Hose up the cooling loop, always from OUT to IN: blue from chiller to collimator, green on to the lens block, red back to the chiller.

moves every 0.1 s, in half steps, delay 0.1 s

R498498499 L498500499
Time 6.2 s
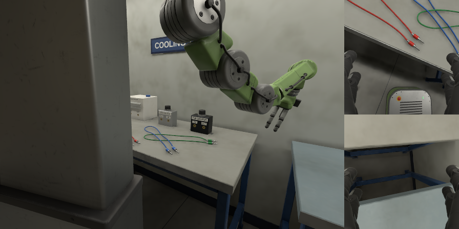C512 R627547444493593536562475575126t518426647i518574647m482574647r482426647e567512385 L409545453533579552594477475126t518574647i518426647m482426647r482574647e421540366

R498492499 L498494499
R498478499e500482500 L498482499e500482500
R498462499e500464500 L498466499e500466500
R498448499e501452502 L498450499e499454502
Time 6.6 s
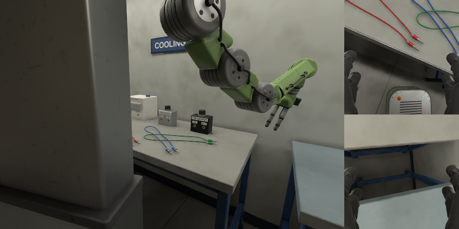C512 R627544444493593536562476575126t518426647i518574647m482574647r482426647e567511385 L409543453533579552594477475126t518574647i518426647m482426647r482574647e421539367

R497444497e502452501 L497446497e495454506
R498446499e502454501 L497448497e497456505
R498454499e500456500 L496456499e499458502
R498458499e498456501 L498458499e500458500
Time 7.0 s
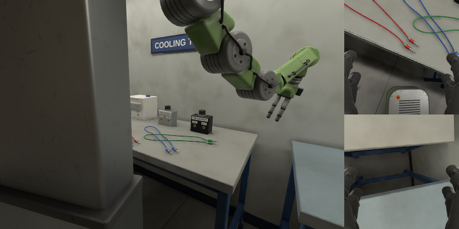C512 R627533444493593536562475575126t518426647i518574647m482574647r482426647e567501386 L409532453533579552594478475126t518574647i518426647m482426647r482574647e420530367

R498458499e498456501 L498460499e501456498
R498464499e498460499 L498466499e504456493
R496478499e498474499 Le505470494
hold
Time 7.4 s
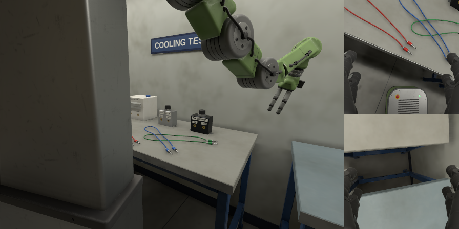C512 R627526444493593536562475575126t518426647i518574647m482574647r482426647e567492385 L409525453533579552594477475126t518574647i518426647m482426647r482574647e421521367

L498500499
hold
R499496498
Lt500498500i500502500m500502500r500498500
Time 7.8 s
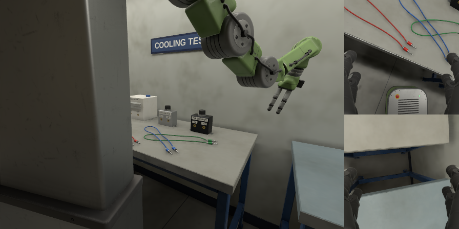C512 R626526444493593536562476575126t518426647i518574647m482574647r482426647e567491385 L409525453533579552594477475126t518574647i518426647m482426647r482574647e421519366

L501504512499498498500t500493500i500507500m500507500r500493500
L510510533498496499500t500488500i500512500m500512500r500488500
L524518553490494501500t500489500i500511500m500511500r500489500
L538522564483494505500t500491500i500511500m500511500r500489500
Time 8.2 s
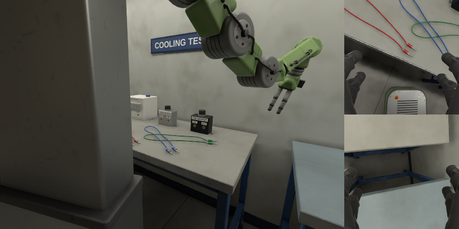C512 R627526444493593536562476575126t518426647i518574647m482574647r482426647e567491385 L411526458532580552595477477112t518564647i518436647m482436647r482564647e419520368

L552526564478492509500t500494500i500511500m500511500r500489500
L565530558472490512500t500496500i500511500m500511500r500489500
R498498499 L578530546469486515500t500495500i500511500m500511500r500489500
L586532537470484519500t500493500i500511500m500511500r500489500
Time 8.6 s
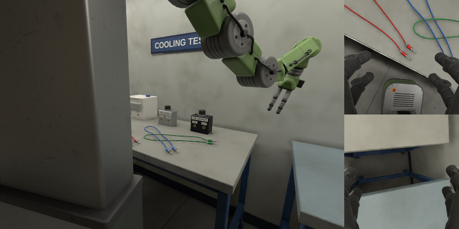C512 R627526445493593536562476575126t518426647i518574647m482574647r482426647e567491385 L423533470523590538597480488091t518556647i518449647m482449647r482551647e413520381

L593534531479484514500t500492500i500504500m500504500r500496500
L597538525490484509500t500491500i500505500m500505500r500495500
L598542515504484499500t500491500
L599544504513484488500t500495500i500514499m500514499r500486499
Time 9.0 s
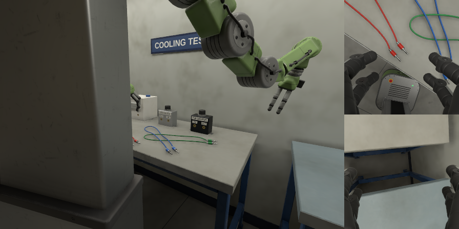C512 R627526444493593536562476575126t518426647i518574647m482574647r482426647e567491385 L442541477510596527599490501073t518546647i518457647m482457647r482543647e417519394

L597544488513486480500t500503500i500501500m500501500r500499500
L594544472508486477500t500499500
L594544464495486483500i500495500m500495500r500505500
L595544461483488491500
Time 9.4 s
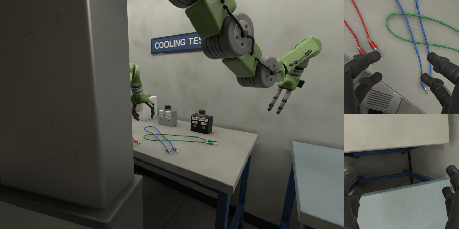C512 R627526444493593536562476575126t518426647i518574647m482574647r482426647e567491385 L463550474517592535597478511067t518544647i518460647m482460647r482540647e419522390

L596542465473488500500
L593540470466486506500
L593538477466486512500
L594542480469486515500
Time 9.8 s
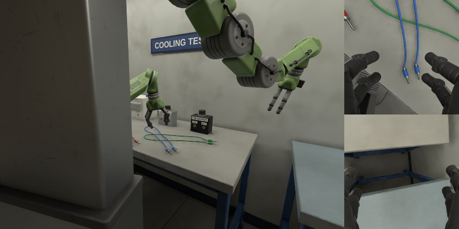C512 R627526444493593536562476575126t518426647i518574647m482574647r482426647e567491385 L483559467512598517595484525067t518542647i518459647m482459647r482541647e427520396

L583546486475486514500
L571550492483488511500
L549546498490490507500
L534538501496492501500
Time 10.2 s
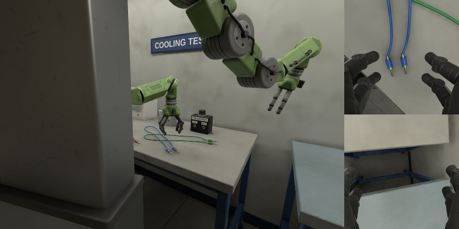C512 R627526444493593536562476575126t518426647i518574647m482574647r482426647e567491385 L500570464500600501594499535067t518542647i518459647m482459647r482541647e443513408

L516524499499494498500
hold
hold
L496498499
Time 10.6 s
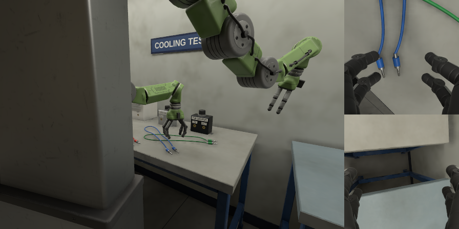C512 R627526444493593536562476575126t518426647i518574647m482574647r482426647e567491385 L504574464500600500592500539067t518542647i518459647m482459647r482541647e447510411

hold
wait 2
L496498499
hold
hold
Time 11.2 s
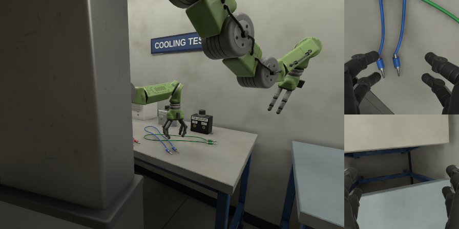C512 R627526444493593536562476575126t518426647i518574647m482574647r482426647e567491385 L503574464500600500592500538067t518542647i518459647m482459647r482541647e447510411

hold
L497502497t500496500i500504500m500504500r500496500
L495508497t500490500i500510500m500510500r500490500
L494514495502500501500t500488500i500512500m500512500r500488500
L494518495t500488500i500512500m500512500r500488500
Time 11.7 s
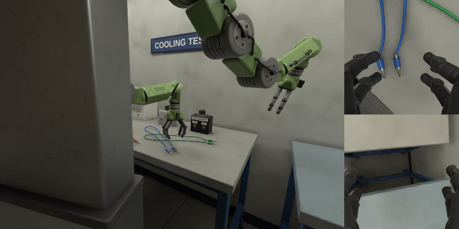C512 R627526444493593536562476575126t518426647i518574647m482574647r482426647e567491385 L503575464500600500592500538059t518537647i518463647m482463647r482537647e447511410

L494522493t500487500i500512500m500512500r500488500
L492522494502500501500t500494498i500508498m500508498r500492498
L493522496t500479492i500529489m500529489r500471489
L494524495t500498500i500503500m500503500r500497500
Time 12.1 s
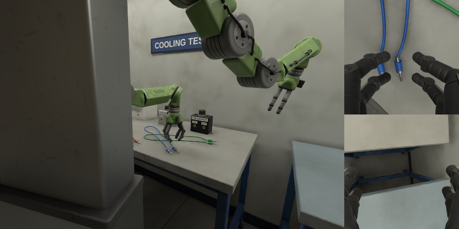C512 R627526444493593536562476575126t518426647i518574647m482574647r482426647e567491385 L502579464499600502592500538030t518522647i518477646m482477646r482523646e446511409

L494524495502500499500t500489497i500514496m500514496r500486496
L496522495t500508504i500489505m500489505r500511505
L497522497i500492503m500492503r500508503
L498518499502500499500
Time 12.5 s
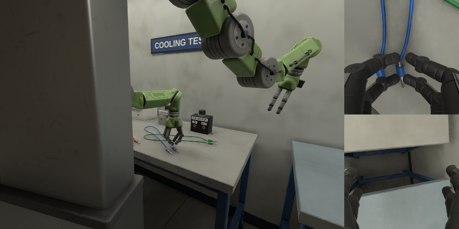C512 R627526444493593536562476575126t518426647i518574647m482574647r482426647e567491385 L501585463499600503592500538007t518513644i518490643m482490643r482510643e446512409

L495516497
L498512499
L498514499
L498516499
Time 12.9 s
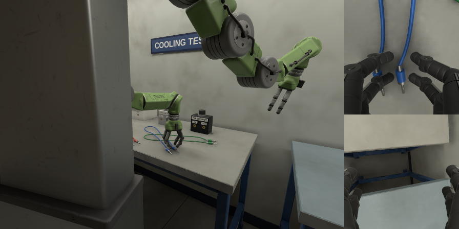C512 R627526444493593536562476575126t518426647i518574647m482574647r482426647e567491385 L501589463499600503592500538024t518520647i518480646m482480646r482520646e446512409

L497514497
L498508499500500500500
hold
hold
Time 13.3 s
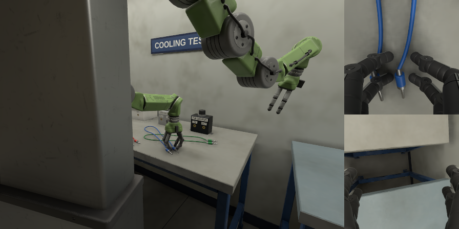C512 R627526444493593536562476575126t518426647i518574647m482574647r482426647e567491385 L502591463499600503592500538024t518520647i518480646m482480646r482519646e447511409

hold
Lt500496500i500502501m500502501r500499501
Lt500494499i500504500m500504500r500496500
Lt500494500i500505500
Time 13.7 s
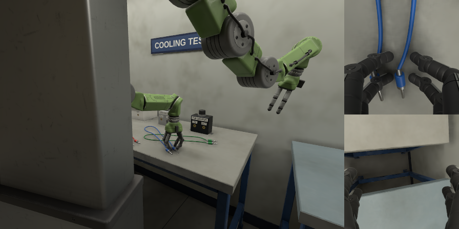C512 R627526444493593536562476575126t518426647i518574647m482574647r482426647e567491385 L502591463499600503592500539021t518518647i518481647m482480647r482519646e447511410

Lt500495500i500506500m500505500r500495500
Lt500496500i500505500m500505500r500496500
Lt500495500i500505500r500496500
Lt500495500i500506500m500499500r500495500
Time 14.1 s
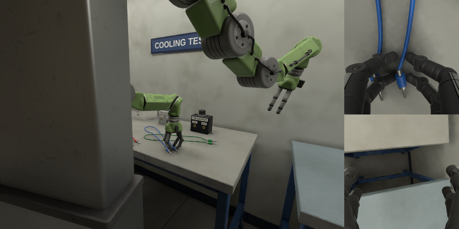C512 R627526444493593536562476575126t518426647i518574647m482574647r482426647e567491385 L502591463499600503592500539009t518512647i518487647m482484647r482514646e447511410

Lt500494500i500505500m500499500r500501500
Lt500494500i500506500r500501500
L495504497t500493499i500507499
Lt500497499i500505499
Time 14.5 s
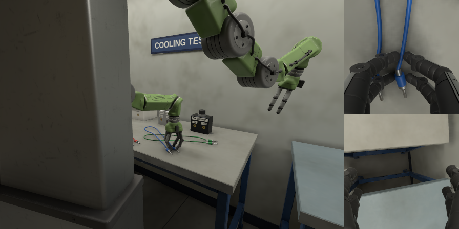C512 R627526444493593536562476575126t518426647i518574647m482574647r482426647e567491385 L502591463499600503592500539003t519509649i518490648m482482647r482514647e447511410

Lt500481490i500525487m500522491r500478490
Lt500467479i500543469m500541475r500459474
Lt500458467i500553451m500551459r500450458
hold
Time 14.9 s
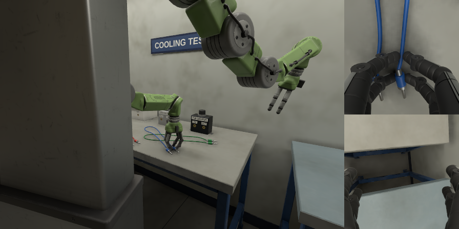C512 R627526444493593536562476575126t518426647i518574647m482574647r482426647e567491385 L502591463499600504592500538002t519508648i518490648m482485646r482511645e447511409

hold
L495490497
L495474497
L493448496
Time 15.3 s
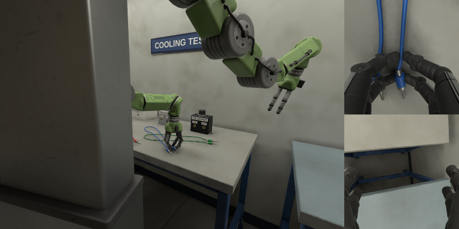C512 R627526444493593536562476575126t518426647i518574647m482574647r482426647e567491385 L501590463498600503592500539002t519508648i518490648m482485646r482510645e447512409

L487434491500496500500
L482440489501476498500
L481456485503454495500
L479470485503442495500
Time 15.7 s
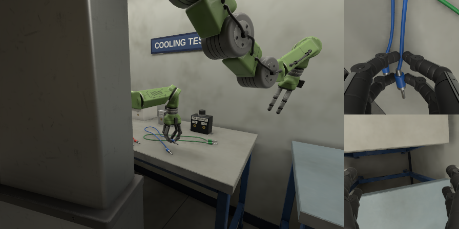C512 R627526444493593536562476575126t518426647i518574647m482574647r482426647e567491385 L499579462500600504588498548002t519508647i518490648m482485646r482510645e443514406

L482476489503438495500
L482480489500438494500
L482482489500440494500
L480482489500440492500
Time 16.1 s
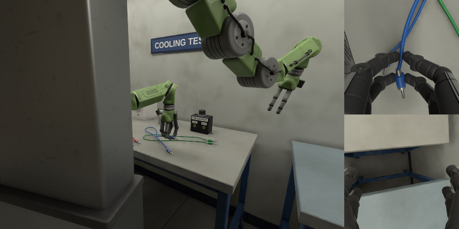C512 R627526444493593536562476575126t518426647i518574647m482574647r482426647e567491385 L496574459502600506559494581002t519508647i518490648m482485646r482510645e439516402

L481482487502440491500
L480484487500440492500
L481484487500440492500
L480484487500440492500
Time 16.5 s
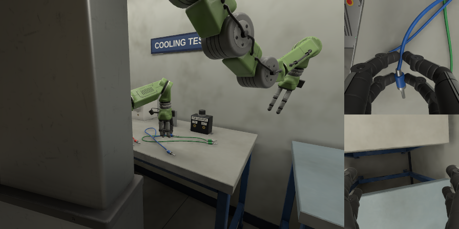C512 R627526444493593536562476575126t518426647i518574647m482574647r482426647e567491385 L492570457505600508519491598002t519508647i518490648m482485646r482510645e434519399

L479486485500440492500
L479490485498440492500i500553451r500453460
L479492485497440490500
L479494485497440490500
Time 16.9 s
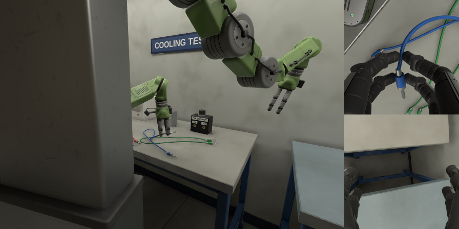C512 R627526444493593536562476575126t518426647i518574647m482574647r482426647e567491385 L489568454507599510476492597002t519508647i518490648m482485646r482510645e430520395

L476494484497440490500
L476496484497440488500
L476498482497440488500
L476498484497440488500t499460469
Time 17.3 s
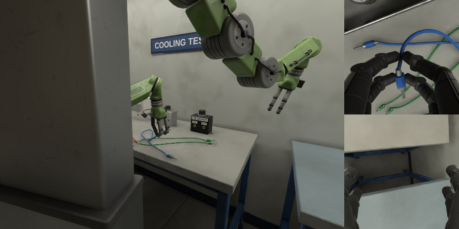C512 R627526444493593536562476575126t518426647i518574647m482574647r482426647e567491385 L484567451511599512433498575002t519507647i518490648m482485646r482510645e424522389

L476500484497442488500
L476500484495444489500
L478500483495446489500
L481498487495454491500m500549460
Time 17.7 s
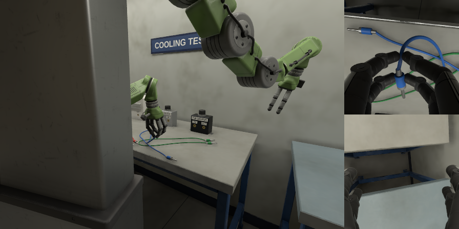C512 R627526444493593536562476575126t518426647i518574647m482574647r482426647e567491385 L480567448513598514412505546002t519507647i518490648m482485646r482510645e420523386

L486500489498464492500
L491498492499480496500
L494500495
hold
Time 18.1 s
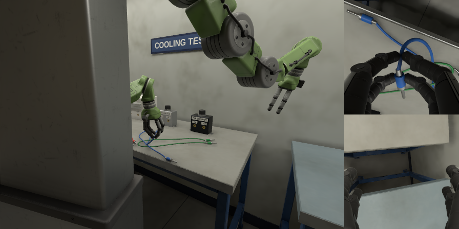C512 R627526444493593536562476575126t518426647i518574647m482574647r482426647e567491385 L478567447514598515404510526002t519507647i518490648m482486646r482510645e417524382

hold
hold
B501504499
B504511497
B508521494
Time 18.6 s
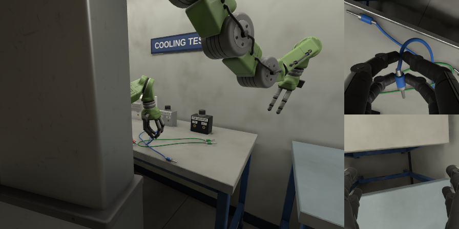C512 R627526444493593536562476575126t518426647i518574647m482574647r482426647e567491386 L478567447514598515404510527002t519507647i518490648m482486645r482510645e417524383

B511530491
B514539488
B516547486
B519554485
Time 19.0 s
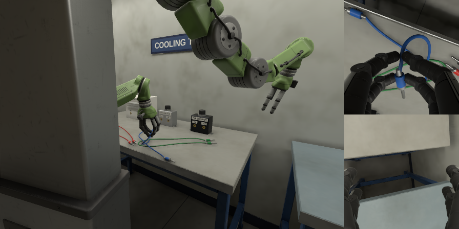C512 R619526447494593536564476573126t518426647i518574647m482574647r482426647e557491390 L471567453514598515405510529001t519507647i518490648m482486645r482510645e408524390

B521558483
B522562482
B523565480
B524568480
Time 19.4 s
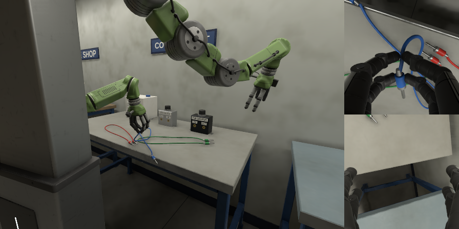C512 R603526454496593537567475570126t518426647i518574647m482574647r482426647e539491399 L455567467515598514406510534001t519507647i518490648m482486645r482510645e390524407

B525568480
B525568480
B524566480
B522562482
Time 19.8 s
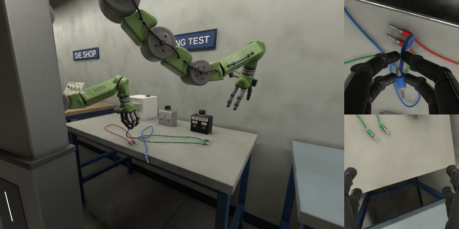C512 R584526463498593537571476566126t518426647i518574647m482574647r482426647e518491412 L437567484516598513408510539001t519507647i518490648m482486645r482510645e369524428

B520558483
B519552485
B516545486
B513537489
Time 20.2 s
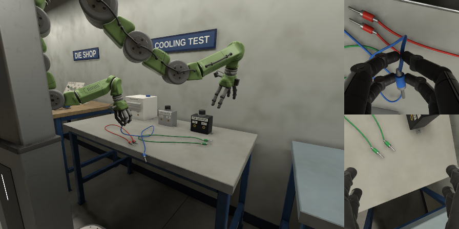C512 R569526471500593537574476562126t518426647i518574647m482574647r482426647e500491423 L423567500517598512411510544001t519507647i518490648m482486645r482510645e352524448

B510529491
B507520494
B504511497
B504505499
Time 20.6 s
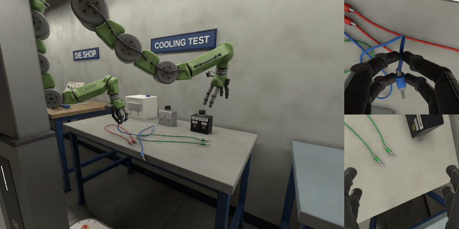C512 R561525476501593537576475560126t518426647i518574647m482574647r482426647e491491430 L416567509517598512412510546001t519507647i518490648m482486645r482510645e344524458

B509508497
B517516493
B527525490
B535532488
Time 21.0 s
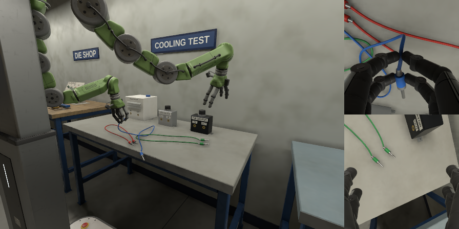C512 R561526477501593537577475559126t518426647i518574647m482574647r482426647e489491434 L416567511517598512412509547001t519507647i518490648m482486645r482510645e342524464

B542538486
B547543483
B550545482
B551545482
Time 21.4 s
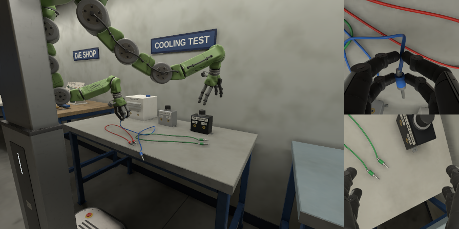C512 R556525493503593537579475557126t518426647i518574647m482574647r482426647e484491451 L413567533518598511414510550001t519507647i518490648m482486645r482510645e339524486

B549544483
B546541483
B541537485
B535531488
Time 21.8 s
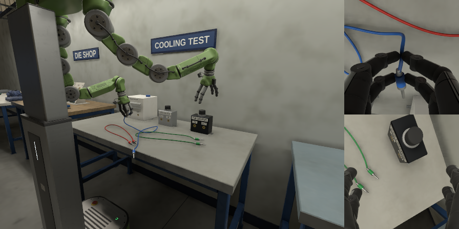C512 R554526510504593536582476552126t518426647i518574647m482574647r482426647e479491472 L413567557518598510417510555001t519507647i518490648m482486645r482510645e336524514

B526524491
B517515494
B508507497
hold
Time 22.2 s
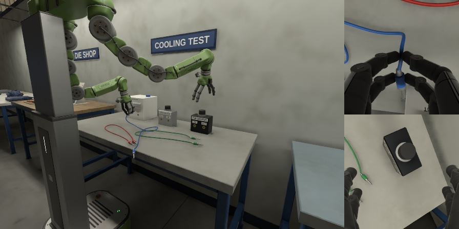C512 R552526521506593536583476550126t518426647i518574647m482574647r482426647e476491484 L413567572519598509418510557001t519507647i518490648m482486645r482510645e334524531

hold
hold
hold
hold
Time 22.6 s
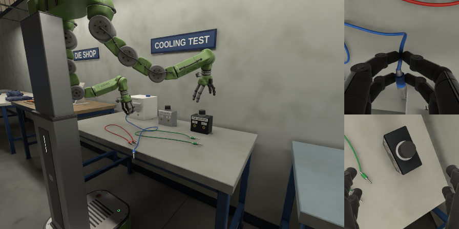C512 R553526519505593537583475550126t518426647i518574647m482574647r482426647e477491484 L413567571518598510419510557001t519507647i518490648m482486645r482510645e334524531

hold
hold
hold
hold
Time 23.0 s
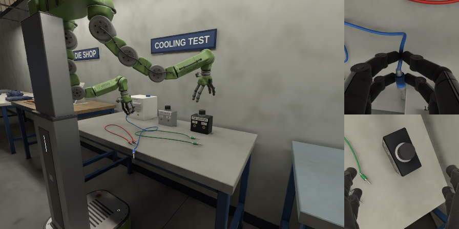C512 R552526521505593536583476550126t518426647i518574647m482574647r482426647e477491484 L413567572518598509418510557001t519507647i518490648m482486645r482510645e335524531

L493500517503504500500
L488506541504508502500
L477516561505514504500
L469524570505516506500
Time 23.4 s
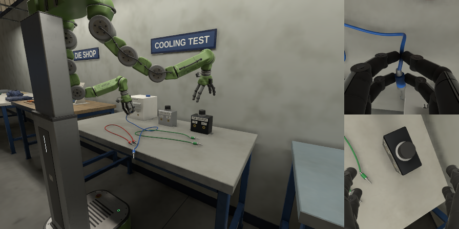C512 R553526520505593536583476550126t518426647i518574647m482574647r482426647e477491484 L412568575518598510420508560001t519507647i518490648m482486645r482510645e335524532

L465528565499518516500
L470532554492516523500
L485536548492512520500
R497498500 L500540544495506511500
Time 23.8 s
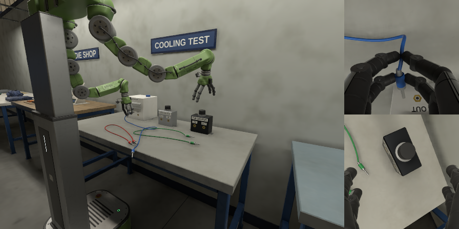C512 R552526520506593536583476550126t518426647i518574647m482574647r482426647e477491484 L406574588509599507428502569001t519507647i518490648m482486645r482510645e340523537

L510532537498504504500
L510522527
L505510514
hold
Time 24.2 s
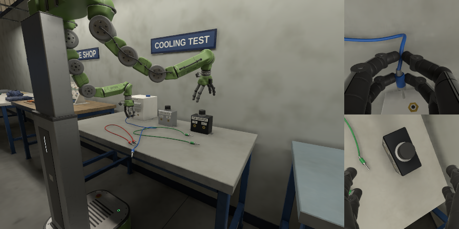C512 R553526520506593536583476550126t518426647i518574647m482574647r482426647e476491484 L408581597504600504430500572001t519507647i518490648m482486645r482510645e347521544

hold
hold
L501500512502496499500
L503502525
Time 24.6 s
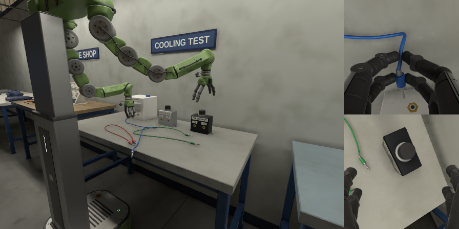C512 R552526520506593536583476550126t518426647i518574647m482574647r482426647e476491484 L408581597504600504430500572001t519507647i518490648m482486645r482510645e346521543

L503500532502494499500
L501500529
L503500525
L507500520
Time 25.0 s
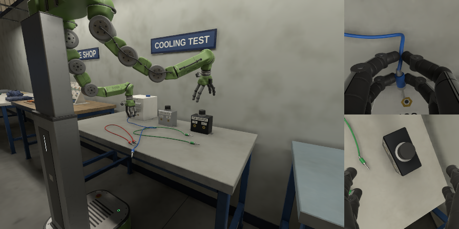C512 R553526520505593536583476550126t518426647i518574647m482574647r482426647e477491484 L409581602505600505428500569001t519507647i518489648m482486645r482510645e349520547

L510498517
L508498514
L504498509
hold
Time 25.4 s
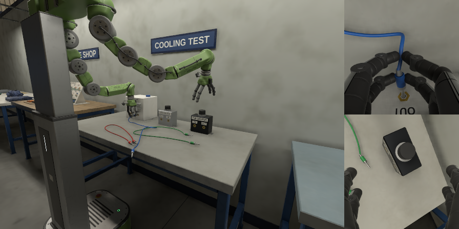C512 R552526520506593536583476550126t518426647i518574647m482574647r482426647e476491484 L411581606504600505428500569001t519507647i518489648m482486645r482510645e352519550

hold
hold
L504498505
L508498514
L511496519
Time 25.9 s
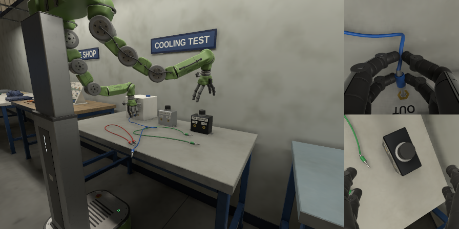C512 R552526520506593536583476550126t518426647i518574647m482574647r482426647e476491484 L411581607504600505428500569001t519507647i518489648m482486645r482510645e352518550

L515494524502498499500
L517494527
L517490530
L519488533
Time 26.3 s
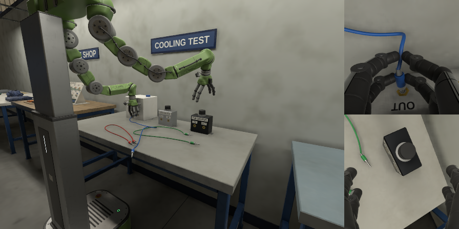C512 R552525520506593536583475550126t518426647i518574647m482574647r482426647e477491484 L413582609504600504427500568001t519507647i518489648m482486645r482510645e355517553

L521488532
L516488525
hold
hold
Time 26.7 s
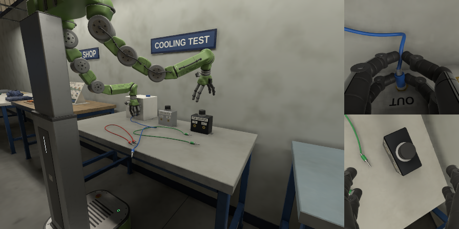C512 R552525520506593536583475550126t518426647i518574647m482574647r482426647e477491485 L414582611503600503427500568001t519507647i518490648m482486645r482510645e357515556

hold
L502494506
L494500495
L493502493
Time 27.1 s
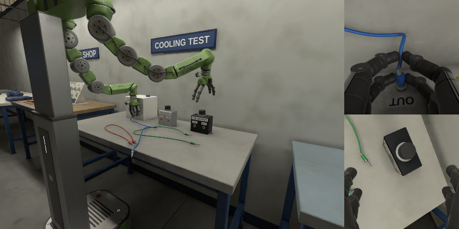C512 R552525520506593536583475550126t518426647i518574647m482574647r482426647e477491484 L414582611504600504427500568001t519507647i518490648m482486645r482510645e357515555

hold
hold
hold
R481504491497496500500t500505500i500495500m500495500r500505500 L494500495500502500500t499465474i500550457m500545466r500456465
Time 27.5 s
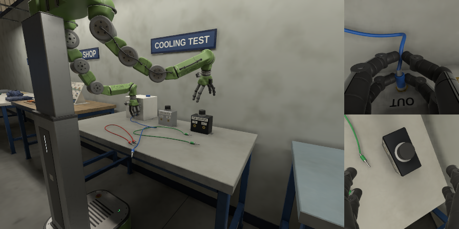C512 R553526520505593536583476550126t518426647i518574647m482574647r482426647e477491484 L414582611505600505427500568001t519507647i518490648m482486645r482510645e355517554

R469514488493492497500t500511500i500489500m500489500r500511500 L494498495t499486489i500527481m500525486r500477486
R451524484490490497500t500511500i500489500m500489500r500511500 L491490491t499513498i500494496m500496499r500508499
R440526479488488497500t500509499i500489499m500489499r500511499 L488478487t499523500i500480499m500484501r500519501
R430532474486484498500t500506500i500489500m500489500r500511500 L481460477t499525501i500476500m500482501r500522501
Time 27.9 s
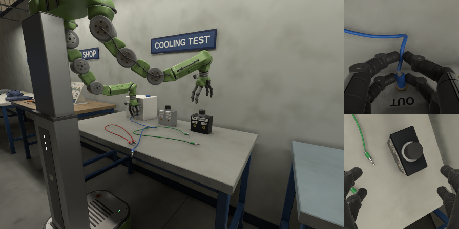C512 R548529518505594533580477555112t518436647i518564647m482564647r482436647e472496484 L414581611505600505428500569003t519510645i518490646m482485645r482512645e355517553

R426536472484482499500t500505500i500489500m500489500r500511500 L475448466t500514502i500482502r500516502
R424542474483480500500t500506500i500488500m500488500r500512500 L471452460504500495500t500503501i500494501m500495501r500506501
R427546474482480499500t500507500i500489500m500489500r500511500 L474460454506500488500r500500501
R434556481482480499500t500508500i500489500m500489500r500511500 L488470442508502484500i500501500m500501500r500499500
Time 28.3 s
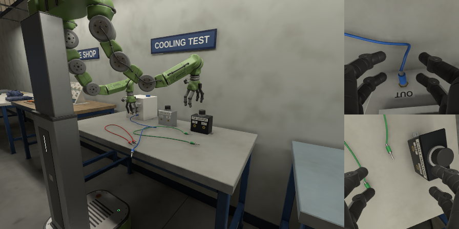C512 R533537513504597523573481566090t518444647i518550647m482550647r482450647e461505483 L410572604506600507428500569047t518532647i518469647m482468646r482532647e350519548

R443564489481478501500t500508500i500488500m500488500r500512500 L503478433510502480500r500499500
R460576499481478501500t500509500i500488500m500488500r500512500 L514490431510500480500
R477582509481480501500t500509500i500495500m500495500r500505500 L522498435509500481500
R489586518484482502500t500509500i500495500m500495500r500505500 L523500446507500485500
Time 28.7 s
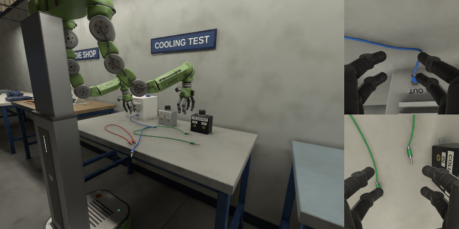C512 R522550510502599511562491578066t518454647i518536647m482536647r482464647e450512484 L410567592519597514428504570045t518531647i518470647m482469647r482531647e339523536

R494584519486484501500t500511500i500496500m500496500r500504500 L518500460505500489500
R496576518492488499500t500504499i500491498m500491498r500509498 L508500477503500493500
R495566516496494498500t500520495i500469490m500469490r500531490
R494550512t500504500i500501500m500501500r500499500
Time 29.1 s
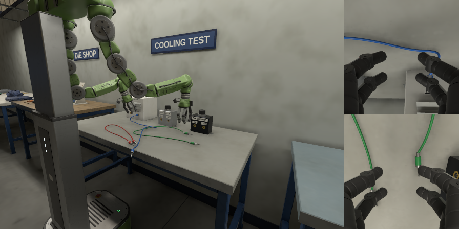C512 R521569514500600500552500586045t518466646i518527646m482527646r482473646e448514487 L414568583527595518429507570045t518531647i518470647m482469647r482531647e333524531

R494536509t500500501i500509502m500509502r500491502
R498518504
hold
hold
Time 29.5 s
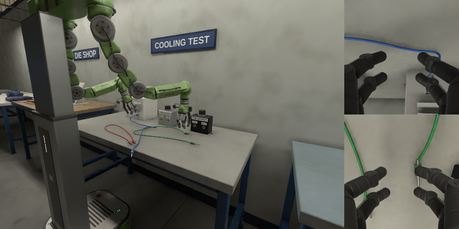C512 R520576515500600500552500586042t518470646i518528646m482528646r482472646e448514487 L414568583527595517429507570045t518531647i518470647m482469647r482531647e333524531

hold
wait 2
R494496499
hold
R494496499
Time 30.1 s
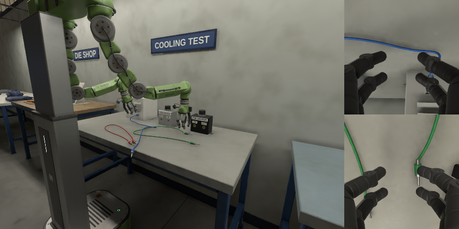C512 R520576515500600500552500586045t518470646i518531646m482531646r482469646e448514487 L414568583527595517429507570045t518531647i518470647m482469647r482531647e334524531

hold
hold
hold
R501510514501500502500t500505500i500495500m500495500r500505500
R502522530502502503500i500490500m500490500r500510500
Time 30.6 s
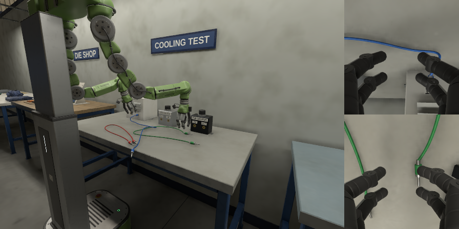C512 R520576515500600500552500586045t518470646i518530646m482530646r482470646e447515487 L414568583527595517429507570045t518531647i518470647m482469647r482531647e334524531

R503536545501502504500i500496500m500496500r500504500
R504544546501502504500t500504500i500496500m500496500r500504500
R500546534502500503500t500504500i500497500m500497500r500503500
R499540516t500511497i500483495m500483495r500517495
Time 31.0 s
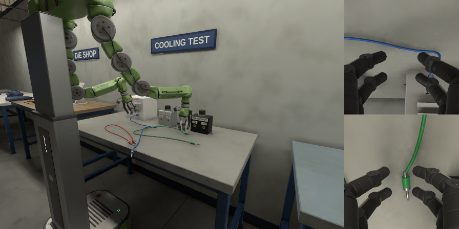C512 R521586525496600501552501585030t518477646i518523646m482523646r482477646e454510492 L414568583527595517429507570045t518531647i518470647m482469647r482531647e334524531

R497530502t500501500i500499500m500499500r500501500
R497520500t500510497i500486495m500486495r500515495
R496514498t500497502i500506503m500506503r500494503
R497508500i500507502m500506502r500494502
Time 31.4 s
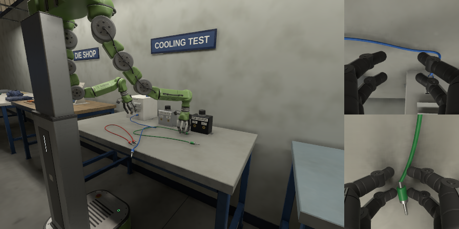C512 R521591525496600502552500585013t518485645i518513644m482514644r482486644e455510493 L414567583527595517429507570045t518531647i518470647m482469647r482531647e333524531

Ri500510504m500508503r500491503
Ri500508502r500495501
Rt500499500i500506502m500504501r500496501
Ri500500499m500505501r500496501
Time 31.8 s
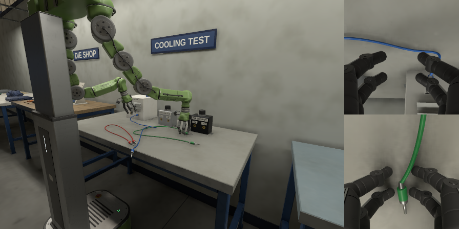C512 R521591525497600502552500585027t518480647i518523647m482519646r482480646e455510493 L414568583527595517429507570045t518531647i518470647m482469647r482531647e334524531

Rt500503500i500496500m500500501r500500501
Rt500505500i500493500m500496501r500504501
Rt500505500i500494500
Rt500505500i500493499m500495500r500505500
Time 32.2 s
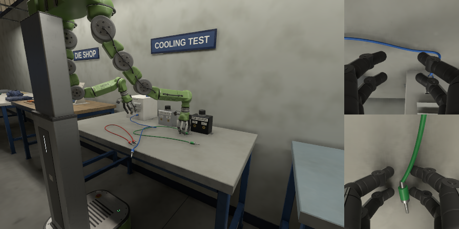C512 R521591525497600502552500585020t518483647i518519647m482519647r482481647e455510493 L414568583527595517429507570045t518531647i518470647m482469647r482531647e334524531

R496504498t500505500i500493500m500494500r500506500
Rt500505500i500494500m500494500r500506500
Rt500505500i500494500m500494500r500503500
Rt500505500i500493499m500500499r500501499
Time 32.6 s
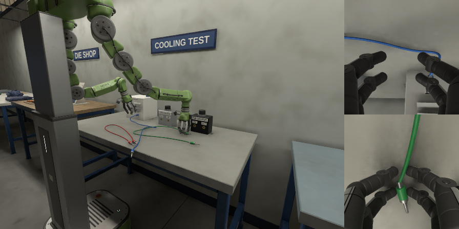C512 R521591525497600502552500585008t518489647i518513647m482514647r482485647e455510493 L414568583527595517429507570045t518531647i518470647m482469647r482531647e334524531

Rt500505500i500493499m500500499
Rt500506500i500493499
Rt500506499i500497499r500501500
Rt500515493i500477489m500480492r500520492
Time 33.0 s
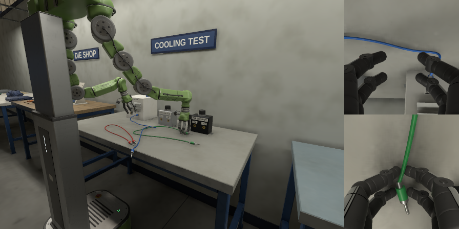C512 R521591525497600502552500585003t518493648i518511648m482515647r482484647e455510493 L414568583527595517429507570045t518531647i518470647m482469647r482531647e334524531

Rt500529481i500458471m500460476r500540476
Rt500539468i500446450m500449456r500551457
Ri500446451m500450457r500550458
Rt500536471i500449454m500450458
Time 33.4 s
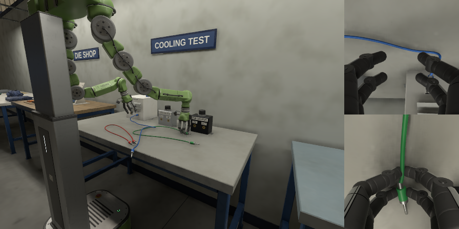C512 R521591525497600502552500585000t518498645i518506645m482512646r482488645e455510493 L414568583527595517429507570045t518531647i518470647m482469647r482531647e334524531

Rt500534473i500451457
Ri500451456r500549459
hold
R496500498i500451455
R496490498
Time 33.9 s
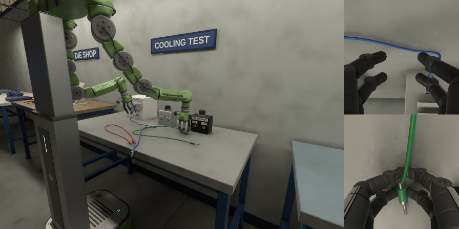C512 R521591525497600502552500585000t518498644i518507646m482512646r482488645e455510493 L414568583527595517429507570045t518531647i518470647m482469647r482531647e333524531

R495476496
R488454484
R477442468
R464446440499496498500
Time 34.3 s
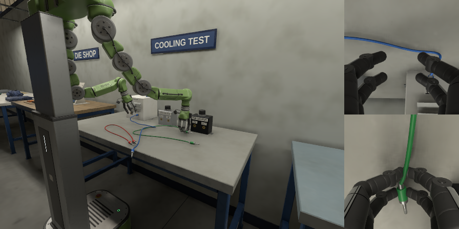C512 R520587524497600502552500585000t518498644i518507646m482512646r482488645e453511492 L414568583527595517429507570045t518531647i518470647m482469647r482531647e333524531

R455460417499492498500
R450476400499488498500
R451486395499488498500
R450492393497490500500
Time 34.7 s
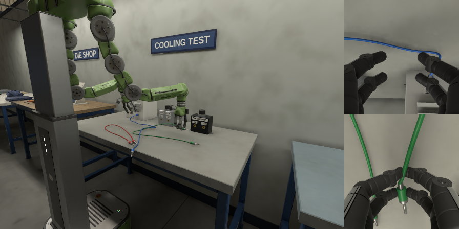C512 R511578506499600502547499588000t518498644i518507646m482512646r482488645e437519480 L414567583527595517429507570045t518531647i518470647m482469647r482531647e334524531

R451494395497490500500
R454508402497490500500
R455526411497490500500
R465546434
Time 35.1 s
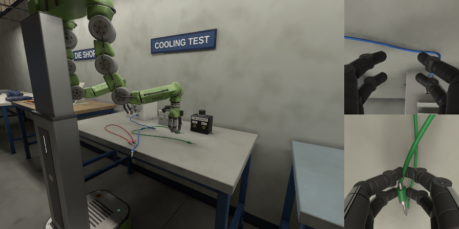C512 R503578488499600501542499591000t518498644i518507646m482512646r482488645e427522475 L414568583527595517429507570045t518531647i518470647m482469647r482531647e334524531

R476554460
R486548481
R492534489
R494518495
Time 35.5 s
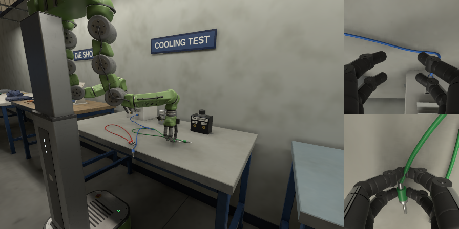C512 R498588478499600500539500592000t518498644i518507646m482512646r482488645e421523473 L414567583527595517429507570045t518531647i518470647m482469647r482531647e334524531

hold
hold
hold
hold
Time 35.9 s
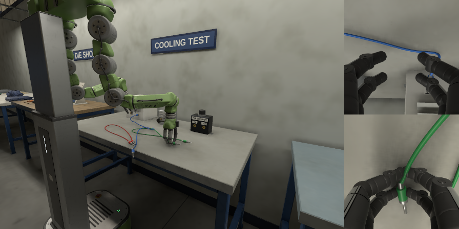C512 R497591478499600500539500592000t518498644i518507646m482512646r482488645e421523473 L414568583527595517429507570045t518531647i518470647m482469647r482531647e334524531

Rt501525481i500458466m500458469r500542469
Rt501497497i500488491m500486492r500513492
Rt500468503i500524501m500520501r500480501
R499498498t500462503i500535501m500530501r500472501
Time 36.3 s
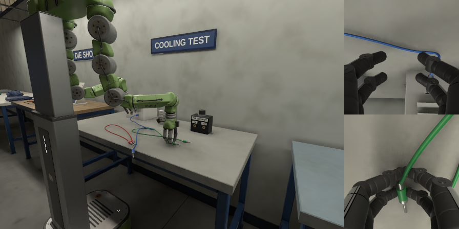C512 R497591478499600500539500592000t519494644i518506645m482512645r482485646e421523473 L414568583527595517429507570045t518531647i518470647m482469647r482531647e334524531

Rt500468502i500540501m500534501r500469500
Rt500486500i500526499m500518500r500483500
Rt500497500i500507500m500505500r500495500
Ri500498501r500501501
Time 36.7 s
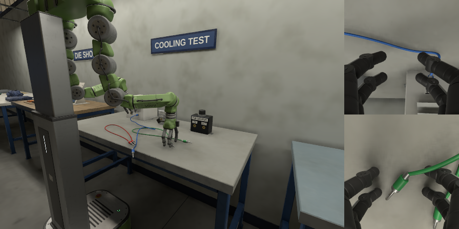C512 R497591477499600500539500592069t518459647i518544646m482542646r482458646e421523473 L414568583527595517429507570045t518531647i518470647m482469647r482531647e334524531

hold
Ri500497500m500499500
Rr500501500
hold
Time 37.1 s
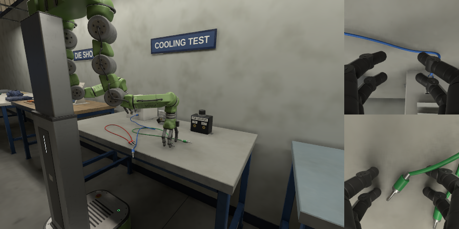C512 R497591477499600500539500592067t518459647i518542647m482542646r482458647e421523473 L414568583527595517429507570045t518531647i518470647m482469647r482531647e334524531

R500490503
R502478506
R505464511
R507452513
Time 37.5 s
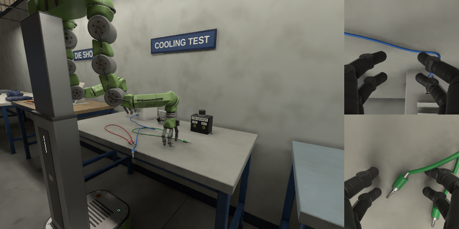C512 R498589478499600500539500592066t518459647i518541647m482542646r482459647e421523473 L414568583527595517429507570045t518531647i518470647m482469647r482531647e334524531

R507434507500500497500
R504420499498500494500
R511408485498500487500
R520402470496500481500
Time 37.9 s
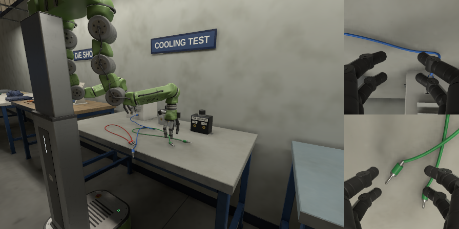C512 R499576480502600500539500592066t518459647i518541646m482541646r482459647e422523474 L414568583527595517429507570045t518531647i518470647m482469647r482531647e334524531

R531402458496500478500
R540410449497500475500
R544414446497500475500
R546416444495500476500
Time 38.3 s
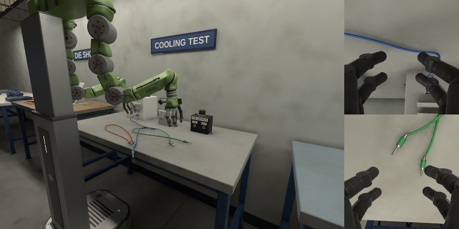C512 R506556472517598498539495592066t518459647i518541646m482541646r482459647e423521473 L414568583527595517429507570045t518531647i518470647m482469647r482531647e334524531

R544416448495500476500
R539422452495500476500
R531434458496500481500
R524448465497500485500
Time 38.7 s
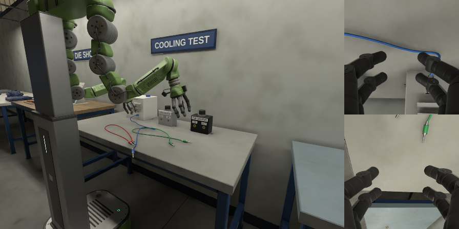C512 R516540461534594495538491592066t518459647i518541646m482541646r482459647e428519471 L414568583527595517429507570045t518531647i518470647m482469647r482531647e334524531

R514466478499500491500
R506484491
hold
hold
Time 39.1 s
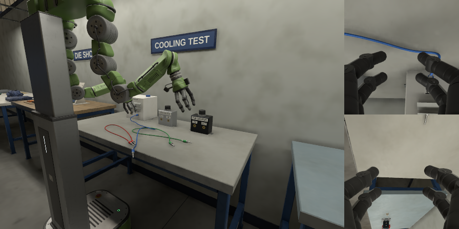C512 R520532456540591494537490592066t518459647i518541646m482541646r482459647e432518469 L414568583527595517429507570045t518531647i518470647m482469647r482531647e334524531

hold
hold
B499499500
B496495500
B489488500
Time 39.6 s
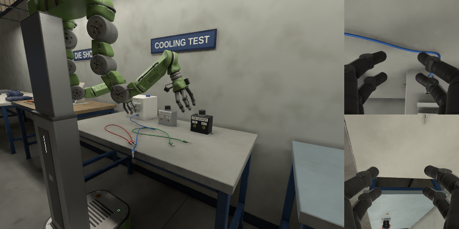C512 R520532456540591494537490592066t518459647i518541646m482541646r482459647e432518469 L414568583527595517429507570045t518531647i518470647m482469647r482531647e334524531

B482479500
B474471500
R501502487502500499500 B468465500
B463459500
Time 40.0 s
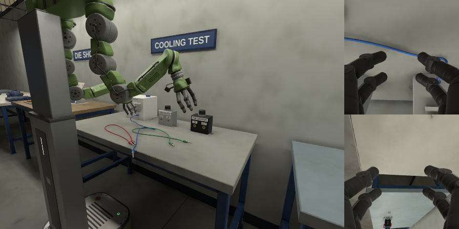C512 R523532445540591493537490592066t518459647i518541646m482541646r482459647e435518454 L417568572527595517429508570045t518531647i518470647m482469647r482531647e337524516

B459454500
B456451501
B453449501
B453447500
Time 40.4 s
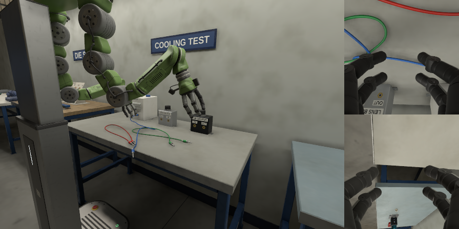C512 R528532422541591494537490592066t518459647i518541646m482541646r482459647e440518436 L422568549527595517429507570045t518531647i518470647m482469647r482531647e342524497

B453447500
B454449500
B456452500
B459455500
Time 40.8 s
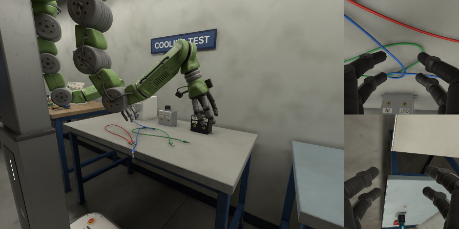C512 R535532394541591494537490592066t518459647i518541646m482541646r482459647e446518407 L429567520527595518429507570045t518531647i518470647m482469647r482531647e348524469

B464460500
B470466500
B476472500
B482480500
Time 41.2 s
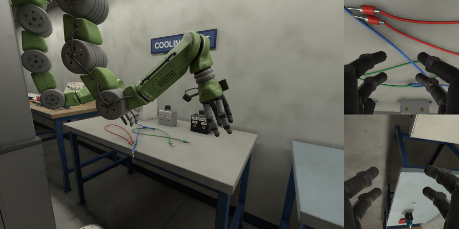C512 R540532371541591494537489592066t518459647i518541646m482541646r482459647e452518385 L434567498527595518429507570045t518531647i518470647m482469647r482531647e354524447

B489488500
hold
hold
hold
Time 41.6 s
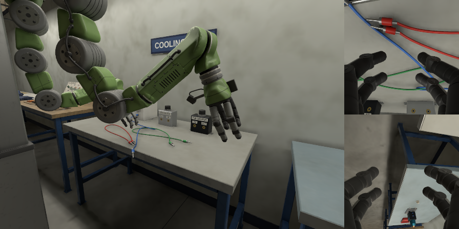C512 R542532363541591494537489592066t518459647i518541646m482541646r482459647e453518377 L436567490527595518429507570045t518531647i518470647m482469647r482531647e356524439

hold
hold
hold
hold
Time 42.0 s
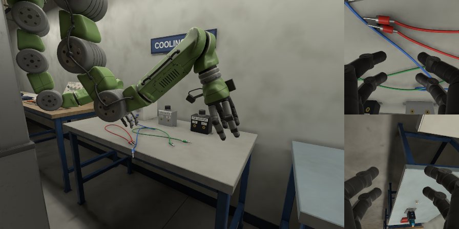C512 R542532365541591494537490592066t518459647i518541646m482541646r482459647e454518378 L436568492527595517429507570045t518531647i518470647m482469647r482531647e356524439

hold
hold
hold
L501500494504512502500
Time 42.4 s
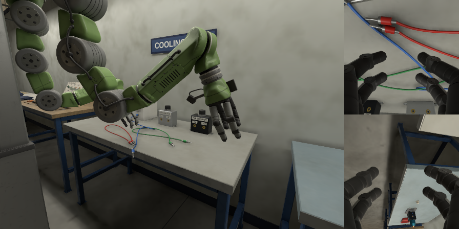C512 R542532364541591494537490592066t518459647i518541646m482541646r482459647e454518378 L436567491527595517429507570045t518531647i518470647m482469647r482531647e356524439

L508500487508526504500
L514500478510540507500
L517500473513548508500
L519502469516558508500
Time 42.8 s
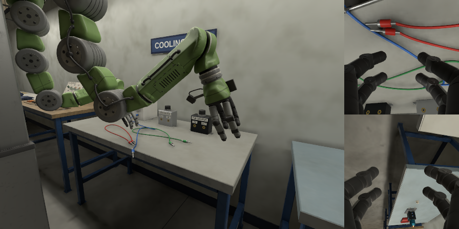C512 R542532364541591494537490592066t518459647i518541646m482541646r482459647e454518378 L438568489527595517441502581045t518531647i518470647m482469647r482531647e356524439

L518504467516564508500
L516502464515568507500
L515502462513568508500
L509502461514568509500
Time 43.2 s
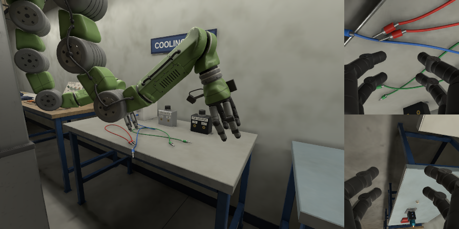C512 R542532364541591494537490592066t518459647i518541646m482541646r482459647e454518378 L442568482528595516481489598045t518531647i518470647m482469646r482531647e356523439

L506502461513568511500
L504502460514568512500
L501504460514568512500
L498506460511568515500
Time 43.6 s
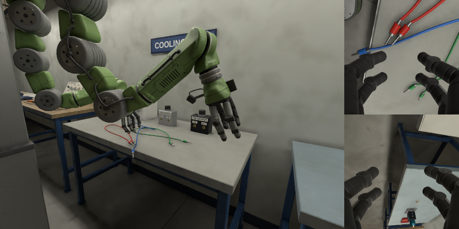C512 R542532364541591494537490592066t518459647i518541646m482541646r482459647e454518378 L445569474527595511530480593045t518531647i518470647m482469647r482531647e357523439

L499506461507568520500
L501508464505566524500
L503510466502566526500
L504512468500566524500
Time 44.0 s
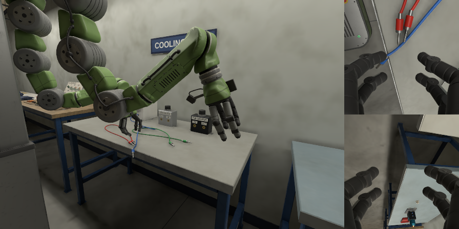C512 R542532364541591494537490592066t518459647i518541646m482541646r482459647e454518378 L445571466518598506572482567045t518531647i518470647m482469646r482531647e361523439

L504516468499564523500
L503518470498560518500
L504516475498554514500
L502514482499542508500
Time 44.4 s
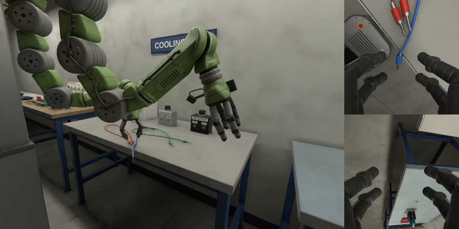C512 R543532364541591494537490592066t518459647i518541646m482541646r482459647e454518378 L446574459503600501596496527045t518531647i518470647m482469646r482531647e369521441

L499510486500532503500
L499506491500518500500
hold
hold
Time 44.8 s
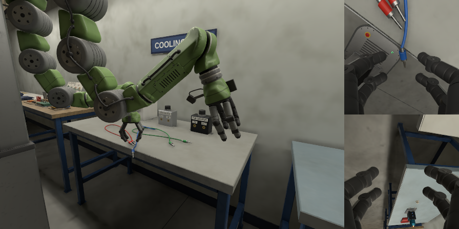C512 R542532364541591494537490592066t518459647i518541646m482541646r482459647e454518378 L446577456499600500600501503045t518531647i518470647m482469646r482531647e371520441

hold
L496502501505500494500t500494500i500505500m500505500r500494500
L496508501512502489500
L492512499517502483500t500494500i500505500m500505500r500494500
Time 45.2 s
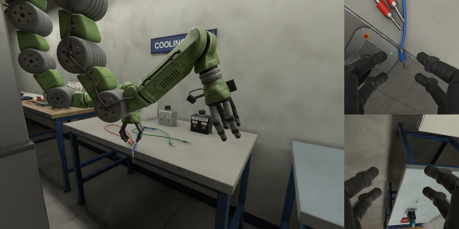C512 R543532364541591494537490592066t518459647i518541646m482541646r482459647e454518378 L446577456502600503600498503040t518527647i518472647m482472646r482528647e370521440

L492514499522502479500t500495500i500505500m500505500r500495500
L490516500525502477500t500499500i500501500m500501500r500498500
L490518500527504476500t500489497i500515496m500515496r500484495
L490520500527504473500t500499500i500502500m500502500r500498500
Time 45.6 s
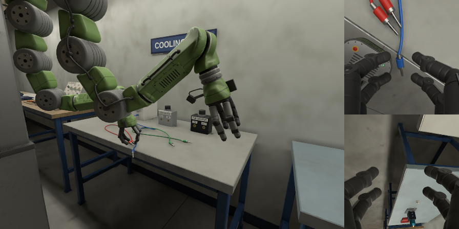C512 R542532364541591494537490592066t518459647i518541646m482541646r482459647e454518378 L445580457516597518599483500030t518522647i518477646m482476646r482523647e360523438

L492522499527504473500m500500501
L494520499528504475500
L496520501527502476500
L498528501519502482500
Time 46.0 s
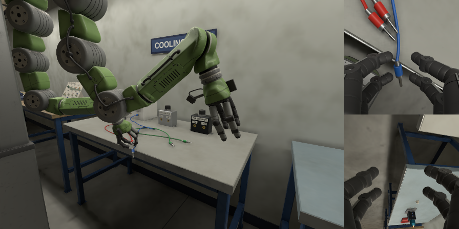C512 R542532364541591494537490592066t518459647i518541646m482541646r482459647e454518378 L445584457534587536594467492026t518521647i518479646m482479647r482520647e348524437

L501536504510502490500
L505530506
L502522506
L501510504
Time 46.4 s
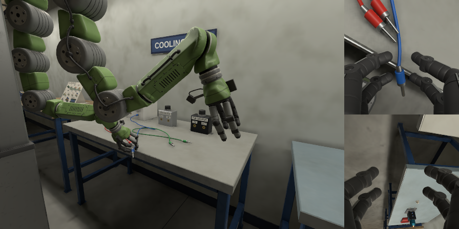C512 R542532364541591494537490592066t518459647i518541646m482541646r482459647e454518378 L446591458539582542592462489026t518521647i518479646m482479647r482521647e346524437

hold
hold
Lt500497500i500502501m500503500r500497500
Lt500494500i500504500m500505500r500495500
Li500505500m500505500r500495500
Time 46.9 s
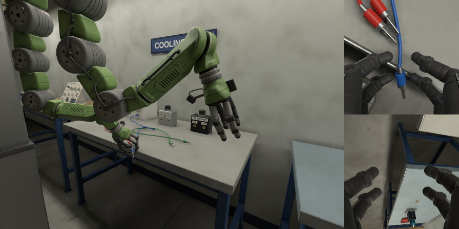C512 R542532364541591494537490592066t518459647i518541646m482541646r482459647e454518378 L446591459539582541592462489025t518521647i518480646m482479647r482521647e346524437

Lt500494500i500505500m500505500r500494500
Lt500494500i500505500m500505500r500494500
Lt500494500i500505500m500506500r500494500
Lt500494500i500505500m500501500r500499500
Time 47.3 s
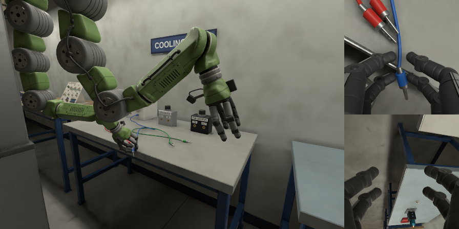C512 R542532364541591494537490592066t518459647i518541646m482541646r482459647e454518378 L446591458539582541592462489012t518513647i518485647m482485647r482516647e346524437

Lt500494500i500505500m500500499r500499499
Lt500495500i500505500
Li500505500
Li500503500m500501500
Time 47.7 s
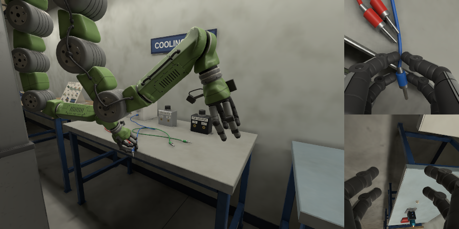C512 R542532364541591494537490592066t518459647i518541646m482541646r482459647e454518378 L446591458539582541592462489000t518505647i518491647m482485647r482516647e346524437

Lt500490495i500515493m500516494r500484494
Lt500484491i500522487m500523489r500477489
Lt500492495i500511494m500512495r500488495
Lt500498499i500503499m500504499r500496499
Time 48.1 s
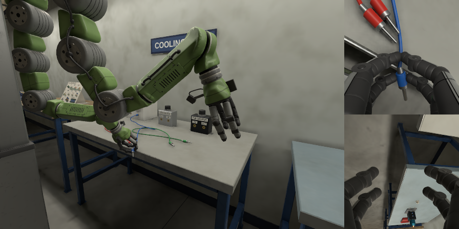C512 R542532364541591494537490592066t518459647i518541646m482541646r482459647e454518378 L446591458539582541592462489000t518504646i518493646m482487646r482514646e346524437

Li500502499
Lt500498499
L500500500i500503498m500506498
L502500499
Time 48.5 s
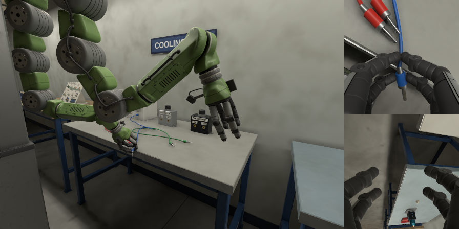C512 R542532364541591494537490592066t518459647i518541646m482541646r482459647e454518378 L446591458539582541592462489000t518505647i518492647m482485647r482514646e346524437

hold
hold
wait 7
L496500501t500500499i500502499m500505498r500496499
Lt500505500i500498500m500503499r500499500
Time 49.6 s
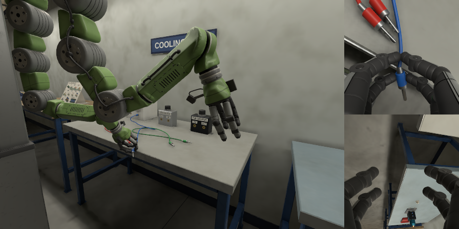C512 R542532364541591494537490592066t518459647i518541646m482541646r482459647e454518378 L446591458539582541592462489000t518505646i518492646m482485647r482514646e346524437

L496500501t500510500i500493500m500500499r500501500
Lt500511501i500491501m500499500r500502500
Li500493501m500499500
Lt500503500
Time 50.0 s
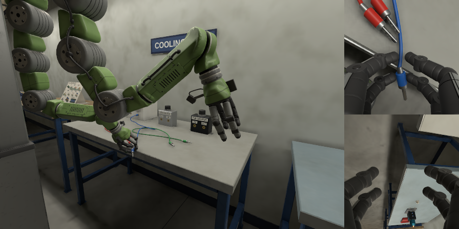C512 R542532364541591494537490592066t518459647i518541646m482541646r482459647e454518378 L446592458539582541592462489014t518515647i518485646m482484647r482516646e346524437

Li500499500
hold
Lt500497500i500503500m500503500r500498500
Lt500495500i500505500m500505500r500496500
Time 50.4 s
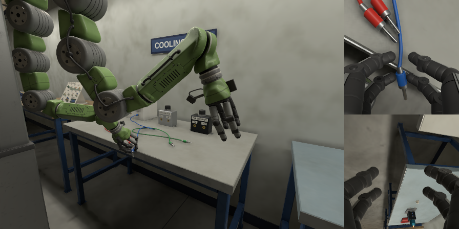C512 R542532364541591494537490592066t518459647i518541646m482541646r482459647e454518378 L446592458539582541592462489017t518517646i518483647m482484647r482516646e346524437

Li500505500m500506500
Lt500495500i500506500m500500499r500501500
Lt500495500i500506500m500500499r500501500
Lt500495500i500506500
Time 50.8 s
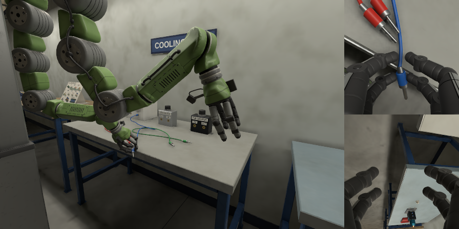C512 R542532364541591494537490592066t518459647i518541646m482541646r482459647e454518378 L446591458539582541592462489007t518511646i518488647m482486648r482515647e346524437

Lt500495500i500506500
Lt500497499i500506497m500507498r500494498
Lt500486492i500523487m500524489r500476489
Lt500491494i500516491m500517493r500483493
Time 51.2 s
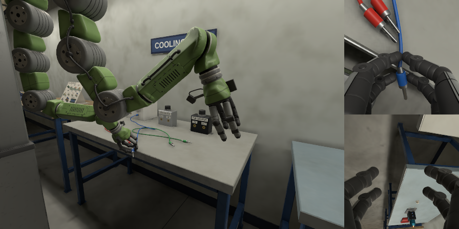C512 R542532364541591494537490592066t518459647i518541646m482541646r482459647e454518378 L446591458539582541592462489000t518507647i518494647m482485647r482516647e346524437

Lt500498499i500504498m500505498r500494498
Lt500500499i500502499m500504499r500496499
hold
L498498501t500499499m500505498
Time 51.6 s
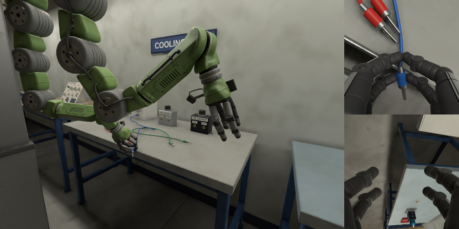C512 R542532364541591494537490592066t518459647i518541646m482541646r482459647e454518378 L446592458539582541592462489000t518507646i518494646m482486647r482514646e346524437

L500490503495496504500
L503482508489492508500
L514478512485486513500
L521480515483484517500
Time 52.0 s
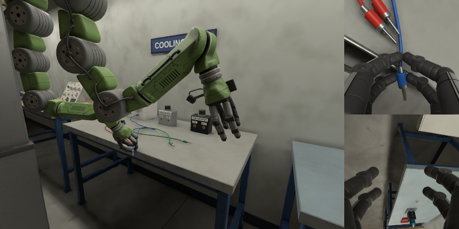C512 R542532364541591494537490592066t518459647i518541646m482541646r482459647e454518378 L446590459536585539593464493000t518508646i518494646m482486646r482515647e348524437

L529484516481482518500
L533492518481480521500
L537494517482480520500
L537496517484480522500
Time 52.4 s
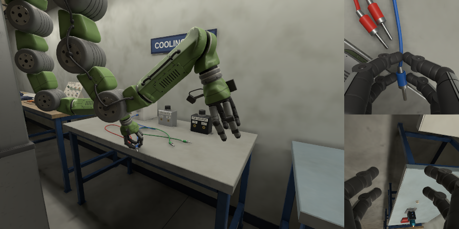C512 R542532364541591494537490592066t518459647i518541646m482541646r482459647e454518378 L451587462520593531597476509000t518508646i518494646m482486646r482515647e362523437

L532502517485480521500t500497499
L526506516487482519500
L515512514489486515500
L508512511492488513500
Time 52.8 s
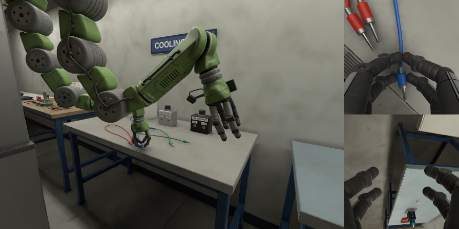C512 R543532364541591494537490592066t518459647i518541646m482541646r482459647e454518378 L458588465502597522597493524000t518507646i518494646m482486646r482515647e381519441

L502508506496492508500
hold
hold
L496502501493498497500
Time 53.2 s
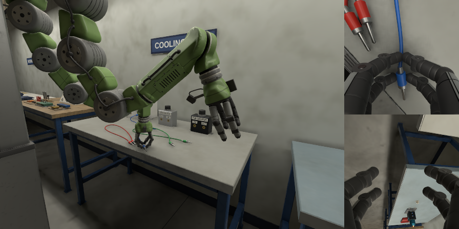C512 R542532364541591494537490592066t518459647i518541646m482541646r482459647e453518378 L460590467494598518595500530000t518507646i518494646m482486646r482514646e388516443

L497504502486494495500t500501500i500500499m500503499r500497499
L496504505480492492500t500506501i500494500m500499500r500501500
L498506504479492491500t500510501i500489501m500497500r500503500
L498506504485494493500i500489501m500497500r500504500
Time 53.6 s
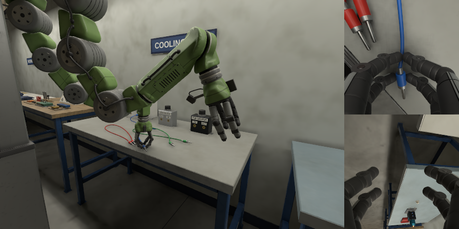C512 R542532364541591494537490592066t518459647i518541646m482541646r482459647e454518378 L459591467497599510594500533000t518509646i518493646m482485647r482514646e387516444

Lt500505500
L497504500m500498501
Lm500497501r500502501
Lr500502501
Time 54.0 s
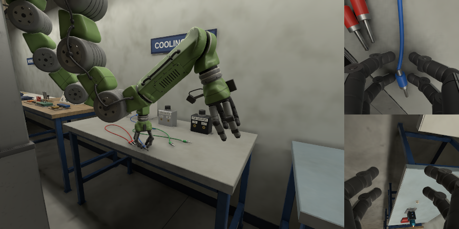C512 R542532364541591494537490592066t518459647i518541646m482541646r482459647e454518378 L460591467500600503593499536019t518518646i518483647m482483646r482517646e386516446

Lr500502501
Lt500498500i500502500m500500501r500500501
Lt500495500i500505500m500503501r500496501
Li500505500
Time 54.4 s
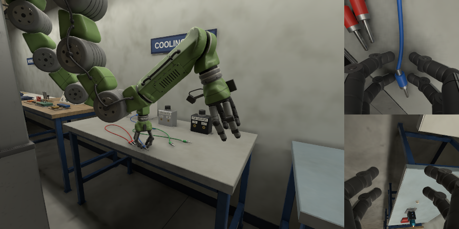C512 R542532364541591494537490592066t518459647i518541646m482541646r482459647e454518378 L460591467500600503593499536019t518517646i518482647m482483646r482517646e386516446

Lt500495500i500505500m500505500r500495500
Lt500495500i500505500m500501500r500497500
Lt500495500i500505500r500499499
Lt500495500i500506499
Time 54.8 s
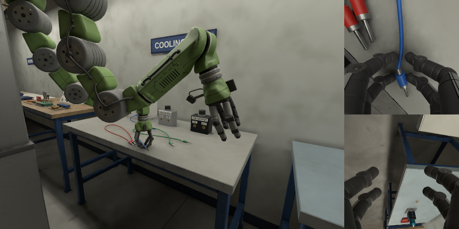C512 R542532364541591494537490592066t518459647i518541646m482541646r482459647e454518378 L460591467500600503593499536007t518511646i518488647m482484647r482515647e386516446

Lt500495500i500506500
Lt500494500i500506500
Lt500498499i500503499m500501500
Lt500483491i500524487m500522490r500478490
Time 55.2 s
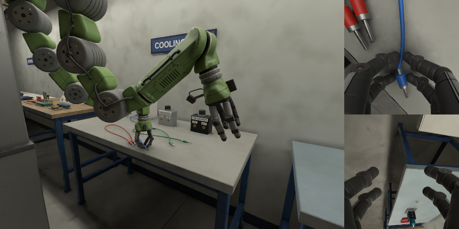C512 R542532364541591494537490592066t518459647i518541646m482541646r482459647e454518378 L460591467500600503593499536002t518508648i518490648m482484647r482515647e386516446

Lt500469479i500542469m500541474r500459474
Lt500459468i500553451m500551457r500449457
Lt500460469m500550458r500450458
Lm500550459r500451459
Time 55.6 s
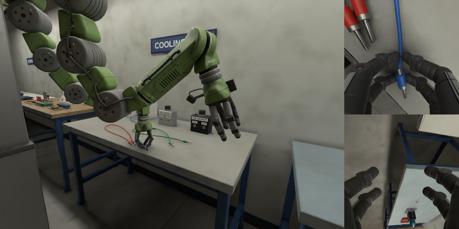C512 R542532364541591494537490592066t518459647i518541646m482541646r482459647e454518378 L460591467499600503593499536001t519507647i518490647m482487646r482512645e386516446

hold
hold
L496490498
L494476499
L494454499500494497500
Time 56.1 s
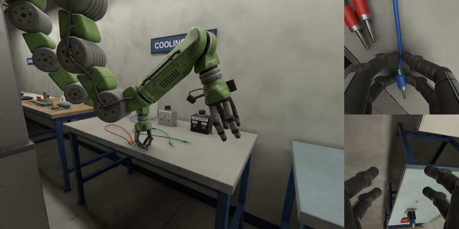C512 R542532364541591494537490592066t518459647i518541646m482541646r482459647e454518378 L459590467499600503593500536000t519507647i518490647m482487646r482511645e386516446

L492444499500484497500
L490450497501466492500
L486466498501450487500
L483476497499442486500
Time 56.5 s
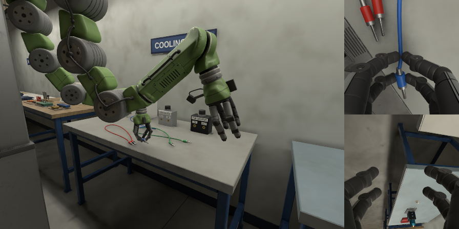C512 R542532364541591494537490592066t518459647i518541646m482541646r482459647e454518378 L458580467503600504586495551000t519507647i518490647m482487646r482511645e382517445

L484476499498440484500
L482478498495440484500
L479480498495440484500
L478480496494440485500
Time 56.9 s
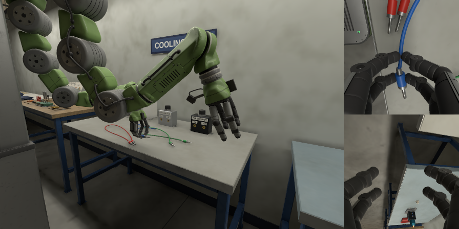C512 R542532364541591494537490592066t518459647i518541646m482541646r482459647e454518378 L455576467513599506556488582000t519506646i518490647m482487646r482511645e374520443

L478480496493440483500
L479480498492440481500
L479480498490440483500
L480480497488444484500
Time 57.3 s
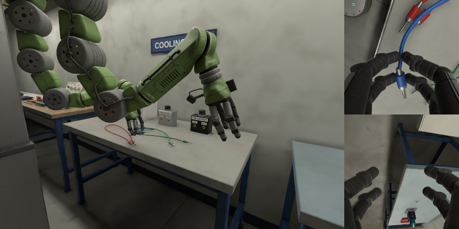C512 R542532364541591494537490592066t518459647i518541646m482541646r482459647e454518378 L452571466522597508515488598000t519506646i518490647m482487646r482511645e365522441

L480480497488448484500
L483484497489456485500
L486488498492464489500
L492494499495480494500
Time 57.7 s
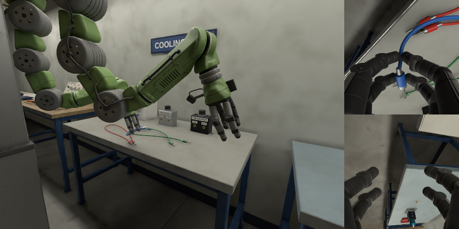C512 R542532364541591494537490592066t518459647i518541646m482541646r482459647e454518378 L449568466530595509480497598000t519506646i518490647m482487646r482511645e358523438

hold
hold
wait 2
L494498499
L493498497500498500500t500462471
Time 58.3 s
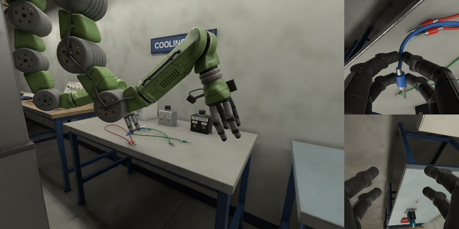C512 R543532364541591494537490592066t518459647i518541646m482541646r482459647e454518378 L448567466531595510474498597000t519506646i518490648m482487646r482511645e356523438

hold
hold
hold
B502499500
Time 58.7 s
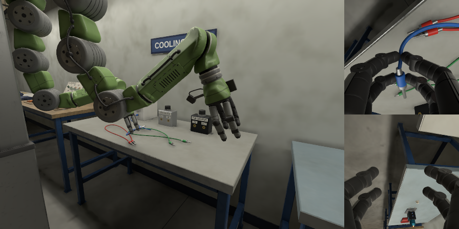C512 R542532364541591494537490592066t518459647i518541646m482541646r482459647e454518378 L448567466531595510473498596000t519506646i518490648m482487646r482511645e356523438

B509495500
B519490500
B530484500
L509504506498500501500 B539479500
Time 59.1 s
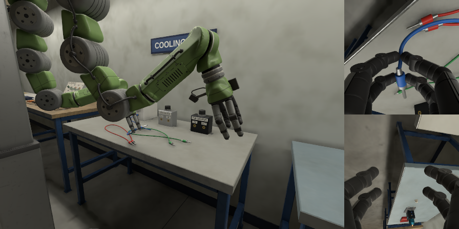C512 R546531366541591494537489592066t518459647i518541646m482541646r482459647e457518379 L451567468531594511474498596000t519506646i518490648m482487646r482511645e359523440

B547475500
B553472499
B557470499
L497498500 B559468500
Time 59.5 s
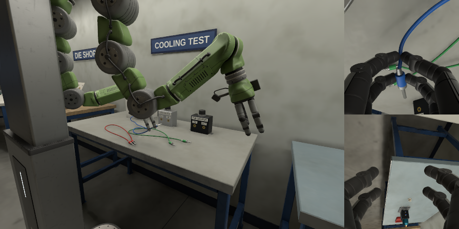C512 R567532377541591494537490592066t518459647i518541646m482541646r482459647e476518389 L473567479531595510474498596000t519505646i518490648m482487646r482511645e378523449

B560468500
B558469500
B555471500
B549474500
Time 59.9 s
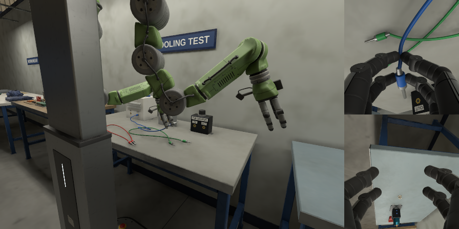C512 R592532390540591494537490592066t518459647i518541646m482541646r482459647e500518402 L498567491530595510474498596000t519505646i518490648m482487646r482511645e403523462

B542478499
B533483499
B524487500
B513493500
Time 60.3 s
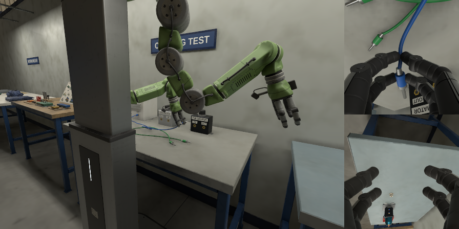C512 R609533399540591494537490592066t518459647i518541646m482541646r482459647e518518411 L515568500530595510474499597000t519505646i518489648m482487646r482511645e421523472

hold
hold
hold
L498500501
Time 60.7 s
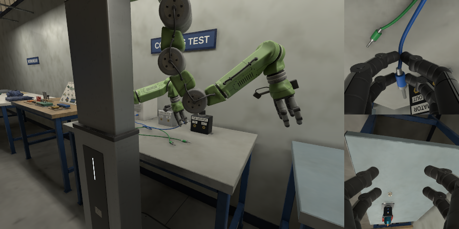C512 R610532399541591494537490592066t518459647i518541646m482541646r482459647e521518413 L516567501531595510474498597000t519505646i518489648m482487646r482511645e424523473

hold
hold
Li500554450
hold
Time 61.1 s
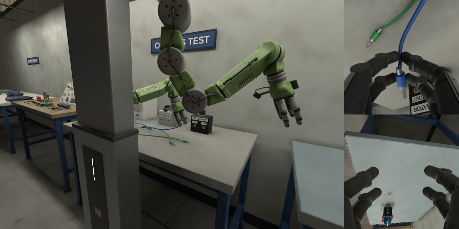C512 R611533399540591494537490592066t518459647i518541646m482541646r482459647e522518413 L516568501530595510474498597000t519505646i518489648m482487646r482511645e424523473

hold
hold
L499502506497492500500
L504508512494484499500
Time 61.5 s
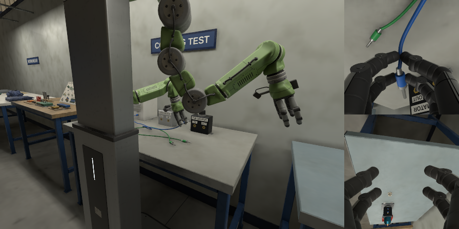C512 R610532399541591494537490592066t518459647i518541646m482541646r482459647e522518413 L516567501531595510473499596000t519505646i518489648m482487646r482511645e424523473

L507514517493476498500
L510516520492470496500
L509520523490464500500
L510518525489464505500
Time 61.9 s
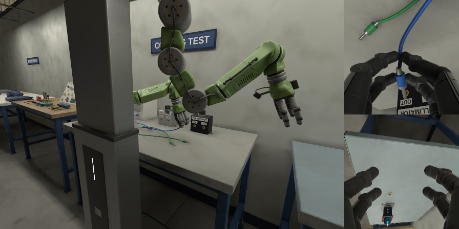C512 R611532399541591494537490592066t518459647i518541646m482541646r482459647e522518413 L518571505530595510456504590000t519505646i518489649m482487646r482511645e426523474

L511516522487468517500
L510512517486474528500
L512510516485476533500
L513512518486478532500
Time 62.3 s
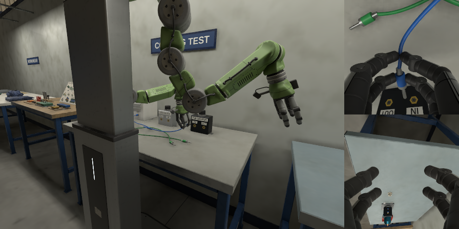C512 R610532399541591494537490592066t518459647i518541646m482541646r482459647e522518413 L520574509514599506437504578000t519504645i518488649m482487646r482511645e437521478

L516518525493484520500i500555449
L519524533496490508500
L517524530
L511518522
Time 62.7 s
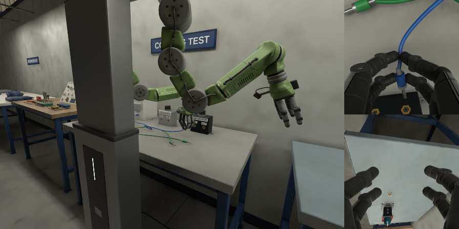C512 R611532399541591494537490592066t518459647i518541646m482541646r482459647e522518413 L524579515501600501429500570000t519504645i518488649m482487646r482511645e451517484

L505508511
hold
Li500555448
L497498500t499467474i500553450
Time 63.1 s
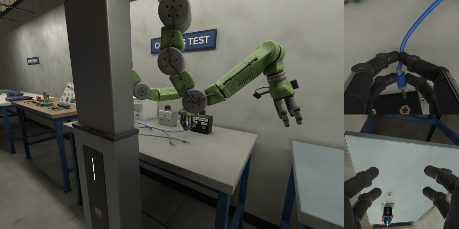C512 R610532399541591494537490592066t518459647i518541646m482541646r482459647e522518413 L525581517501600501429500570000t519501644i518490648m482487646r482511645e453516486

L498500501t499469475i500555447
L504500509
L512498516502500499500
L517496520
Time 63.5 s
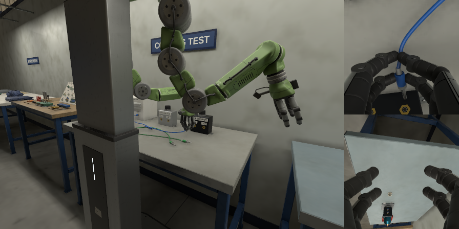C512 R610532399541591494537490592066t518459647i518541646m482541646r482459647e522518413 L526581518501600501429500570000t519500643i518489649m482486646r482511645e454516487

L517498520
L516498518
L512500516
L509498516
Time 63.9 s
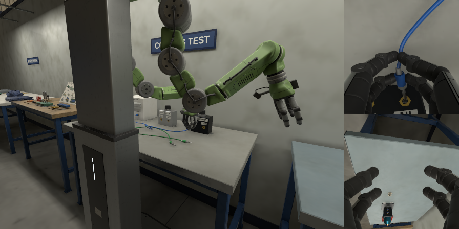C512 R611532399541591494537490592066t518459647i518541646m482541646r482459647e522518413 L530581522501600502429500571000t519500643i518488650m482486646r482511645e459512490

L507496517
L504498512
hold
hold
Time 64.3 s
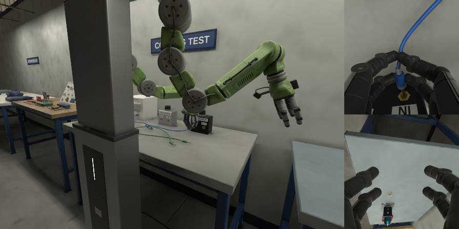C512 R610532399541591494537490592066t518459647i518541646m482541646r482459647e522518413 L532581525502600502429500571000t519500643i518488650m482486646r482510645e461511491

L497498500502498499500
hold
hold
L502496506
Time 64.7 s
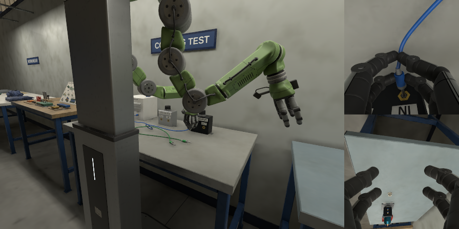C512 R610532399541591494537490592066t518459647i518541646m482541646r482459647e522518413 L532581525502600502429500570000t519500643i518488650m482486646r482510645e461511491

L507494512
L510494520
L512494523
L516490528
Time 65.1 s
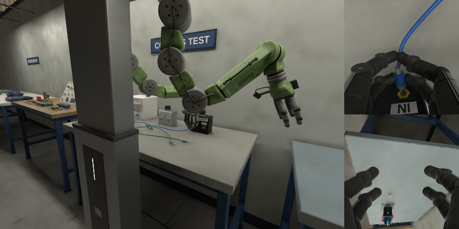C512 R610532399541591494537490592066t518459647i518541646m482541646r482459647e522518413 L533581527501600502429500570000t519500643i518488650m482485646r482510645e463510492

L516490525
L518488529
L520486530r500453460
L518486531
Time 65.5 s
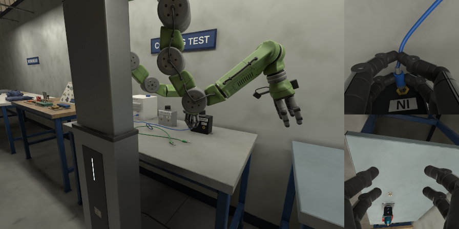C512 R610532398541591494537489592066t518459647i518541646m482541646r482459647e522518413 L534581528500600501429500570000t519500643i518488650m482485646r482510645e466507495

R502500506 Lm500552458
Lm500552457
hold
L509486513
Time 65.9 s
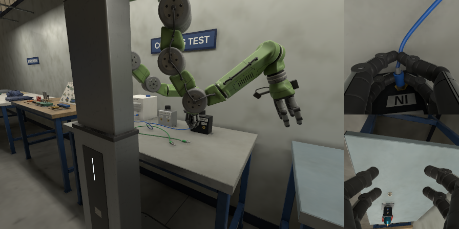C512 R610532399541591494537490592066t518459647i518541646m482541646r482459647e522518413 L535581530500600501429500570000t519500643i518488650m482485647r482509645e467506496

L504494505
L496500495
L494502492
hold
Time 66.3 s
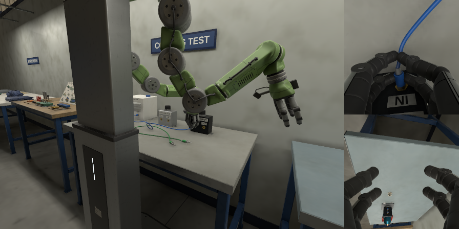C512 R611532399541591494537490592066t518459647i518541646m482541646r482459647e522518413 L535581530502600502429500570000t519500643i518488650m482485646r482510645e466507495

hold
hold
L496498498t499473479i500553452m500549462r500456464
L497496500t499491493i500533476m500530482r500475484
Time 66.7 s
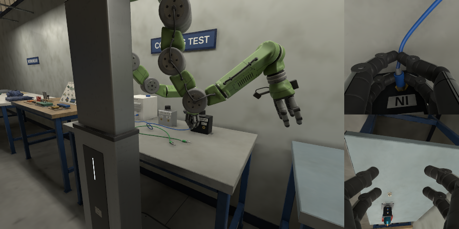C512 R611532399541591494537490592066t518459647i518541646m482541646r482459647e522518413 L535581530502600503429500570000t519500643i518488650m482485646r482510645e465508494

L496486498t499518502i500499494m500500497r500506499
L492474493t499530504i500482497m500485500r500520501
L486458481t500531504i500474499m500483500r500522501
L475452469t500517502i500480502
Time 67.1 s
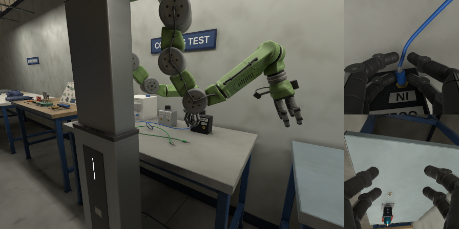C512 R611532399541591494537490592066t518459647i518541646m482541646r482459647e522518413 L535578529502600502429500570024t518522646i518482646m482479646r482520645e464508494

L467452455501500492500t500504501i500493501m500494501r500507501
L462456444503500483500t500499500m500499500r500501500
L453468428504502478500m500501500r500499500
L450480415505502476500t500499500r500499500
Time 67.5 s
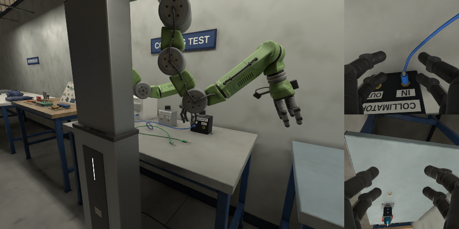C512 R610532399541591494537490592066t518459647i518541646m482541646r482459647e522518413 L529569519510599504429504570046t518531647i518469647m482469647r482532646e454515487

L452494411505500476500
L459500416504500478500
L465502431501500482500
L474502447502500486500
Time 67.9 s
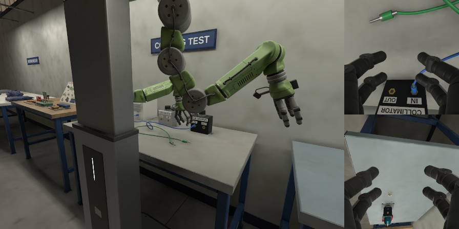C512 R610532399541591494537490592066t518459647i518541646m482541646r482459647e522518413 L520567502526596507431513571045t518530647i518470647m482469646r482531646e433522476

L484500472501500492500
L492500489
hold
hold
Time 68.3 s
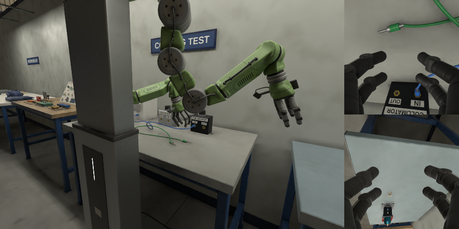C512 R610532399541591494537490592066t518459647i518541646m482541646r482459647e522518413 L518567497531595508431516571045t518530647i518470647m482469646r482531646e425523473

hold
B499500500
B490502500
B476506500
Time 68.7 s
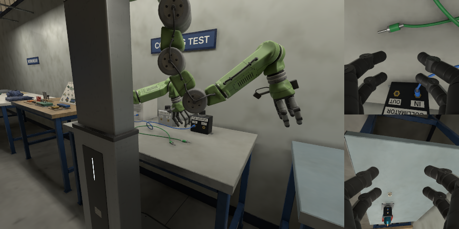C512 R610532399541591494537490592066t518459647i518541646m482541646r482459647e522518413 L518567497531595508431516571045t518530647i518470647m482469646r482531646e425523473

B462510500
B458511500
B464509500
L496498498 B479505500
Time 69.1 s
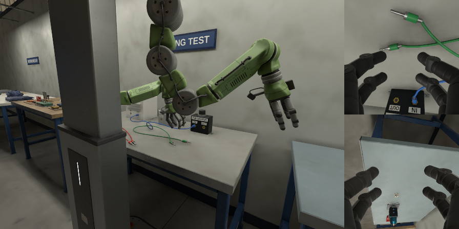C512 R598532389541591494537490592066t518459647i518541646m482541646r482459647e511518404 L506567486531595508431516571045t518530647i518470647m482469646r482531646e414523464

hold
hold
hold
hold
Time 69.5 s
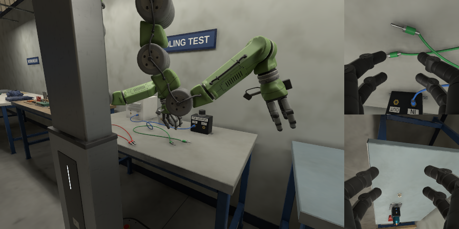C512 R596532387541591494537490592066t518459647i518541646m482541646r482459647e508518400 L504567484531595508431516571045t518530647i518470647m482469646r482531646e411523461

hold
hold
hold
hold
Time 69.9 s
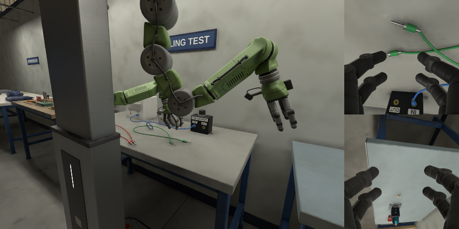C512 R596532387541591494537490592066t518459647i518541646m482541646r482459647e508518401 L503567484531595508431516571045t518530647i518470647m482469646r482531646e411523461

hold
hold
L500504503504512502500
L494504499508526501500
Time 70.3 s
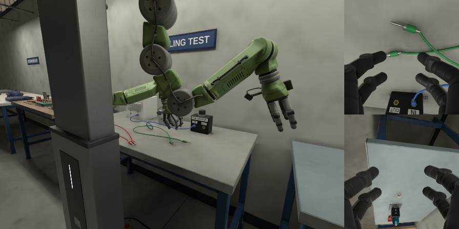C512 R597533387540591494537490592066t518459647i518541646m482541646r482459647e508518400 L504568484531595508432516571045t518530647i518470647m482469646r482531646e411523461

L491504494514540502500
L491506494515550504500
L492510496519560506500
L494512499520566507500
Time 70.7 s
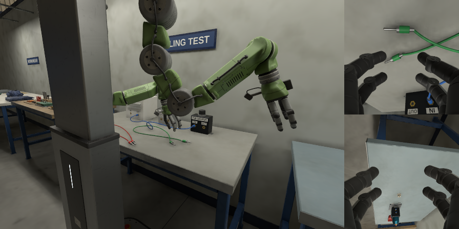C512 R596532387541591494537490592066t518459647i518541646m482541646r482459647e508518400 L503569484531595508456507590045t518530647i518470647m482469646r482531646e410523461

L494514499520568507500
L494512499519568509500
L492512496519570509500
L492512496520570510500
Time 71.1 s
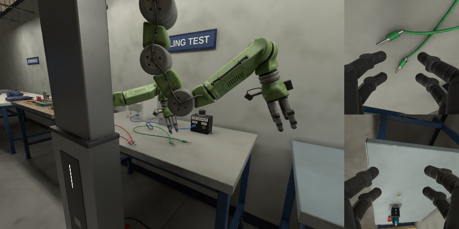C512 R597532387540591494537490592066t518459647i518541646m482541646r482459647e508518400 L502572483529596507504492600045t518530647i518470647m482469646r482531646e410523461

L492512496515568517500
L496508498510566525500
L497508500507564530500
L496510498502564530500
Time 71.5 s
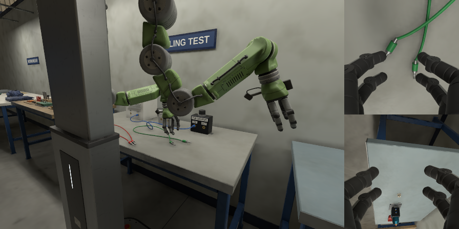C512 R596532387541591494537490592066t518459647i518541646m482541646r482459647e508518400 L501574483518598504551487585045t518530647i518470647m482469646r482531646e414522462

L496510498500560527500
L494508499498554521500
L494504499499542513500
L494504499499532506500
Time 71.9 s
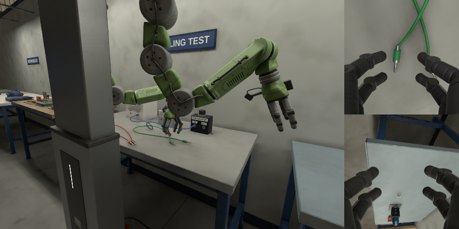C512 R597532387541591494537490592066t518459647i518541646m482541646r482459647e508518400 L500577482501600500582499557045t518530647i518470647m482469646r482531646e424520464

L496502498500518503500
hold
hold
hold
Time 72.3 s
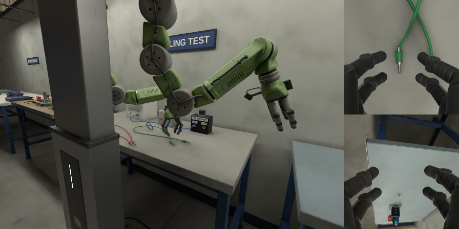C512 R596532387541591494537490592066t518459647i518541646m482541646r482459647e508518400 L500577482499600500588501548045t518530647i518470647m482469646r482531646e425519464

L494512505502502499500t500496500i500504500m500505500r500496500
L488524511503506500500
L483538515503508500500t500499500i500502500m500501500r500499500
L485544513504508499500t500489497i500516495m500514496r500486496
L489542508504506499500t500499500i500501500m500501500r500498500
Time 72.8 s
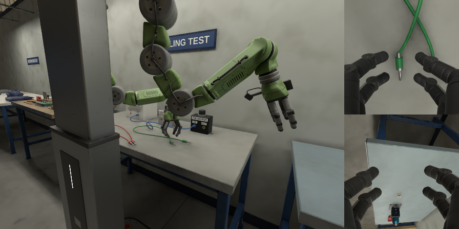C512 R596532387541591494537490592066t518459647i518541646m482541646r482459647e508518400 L498582484499600501589500545038t518527647i518473647m482473646r482528646e424520464

L494534502
L497526500r500505502
L497522500
L499514498i500499500
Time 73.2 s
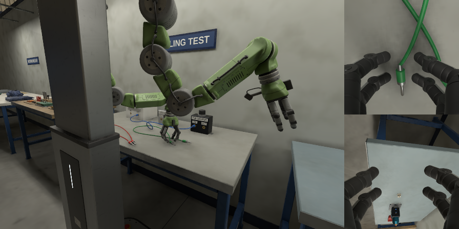C512 R596532387541591494537490592066t518459647i518541646m482541646r482459647e508518400 L497589485499600503591500542035t518526647i518475647m482475646r482525646e423521464

L497508500500500500500
hold
hold
Lt500497500i500503500m500502501r500498501
Lt500495500i500505500m500504501r500496501
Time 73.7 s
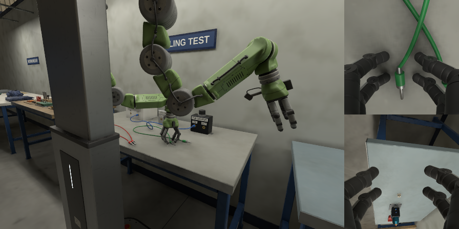C512 R596532387541591494537490592066t518459647i518541646m482541646r482459647e508518400 L497591485499600503591499542036t518526647i518474647m482475646r482526646e423521464

Lt500495500i500505500r500495500
Lt500495500i500505500m500505500r500494500
Lt500495500i500505500m500506500r500494500
Lt500495500i500505500r500495500
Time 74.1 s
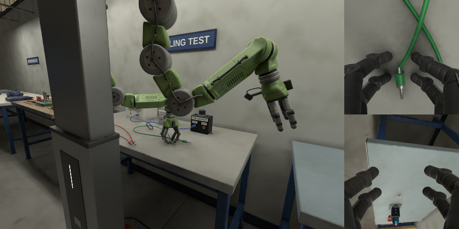C512 R596532387541591494537490592066t518459647i518541646m482541646r482459647e508518400 L497591485499600503591500542025t518520647i518479647m482477647r482522647e423521464

Lt500495500i500505500m500505500r500494500
Lt500495500i500505500m500505500r500494500
Lt500495500i500505500m500505500r500495500
Lt500495500i500505500m500505500r500495500
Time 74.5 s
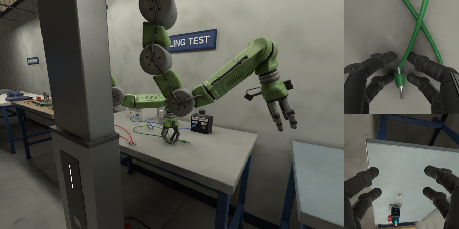C512 R596532387541591494537490592066t518459647i518541646m482541646r482459647e508518400 L497591485499600503591499542013t518514647i518485647m482482647r482516647e423521464

Lt500495500i500505500m500501500r500495500
Lt500494500i500506500r500499500
Lt500494500i500506500
L494506499t500493499i500507499
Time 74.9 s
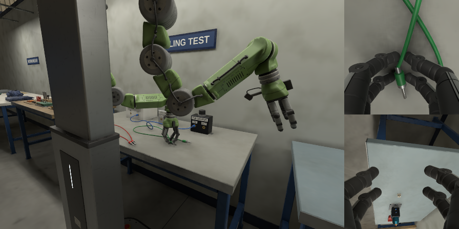C512 R596532387541591494537490592066t518459647i518541646m482541646r482459647e508518400 L498591485499600503591499542003t519509648i518490648m482483647r482513647e423521464

Lt500496498i500504498r500498499
Lt500481490i500526486m500524490r500476489
Lt500468479i500544468m500542474r500458472
Lt500460469i500553451m500552458r500449456
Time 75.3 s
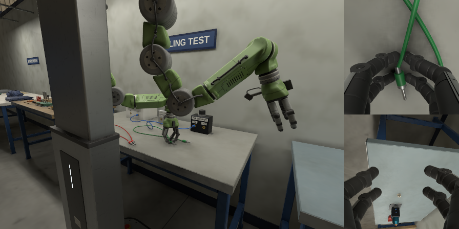C512 R596532387541591494537490592066t518459647i518541646m482541646r482459647e508518400 L497591485499600503591499542000t519506647i518491647m482484646r482511646e424521464

Li500552452m500551459
Lt500465472r500451457
Li500551453
hold
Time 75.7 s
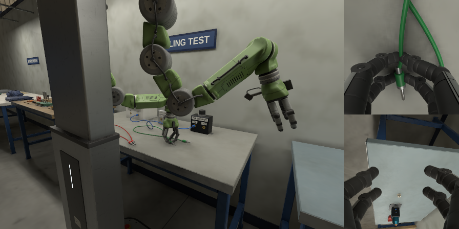C512 R596532387541591494537490592066t518459647i518541646m482541646r482459647e508518400 L497591485499600503591499542000t519503645i518492646m482485646r482510646e423521464

hold
L496490498
L496476498
L500456500502494499500
L500446500500486497500
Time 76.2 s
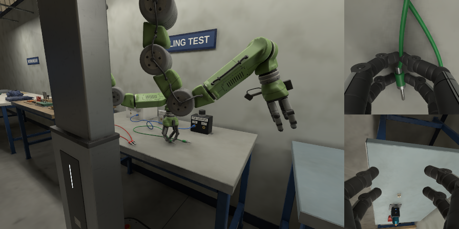C512 R597532387541591494537490592066t518459647i518541646m482541646r482459647e508518400 L497588485499600503591500543000t519503645i518492646m482485646r482510646e423521464

L502454499501470492500
L502468499501456487500
L504478499500448483500
L504480499498446484500
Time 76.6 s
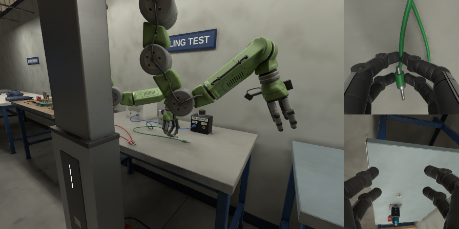C512 R596532387541591494537490592066t518459647i518541646m482541646r482459647e508518400 L498580485505600504578493563000t519503645i518492646m482485646r482510646e421521464

L507480500497446482500
L507480500495446484500i500551454
L509482499495446484500
L509480499493446483500
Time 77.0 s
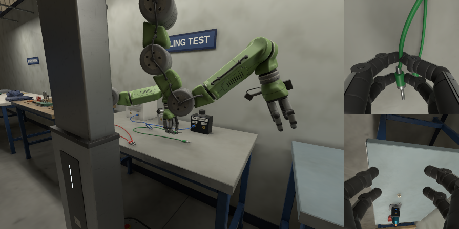C512 R596532387541591494537490592066t518459647i518541646m482541646r482459647e508518400 L500576485515599506547488587000t518502645i518492646m482485646r482510646e417522463

L509482499491448481500
L509482499490448483500
L509482499490448483500
L510480500489448481500
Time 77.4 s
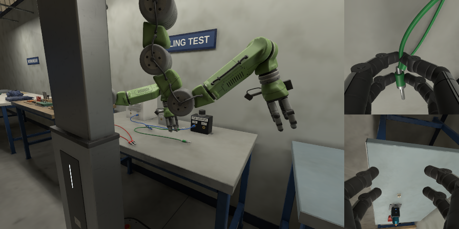C512 R596532387541591494537490592066t518459647i518541646m482541646r482459647e508518400 L503572485524597507510490599000t518502645i518492646m482485646r482510646e414522462

L509482499487450482500
L509482499487452482500
L506486498487460485500
L504488499489470488500
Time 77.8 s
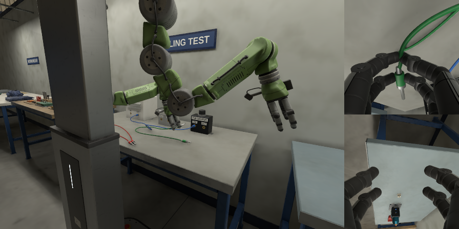C512 R596532387541591494537490592066t518459647i518541646m482541646r482459647e508518400 L506569485534594509475499597000t518502645i518492646m482485646r482510646e411523461

L500492500495482494500
hold
hold
hold
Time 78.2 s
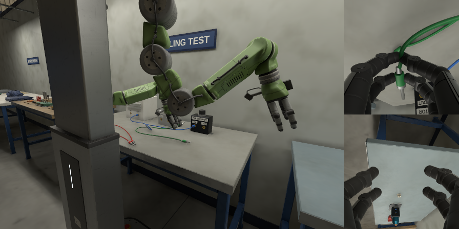C512 R596532387541591494537490592066t518459647i518541646m482541646r482459647e508518400 L506567485536593510464504593000t518502645i518492646m482485646r482510646e410523461

B503498500
B514493500
L500500500 B528487500
B539482500
B542480501
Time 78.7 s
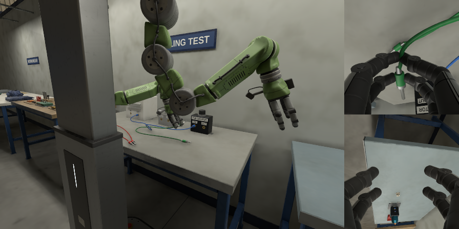C512 R599531389541591494537489592066t518459647i518541646m482541646r482459647e513518403 L510567487537592510465504593000t518502645i518492646m482485646r482510646e415523464

B539481501
B527487500
hold
hold
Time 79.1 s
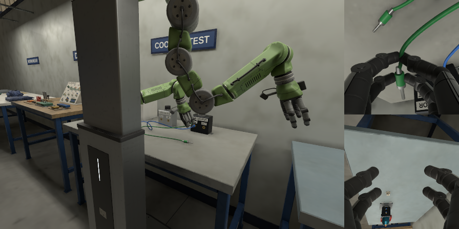C512 R619534400540592493537491592066t518459647i518541646m482541646r482459647e528518412 L529569498535593509464504593000t518502645i518492646m482485646r482510646e430523472

hold
Lt500467474
hold
hold
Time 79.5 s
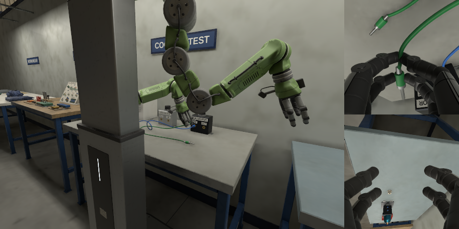C512 R614531397541591494537489592066t518459647i518541646m482541646r482459647e527518412 L524567495537592510465504593000t518501644i518492646m482485646r482510646e429523472

hold
hold
hold
hold
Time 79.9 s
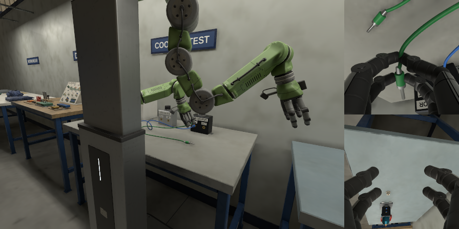C512 R618533399540591494537490592066t518459647i518541646m482541646r482459647e528518412 L527568497536593510464504593000t518501644i518492646m482485646r482510646e430523472

L493496497
L501502502499496498500
R502502503 L512508506494490499500
L519514509492480499500
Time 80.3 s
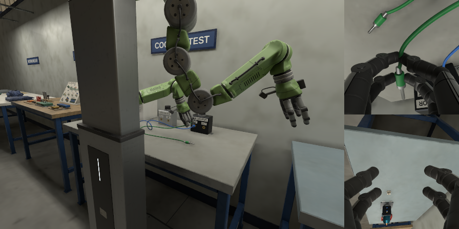C512 R616532398541591494537490592066t518459647i518541646m482541646r482459647e528518412 L526567496536593510464504593000t518501644i518492646m482485646r482510646e430523472

L524518510490474497500
L525520511488470501500
L525518511486468508500
R496496498 L523516511486472518500
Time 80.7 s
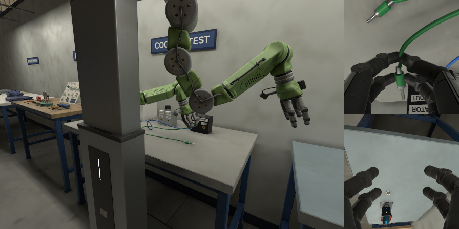C512 R617533399540591494537490592066t518459647i518541646m482541646r482459647e528518412 L532571499535593509449510585000t518501644i518492647m482485646r482510646e435523474

L517512510488478528500
L517508510489482535500
L517508510487482537500
L517514517490484530500
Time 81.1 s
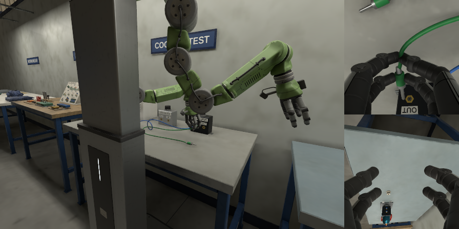C512 R617532399541591494537490592066t518459647i518541646m482541646r482459647e528518412 L535575501516599506433507574000t518501644i518492647m482485646r482510646e451519478

L520522528495488516500
L520526530499492506500
L516522525
L510514517
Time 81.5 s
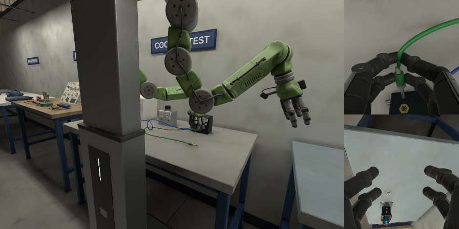C512 R617532399541591494537490592066t518459647i518541646m482541646r482459647e528518412 L540579505501600501426500568000t518502644i518493646m482485646r482510646e465513483

hold
hold
hold
hold
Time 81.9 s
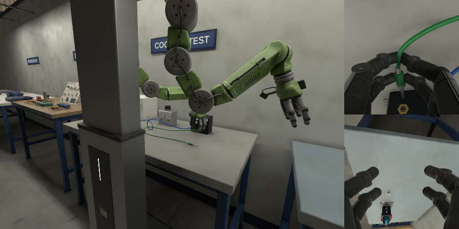C512 R617532399541591494537490592066t518459647i518541646m482541646r482459647e528518412 L541581508501600501426500567000t518502644i518493646m482485646r482510646e467512484

hold
L498498501
hold
hold
hold
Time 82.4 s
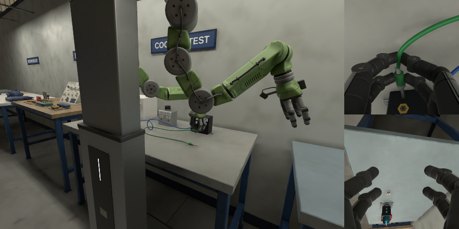C512 R617532399541591494537490592066t518459647i518541646m482541646r482459647e528518412 L542581508502600501426500567000t518502644i518493646m482485646r482510646e467512484

L504498505
L508498511
L512498516
L512498516
L512498516
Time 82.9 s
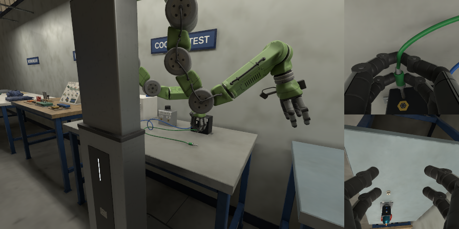C512 R617532399541591494537490592066t518459647i518541646m482541646r482459647e528518412 L543581510501600502426500567000t518502644i518493646m482485646r482510646e469511485

L512498516
L509494516
L508492514
L504494509
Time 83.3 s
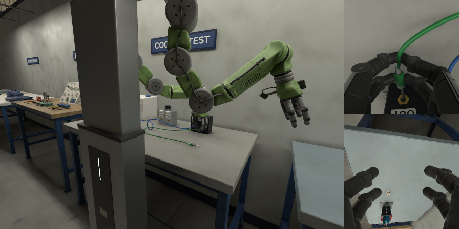C512 R617532399541591494537490592066t518459647i518541646m482541646r482459647e528518412 L546581513501600501426500567000t518502644i518493646m482485646r482510646e473508487

hold
hold
hold
L503496508
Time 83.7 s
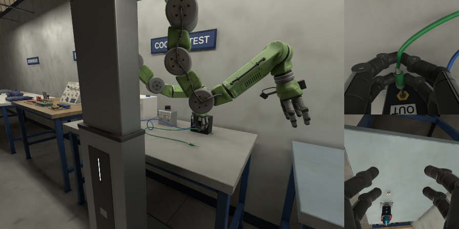C512 R617532399541591494537490592066t518459647i518541646m482541646r482459647e528518412 L547581515501600501426500567000t518502644i518493646m482485646r482509645e474507488

L508494514
L511494519
L512494523
L516490528r500452458
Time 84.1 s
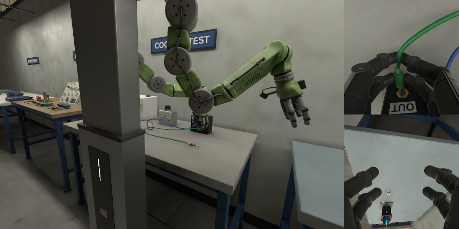C512 R616532398541591494537490592066t518459647i518541646m482541646r482459647e528518412 L548581516501600501426500567000t518502644i518493646m482485646r482509645e476505489

L517490527
L518488529
L520486530503498498500
hold
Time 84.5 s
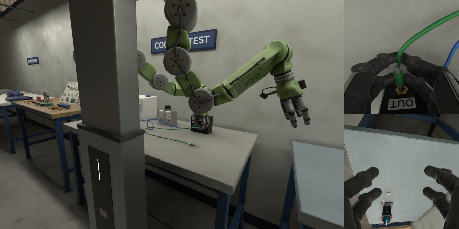C512 R616532398541591494537490592066t518459647i518541646m482541646r482459647e528518412 L549581518500600500426500568000t518502644i518493646m482484646r482509645e479502492

hold
hold
L520488530t500464469i500553447m500554452r500450451
L522488534t500463468i500553445m500555450r500449450
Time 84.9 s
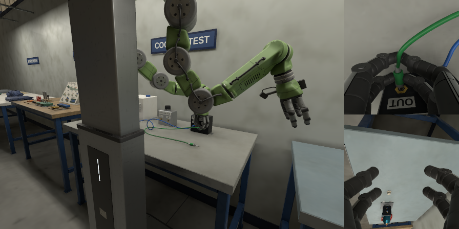C512 R616532398541591494537489592066t518459647i518541646m482541646r482459647e528518412 L549580518499600499426500567000t518502644i518493646m482484646r482508645e480501492

L525486534
L520486528
L516486523
hold
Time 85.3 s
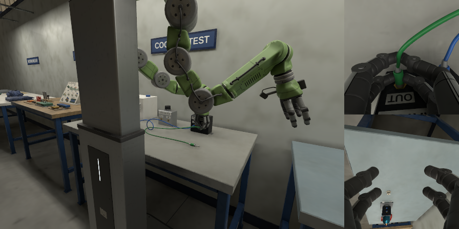C512 R616532398541591494537490592066t518459647i518541646m482541646r482459647e528518412 L550581520499600500426500567000t518501644i518493646m482484646r482508645e481500493

hold
hold
L505492506
L494498492
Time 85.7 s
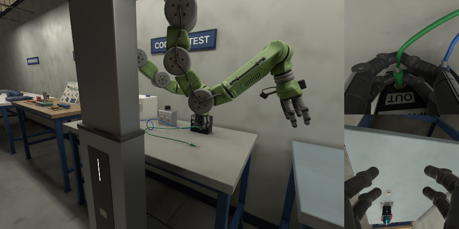C512 R616532398541591494537490592066t518459647i518541646m482541646r482459647e528518412 L550581520499600500426500567000t518501644i518493646m482484646r482508645e481501493

L493500490
hold
hold
hold
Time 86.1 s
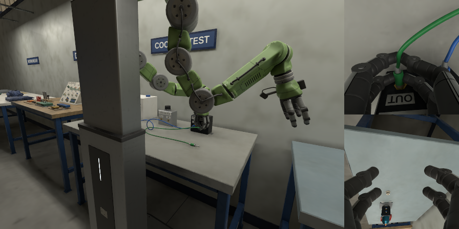C512 R617532399540591494537490592066t518459647i518541646m482541646r482459647e528518412 L550581520501600501426500567000t518501644i518493646m482484646r482508645e478503491

hold
hold
L496498495i500553446m500555451
L498498497t500476481i500542465m500545468r500460468
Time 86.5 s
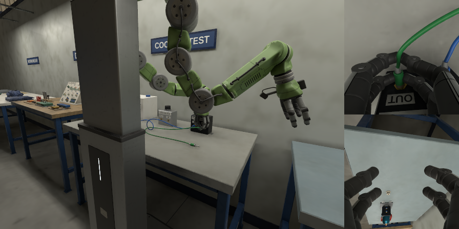C512 R617532399541591494537490592066t518459647i518541646m482541646r482459647e528518412 L550581520501600502426500567000t518501644i518493646m482484646r482508645e478503491

L499498498t500504497i500509492m500515492r500491493
Lt500526502i500480500m500489500r500519501
L497496500t500529503i500474501m500484500r500523501
L494490502t501527503i500470502m500482501r500524502
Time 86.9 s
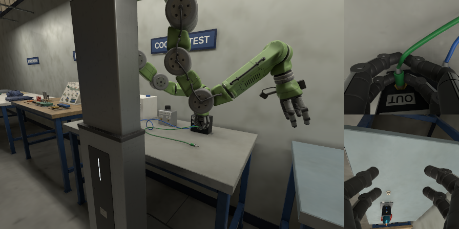C512 R617532398541591494537490592066t518459647i518541646m482541646r482459647e528518412 L551581520501600501426500567014t518517645i518487645m482481645r482516645e479502492

L491482501t500509501i500487501m500490501r500511501
L490472500t501500500i500497500m500498500r500502500
L486458491t500496500r500498500
L475454476i500502500
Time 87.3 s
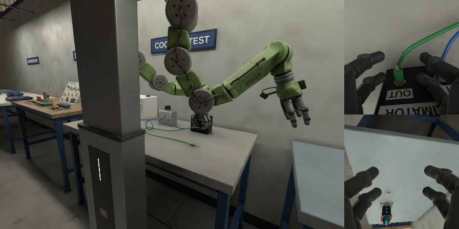C512 R617532399541591494537490592066t518459647i518541646m482541646r482459647e528518412 L549577520501600501426500567048t519532647i518468646m482468646r482532646e476504491

L465454456m500501500
L458462442500504497500
L454474437505520489500
L455486439507536483500
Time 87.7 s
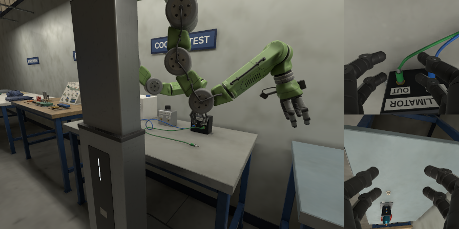C512 R617532399541591494537490592066t518459647i518541646m482541646r482459647e528518412 L544569512503600502426501568045t519530647i518469646m482469646r482531646e469510486

L460496442509548481500
L467502447510554480500
L474506450513556483500
L477508448512558486500
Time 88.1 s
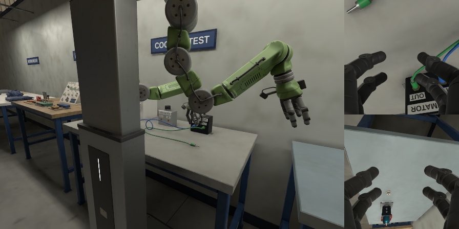C512 R616532399541591494537490592066t518459647i518541646m482541646r482459647e528518412 L536567499519598505455504589045t519530647i518469646m482469646r482530646e449519477

L480508445511558492500
L480510445510558500500
L482510449509558509500
L485512452507556517500
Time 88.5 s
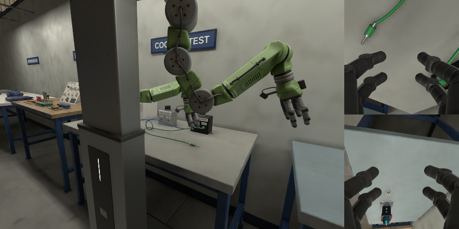C512 R617532399541591494537490592066t518459647i518541646m482541646r482459647e528518412 L532569488524597504496497600045t519530647i518469646m482469646r482530646e442520474

L486516453505554524500
L488520457503552528500
L490520463500548524500
L491520467500542520500
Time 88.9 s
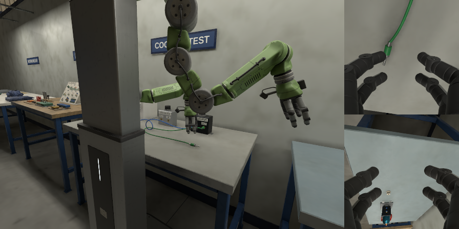C512 R617532399541591494537490592066t518459647i518541646m482541646r482459647e528518412 L530572480511599502530495595045t519530647i518469646m482469646r482530646e447519473

L490516473499534513500
L493512480500526507500
L493508490500514503500
hold
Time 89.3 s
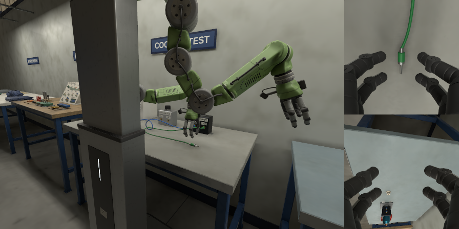C512 R617532399541591494537490592066t518459647i518541646m482541646r482459647e528518412 L528576474500600500553500585045t519530647i518469646m482469646r482530646e451518472

L497500500
hold
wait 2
L492512503t500495500i500504500m500505500r500496500
L490526507501500502500
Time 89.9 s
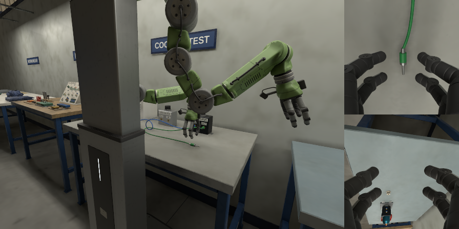C512 R617532399541591494537490592066t518459647i518541646m482541646r482459647e528518412 L528577474500600500555500583045t519530647i518469646m482469646r482530646e451518472

L487540509502500503500t500495500i500504500r500496500
L490544510502500503500t500499500i500501500m500501500r500499500
L492542506502500503500t500489497i500516496m500516496r500484496
L495534504t500499500i500501500m500502500r500499500
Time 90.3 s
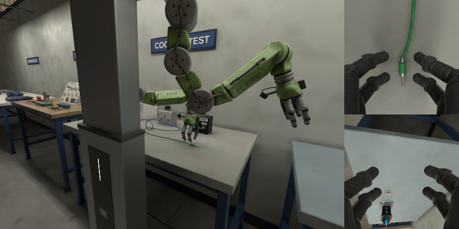C512 R617532399541591494537490592066t518459647i518541646m482541646r482459647e528518412 L526584476498600501555500583036t519525647i518473646m482474646r482526646e451519472

L497528500t500491498i500512497m500512497r500488497
L497522500t500505501i500495502m500494502r500505502
L497514500t500504501
L497508500
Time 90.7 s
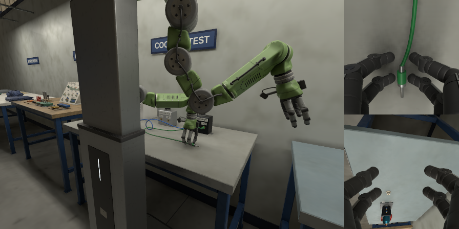C512 R617532399541591494537490592066t518459647i518541646m482541646r482459647e528518412 L526590476497600502555500583020t519518645i518482645m482483645r482518644e451519472

hold
Lm500497501r500503501
Lr500503501
Lm500496501r500504501
Lt500498500i500503500m500500501r500500501
Lt500495500i500505500m500503501r500497501
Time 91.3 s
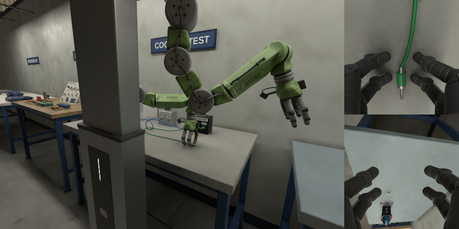C512 R617532399541591494537490592066t518459647i518541646m482541646r482459647e528518412 L526591476497600502555500583031t519523646i518476647m482478646r482522646e451519472

Lm500504501
Lt500495500i500505500m500505500r500495500
Lt500495500i500505500m500506500r500495500
Lt500495500i500505500m500505500r500495500
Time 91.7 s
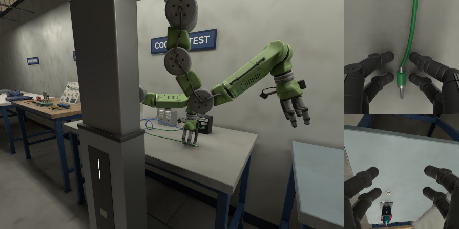C512 R616532398541591494537490592066t518459647i518541646m482541646r482459647e528518412 L526591476498600502555500583020t519517646i518482647m482481647r482519647e451519472

Lt500495500i500505500m500505500r500495500
Lt500495500i500505500m500505500r500495500
Lt500495500i500505500m500501500r500495500
Lt500495500i500505500r500499500
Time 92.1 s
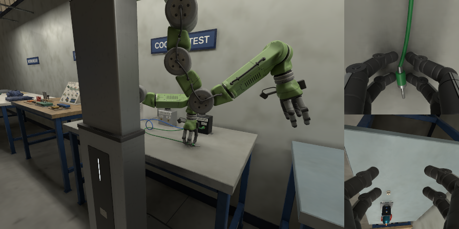C512 R617532398541591494537490592066t518459647i518541646m482541646r482459647e528518412 L527591476498600502555500583008t519512647i518488647m482485647r482514647e451519472

Lt500495500i500505500
Lt500494500i500505500r500501500
Lt500493499i500506499
Lt500497499i500507499
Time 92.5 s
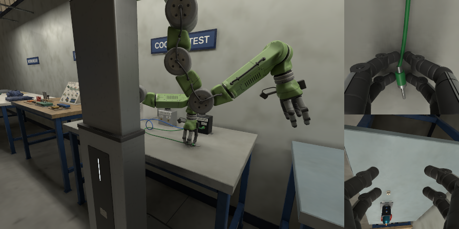C512 R617532399541591494537490592066t518459647i518541646m482541646r482459647e528518412 L527591476498600502555500583003t519509648i518490648m482484647r482514647e451519472

Lt500488494i500515493m500513495r500487495
Lt500473484i500536477m500534481r500466481
Lt499461471i500549457m500548463r500452462
Lt499458467i500552451m500550458r500450457
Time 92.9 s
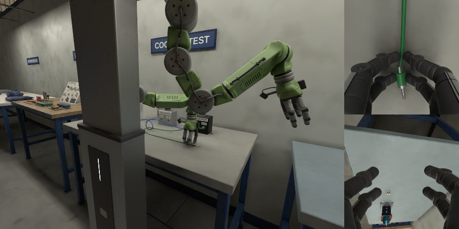C512 R617532398541591494537490592066t518459647i518541646m482541646r482459647e528518412 L527591476497600502555500583001t519508648i518491648m482487646r482512646e452519472

Lt499459468m500549459
Lm500549460r500451458
Lt499460469i500551452
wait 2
L494490499
L494476499500498497500
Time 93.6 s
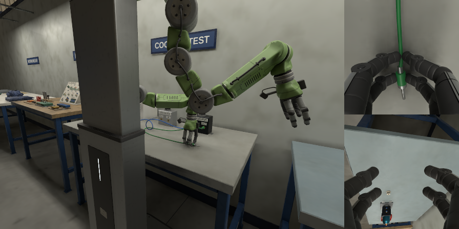C512 R617532399541591494537490592066t518459647i518541646m482541646r482459647e528518412 L527591476497600502555500583000t519507647i518491647m482487645r482512646e452519472

L494454502500496493500
L492438506501492487500
L479432518500488480500
L468436531500484476500
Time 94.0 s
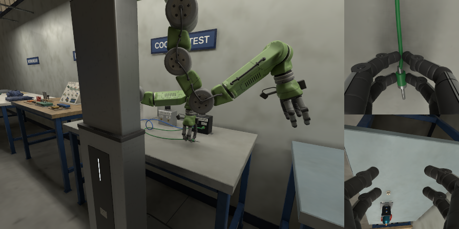C512 R617532399541591494537490592066t518459647i518541646m482541646r482459647e528518412 L526583476502600502553497585000t519507647i518491647m482487645r482512646e447519472

L464448536499484478500
L471460531500488483500
L483476517500494490500
hold
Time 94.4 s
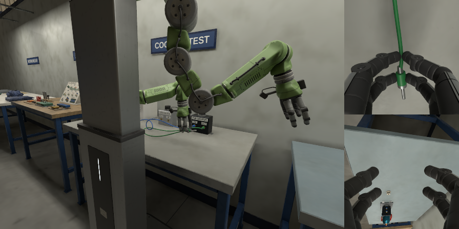C512 R616532399541591494537490592066t518459647i518541646m482541646r482459647e528518412 L520572483517599502543490590000t519507647i518491647m482487645r482512646e434521472

L497500500
L497502500
hold
hold
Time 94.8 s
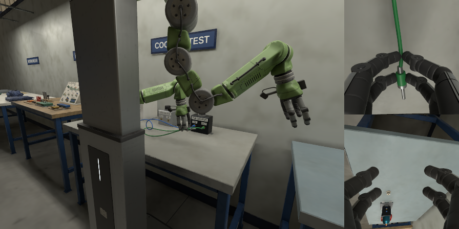C512 R617532398540591494537490592066t518459647i518541646m482541646r482459647e528518412 L520571483518598503542490590000t519507647i518491647m482487645r482512646e432521472

hold
L496500501
hold
hold
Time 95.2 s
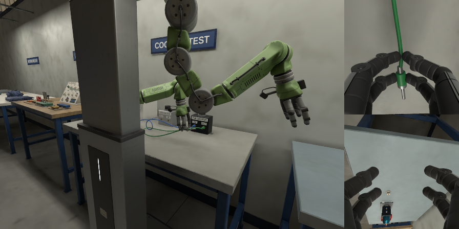C512 R616532399541591494537490592066t518459647i518541646m482541646r482459647e528518412 L519571484518598503542490590000t519507647i518491647m482487645r482512646e432521472

hold
L499494516499492498500
L499490533496484498500
L499484550496478498500
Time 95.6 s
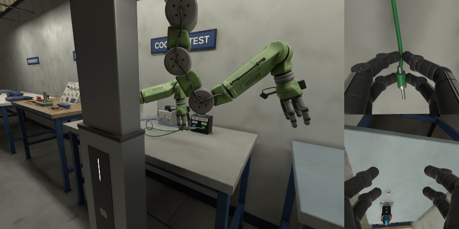C512 R617532398541591494537490592066t518459647i518541646m482541646r482459647e528518412 L520571486519598503539490592000t519507647i518491647m482487645r482512646e432521472

L497482561498472497500
L494480574498466494500
L489482580500464493500
L482488580501462492500
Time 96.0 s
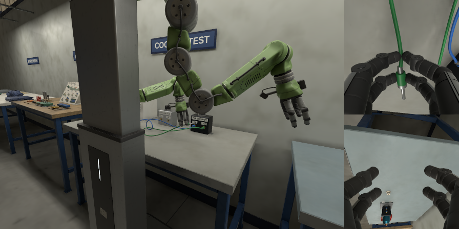C512 R617532399541591494537490592066t518459647i518541646m482541646r482459647e528518412 L519567499521598504519492598000t519507647i518491647m482487645r482512646e434521473

L473494579504462492500
L462498574500462497500
L453500568498462504500
L445500560495462506500
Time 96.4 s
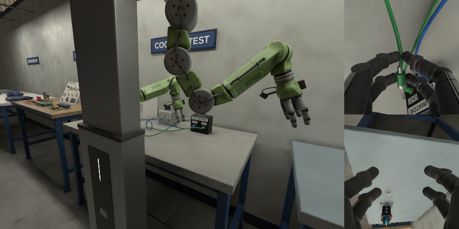C512 R617532399541591494537490592066t518459647i518541646m482541646r482459647e528518412 L513566515523597510491492599000t519507647i518491647m482487645r482512646e432521474

L437498553494464509500
L432498549493464510500
L431498548491464511500
L430500546491464511500
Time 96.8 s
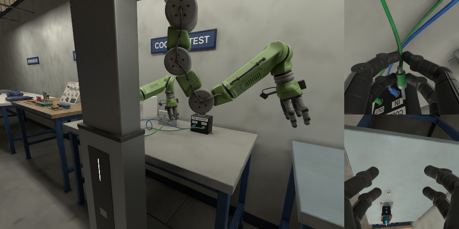C512 R617532399541591494537490592066t518459647i518541646m482541646r482459647e528518412 L501566527514599510466495594000t519507647i518491647m482488645r482512646e431521475

L432502547491464511500
L435506550490464510500
L437514553491462509500
L438526555493462507500
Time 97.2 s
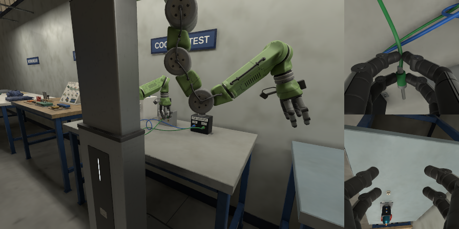C512 R617532399541591494537490592066t518459647i518541646m482541646r482459647e528518412 L487567537505600505443499582000t519507647i518491647m482488645r482512646e432520478

L444536556494464505500
L460546551497474502500
L479552542500486503500
L494546529501496502500
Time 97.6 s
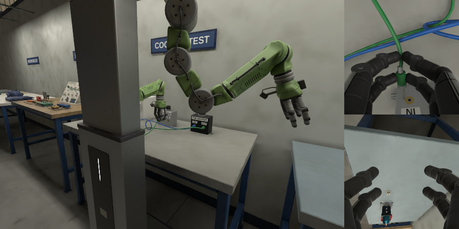C512 R617532399541591494537490592066t518459647i518541646m482541646r482459647e528518412 L477575548502600501426500568000t519507647i518491647m482488645r482512646e434520483

L503534518
L503516508
L500506500502500499500
hold
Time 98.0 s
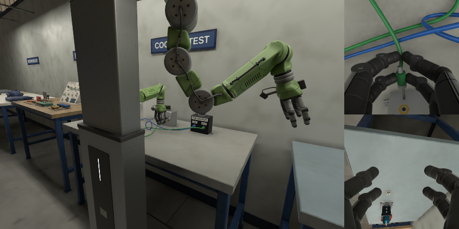C512 R617532399541591494537490592066t518459647i518541646m482541646r482459647e528518412 L478582551501600501426500567000t519507647i518491647m482488645r482512646e435520486

hold
L503498508
L508498514
L513498518
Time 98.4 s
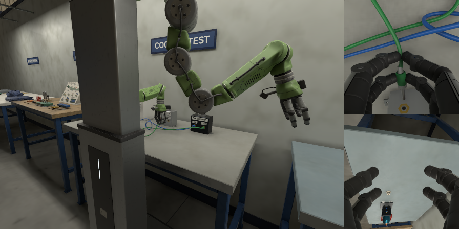C512 R616532398541591494537490592066t518459647i518541646m482541646r482459647e528518412 L479582552501600502426500567000t519507647i518491647m482488645r482512646e435520486

L512498516
L512498516
L509498516
L509496516
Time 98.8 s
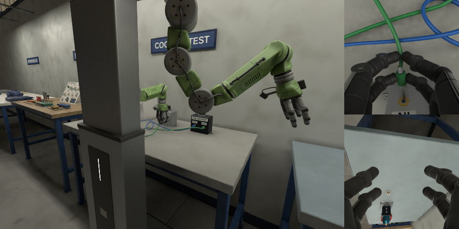C512 R617532399541591494537490592066t518459647i518541646m482541646r482459647e528518412 L481582556501600502426500567000t519507647i518491647m482488645r482512646e438519490

L508494514
L504494509
hold
hold
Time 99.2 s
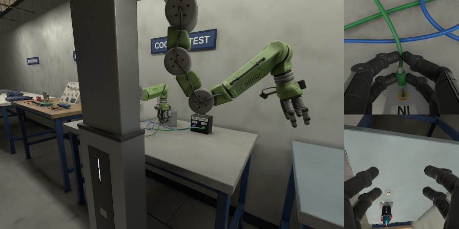C512 R617532399541591494537490592066t518459647i518541646m482541646r482459647e528518412 L483581558501600501426500567000t519507647i518491647m482487645r482512646e440518493

hold
L503496508
L509496516
L512494521
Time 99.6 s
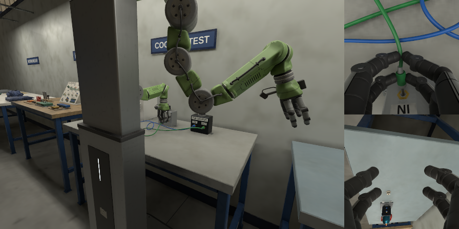C512 R616532398541591494537490592066t518459647i518541646m482541646r482459647e528518412 L484581559501600501426500567000t519507647i518491647m482487645r482512646e440518493

L512494523
L513492525
L514490527
L517488530
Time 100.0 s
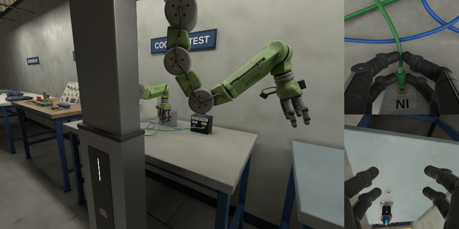C512 R616532398541591494537490592066t518459647i518541646m482541646r482459647e528518412 L486581562501600500426500567000t519507647i518491647m482487645r482512646e443516498

L516488528r500451458
L514488527
L514486527
L514486527
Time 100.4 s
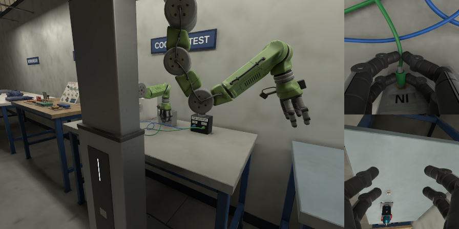C512 R616532398541591494537490592066t518459647i518541646m482541646r482459647e528518412 L487581563500600499425501567000t519507647i518491648m482487645r482512646e444515500

hold
hold
L501494509
L491498494
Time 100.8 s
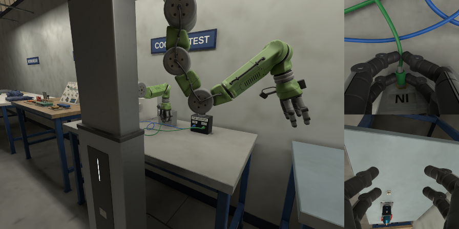C512 R616532398541591494537489592066t518459647i518541646m482541646r482459647e528518412 L487581563500600499425501567000t519507647i518491648m482487645r482512646e445515500

L491500491
L492500493
hold
hold
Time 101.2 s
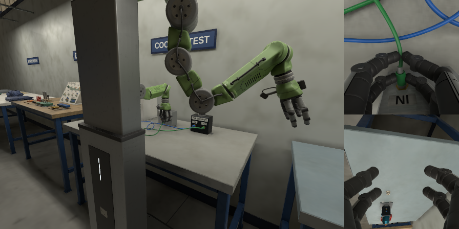C512 R617533399540591494537490592066t518459647i518541646m482541646r482459647e528518412 L487581563501600501426500567000t519507647i518491648m482487645r482512646e443517497

hold
hold
L496498498t499461471i500552453m500548461r500451459
L497496500t499473481i500540469m500537475r500462474
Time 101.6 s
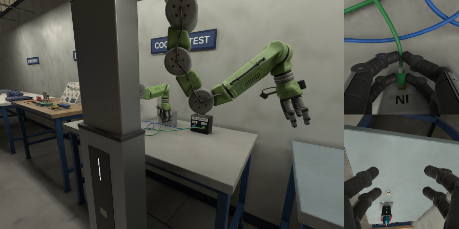C512 R617532399541591494537490592066t518459647i518541646m482541646r482459647e528518412 L486581563501600502426500567000t519507647i518491648m482487645r482512646e443517497

L495486496t499500496i500509492m500509495r500491494
L491476491t499521500i500482499m500485501r500515501
L483460480t499524501i500478500m500481501r500520501
L476450468i500476502m500479502r500522502
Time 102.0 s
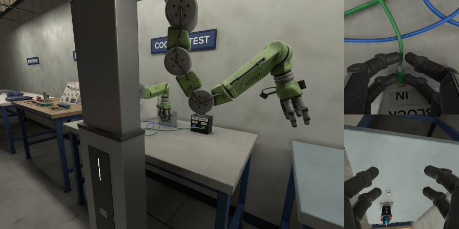C512 R617532399541591494537490592066t518459647i518541646m482541646r482459647e528518412 L486578562501600502426500567016t518518646i518486645m482483645r482516645e442517497

L473450453t500508501i500489501m500490501r500511501
L477452438498504501500t500501500i500497500m500498500r500503500
L488466419498512501500
L503478406497522502500r500499500
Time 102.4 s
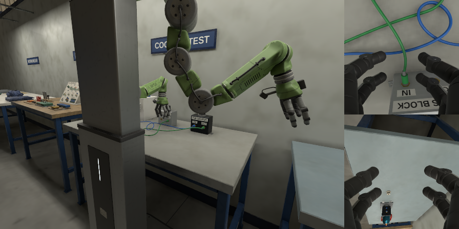C512 R616532399541591494537490592066t518459647i518541646m482541646r482459647e528518412 L481567552502600502427499568046t518531647i518469647m482469647r482531647e438518489

L515490398497526502500
L524498396498526501500
L524502401498524501500
L521502410497522502500
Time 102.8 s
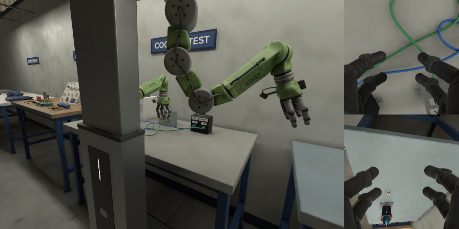C512 R617532399541591494537490592066t518459647i518541646m482541646r482459647e528518412 L485566531501600502440499580046t518531647i518469647m482469646r482531647e432519478

L518502425496518501500
L513502443497514500500
L506502468
L501500487499504498500
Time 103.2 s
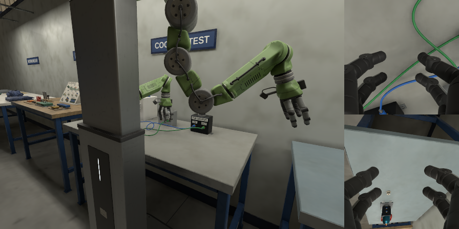C512 R617532399541591494537490592066t518459647i518541646m482541646r482459647e528518412 L489566517500600501450499586046t518531647i518469647m482469646r482531647e428519473

hold
hold
hold
B499504497
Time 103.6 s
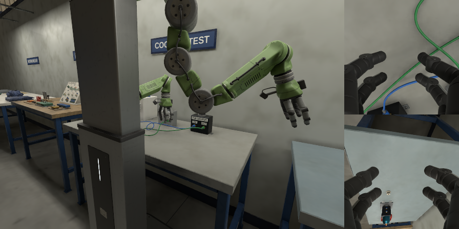C512 R617532399541591494537490592066t518459647i518541646m482541646r482459647e528518412 L489566516500600500450500587046t518531647i518469647m482469646r482531647e427520472

B496512493
B492523487
B488532482
B484541476
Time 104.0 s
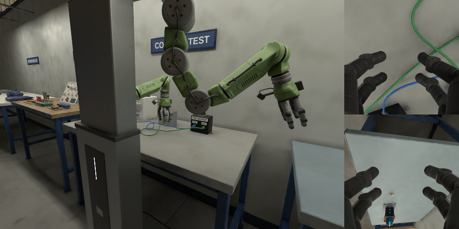C512 R608533395540591493540490591066t518459647i518541646m482541646r482459647e519518412 L485566517500600500453500588046t518531647i518469647m482469646r482531647e420520475

B482548472
B480555468
B479560466
L501500501 B477564463
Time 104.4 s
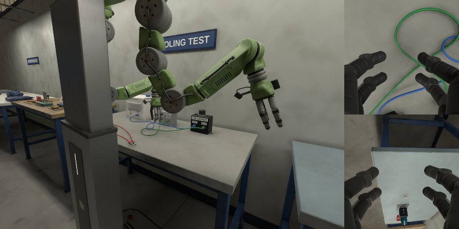C512 R585532389540591490547490588066t518459647i518541646m482541646r482459647e502518412 L471566520501600500460500592046t518531647i518469647m482469646r482531647e407520481

B477566462
B476568461
B476568461
B476566461
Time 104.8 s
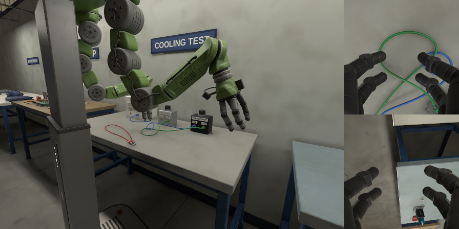C512 R548532383538591485557490581066t518459647i518541646m482541646r482459647e465518416 L451566527500600500472500596046t518531647i518469647m482469646r482531647e381520498

B478563463
B479559465
B481554469
B483547473
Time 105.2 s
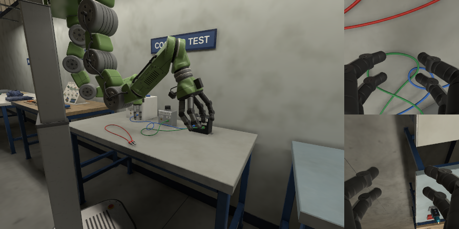C512 R520532381537591481564490576066t518459647i518541646m482541646r482459647e444518421 L437566533501600500481500598046t518531647i518469647m482469646r482531647e367520509

B485540477
B488531482
B492522487
B496512493
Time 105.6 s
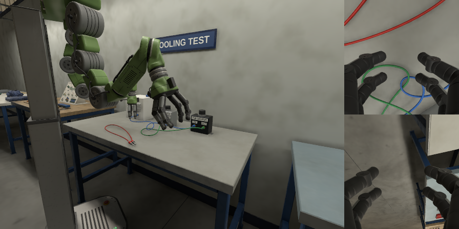C512 R501532382536591479569490572066t518459647i518541646m482541646r482459647e426518427 L427566539501600500487500599046t518531647i518469647m482469646r482531647e355520520

hold
hold
hold
hold
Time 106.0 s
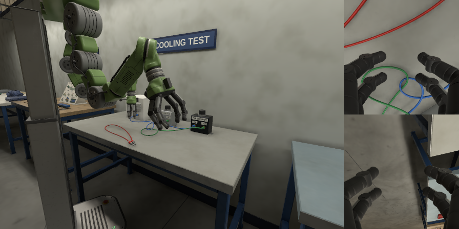C512 R500533381535591479570490571066t518459647i518541646m482541646r482459647e423518428 L427566539500600500488500599046t518531647i518469647m482469646r482531647e353520522

hold
hold
hold
hold
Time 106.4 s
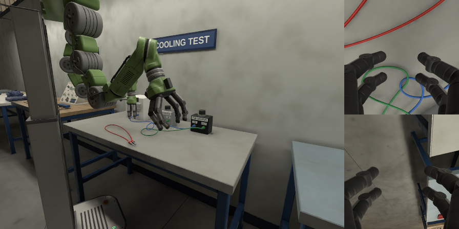C512 R500532381535591479570490571066t518459647i518541646m482541646r482459647e423518428 L427566539501600500488500599046t518531647i518469647m482469646r482531647e353520522

hold
hold
L512500488500508500500
L525502475500518500500
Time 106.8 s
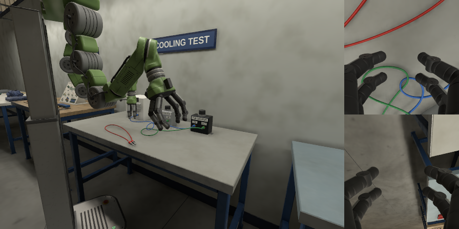C512 R500532381535591479570490571066t518459647i518541646m482541646r482459647e423518428 L427566539500600500488500599046t518531647i518469647m482469646r482531647e353520522

L533502461500530500500
L535504451499538497500
L536504440501542491500
L535504435501544487500
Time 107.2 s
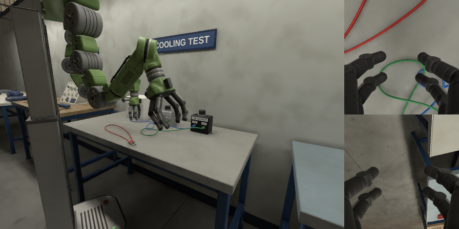C512 R500532381535591479570490571066t518459647i518541646m482541646r482459647e423518428 L435567531501600500510500599046t518531647i518469647m482469646r482531647e358519523

L529504429502546482500
L521504426500546481500
L512504423500546484500
L504506420500548488500
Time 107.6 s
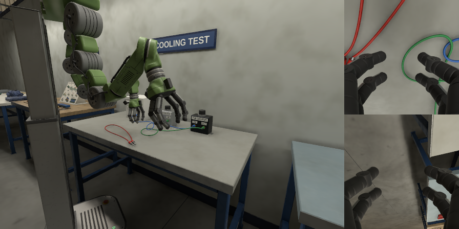C512 R500532381535591479570490571066t518459647i518541646m482541646r482459647e423518428 L441568516512599500542495591046t518531647i518469647m482469646r482531647e358520521

L495506420500548496500
L488506420502548504500
L486510423504546512500
L488516427506544518500
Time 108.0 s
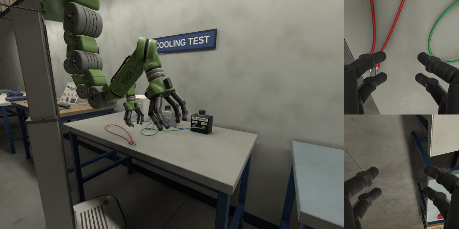C512 R500532381535591479570490571066t518459647i518541646m482541646r482459647e423518428 L440570499512599497570493571046t518531647i518469647m482469646r482531647e358520520

L492522436507540516500
L496524449504536512500
L500524462502530508500
L501520472500522504500
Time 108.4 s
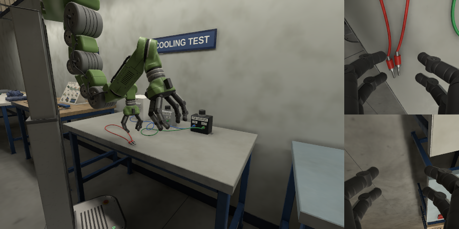C512 R500532381535591479570490571066t518459647i518541646m482541646r482459647e423518428 L439574486501600500587499549046t518531647i518469647m482469646r482530647e366519516

L499512486499512502500
hold
hold
L497498501
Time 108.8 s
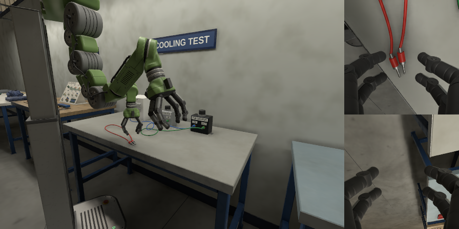C512 R500532381535591479570490571066t518459647i518541646m482541646r482459647e423518428 L440577483499600500591501542046t518531647i518469647m482469646r482531647e369519514

hold
hold
L498498499
hold
hold
L497498501
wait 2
L494500510508500498500t500502500i500498500m500498500r500503500
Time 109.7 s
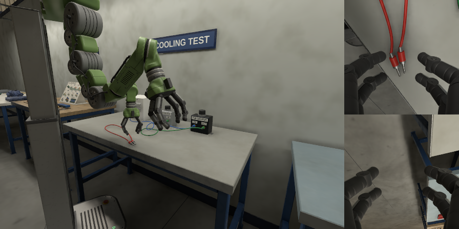C512 R500532381535591479570490571066t518459647i518541646m482541646r482459647e423518428 L440577483500600500591500542046t518531647i518469647m482469646r482531647e369519514

L492502521518500497500
L488504530528500496500i500498500r500502500
L487506537535500496500
L486506543539500493500
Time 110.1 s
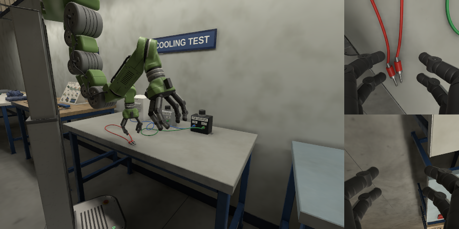C512 R500532381535591479570490571066t518459647i518541646m482541646r482459647e423518428 L438577488502599514591492542049t518533647i518468647m482468646r482533647e368519514

L485506547542500493500
L485508552544500494500
L486512550541500494500
L488524539525500497500
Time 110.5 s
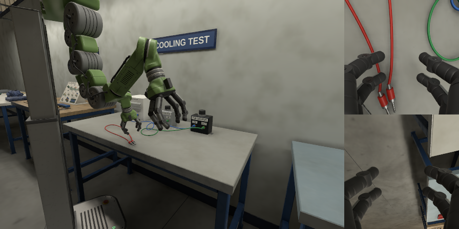C512 R500532381535591479570490571066t518459647i518541646m482541646r482459647e423518428 L436579499506590543590477537049t518533647i518467647m482467646r482533647e367519513

L491534527
L495534516503500499500
L499526506
L506514501
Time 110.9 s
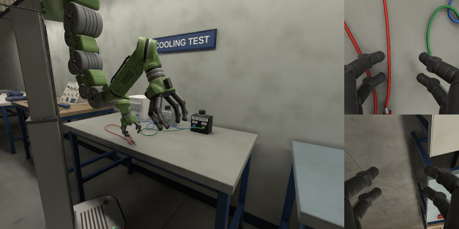C512 R500532381535591479570490571066t518459647i518541646m482541646r482459647e423518428 L435586504507586550590473535049t518533647i518467647m482467646r482533647e366520513

L515504502
L526500504
L531500507
L538498507
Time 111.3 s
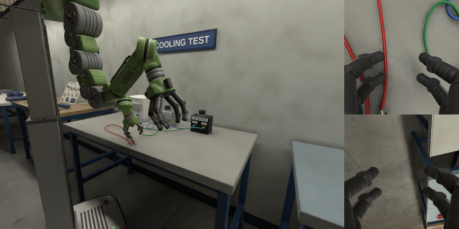C512 R500532381535591479570490571066t518459647i518541646m482541646r482459647e423518428 L439586505507586550590473535049t518533647i518467647m482467646r482533647e368520512

L541498506
L541498506
L539498505
L533498504
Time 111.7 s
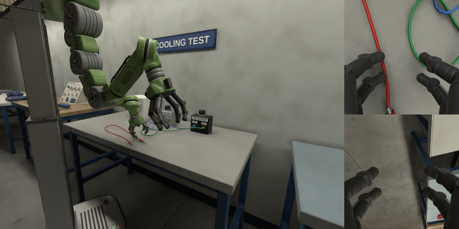C512 R500532381535591479570490571066t518459647i518541646m482541646r482459647e423518428 L448586506507586550590473535049t518533647i518467647m482467646r482533647e375518510

L524496503
L506490501
L491480499498500499500
L488466497496500500500
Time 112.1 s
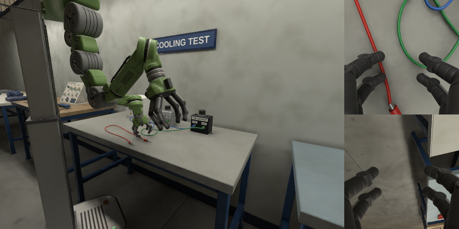C512 R500532381535591479570490571066t518459647i518541646m482541646r482459647e423518428 L452585506507586550590473535049t518533647i518467647m482467646r482533647e379516508

L490458494491498499500
L491464480477494500500
L489478468465488500500
L489488460458486503500
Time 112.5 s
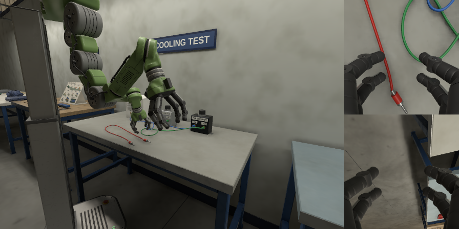C512 R500532381535591479570490571066t518459647i518541646m482541646r482459647e423518428 L450578503506592539589477540049t518533647i518467647m482467646r482533647e376517510

L488492458458486503500
L489492460461488502500
L489494465466490502500
L489496472473492502500
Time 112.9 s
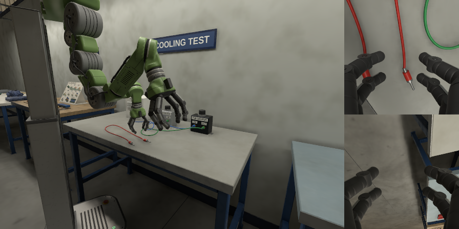C512 R500532381535591479570490571066t518459647i518541646m482541646r482459647e423518428 L448577494502599513584492553049t518533647i518467647m482467646r482533647e374517513

L492498479480494502500
L496498488487496502500
L498498496
hold
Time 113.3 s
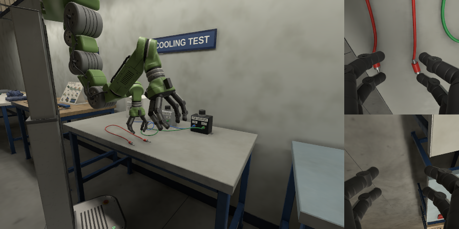C512 R500532381535591479570490571066t518459647i518541646m482541646r482459647e423518428 L447576490500600500582500557049t518533647i518467647m482467646r482533647e374518514

hold
L502504501500494500500t500495500i500505500m500505500r500495500
L508510502502486501500
L514514504502478501500t500495500i500505500m500505500r500495500
L518518504502474501500t500496499i500506499m500505499r500494499
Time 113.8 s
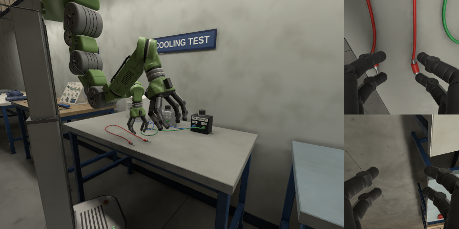C512 R500532381535591479570490571066t518459647i518541646m482541646r482459647e423518428 L448578490500600500580500560043t518529647i518470647m482470646r482530647e375518514

L520520503502472501500t500483494i500524492m500523492r500476492
L520522503502470501500t500496499i500506499m500505499r500495499
L517524503502470501500t500504502i500495502m500496502r500505502
L511524505502474501500t500509503m500489504
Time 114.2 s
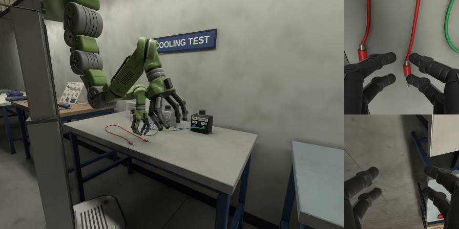C512 R500532381535591479570490571066t518459647i518541646m482541646r482459647e423518428 L452582490498600501566500575015t518517643i518486643m482485643r482514643e380517513

L505528503502484501500
L502530501
L500528500
L497522501
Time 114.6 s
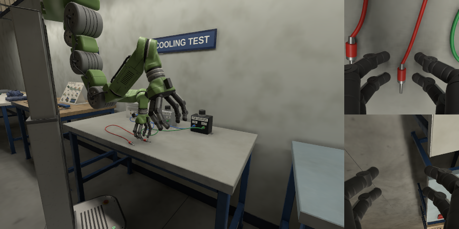C512 R500532381535591479570490571066t518459647i518541646m482541646r482459647e423518428 L454589491497600502556500583035t518526646i518475647m482474646r482525647e383516512

L497514501
L497508501
hold
Lr500501500
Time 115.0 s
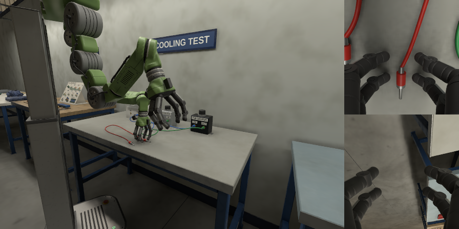C512 R500532381535591479570490571066t518459647i518541646m482541646r482459647e423518428 L454591491497600502556500583035t518526646i518475647m482474646r482525646e383516512

hold
hold
Lt500495500i500505500m500504501r500496501
hold
Lt500495500i500506500
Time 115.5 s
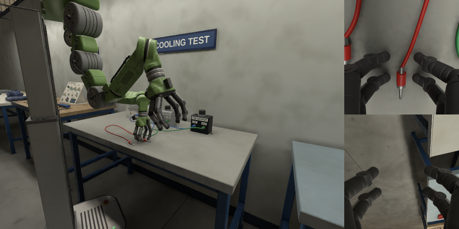C512 R500532381535591479570490571066t518459647i518541646m482541646r482459647e423518428 L454591491497600502556500583031t518523646i518477647m482475647r482525647e383516512

Lt500495500i500506500m500505500r500495500
Lt500495500i500506500m500506500r500494500
Lt500495500i500506500m500506500r500494500
Lt500495500i500506500m500505500r500494500
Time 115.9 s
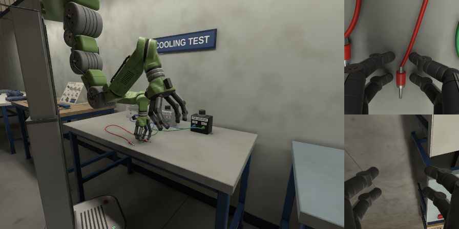C512 R500532381535591479570490571066t518459647i518541646m482541646r482459647e423518428 L455591491498600502556500583018t518517646i518483647m482480647r482520647e383516512

Lt500495500i500506500m500505500r500495500
Lt500495500i500506500m500505500r500495500
Lt500495500i500506500m500505500r500495500
Lt500495500i500506500m500500499r500495500
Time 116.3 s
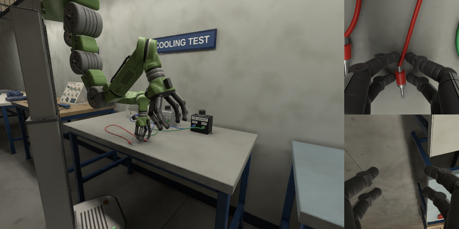C512 R500532381535591479570490571066t518459647i518541646m482541646r482459647e423518428 L455591491498600502556500583005t518512647i518490647m482484647r482515647e383516512

Lt500494500i500507500m500499500r500499500
Lt500493499i500508499
Lt500496498i500505498m500502500r500497499
Lt500480490i500527485m500524489r500475488
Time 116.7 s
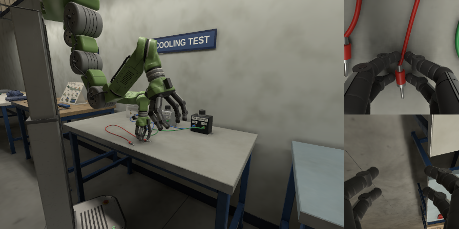C512 R500532381535591479570490571066t518459647i518541646m482541646r482459647e423518428 L455591491497600502556500583003t518511649i518492649m482483647r482514647e383516512

Lt500467478i500544466m500542473r500457471
Lt500458468i500553449m500551458r500449456
Lm500550459r500450457
Lt500460469i500553450
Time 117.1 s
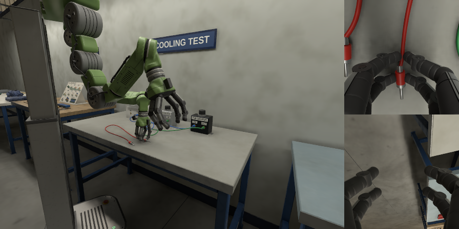C512 R500532381535591479570490571066t518459647i518541646m482541646r482459647e423518428 L454591491497600502556500583001t519509647i518492647m482486645r482511646e384516512

Lm500549460
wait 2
L496492502
L496476502
L496452502498496492500
L495438509497492486500
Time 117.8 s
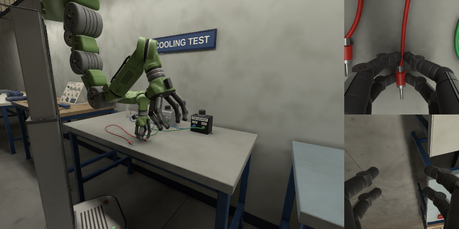C512 R500532381535591479570490571066t518459647i518541646m482541646r482459647e423518428 L454589491497600502556500583001t519509647i518492647m482486645r482511646e383516512

L493434526494486480500
L497436543492484474500
L497446547493486477500
L498460541494488482500
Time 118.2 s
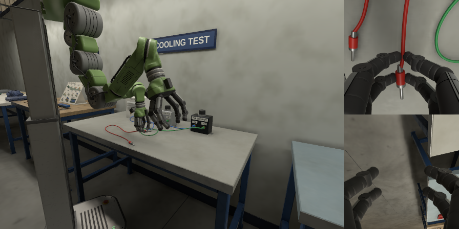C512 R500532381535591479570490571066t518459647i518541646m482541646r482459647e423518428 L454576496511599498549496587001t519509647i518492647m482486645r482511646e373519516

L499478525
L499492509499498497500
hold
hold
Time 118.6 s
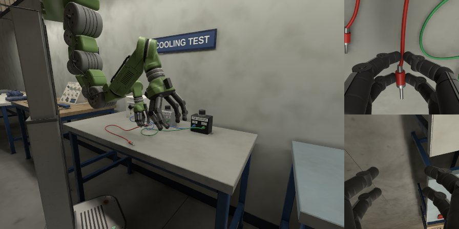C512 R500532381535591479570490571066t518459647i518541646m482541646r482459647e423518428 L455571501518598496544495590001t519509647i518492647m482486645r482511646e368520518

hold
L500494512498490499500
L505490526495480497500
L510486541494472494500
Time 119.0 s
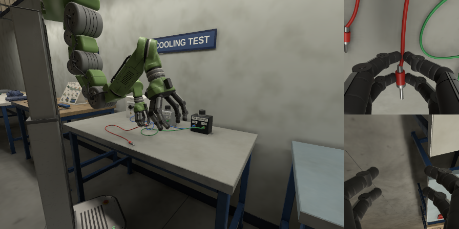C512 R500532381535591479570490571066t518459647i518541646m482541646r482459647e423518428 L455571501519598497542495591001t519509647i518492647m482486645r482511646e368520519

L512484549494466491500
L512482557492460486500
L512484561492456483500
L509490566492454483500
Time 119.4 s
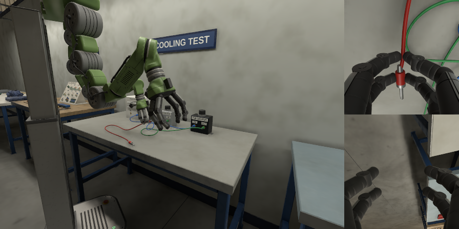C512 R500532381535591479570490571066t518459647i518541646m482541646r482459647e423518428 L458567513527596497516499599001t519509647i518492648m482486645r482511646e365521521

L507494570493454484500
L503498572492452490500
L504498575491452495500
L500500573491454504500
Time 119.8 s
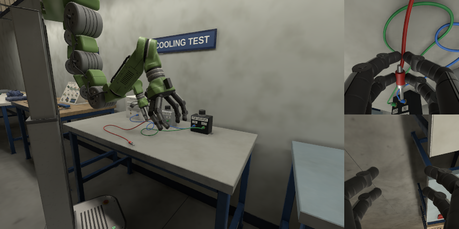C512 R500532381535591479570490571066t518459647i518541646m482541646r482459647e423518428 L460566525536593501486504599001t519509647i518492648m482486645r482511646e362521522

L498500569490454513500
L498502564489458522500
L500506558491460527500
L502510555490462531500
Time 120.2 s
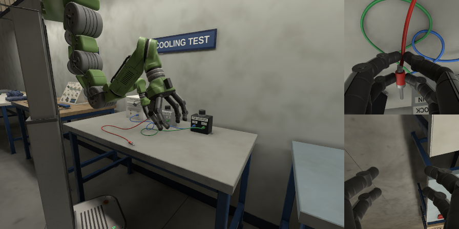C512 R500532381535591479570490571066t518459647i518541646m482541646r482459647e423518428 L460567540527596504455509589001t519509647i518492648m482486645r482511646e368520525

L504514554490462531500
L508520556491462527500
L508528559492460521500
L508538556496472514500
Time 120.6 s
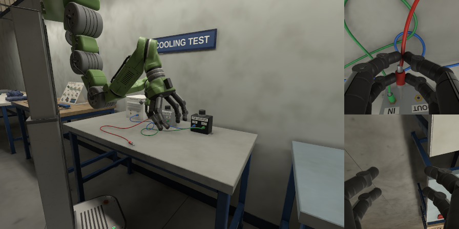C512 R500532381535591479570490571066t518459647i518541646m482541646r482459647e423518428 L461570551506600502431503573001t519509647i518492648m482486645r482511646e383515530

L510546548500486504500
L508542533500494500500
L506532518501498498500
L502516508
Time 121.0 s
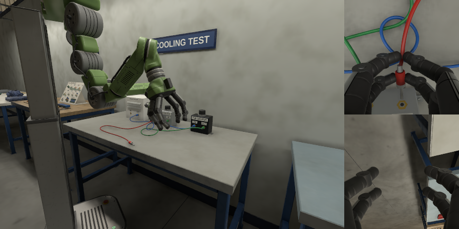C512 R500532382535591479570490571066t518459647i518541646m482541646r482459647e423518428 L463579561499600499422499562001t519509647i518492648m482486645r482511646e391512536

hold
hold
hold
L501498505
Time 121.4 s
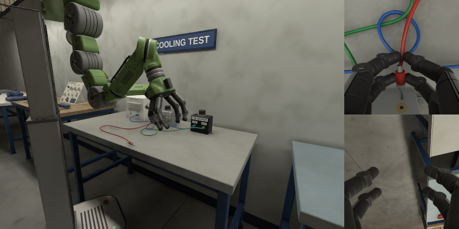C512 R500532381535591479570490571066t518459647i518541646m482541646r482459647e423518428 L464581562499600500422499562001t519509647i518492648m482486645r482511646e392512536

L505498510
L508498514498498499500
L508498514
L508498514
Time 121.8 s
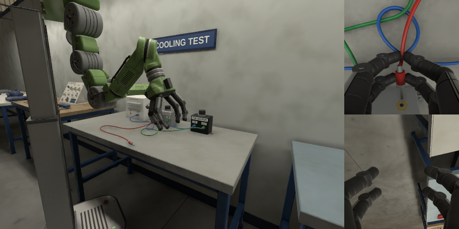C512 R500532381535591479570490571066t518459647i518541646m482541646r482459647e423518428 L465581564500600500422500562001t519509647i518492648m482486645r482511646e393511537

L511496516
L510494518
L508492517
hold
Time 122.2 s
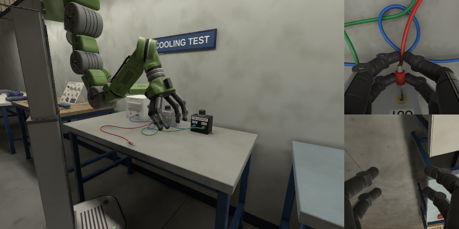C512 R500532381535591479570490571066t518459647i518541646m482541646r482459647e423518428 L468581567500600499421500562001t519509647i518492648m482486645r482511646e396508539

L503494507501500498500
hold
hold
L502494508
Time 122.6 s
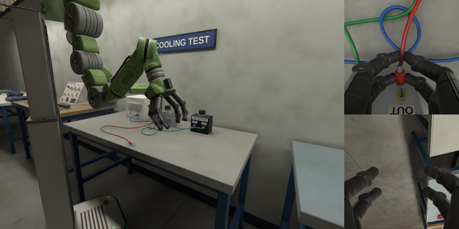C512 R500532381535591479570490571066t518459647i518541646m482541646r482459647e423518428 L468581568499600499421500562001t519508647i518492648m482486645r482511646e397508540

L507494516
L511494521
L514492523
L516490528
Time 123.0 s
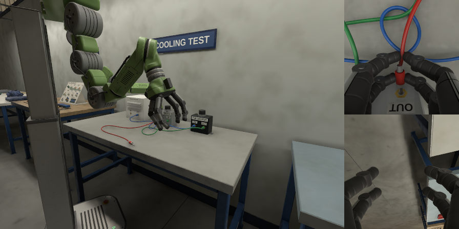C512 R500532381535591479570490571066t518459647i518541646m482541646r482459647e423518428 L469581570499600498421500562001t519508647i518492648m482486645r482511646e399506542

L516490528
L519486530
L520484533
L521486531
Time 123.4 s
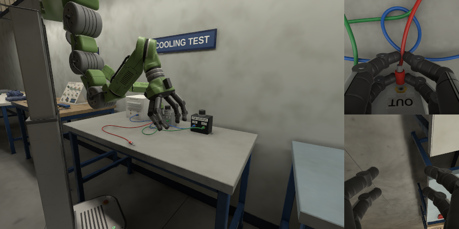C512 R499532381535591479570490571066t518459647i518541646m482541646r482459647e423518428 L471581572498600498422500562001t519508647i518491648m482486646r482510646e403503544

L520486529
L516486524
hold
hold
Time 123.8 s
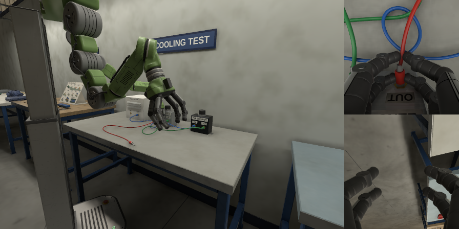C512 R499532381535591479570490571066t518459647i518541646m482541646r482459647e423518428 L472581573498600497421500562001t519508647i518491648m482486646r482510646e405501545

hold
L503492507
L493500493
L492500490
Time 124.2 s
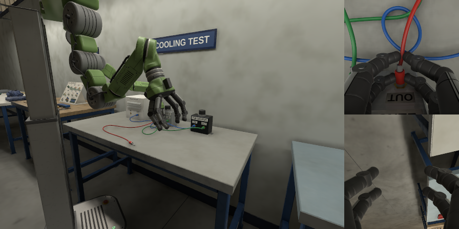C512 R499532381535591479570490571066t518459647i518541646m482541646r482459647e423518428 L472581573499600498422500562001t519508647i518491648m482486646r482510646e404502545

L493500493
hold
hold
L497498498t500465475i500549457m500546466r500455464
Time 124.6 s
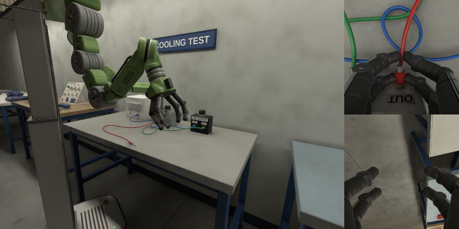C512 R500532382535591479570490571066t518459647i518541646m482541646r482459647e423518428 L472581573500600499421500562001t519508647i518491648m482486646r482510646e401504543

L497496501t500485490i500527482m500526486r500476485
L495486497t500512499i500492497m500496499r500507499
L491474492t500521500i500478499m500484501r500520501
L484460481t500523501i500474499m500482500r500523501
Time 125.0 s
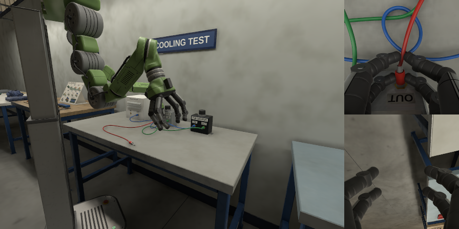C512 R500532381535591479570490571066t518459647i518541646m482541646r482459647e423518428 L472580573500600499421500562003t519511645i518491646m482485646r482511645e402504543

L475452468t500514501i500482501m500485501r500517501
L464454452t500504500i500494500m500495500r500506500
L458460439501504498500t500499500r500500501
L455474428502516492500r500498500
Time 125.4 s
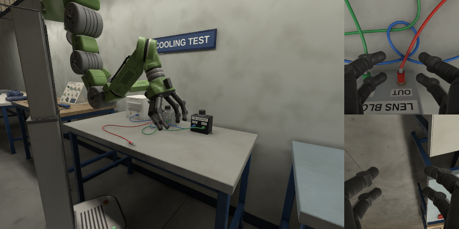C512 R500532381535591479570490571066t518459647i518541646m482541646r482459647e423518428 L466570565501600500421501562047t519532646i518469646m482469646r482532646e392510537

L458484423504530486500
L466494425507538481500
L479500431508540479500
L488504432507540476500
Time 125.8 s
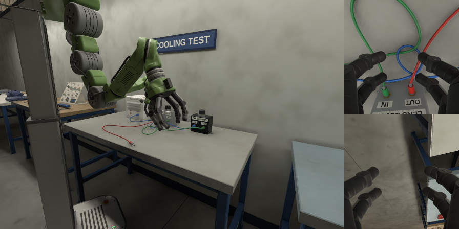C512 R500532381535591479570490571066t518459647i518541646m482541646r482459647e423518428 L460567552510599503434505575045t519531646i518469646m482469646r482530646e380516530

L494502433507540476500
L495504431508538475500
L498504431510538476500
L497504428508540479500
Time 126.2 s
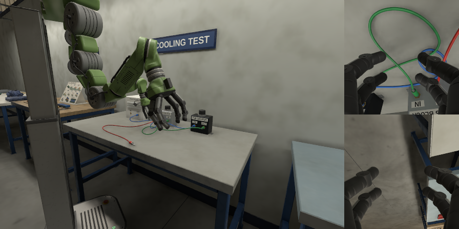C512 R500532381535591479570490571066t518459647i518541646m482541646r482459647e423518428 L459568537528596504459508591045t519531646i518469646m482469646r482530646e367520524

L498500426509544482500
L496502422507544488500
L494502421508544495500
L490502421508546502500
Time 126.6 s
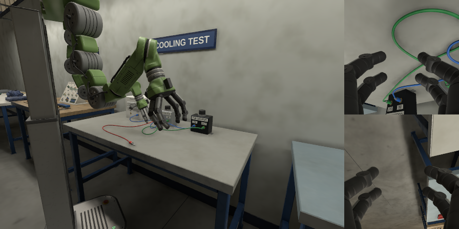C512 R500532381535591479570490571066t518459647i518541646m482541646r482459647e423518428 L459568522540592500488505599045t519531646i518469646m482469646r482530646e358522522

L483502424509546508500
L476500432509542515500
L470500437509540520500
L465500441510540522500
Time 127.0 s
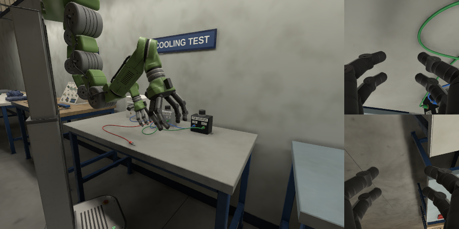C512 R500532381535591479570490571066t518459647i518541646m482541646r482459647e423518428 L456569506534594495520499598045t519531646i518469646m482469646r482530646e360521521

L461500445510538525500
L459500449510538525500
L456504450510540522500
L457508448509542520500
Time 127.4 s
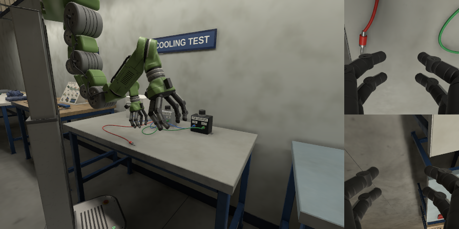C512 R500532381535591479570490571066t518459647i518541646m482541646r482459647e423518428 L447570493514599495550497587045t519531646i518469646m482469646r482530646e366519517

L457514448507542519500
L464520452505540515500
L472524457504536509500
L481524465501528505500
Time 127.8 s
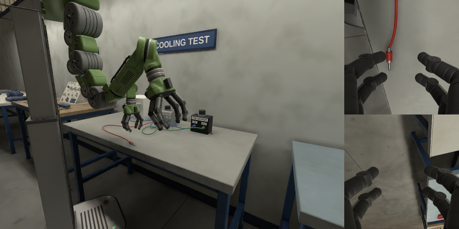C512 R500532381535591479570490571066t518459647i518541646m482541646r482459647e423518428 L440573484502600499571499571045t519531646i518469646m482469646r482530646e368518515

L487520476501520503500
L492510486500510500500
hold
hold
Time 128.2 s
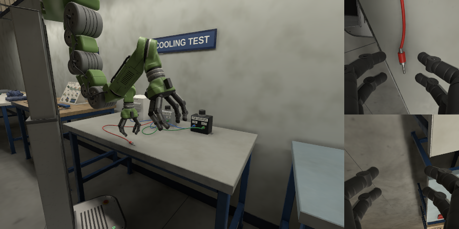C512 R500532381535591479570490571066t518459647i518541646m482541646r482459647e423518428 L437577478500600500581500559045t519531646i518469646m482469646r482530646e369518513

hold
hold
L494512506502494501500t500498500i500502500m500502500r500498500
L489526510502488501500t500495500i500504500m500504500r500495500
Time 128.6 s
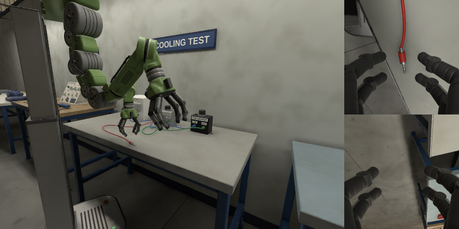C512 R500532381535591479570490571066t518459647i518541646m482541646r482459647e423518428 L438577478500600500581500559045t519531646i518469646m482469646r482530646e369518513

L485540512503482502500m500504500
L487546513503480502500t500496500i500504500m500504500r500496500
L490542508503486502500t500499500i500501500m500501500r500499500
L495534504t500489497i500515496m500515496r500484496
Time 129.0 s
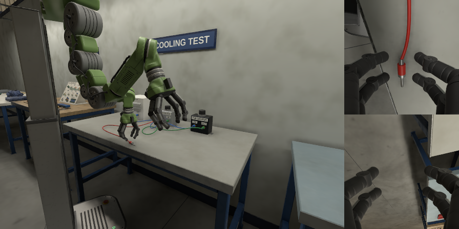C512 R500532381535591479570490571066t518459647i518541646m482541646r482459647e423518428 L435585480498600502573500569036t519525646i518474646m482474646r482525646e368520514

L497528501t500499500i500501500m500501500r500499500
L497522501t500492498i500512497m500512497r500488497
L497514501t500504502i500495502m500495502r500506502
L497508501
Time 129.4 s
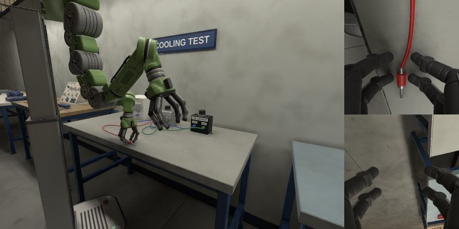C512 R500532381535591479570490571066t518459647i518541646m482541646r482459647e423518428 L435591481497600503572500569020t519519645i518482644m482482644r482516645e368520513

L497504501
Lt500502500r500506501
Lm500496502r500506502
Lm500495502r500506502
Lt500497500i500502500m500499501r500501501
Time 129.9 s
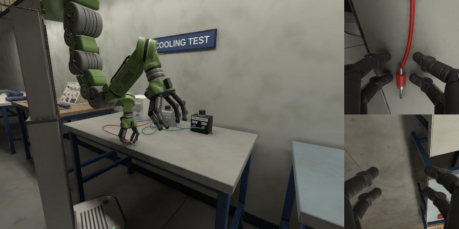C512 R500532381535591479570490571066t518459647i518541646m482541646r482459647e423518428 L435591480498600502572500569031t519524646i518476646m482478646r482521646e368520513

Lt500495500i500504500m500503501r500497501
Li500504500
Lt500495500i500504500m500504500r500496500
Lt500495500i500504500m500505500r500495500
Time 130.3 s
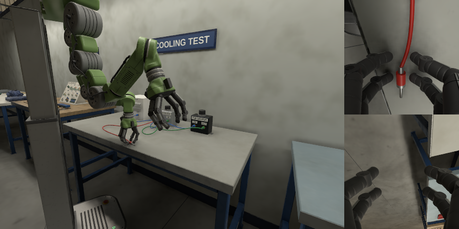C512 R500532381535591479570490571066t518459647i518541646m482541646r482459647e423518428 L435591480498600502572500569023t519519646i518480646m482480647r482520647e368520513

Lt500495500i500504500m500505500r500495500
Lt500495500i500504500m500505500r500495500
Lt500495500i500504500m500505500r500495500
Lt500495500i500504500m500505500r500495500
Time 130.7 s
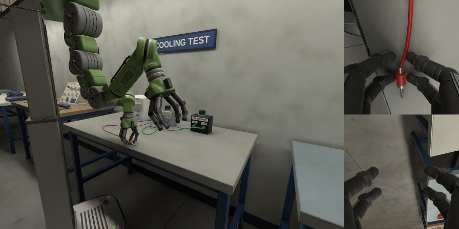C512 R500532381535591479570490571066t518459647i518541646m482541646r482459647e423518428 L435591480498600502572500569013t519513647i518484646m482484646r482515646e368520513

Lt500495500i500504500m500499500r500498500
Lt500495500i500504500m500499500r500501500
Lt500494500i500505500r500501500
Lt500494499i500505500
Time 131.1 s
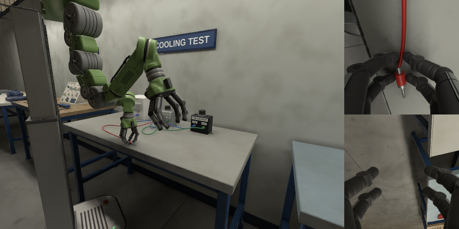C512 R500532381535591479570490571066t518459647i518541646m482541646r482459647e423518428 L436591480498600502572500569003t519508647i518489646m482484646r482514646e368520513

Lt500493499i500505500
Lt500495499i500506499
Lt500498499i500504499
Lt500482490i500524487m500522490r500478490
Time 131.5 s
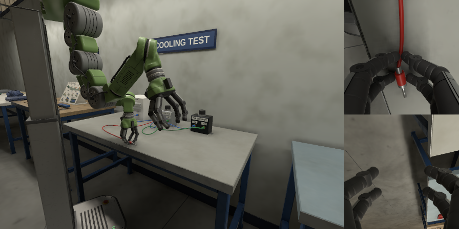C512 R500532381535591479570490571066t518459647i518541646m482541646r482459647e423518428 L436591480498600502572500569001t519506648i518490648m482483647r482515647e368520513

Lt500468479i500542470m500541475r500459474
Lt500459467i500552452m500550459r500450458
Li500551453
Lm500549460r500452459
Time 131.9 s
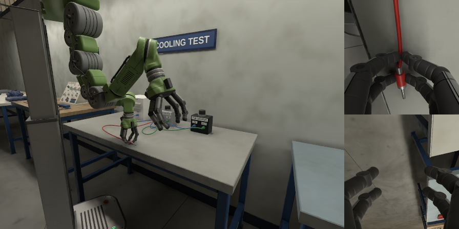C512 R500532381535591479570490571066t518459647i518541646m482541646r482459647e423518428 L436591481498600503572500569000t519505647i518491647m482486645r482511645e368520513

hold
Lt500461468
L495502501
L495490501
L495476501
L496454502498496496500
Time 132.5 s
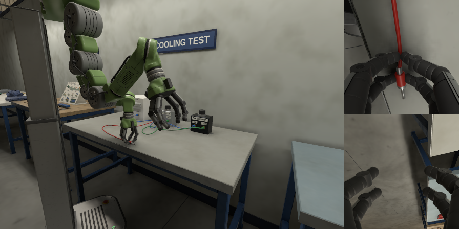C512 R500532381535591479570490571066t518459647i518541646m482541646r482459647e423518428 L435590481497600502572500569000t519505647i518490647m482486645r482511645e368520513

L493440507497492493500
L486434522495486490500
L479436539493484489500
L477446545493484489500
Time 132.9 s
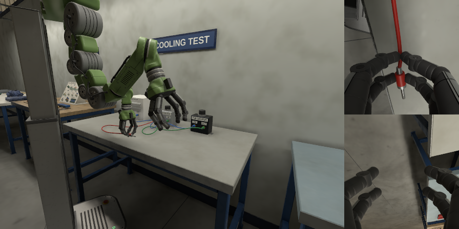C512 R500532381535591479570490571066t518459647i518541646m482541646r482459647e423518428 L434578483503600499567498574000t519505647i518490647m482486645r482511645e363520516

L482460538495488492500
L489478522498494496500
hold
hold
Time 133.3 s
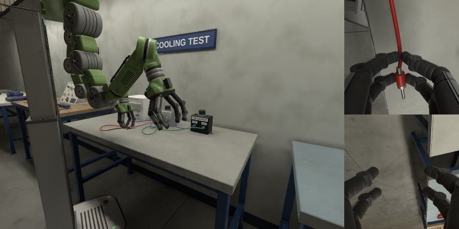C512 R500532382535591479570490571066t518459647i518541646m482541646r482459647e423518428 L431571490508600496562498579000t519505647i518490647m482486645r482511645e355520520

hold
hold
L496498502
hold
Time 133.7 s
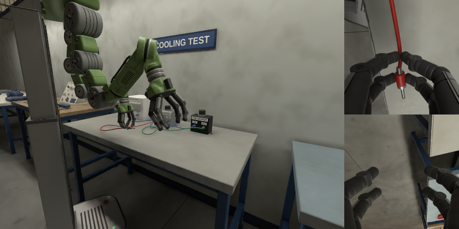C512 R500532381535591479570490571066t518459647i518541646m482541646r482459647e423518428 L431571489508600496562498578000t519505647i518490647m482486645r482511645e355520520

L504496509500496500500
L518492525500490500500
L532486543500484500500
L543482559499480502500
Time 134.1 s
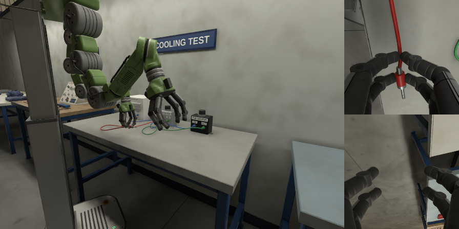C512 R500532381535591479570490571066t518459647i518541646m482541646r482459647e423518428 L434570493508600497558498581000t519505647i518490647m482486645r482511645e356520520

L550480575498476499500
L552482591498472496500
L549488600500470493500t500461469
L547494604500468488500
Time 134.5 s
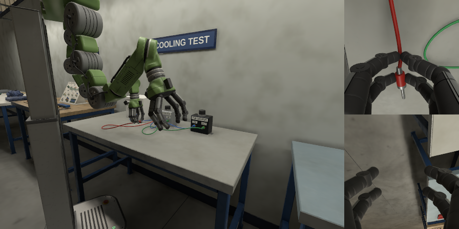C512 R500532381535591479570490571066t518459647i518541646m482541646r482459647e423518428 L444567509510599496543499590000t519505647i518490647m482486645r482511645e362519520

L539498606503468483500
L529500609504470479500
L521498611505470477500
L512498611507468476500
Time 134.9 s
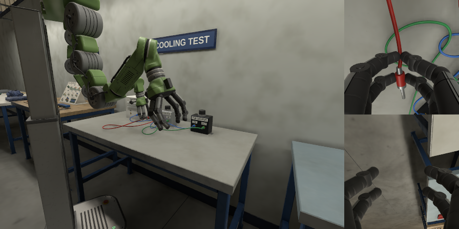C512 R500532381535591479570490571066t518459647i518541646m482541646r482459647e423518428 L453566532522598500522495597000t519505647i518490647m482486645r482511645e364519523

L496500610507468481500
L474500608505468489500
L454500603502468501500
L441498597498468511500
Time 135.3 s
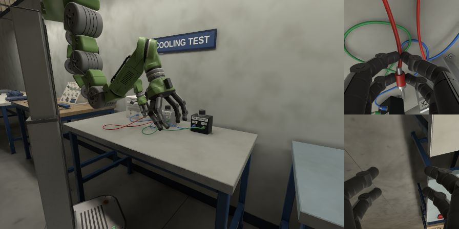C512 R500532381535591479570490571066t518459647i518541646m482541646r482459647e423518428 L450566557529595510496491599000t519505647i518490647m482486645r482511645e360521525

L429498590495468516500
L414498579494468517500
L406500569492468516500
L404500565493470515500
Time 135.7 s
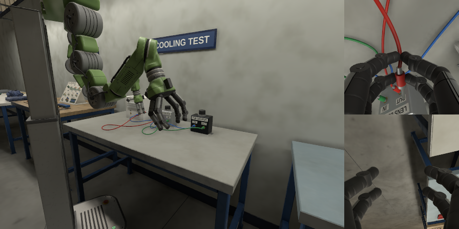C512 R500532381535591479570490571066t518459647i518541646m482541646r482459647e423518428 L436566572518598511477494597000t519505647i518490647m482486645r482511645e360520526

L402500564492470514500
L403500567493470512500
L403500567494468510500
L404500565496468507500
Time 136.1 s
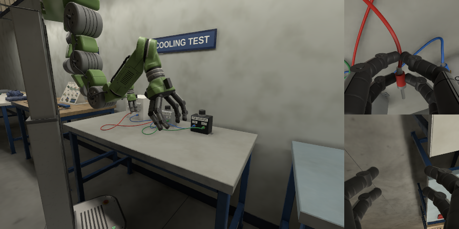C512 R500532381535591479570490571066t518459647i518541646m482541646r482459647e423518428 L416566586509599508457497590000t519505647i518490647m482486645r482511645e358519528

L404504565494470506500
L404510568495470504500
L410520571495470504500
L416534573496470502500
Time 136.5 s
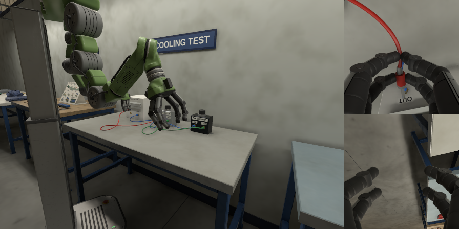C512 R500532382535591479570490571066t518459647i518541646m482541646r482459647e423518428 L397567600505600505438499578000t519505647i518490647m482486645r482511645e357519530

L433546567497476501500
L461554556500484500500
L486550538
L501540522502498501500
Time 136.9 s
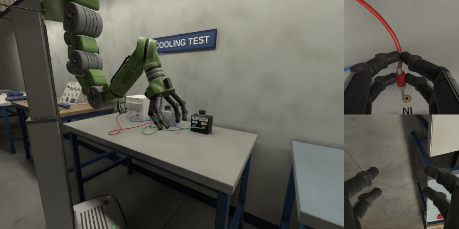C512 R500532382535591479570490571066t518459647i518541646m482541646r482459647e423518428 L385577613504600503427501568000t519505647i518490647m482486645r482511645e357519538

L505526510
hold
hold
hold
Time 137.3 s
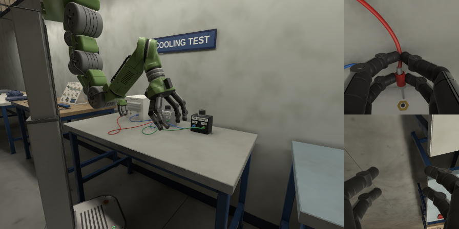C512 R500532382535591479570490571066t518459647i518541646m482541646r482459647e423518428 L386582616504600504427500568000t519505647i518490647m482486645r482511645e358519541

L498500499i500552452
L502500501
L504500505
L507500507
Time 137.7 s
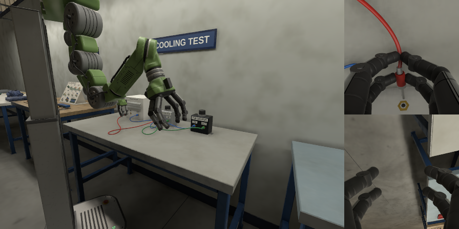C512 R500532382535591479570490571066t518459647i518541646m482541646r482459647e423518428 L387582616504600504427500568000t519505647i518490647m482486645r482511645e358519540

L507500507
L508498510
L509498515
L510498518
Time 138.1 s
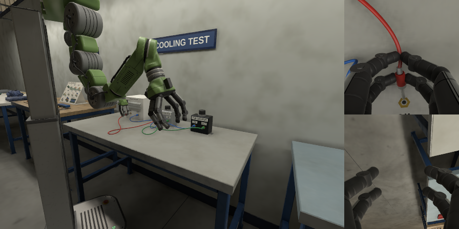C512 R500532382535591479570490571066t518459647i518541646m482541646r482459647e423518428 L389582618503600504427500568000t519505647i518490647m482486645r482511645e359519543

L510496518
L507494511
hold
hold
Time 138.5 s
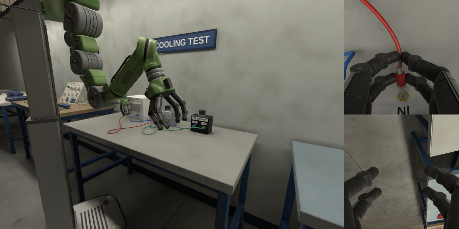C512 R500532382535591479570490571066t518459647i518541646m482541646r482459647e423518428 L391582621503600504427500568000t519504647i518490647m482486645r482511645e361518546

hold
L503496507
L509496515
L514496520
L514494523
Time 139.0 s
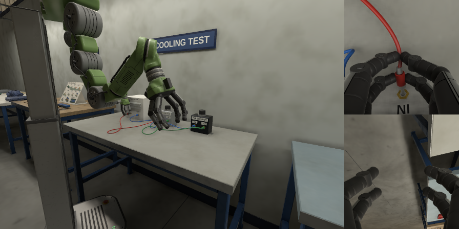C512 R499532381535591479570490571066t518459647i518541646m482541646r482459647e423518428 L391582622503600503427500568000t519504647i518490648m482486645r482511645e361517548

L517492527
L517490529
L518488532
L520486536
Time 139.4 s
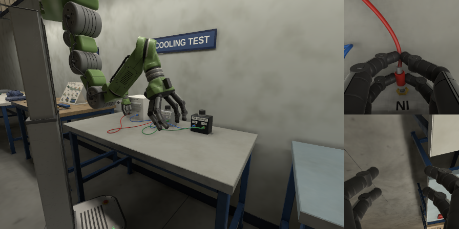C512 R499532381535591479569489571066t518459647i518541646m482541646r482459647e423518428 L393582623503600502427501568000t519504647i518490648m482486645r482511645e363516551

L521490534
L519490530
hold
hold
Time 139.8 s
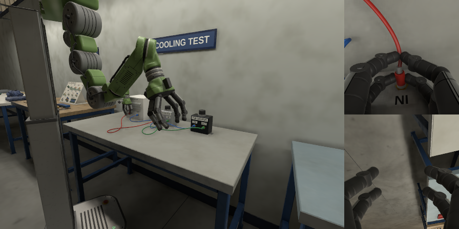C512 R499532381535591479569490571066t518459647i518541646m482541646r482459647e423518428 L394581626503600502426501568000t519504646i518490648m482486645r482511645e364515554

L516488528
hold
L513488524
L504494509
L493502493
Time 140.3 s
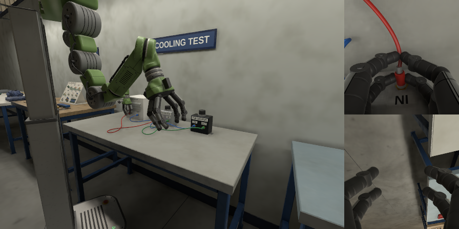C512 R499532381535591479570489571066t518459647i518541646m482541646r482459647e423518428 L394581626503600502427501568000t519504646i518490648m482486645r482511645e364515554

L492502490
hold
hold
hold
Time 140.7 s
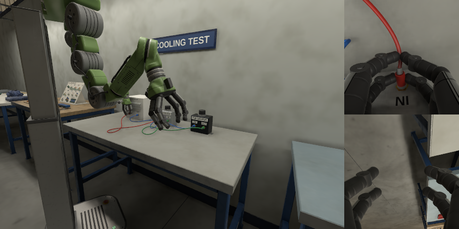C512 R500532382535591478570490571066t518459647i518541646m482541646r482459647e423518428 L394582625503600504427500568000t519504646i518490648m482486645r482511645e363516551

hold
hold
L496500495t500462470i500552453m500548461r500453460
L497498498t500475481i500540469m500537475r500464475
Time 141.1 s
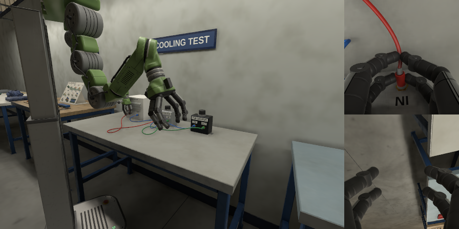C512 R500532382535591479570490571066t518459647i518541646m482541646r482459647e423518428 L394582625504600504427500568000t519504646i518490648m482486645r482511645e363516551

L496490495t500502496i500509492m500509495r500493495
L492478490t500523500i500483499m500486501r500516501
L485460479t500526501i500478500m500482501r500520501
L475448468t500522502m500480502r500521502
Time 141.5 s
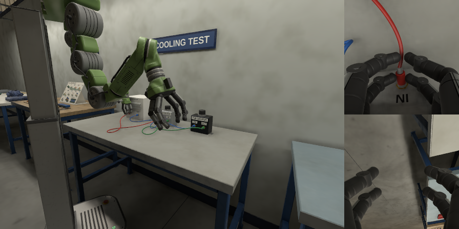C512 R500532382535591479570490571066t518459647i518541646m482541646r482459647e423518428 L393579624503600504427500568016t519517646i518486645m482482645r482517645e363516550

L473452460505500499500t500508501i500489501m500491501r500510501
L471460459513500498500t500501500m500498500r500502500
L461470460517500499500
L454478465518500497500
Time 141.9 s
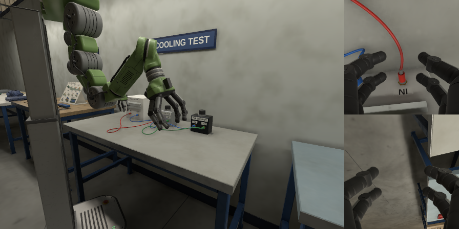C512 R499532381535591479570490571066t518459647i518541646m482541646r482459647e423518428 L387569617505599511427496568046t519531647i518469647m482468647r482531647e359518541

L454488472515500498500m500501500
L462496482511500497500
L475502492
hold
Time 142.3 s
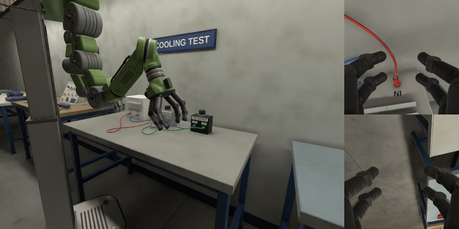C512 R500532381535591479570490571066t518459647i518541646m482541646r482459647e423518428 L379567612506598520427491567045t519531646i518469647m482469647r482531647e353520528

hold
L500500500
hold
hold
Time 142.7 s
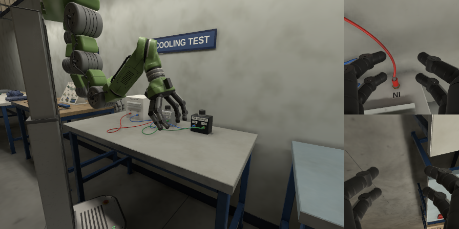C512 R500532382535591479570490571066t518459647i518541646m482541646r482459647e423518428 L379567612506598520427491567045t519531646i518469647m482469647r482531647e353520527

hold
hold
hold
hold
hold
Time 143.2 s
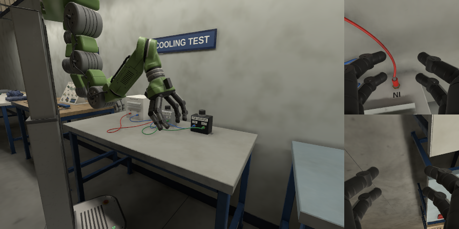C512 R500532382535591479570490571066t518459647i518541646m482541646r482459647e423518428 L379567612506598520427491567045t519531646i518469647m482469647r482531647e353520527

hold
hold
hold
hold
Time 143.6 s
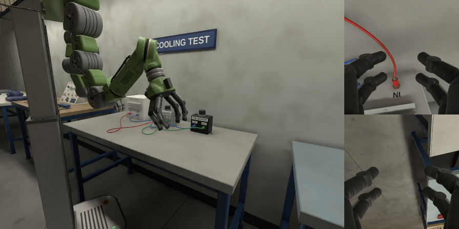C512 R500532382535591479570490571066t518459647i518541646m482541646r482459647e423518428 L379567612506598520427491567045t519531646i518469647m482469647r482531647e353520527

done
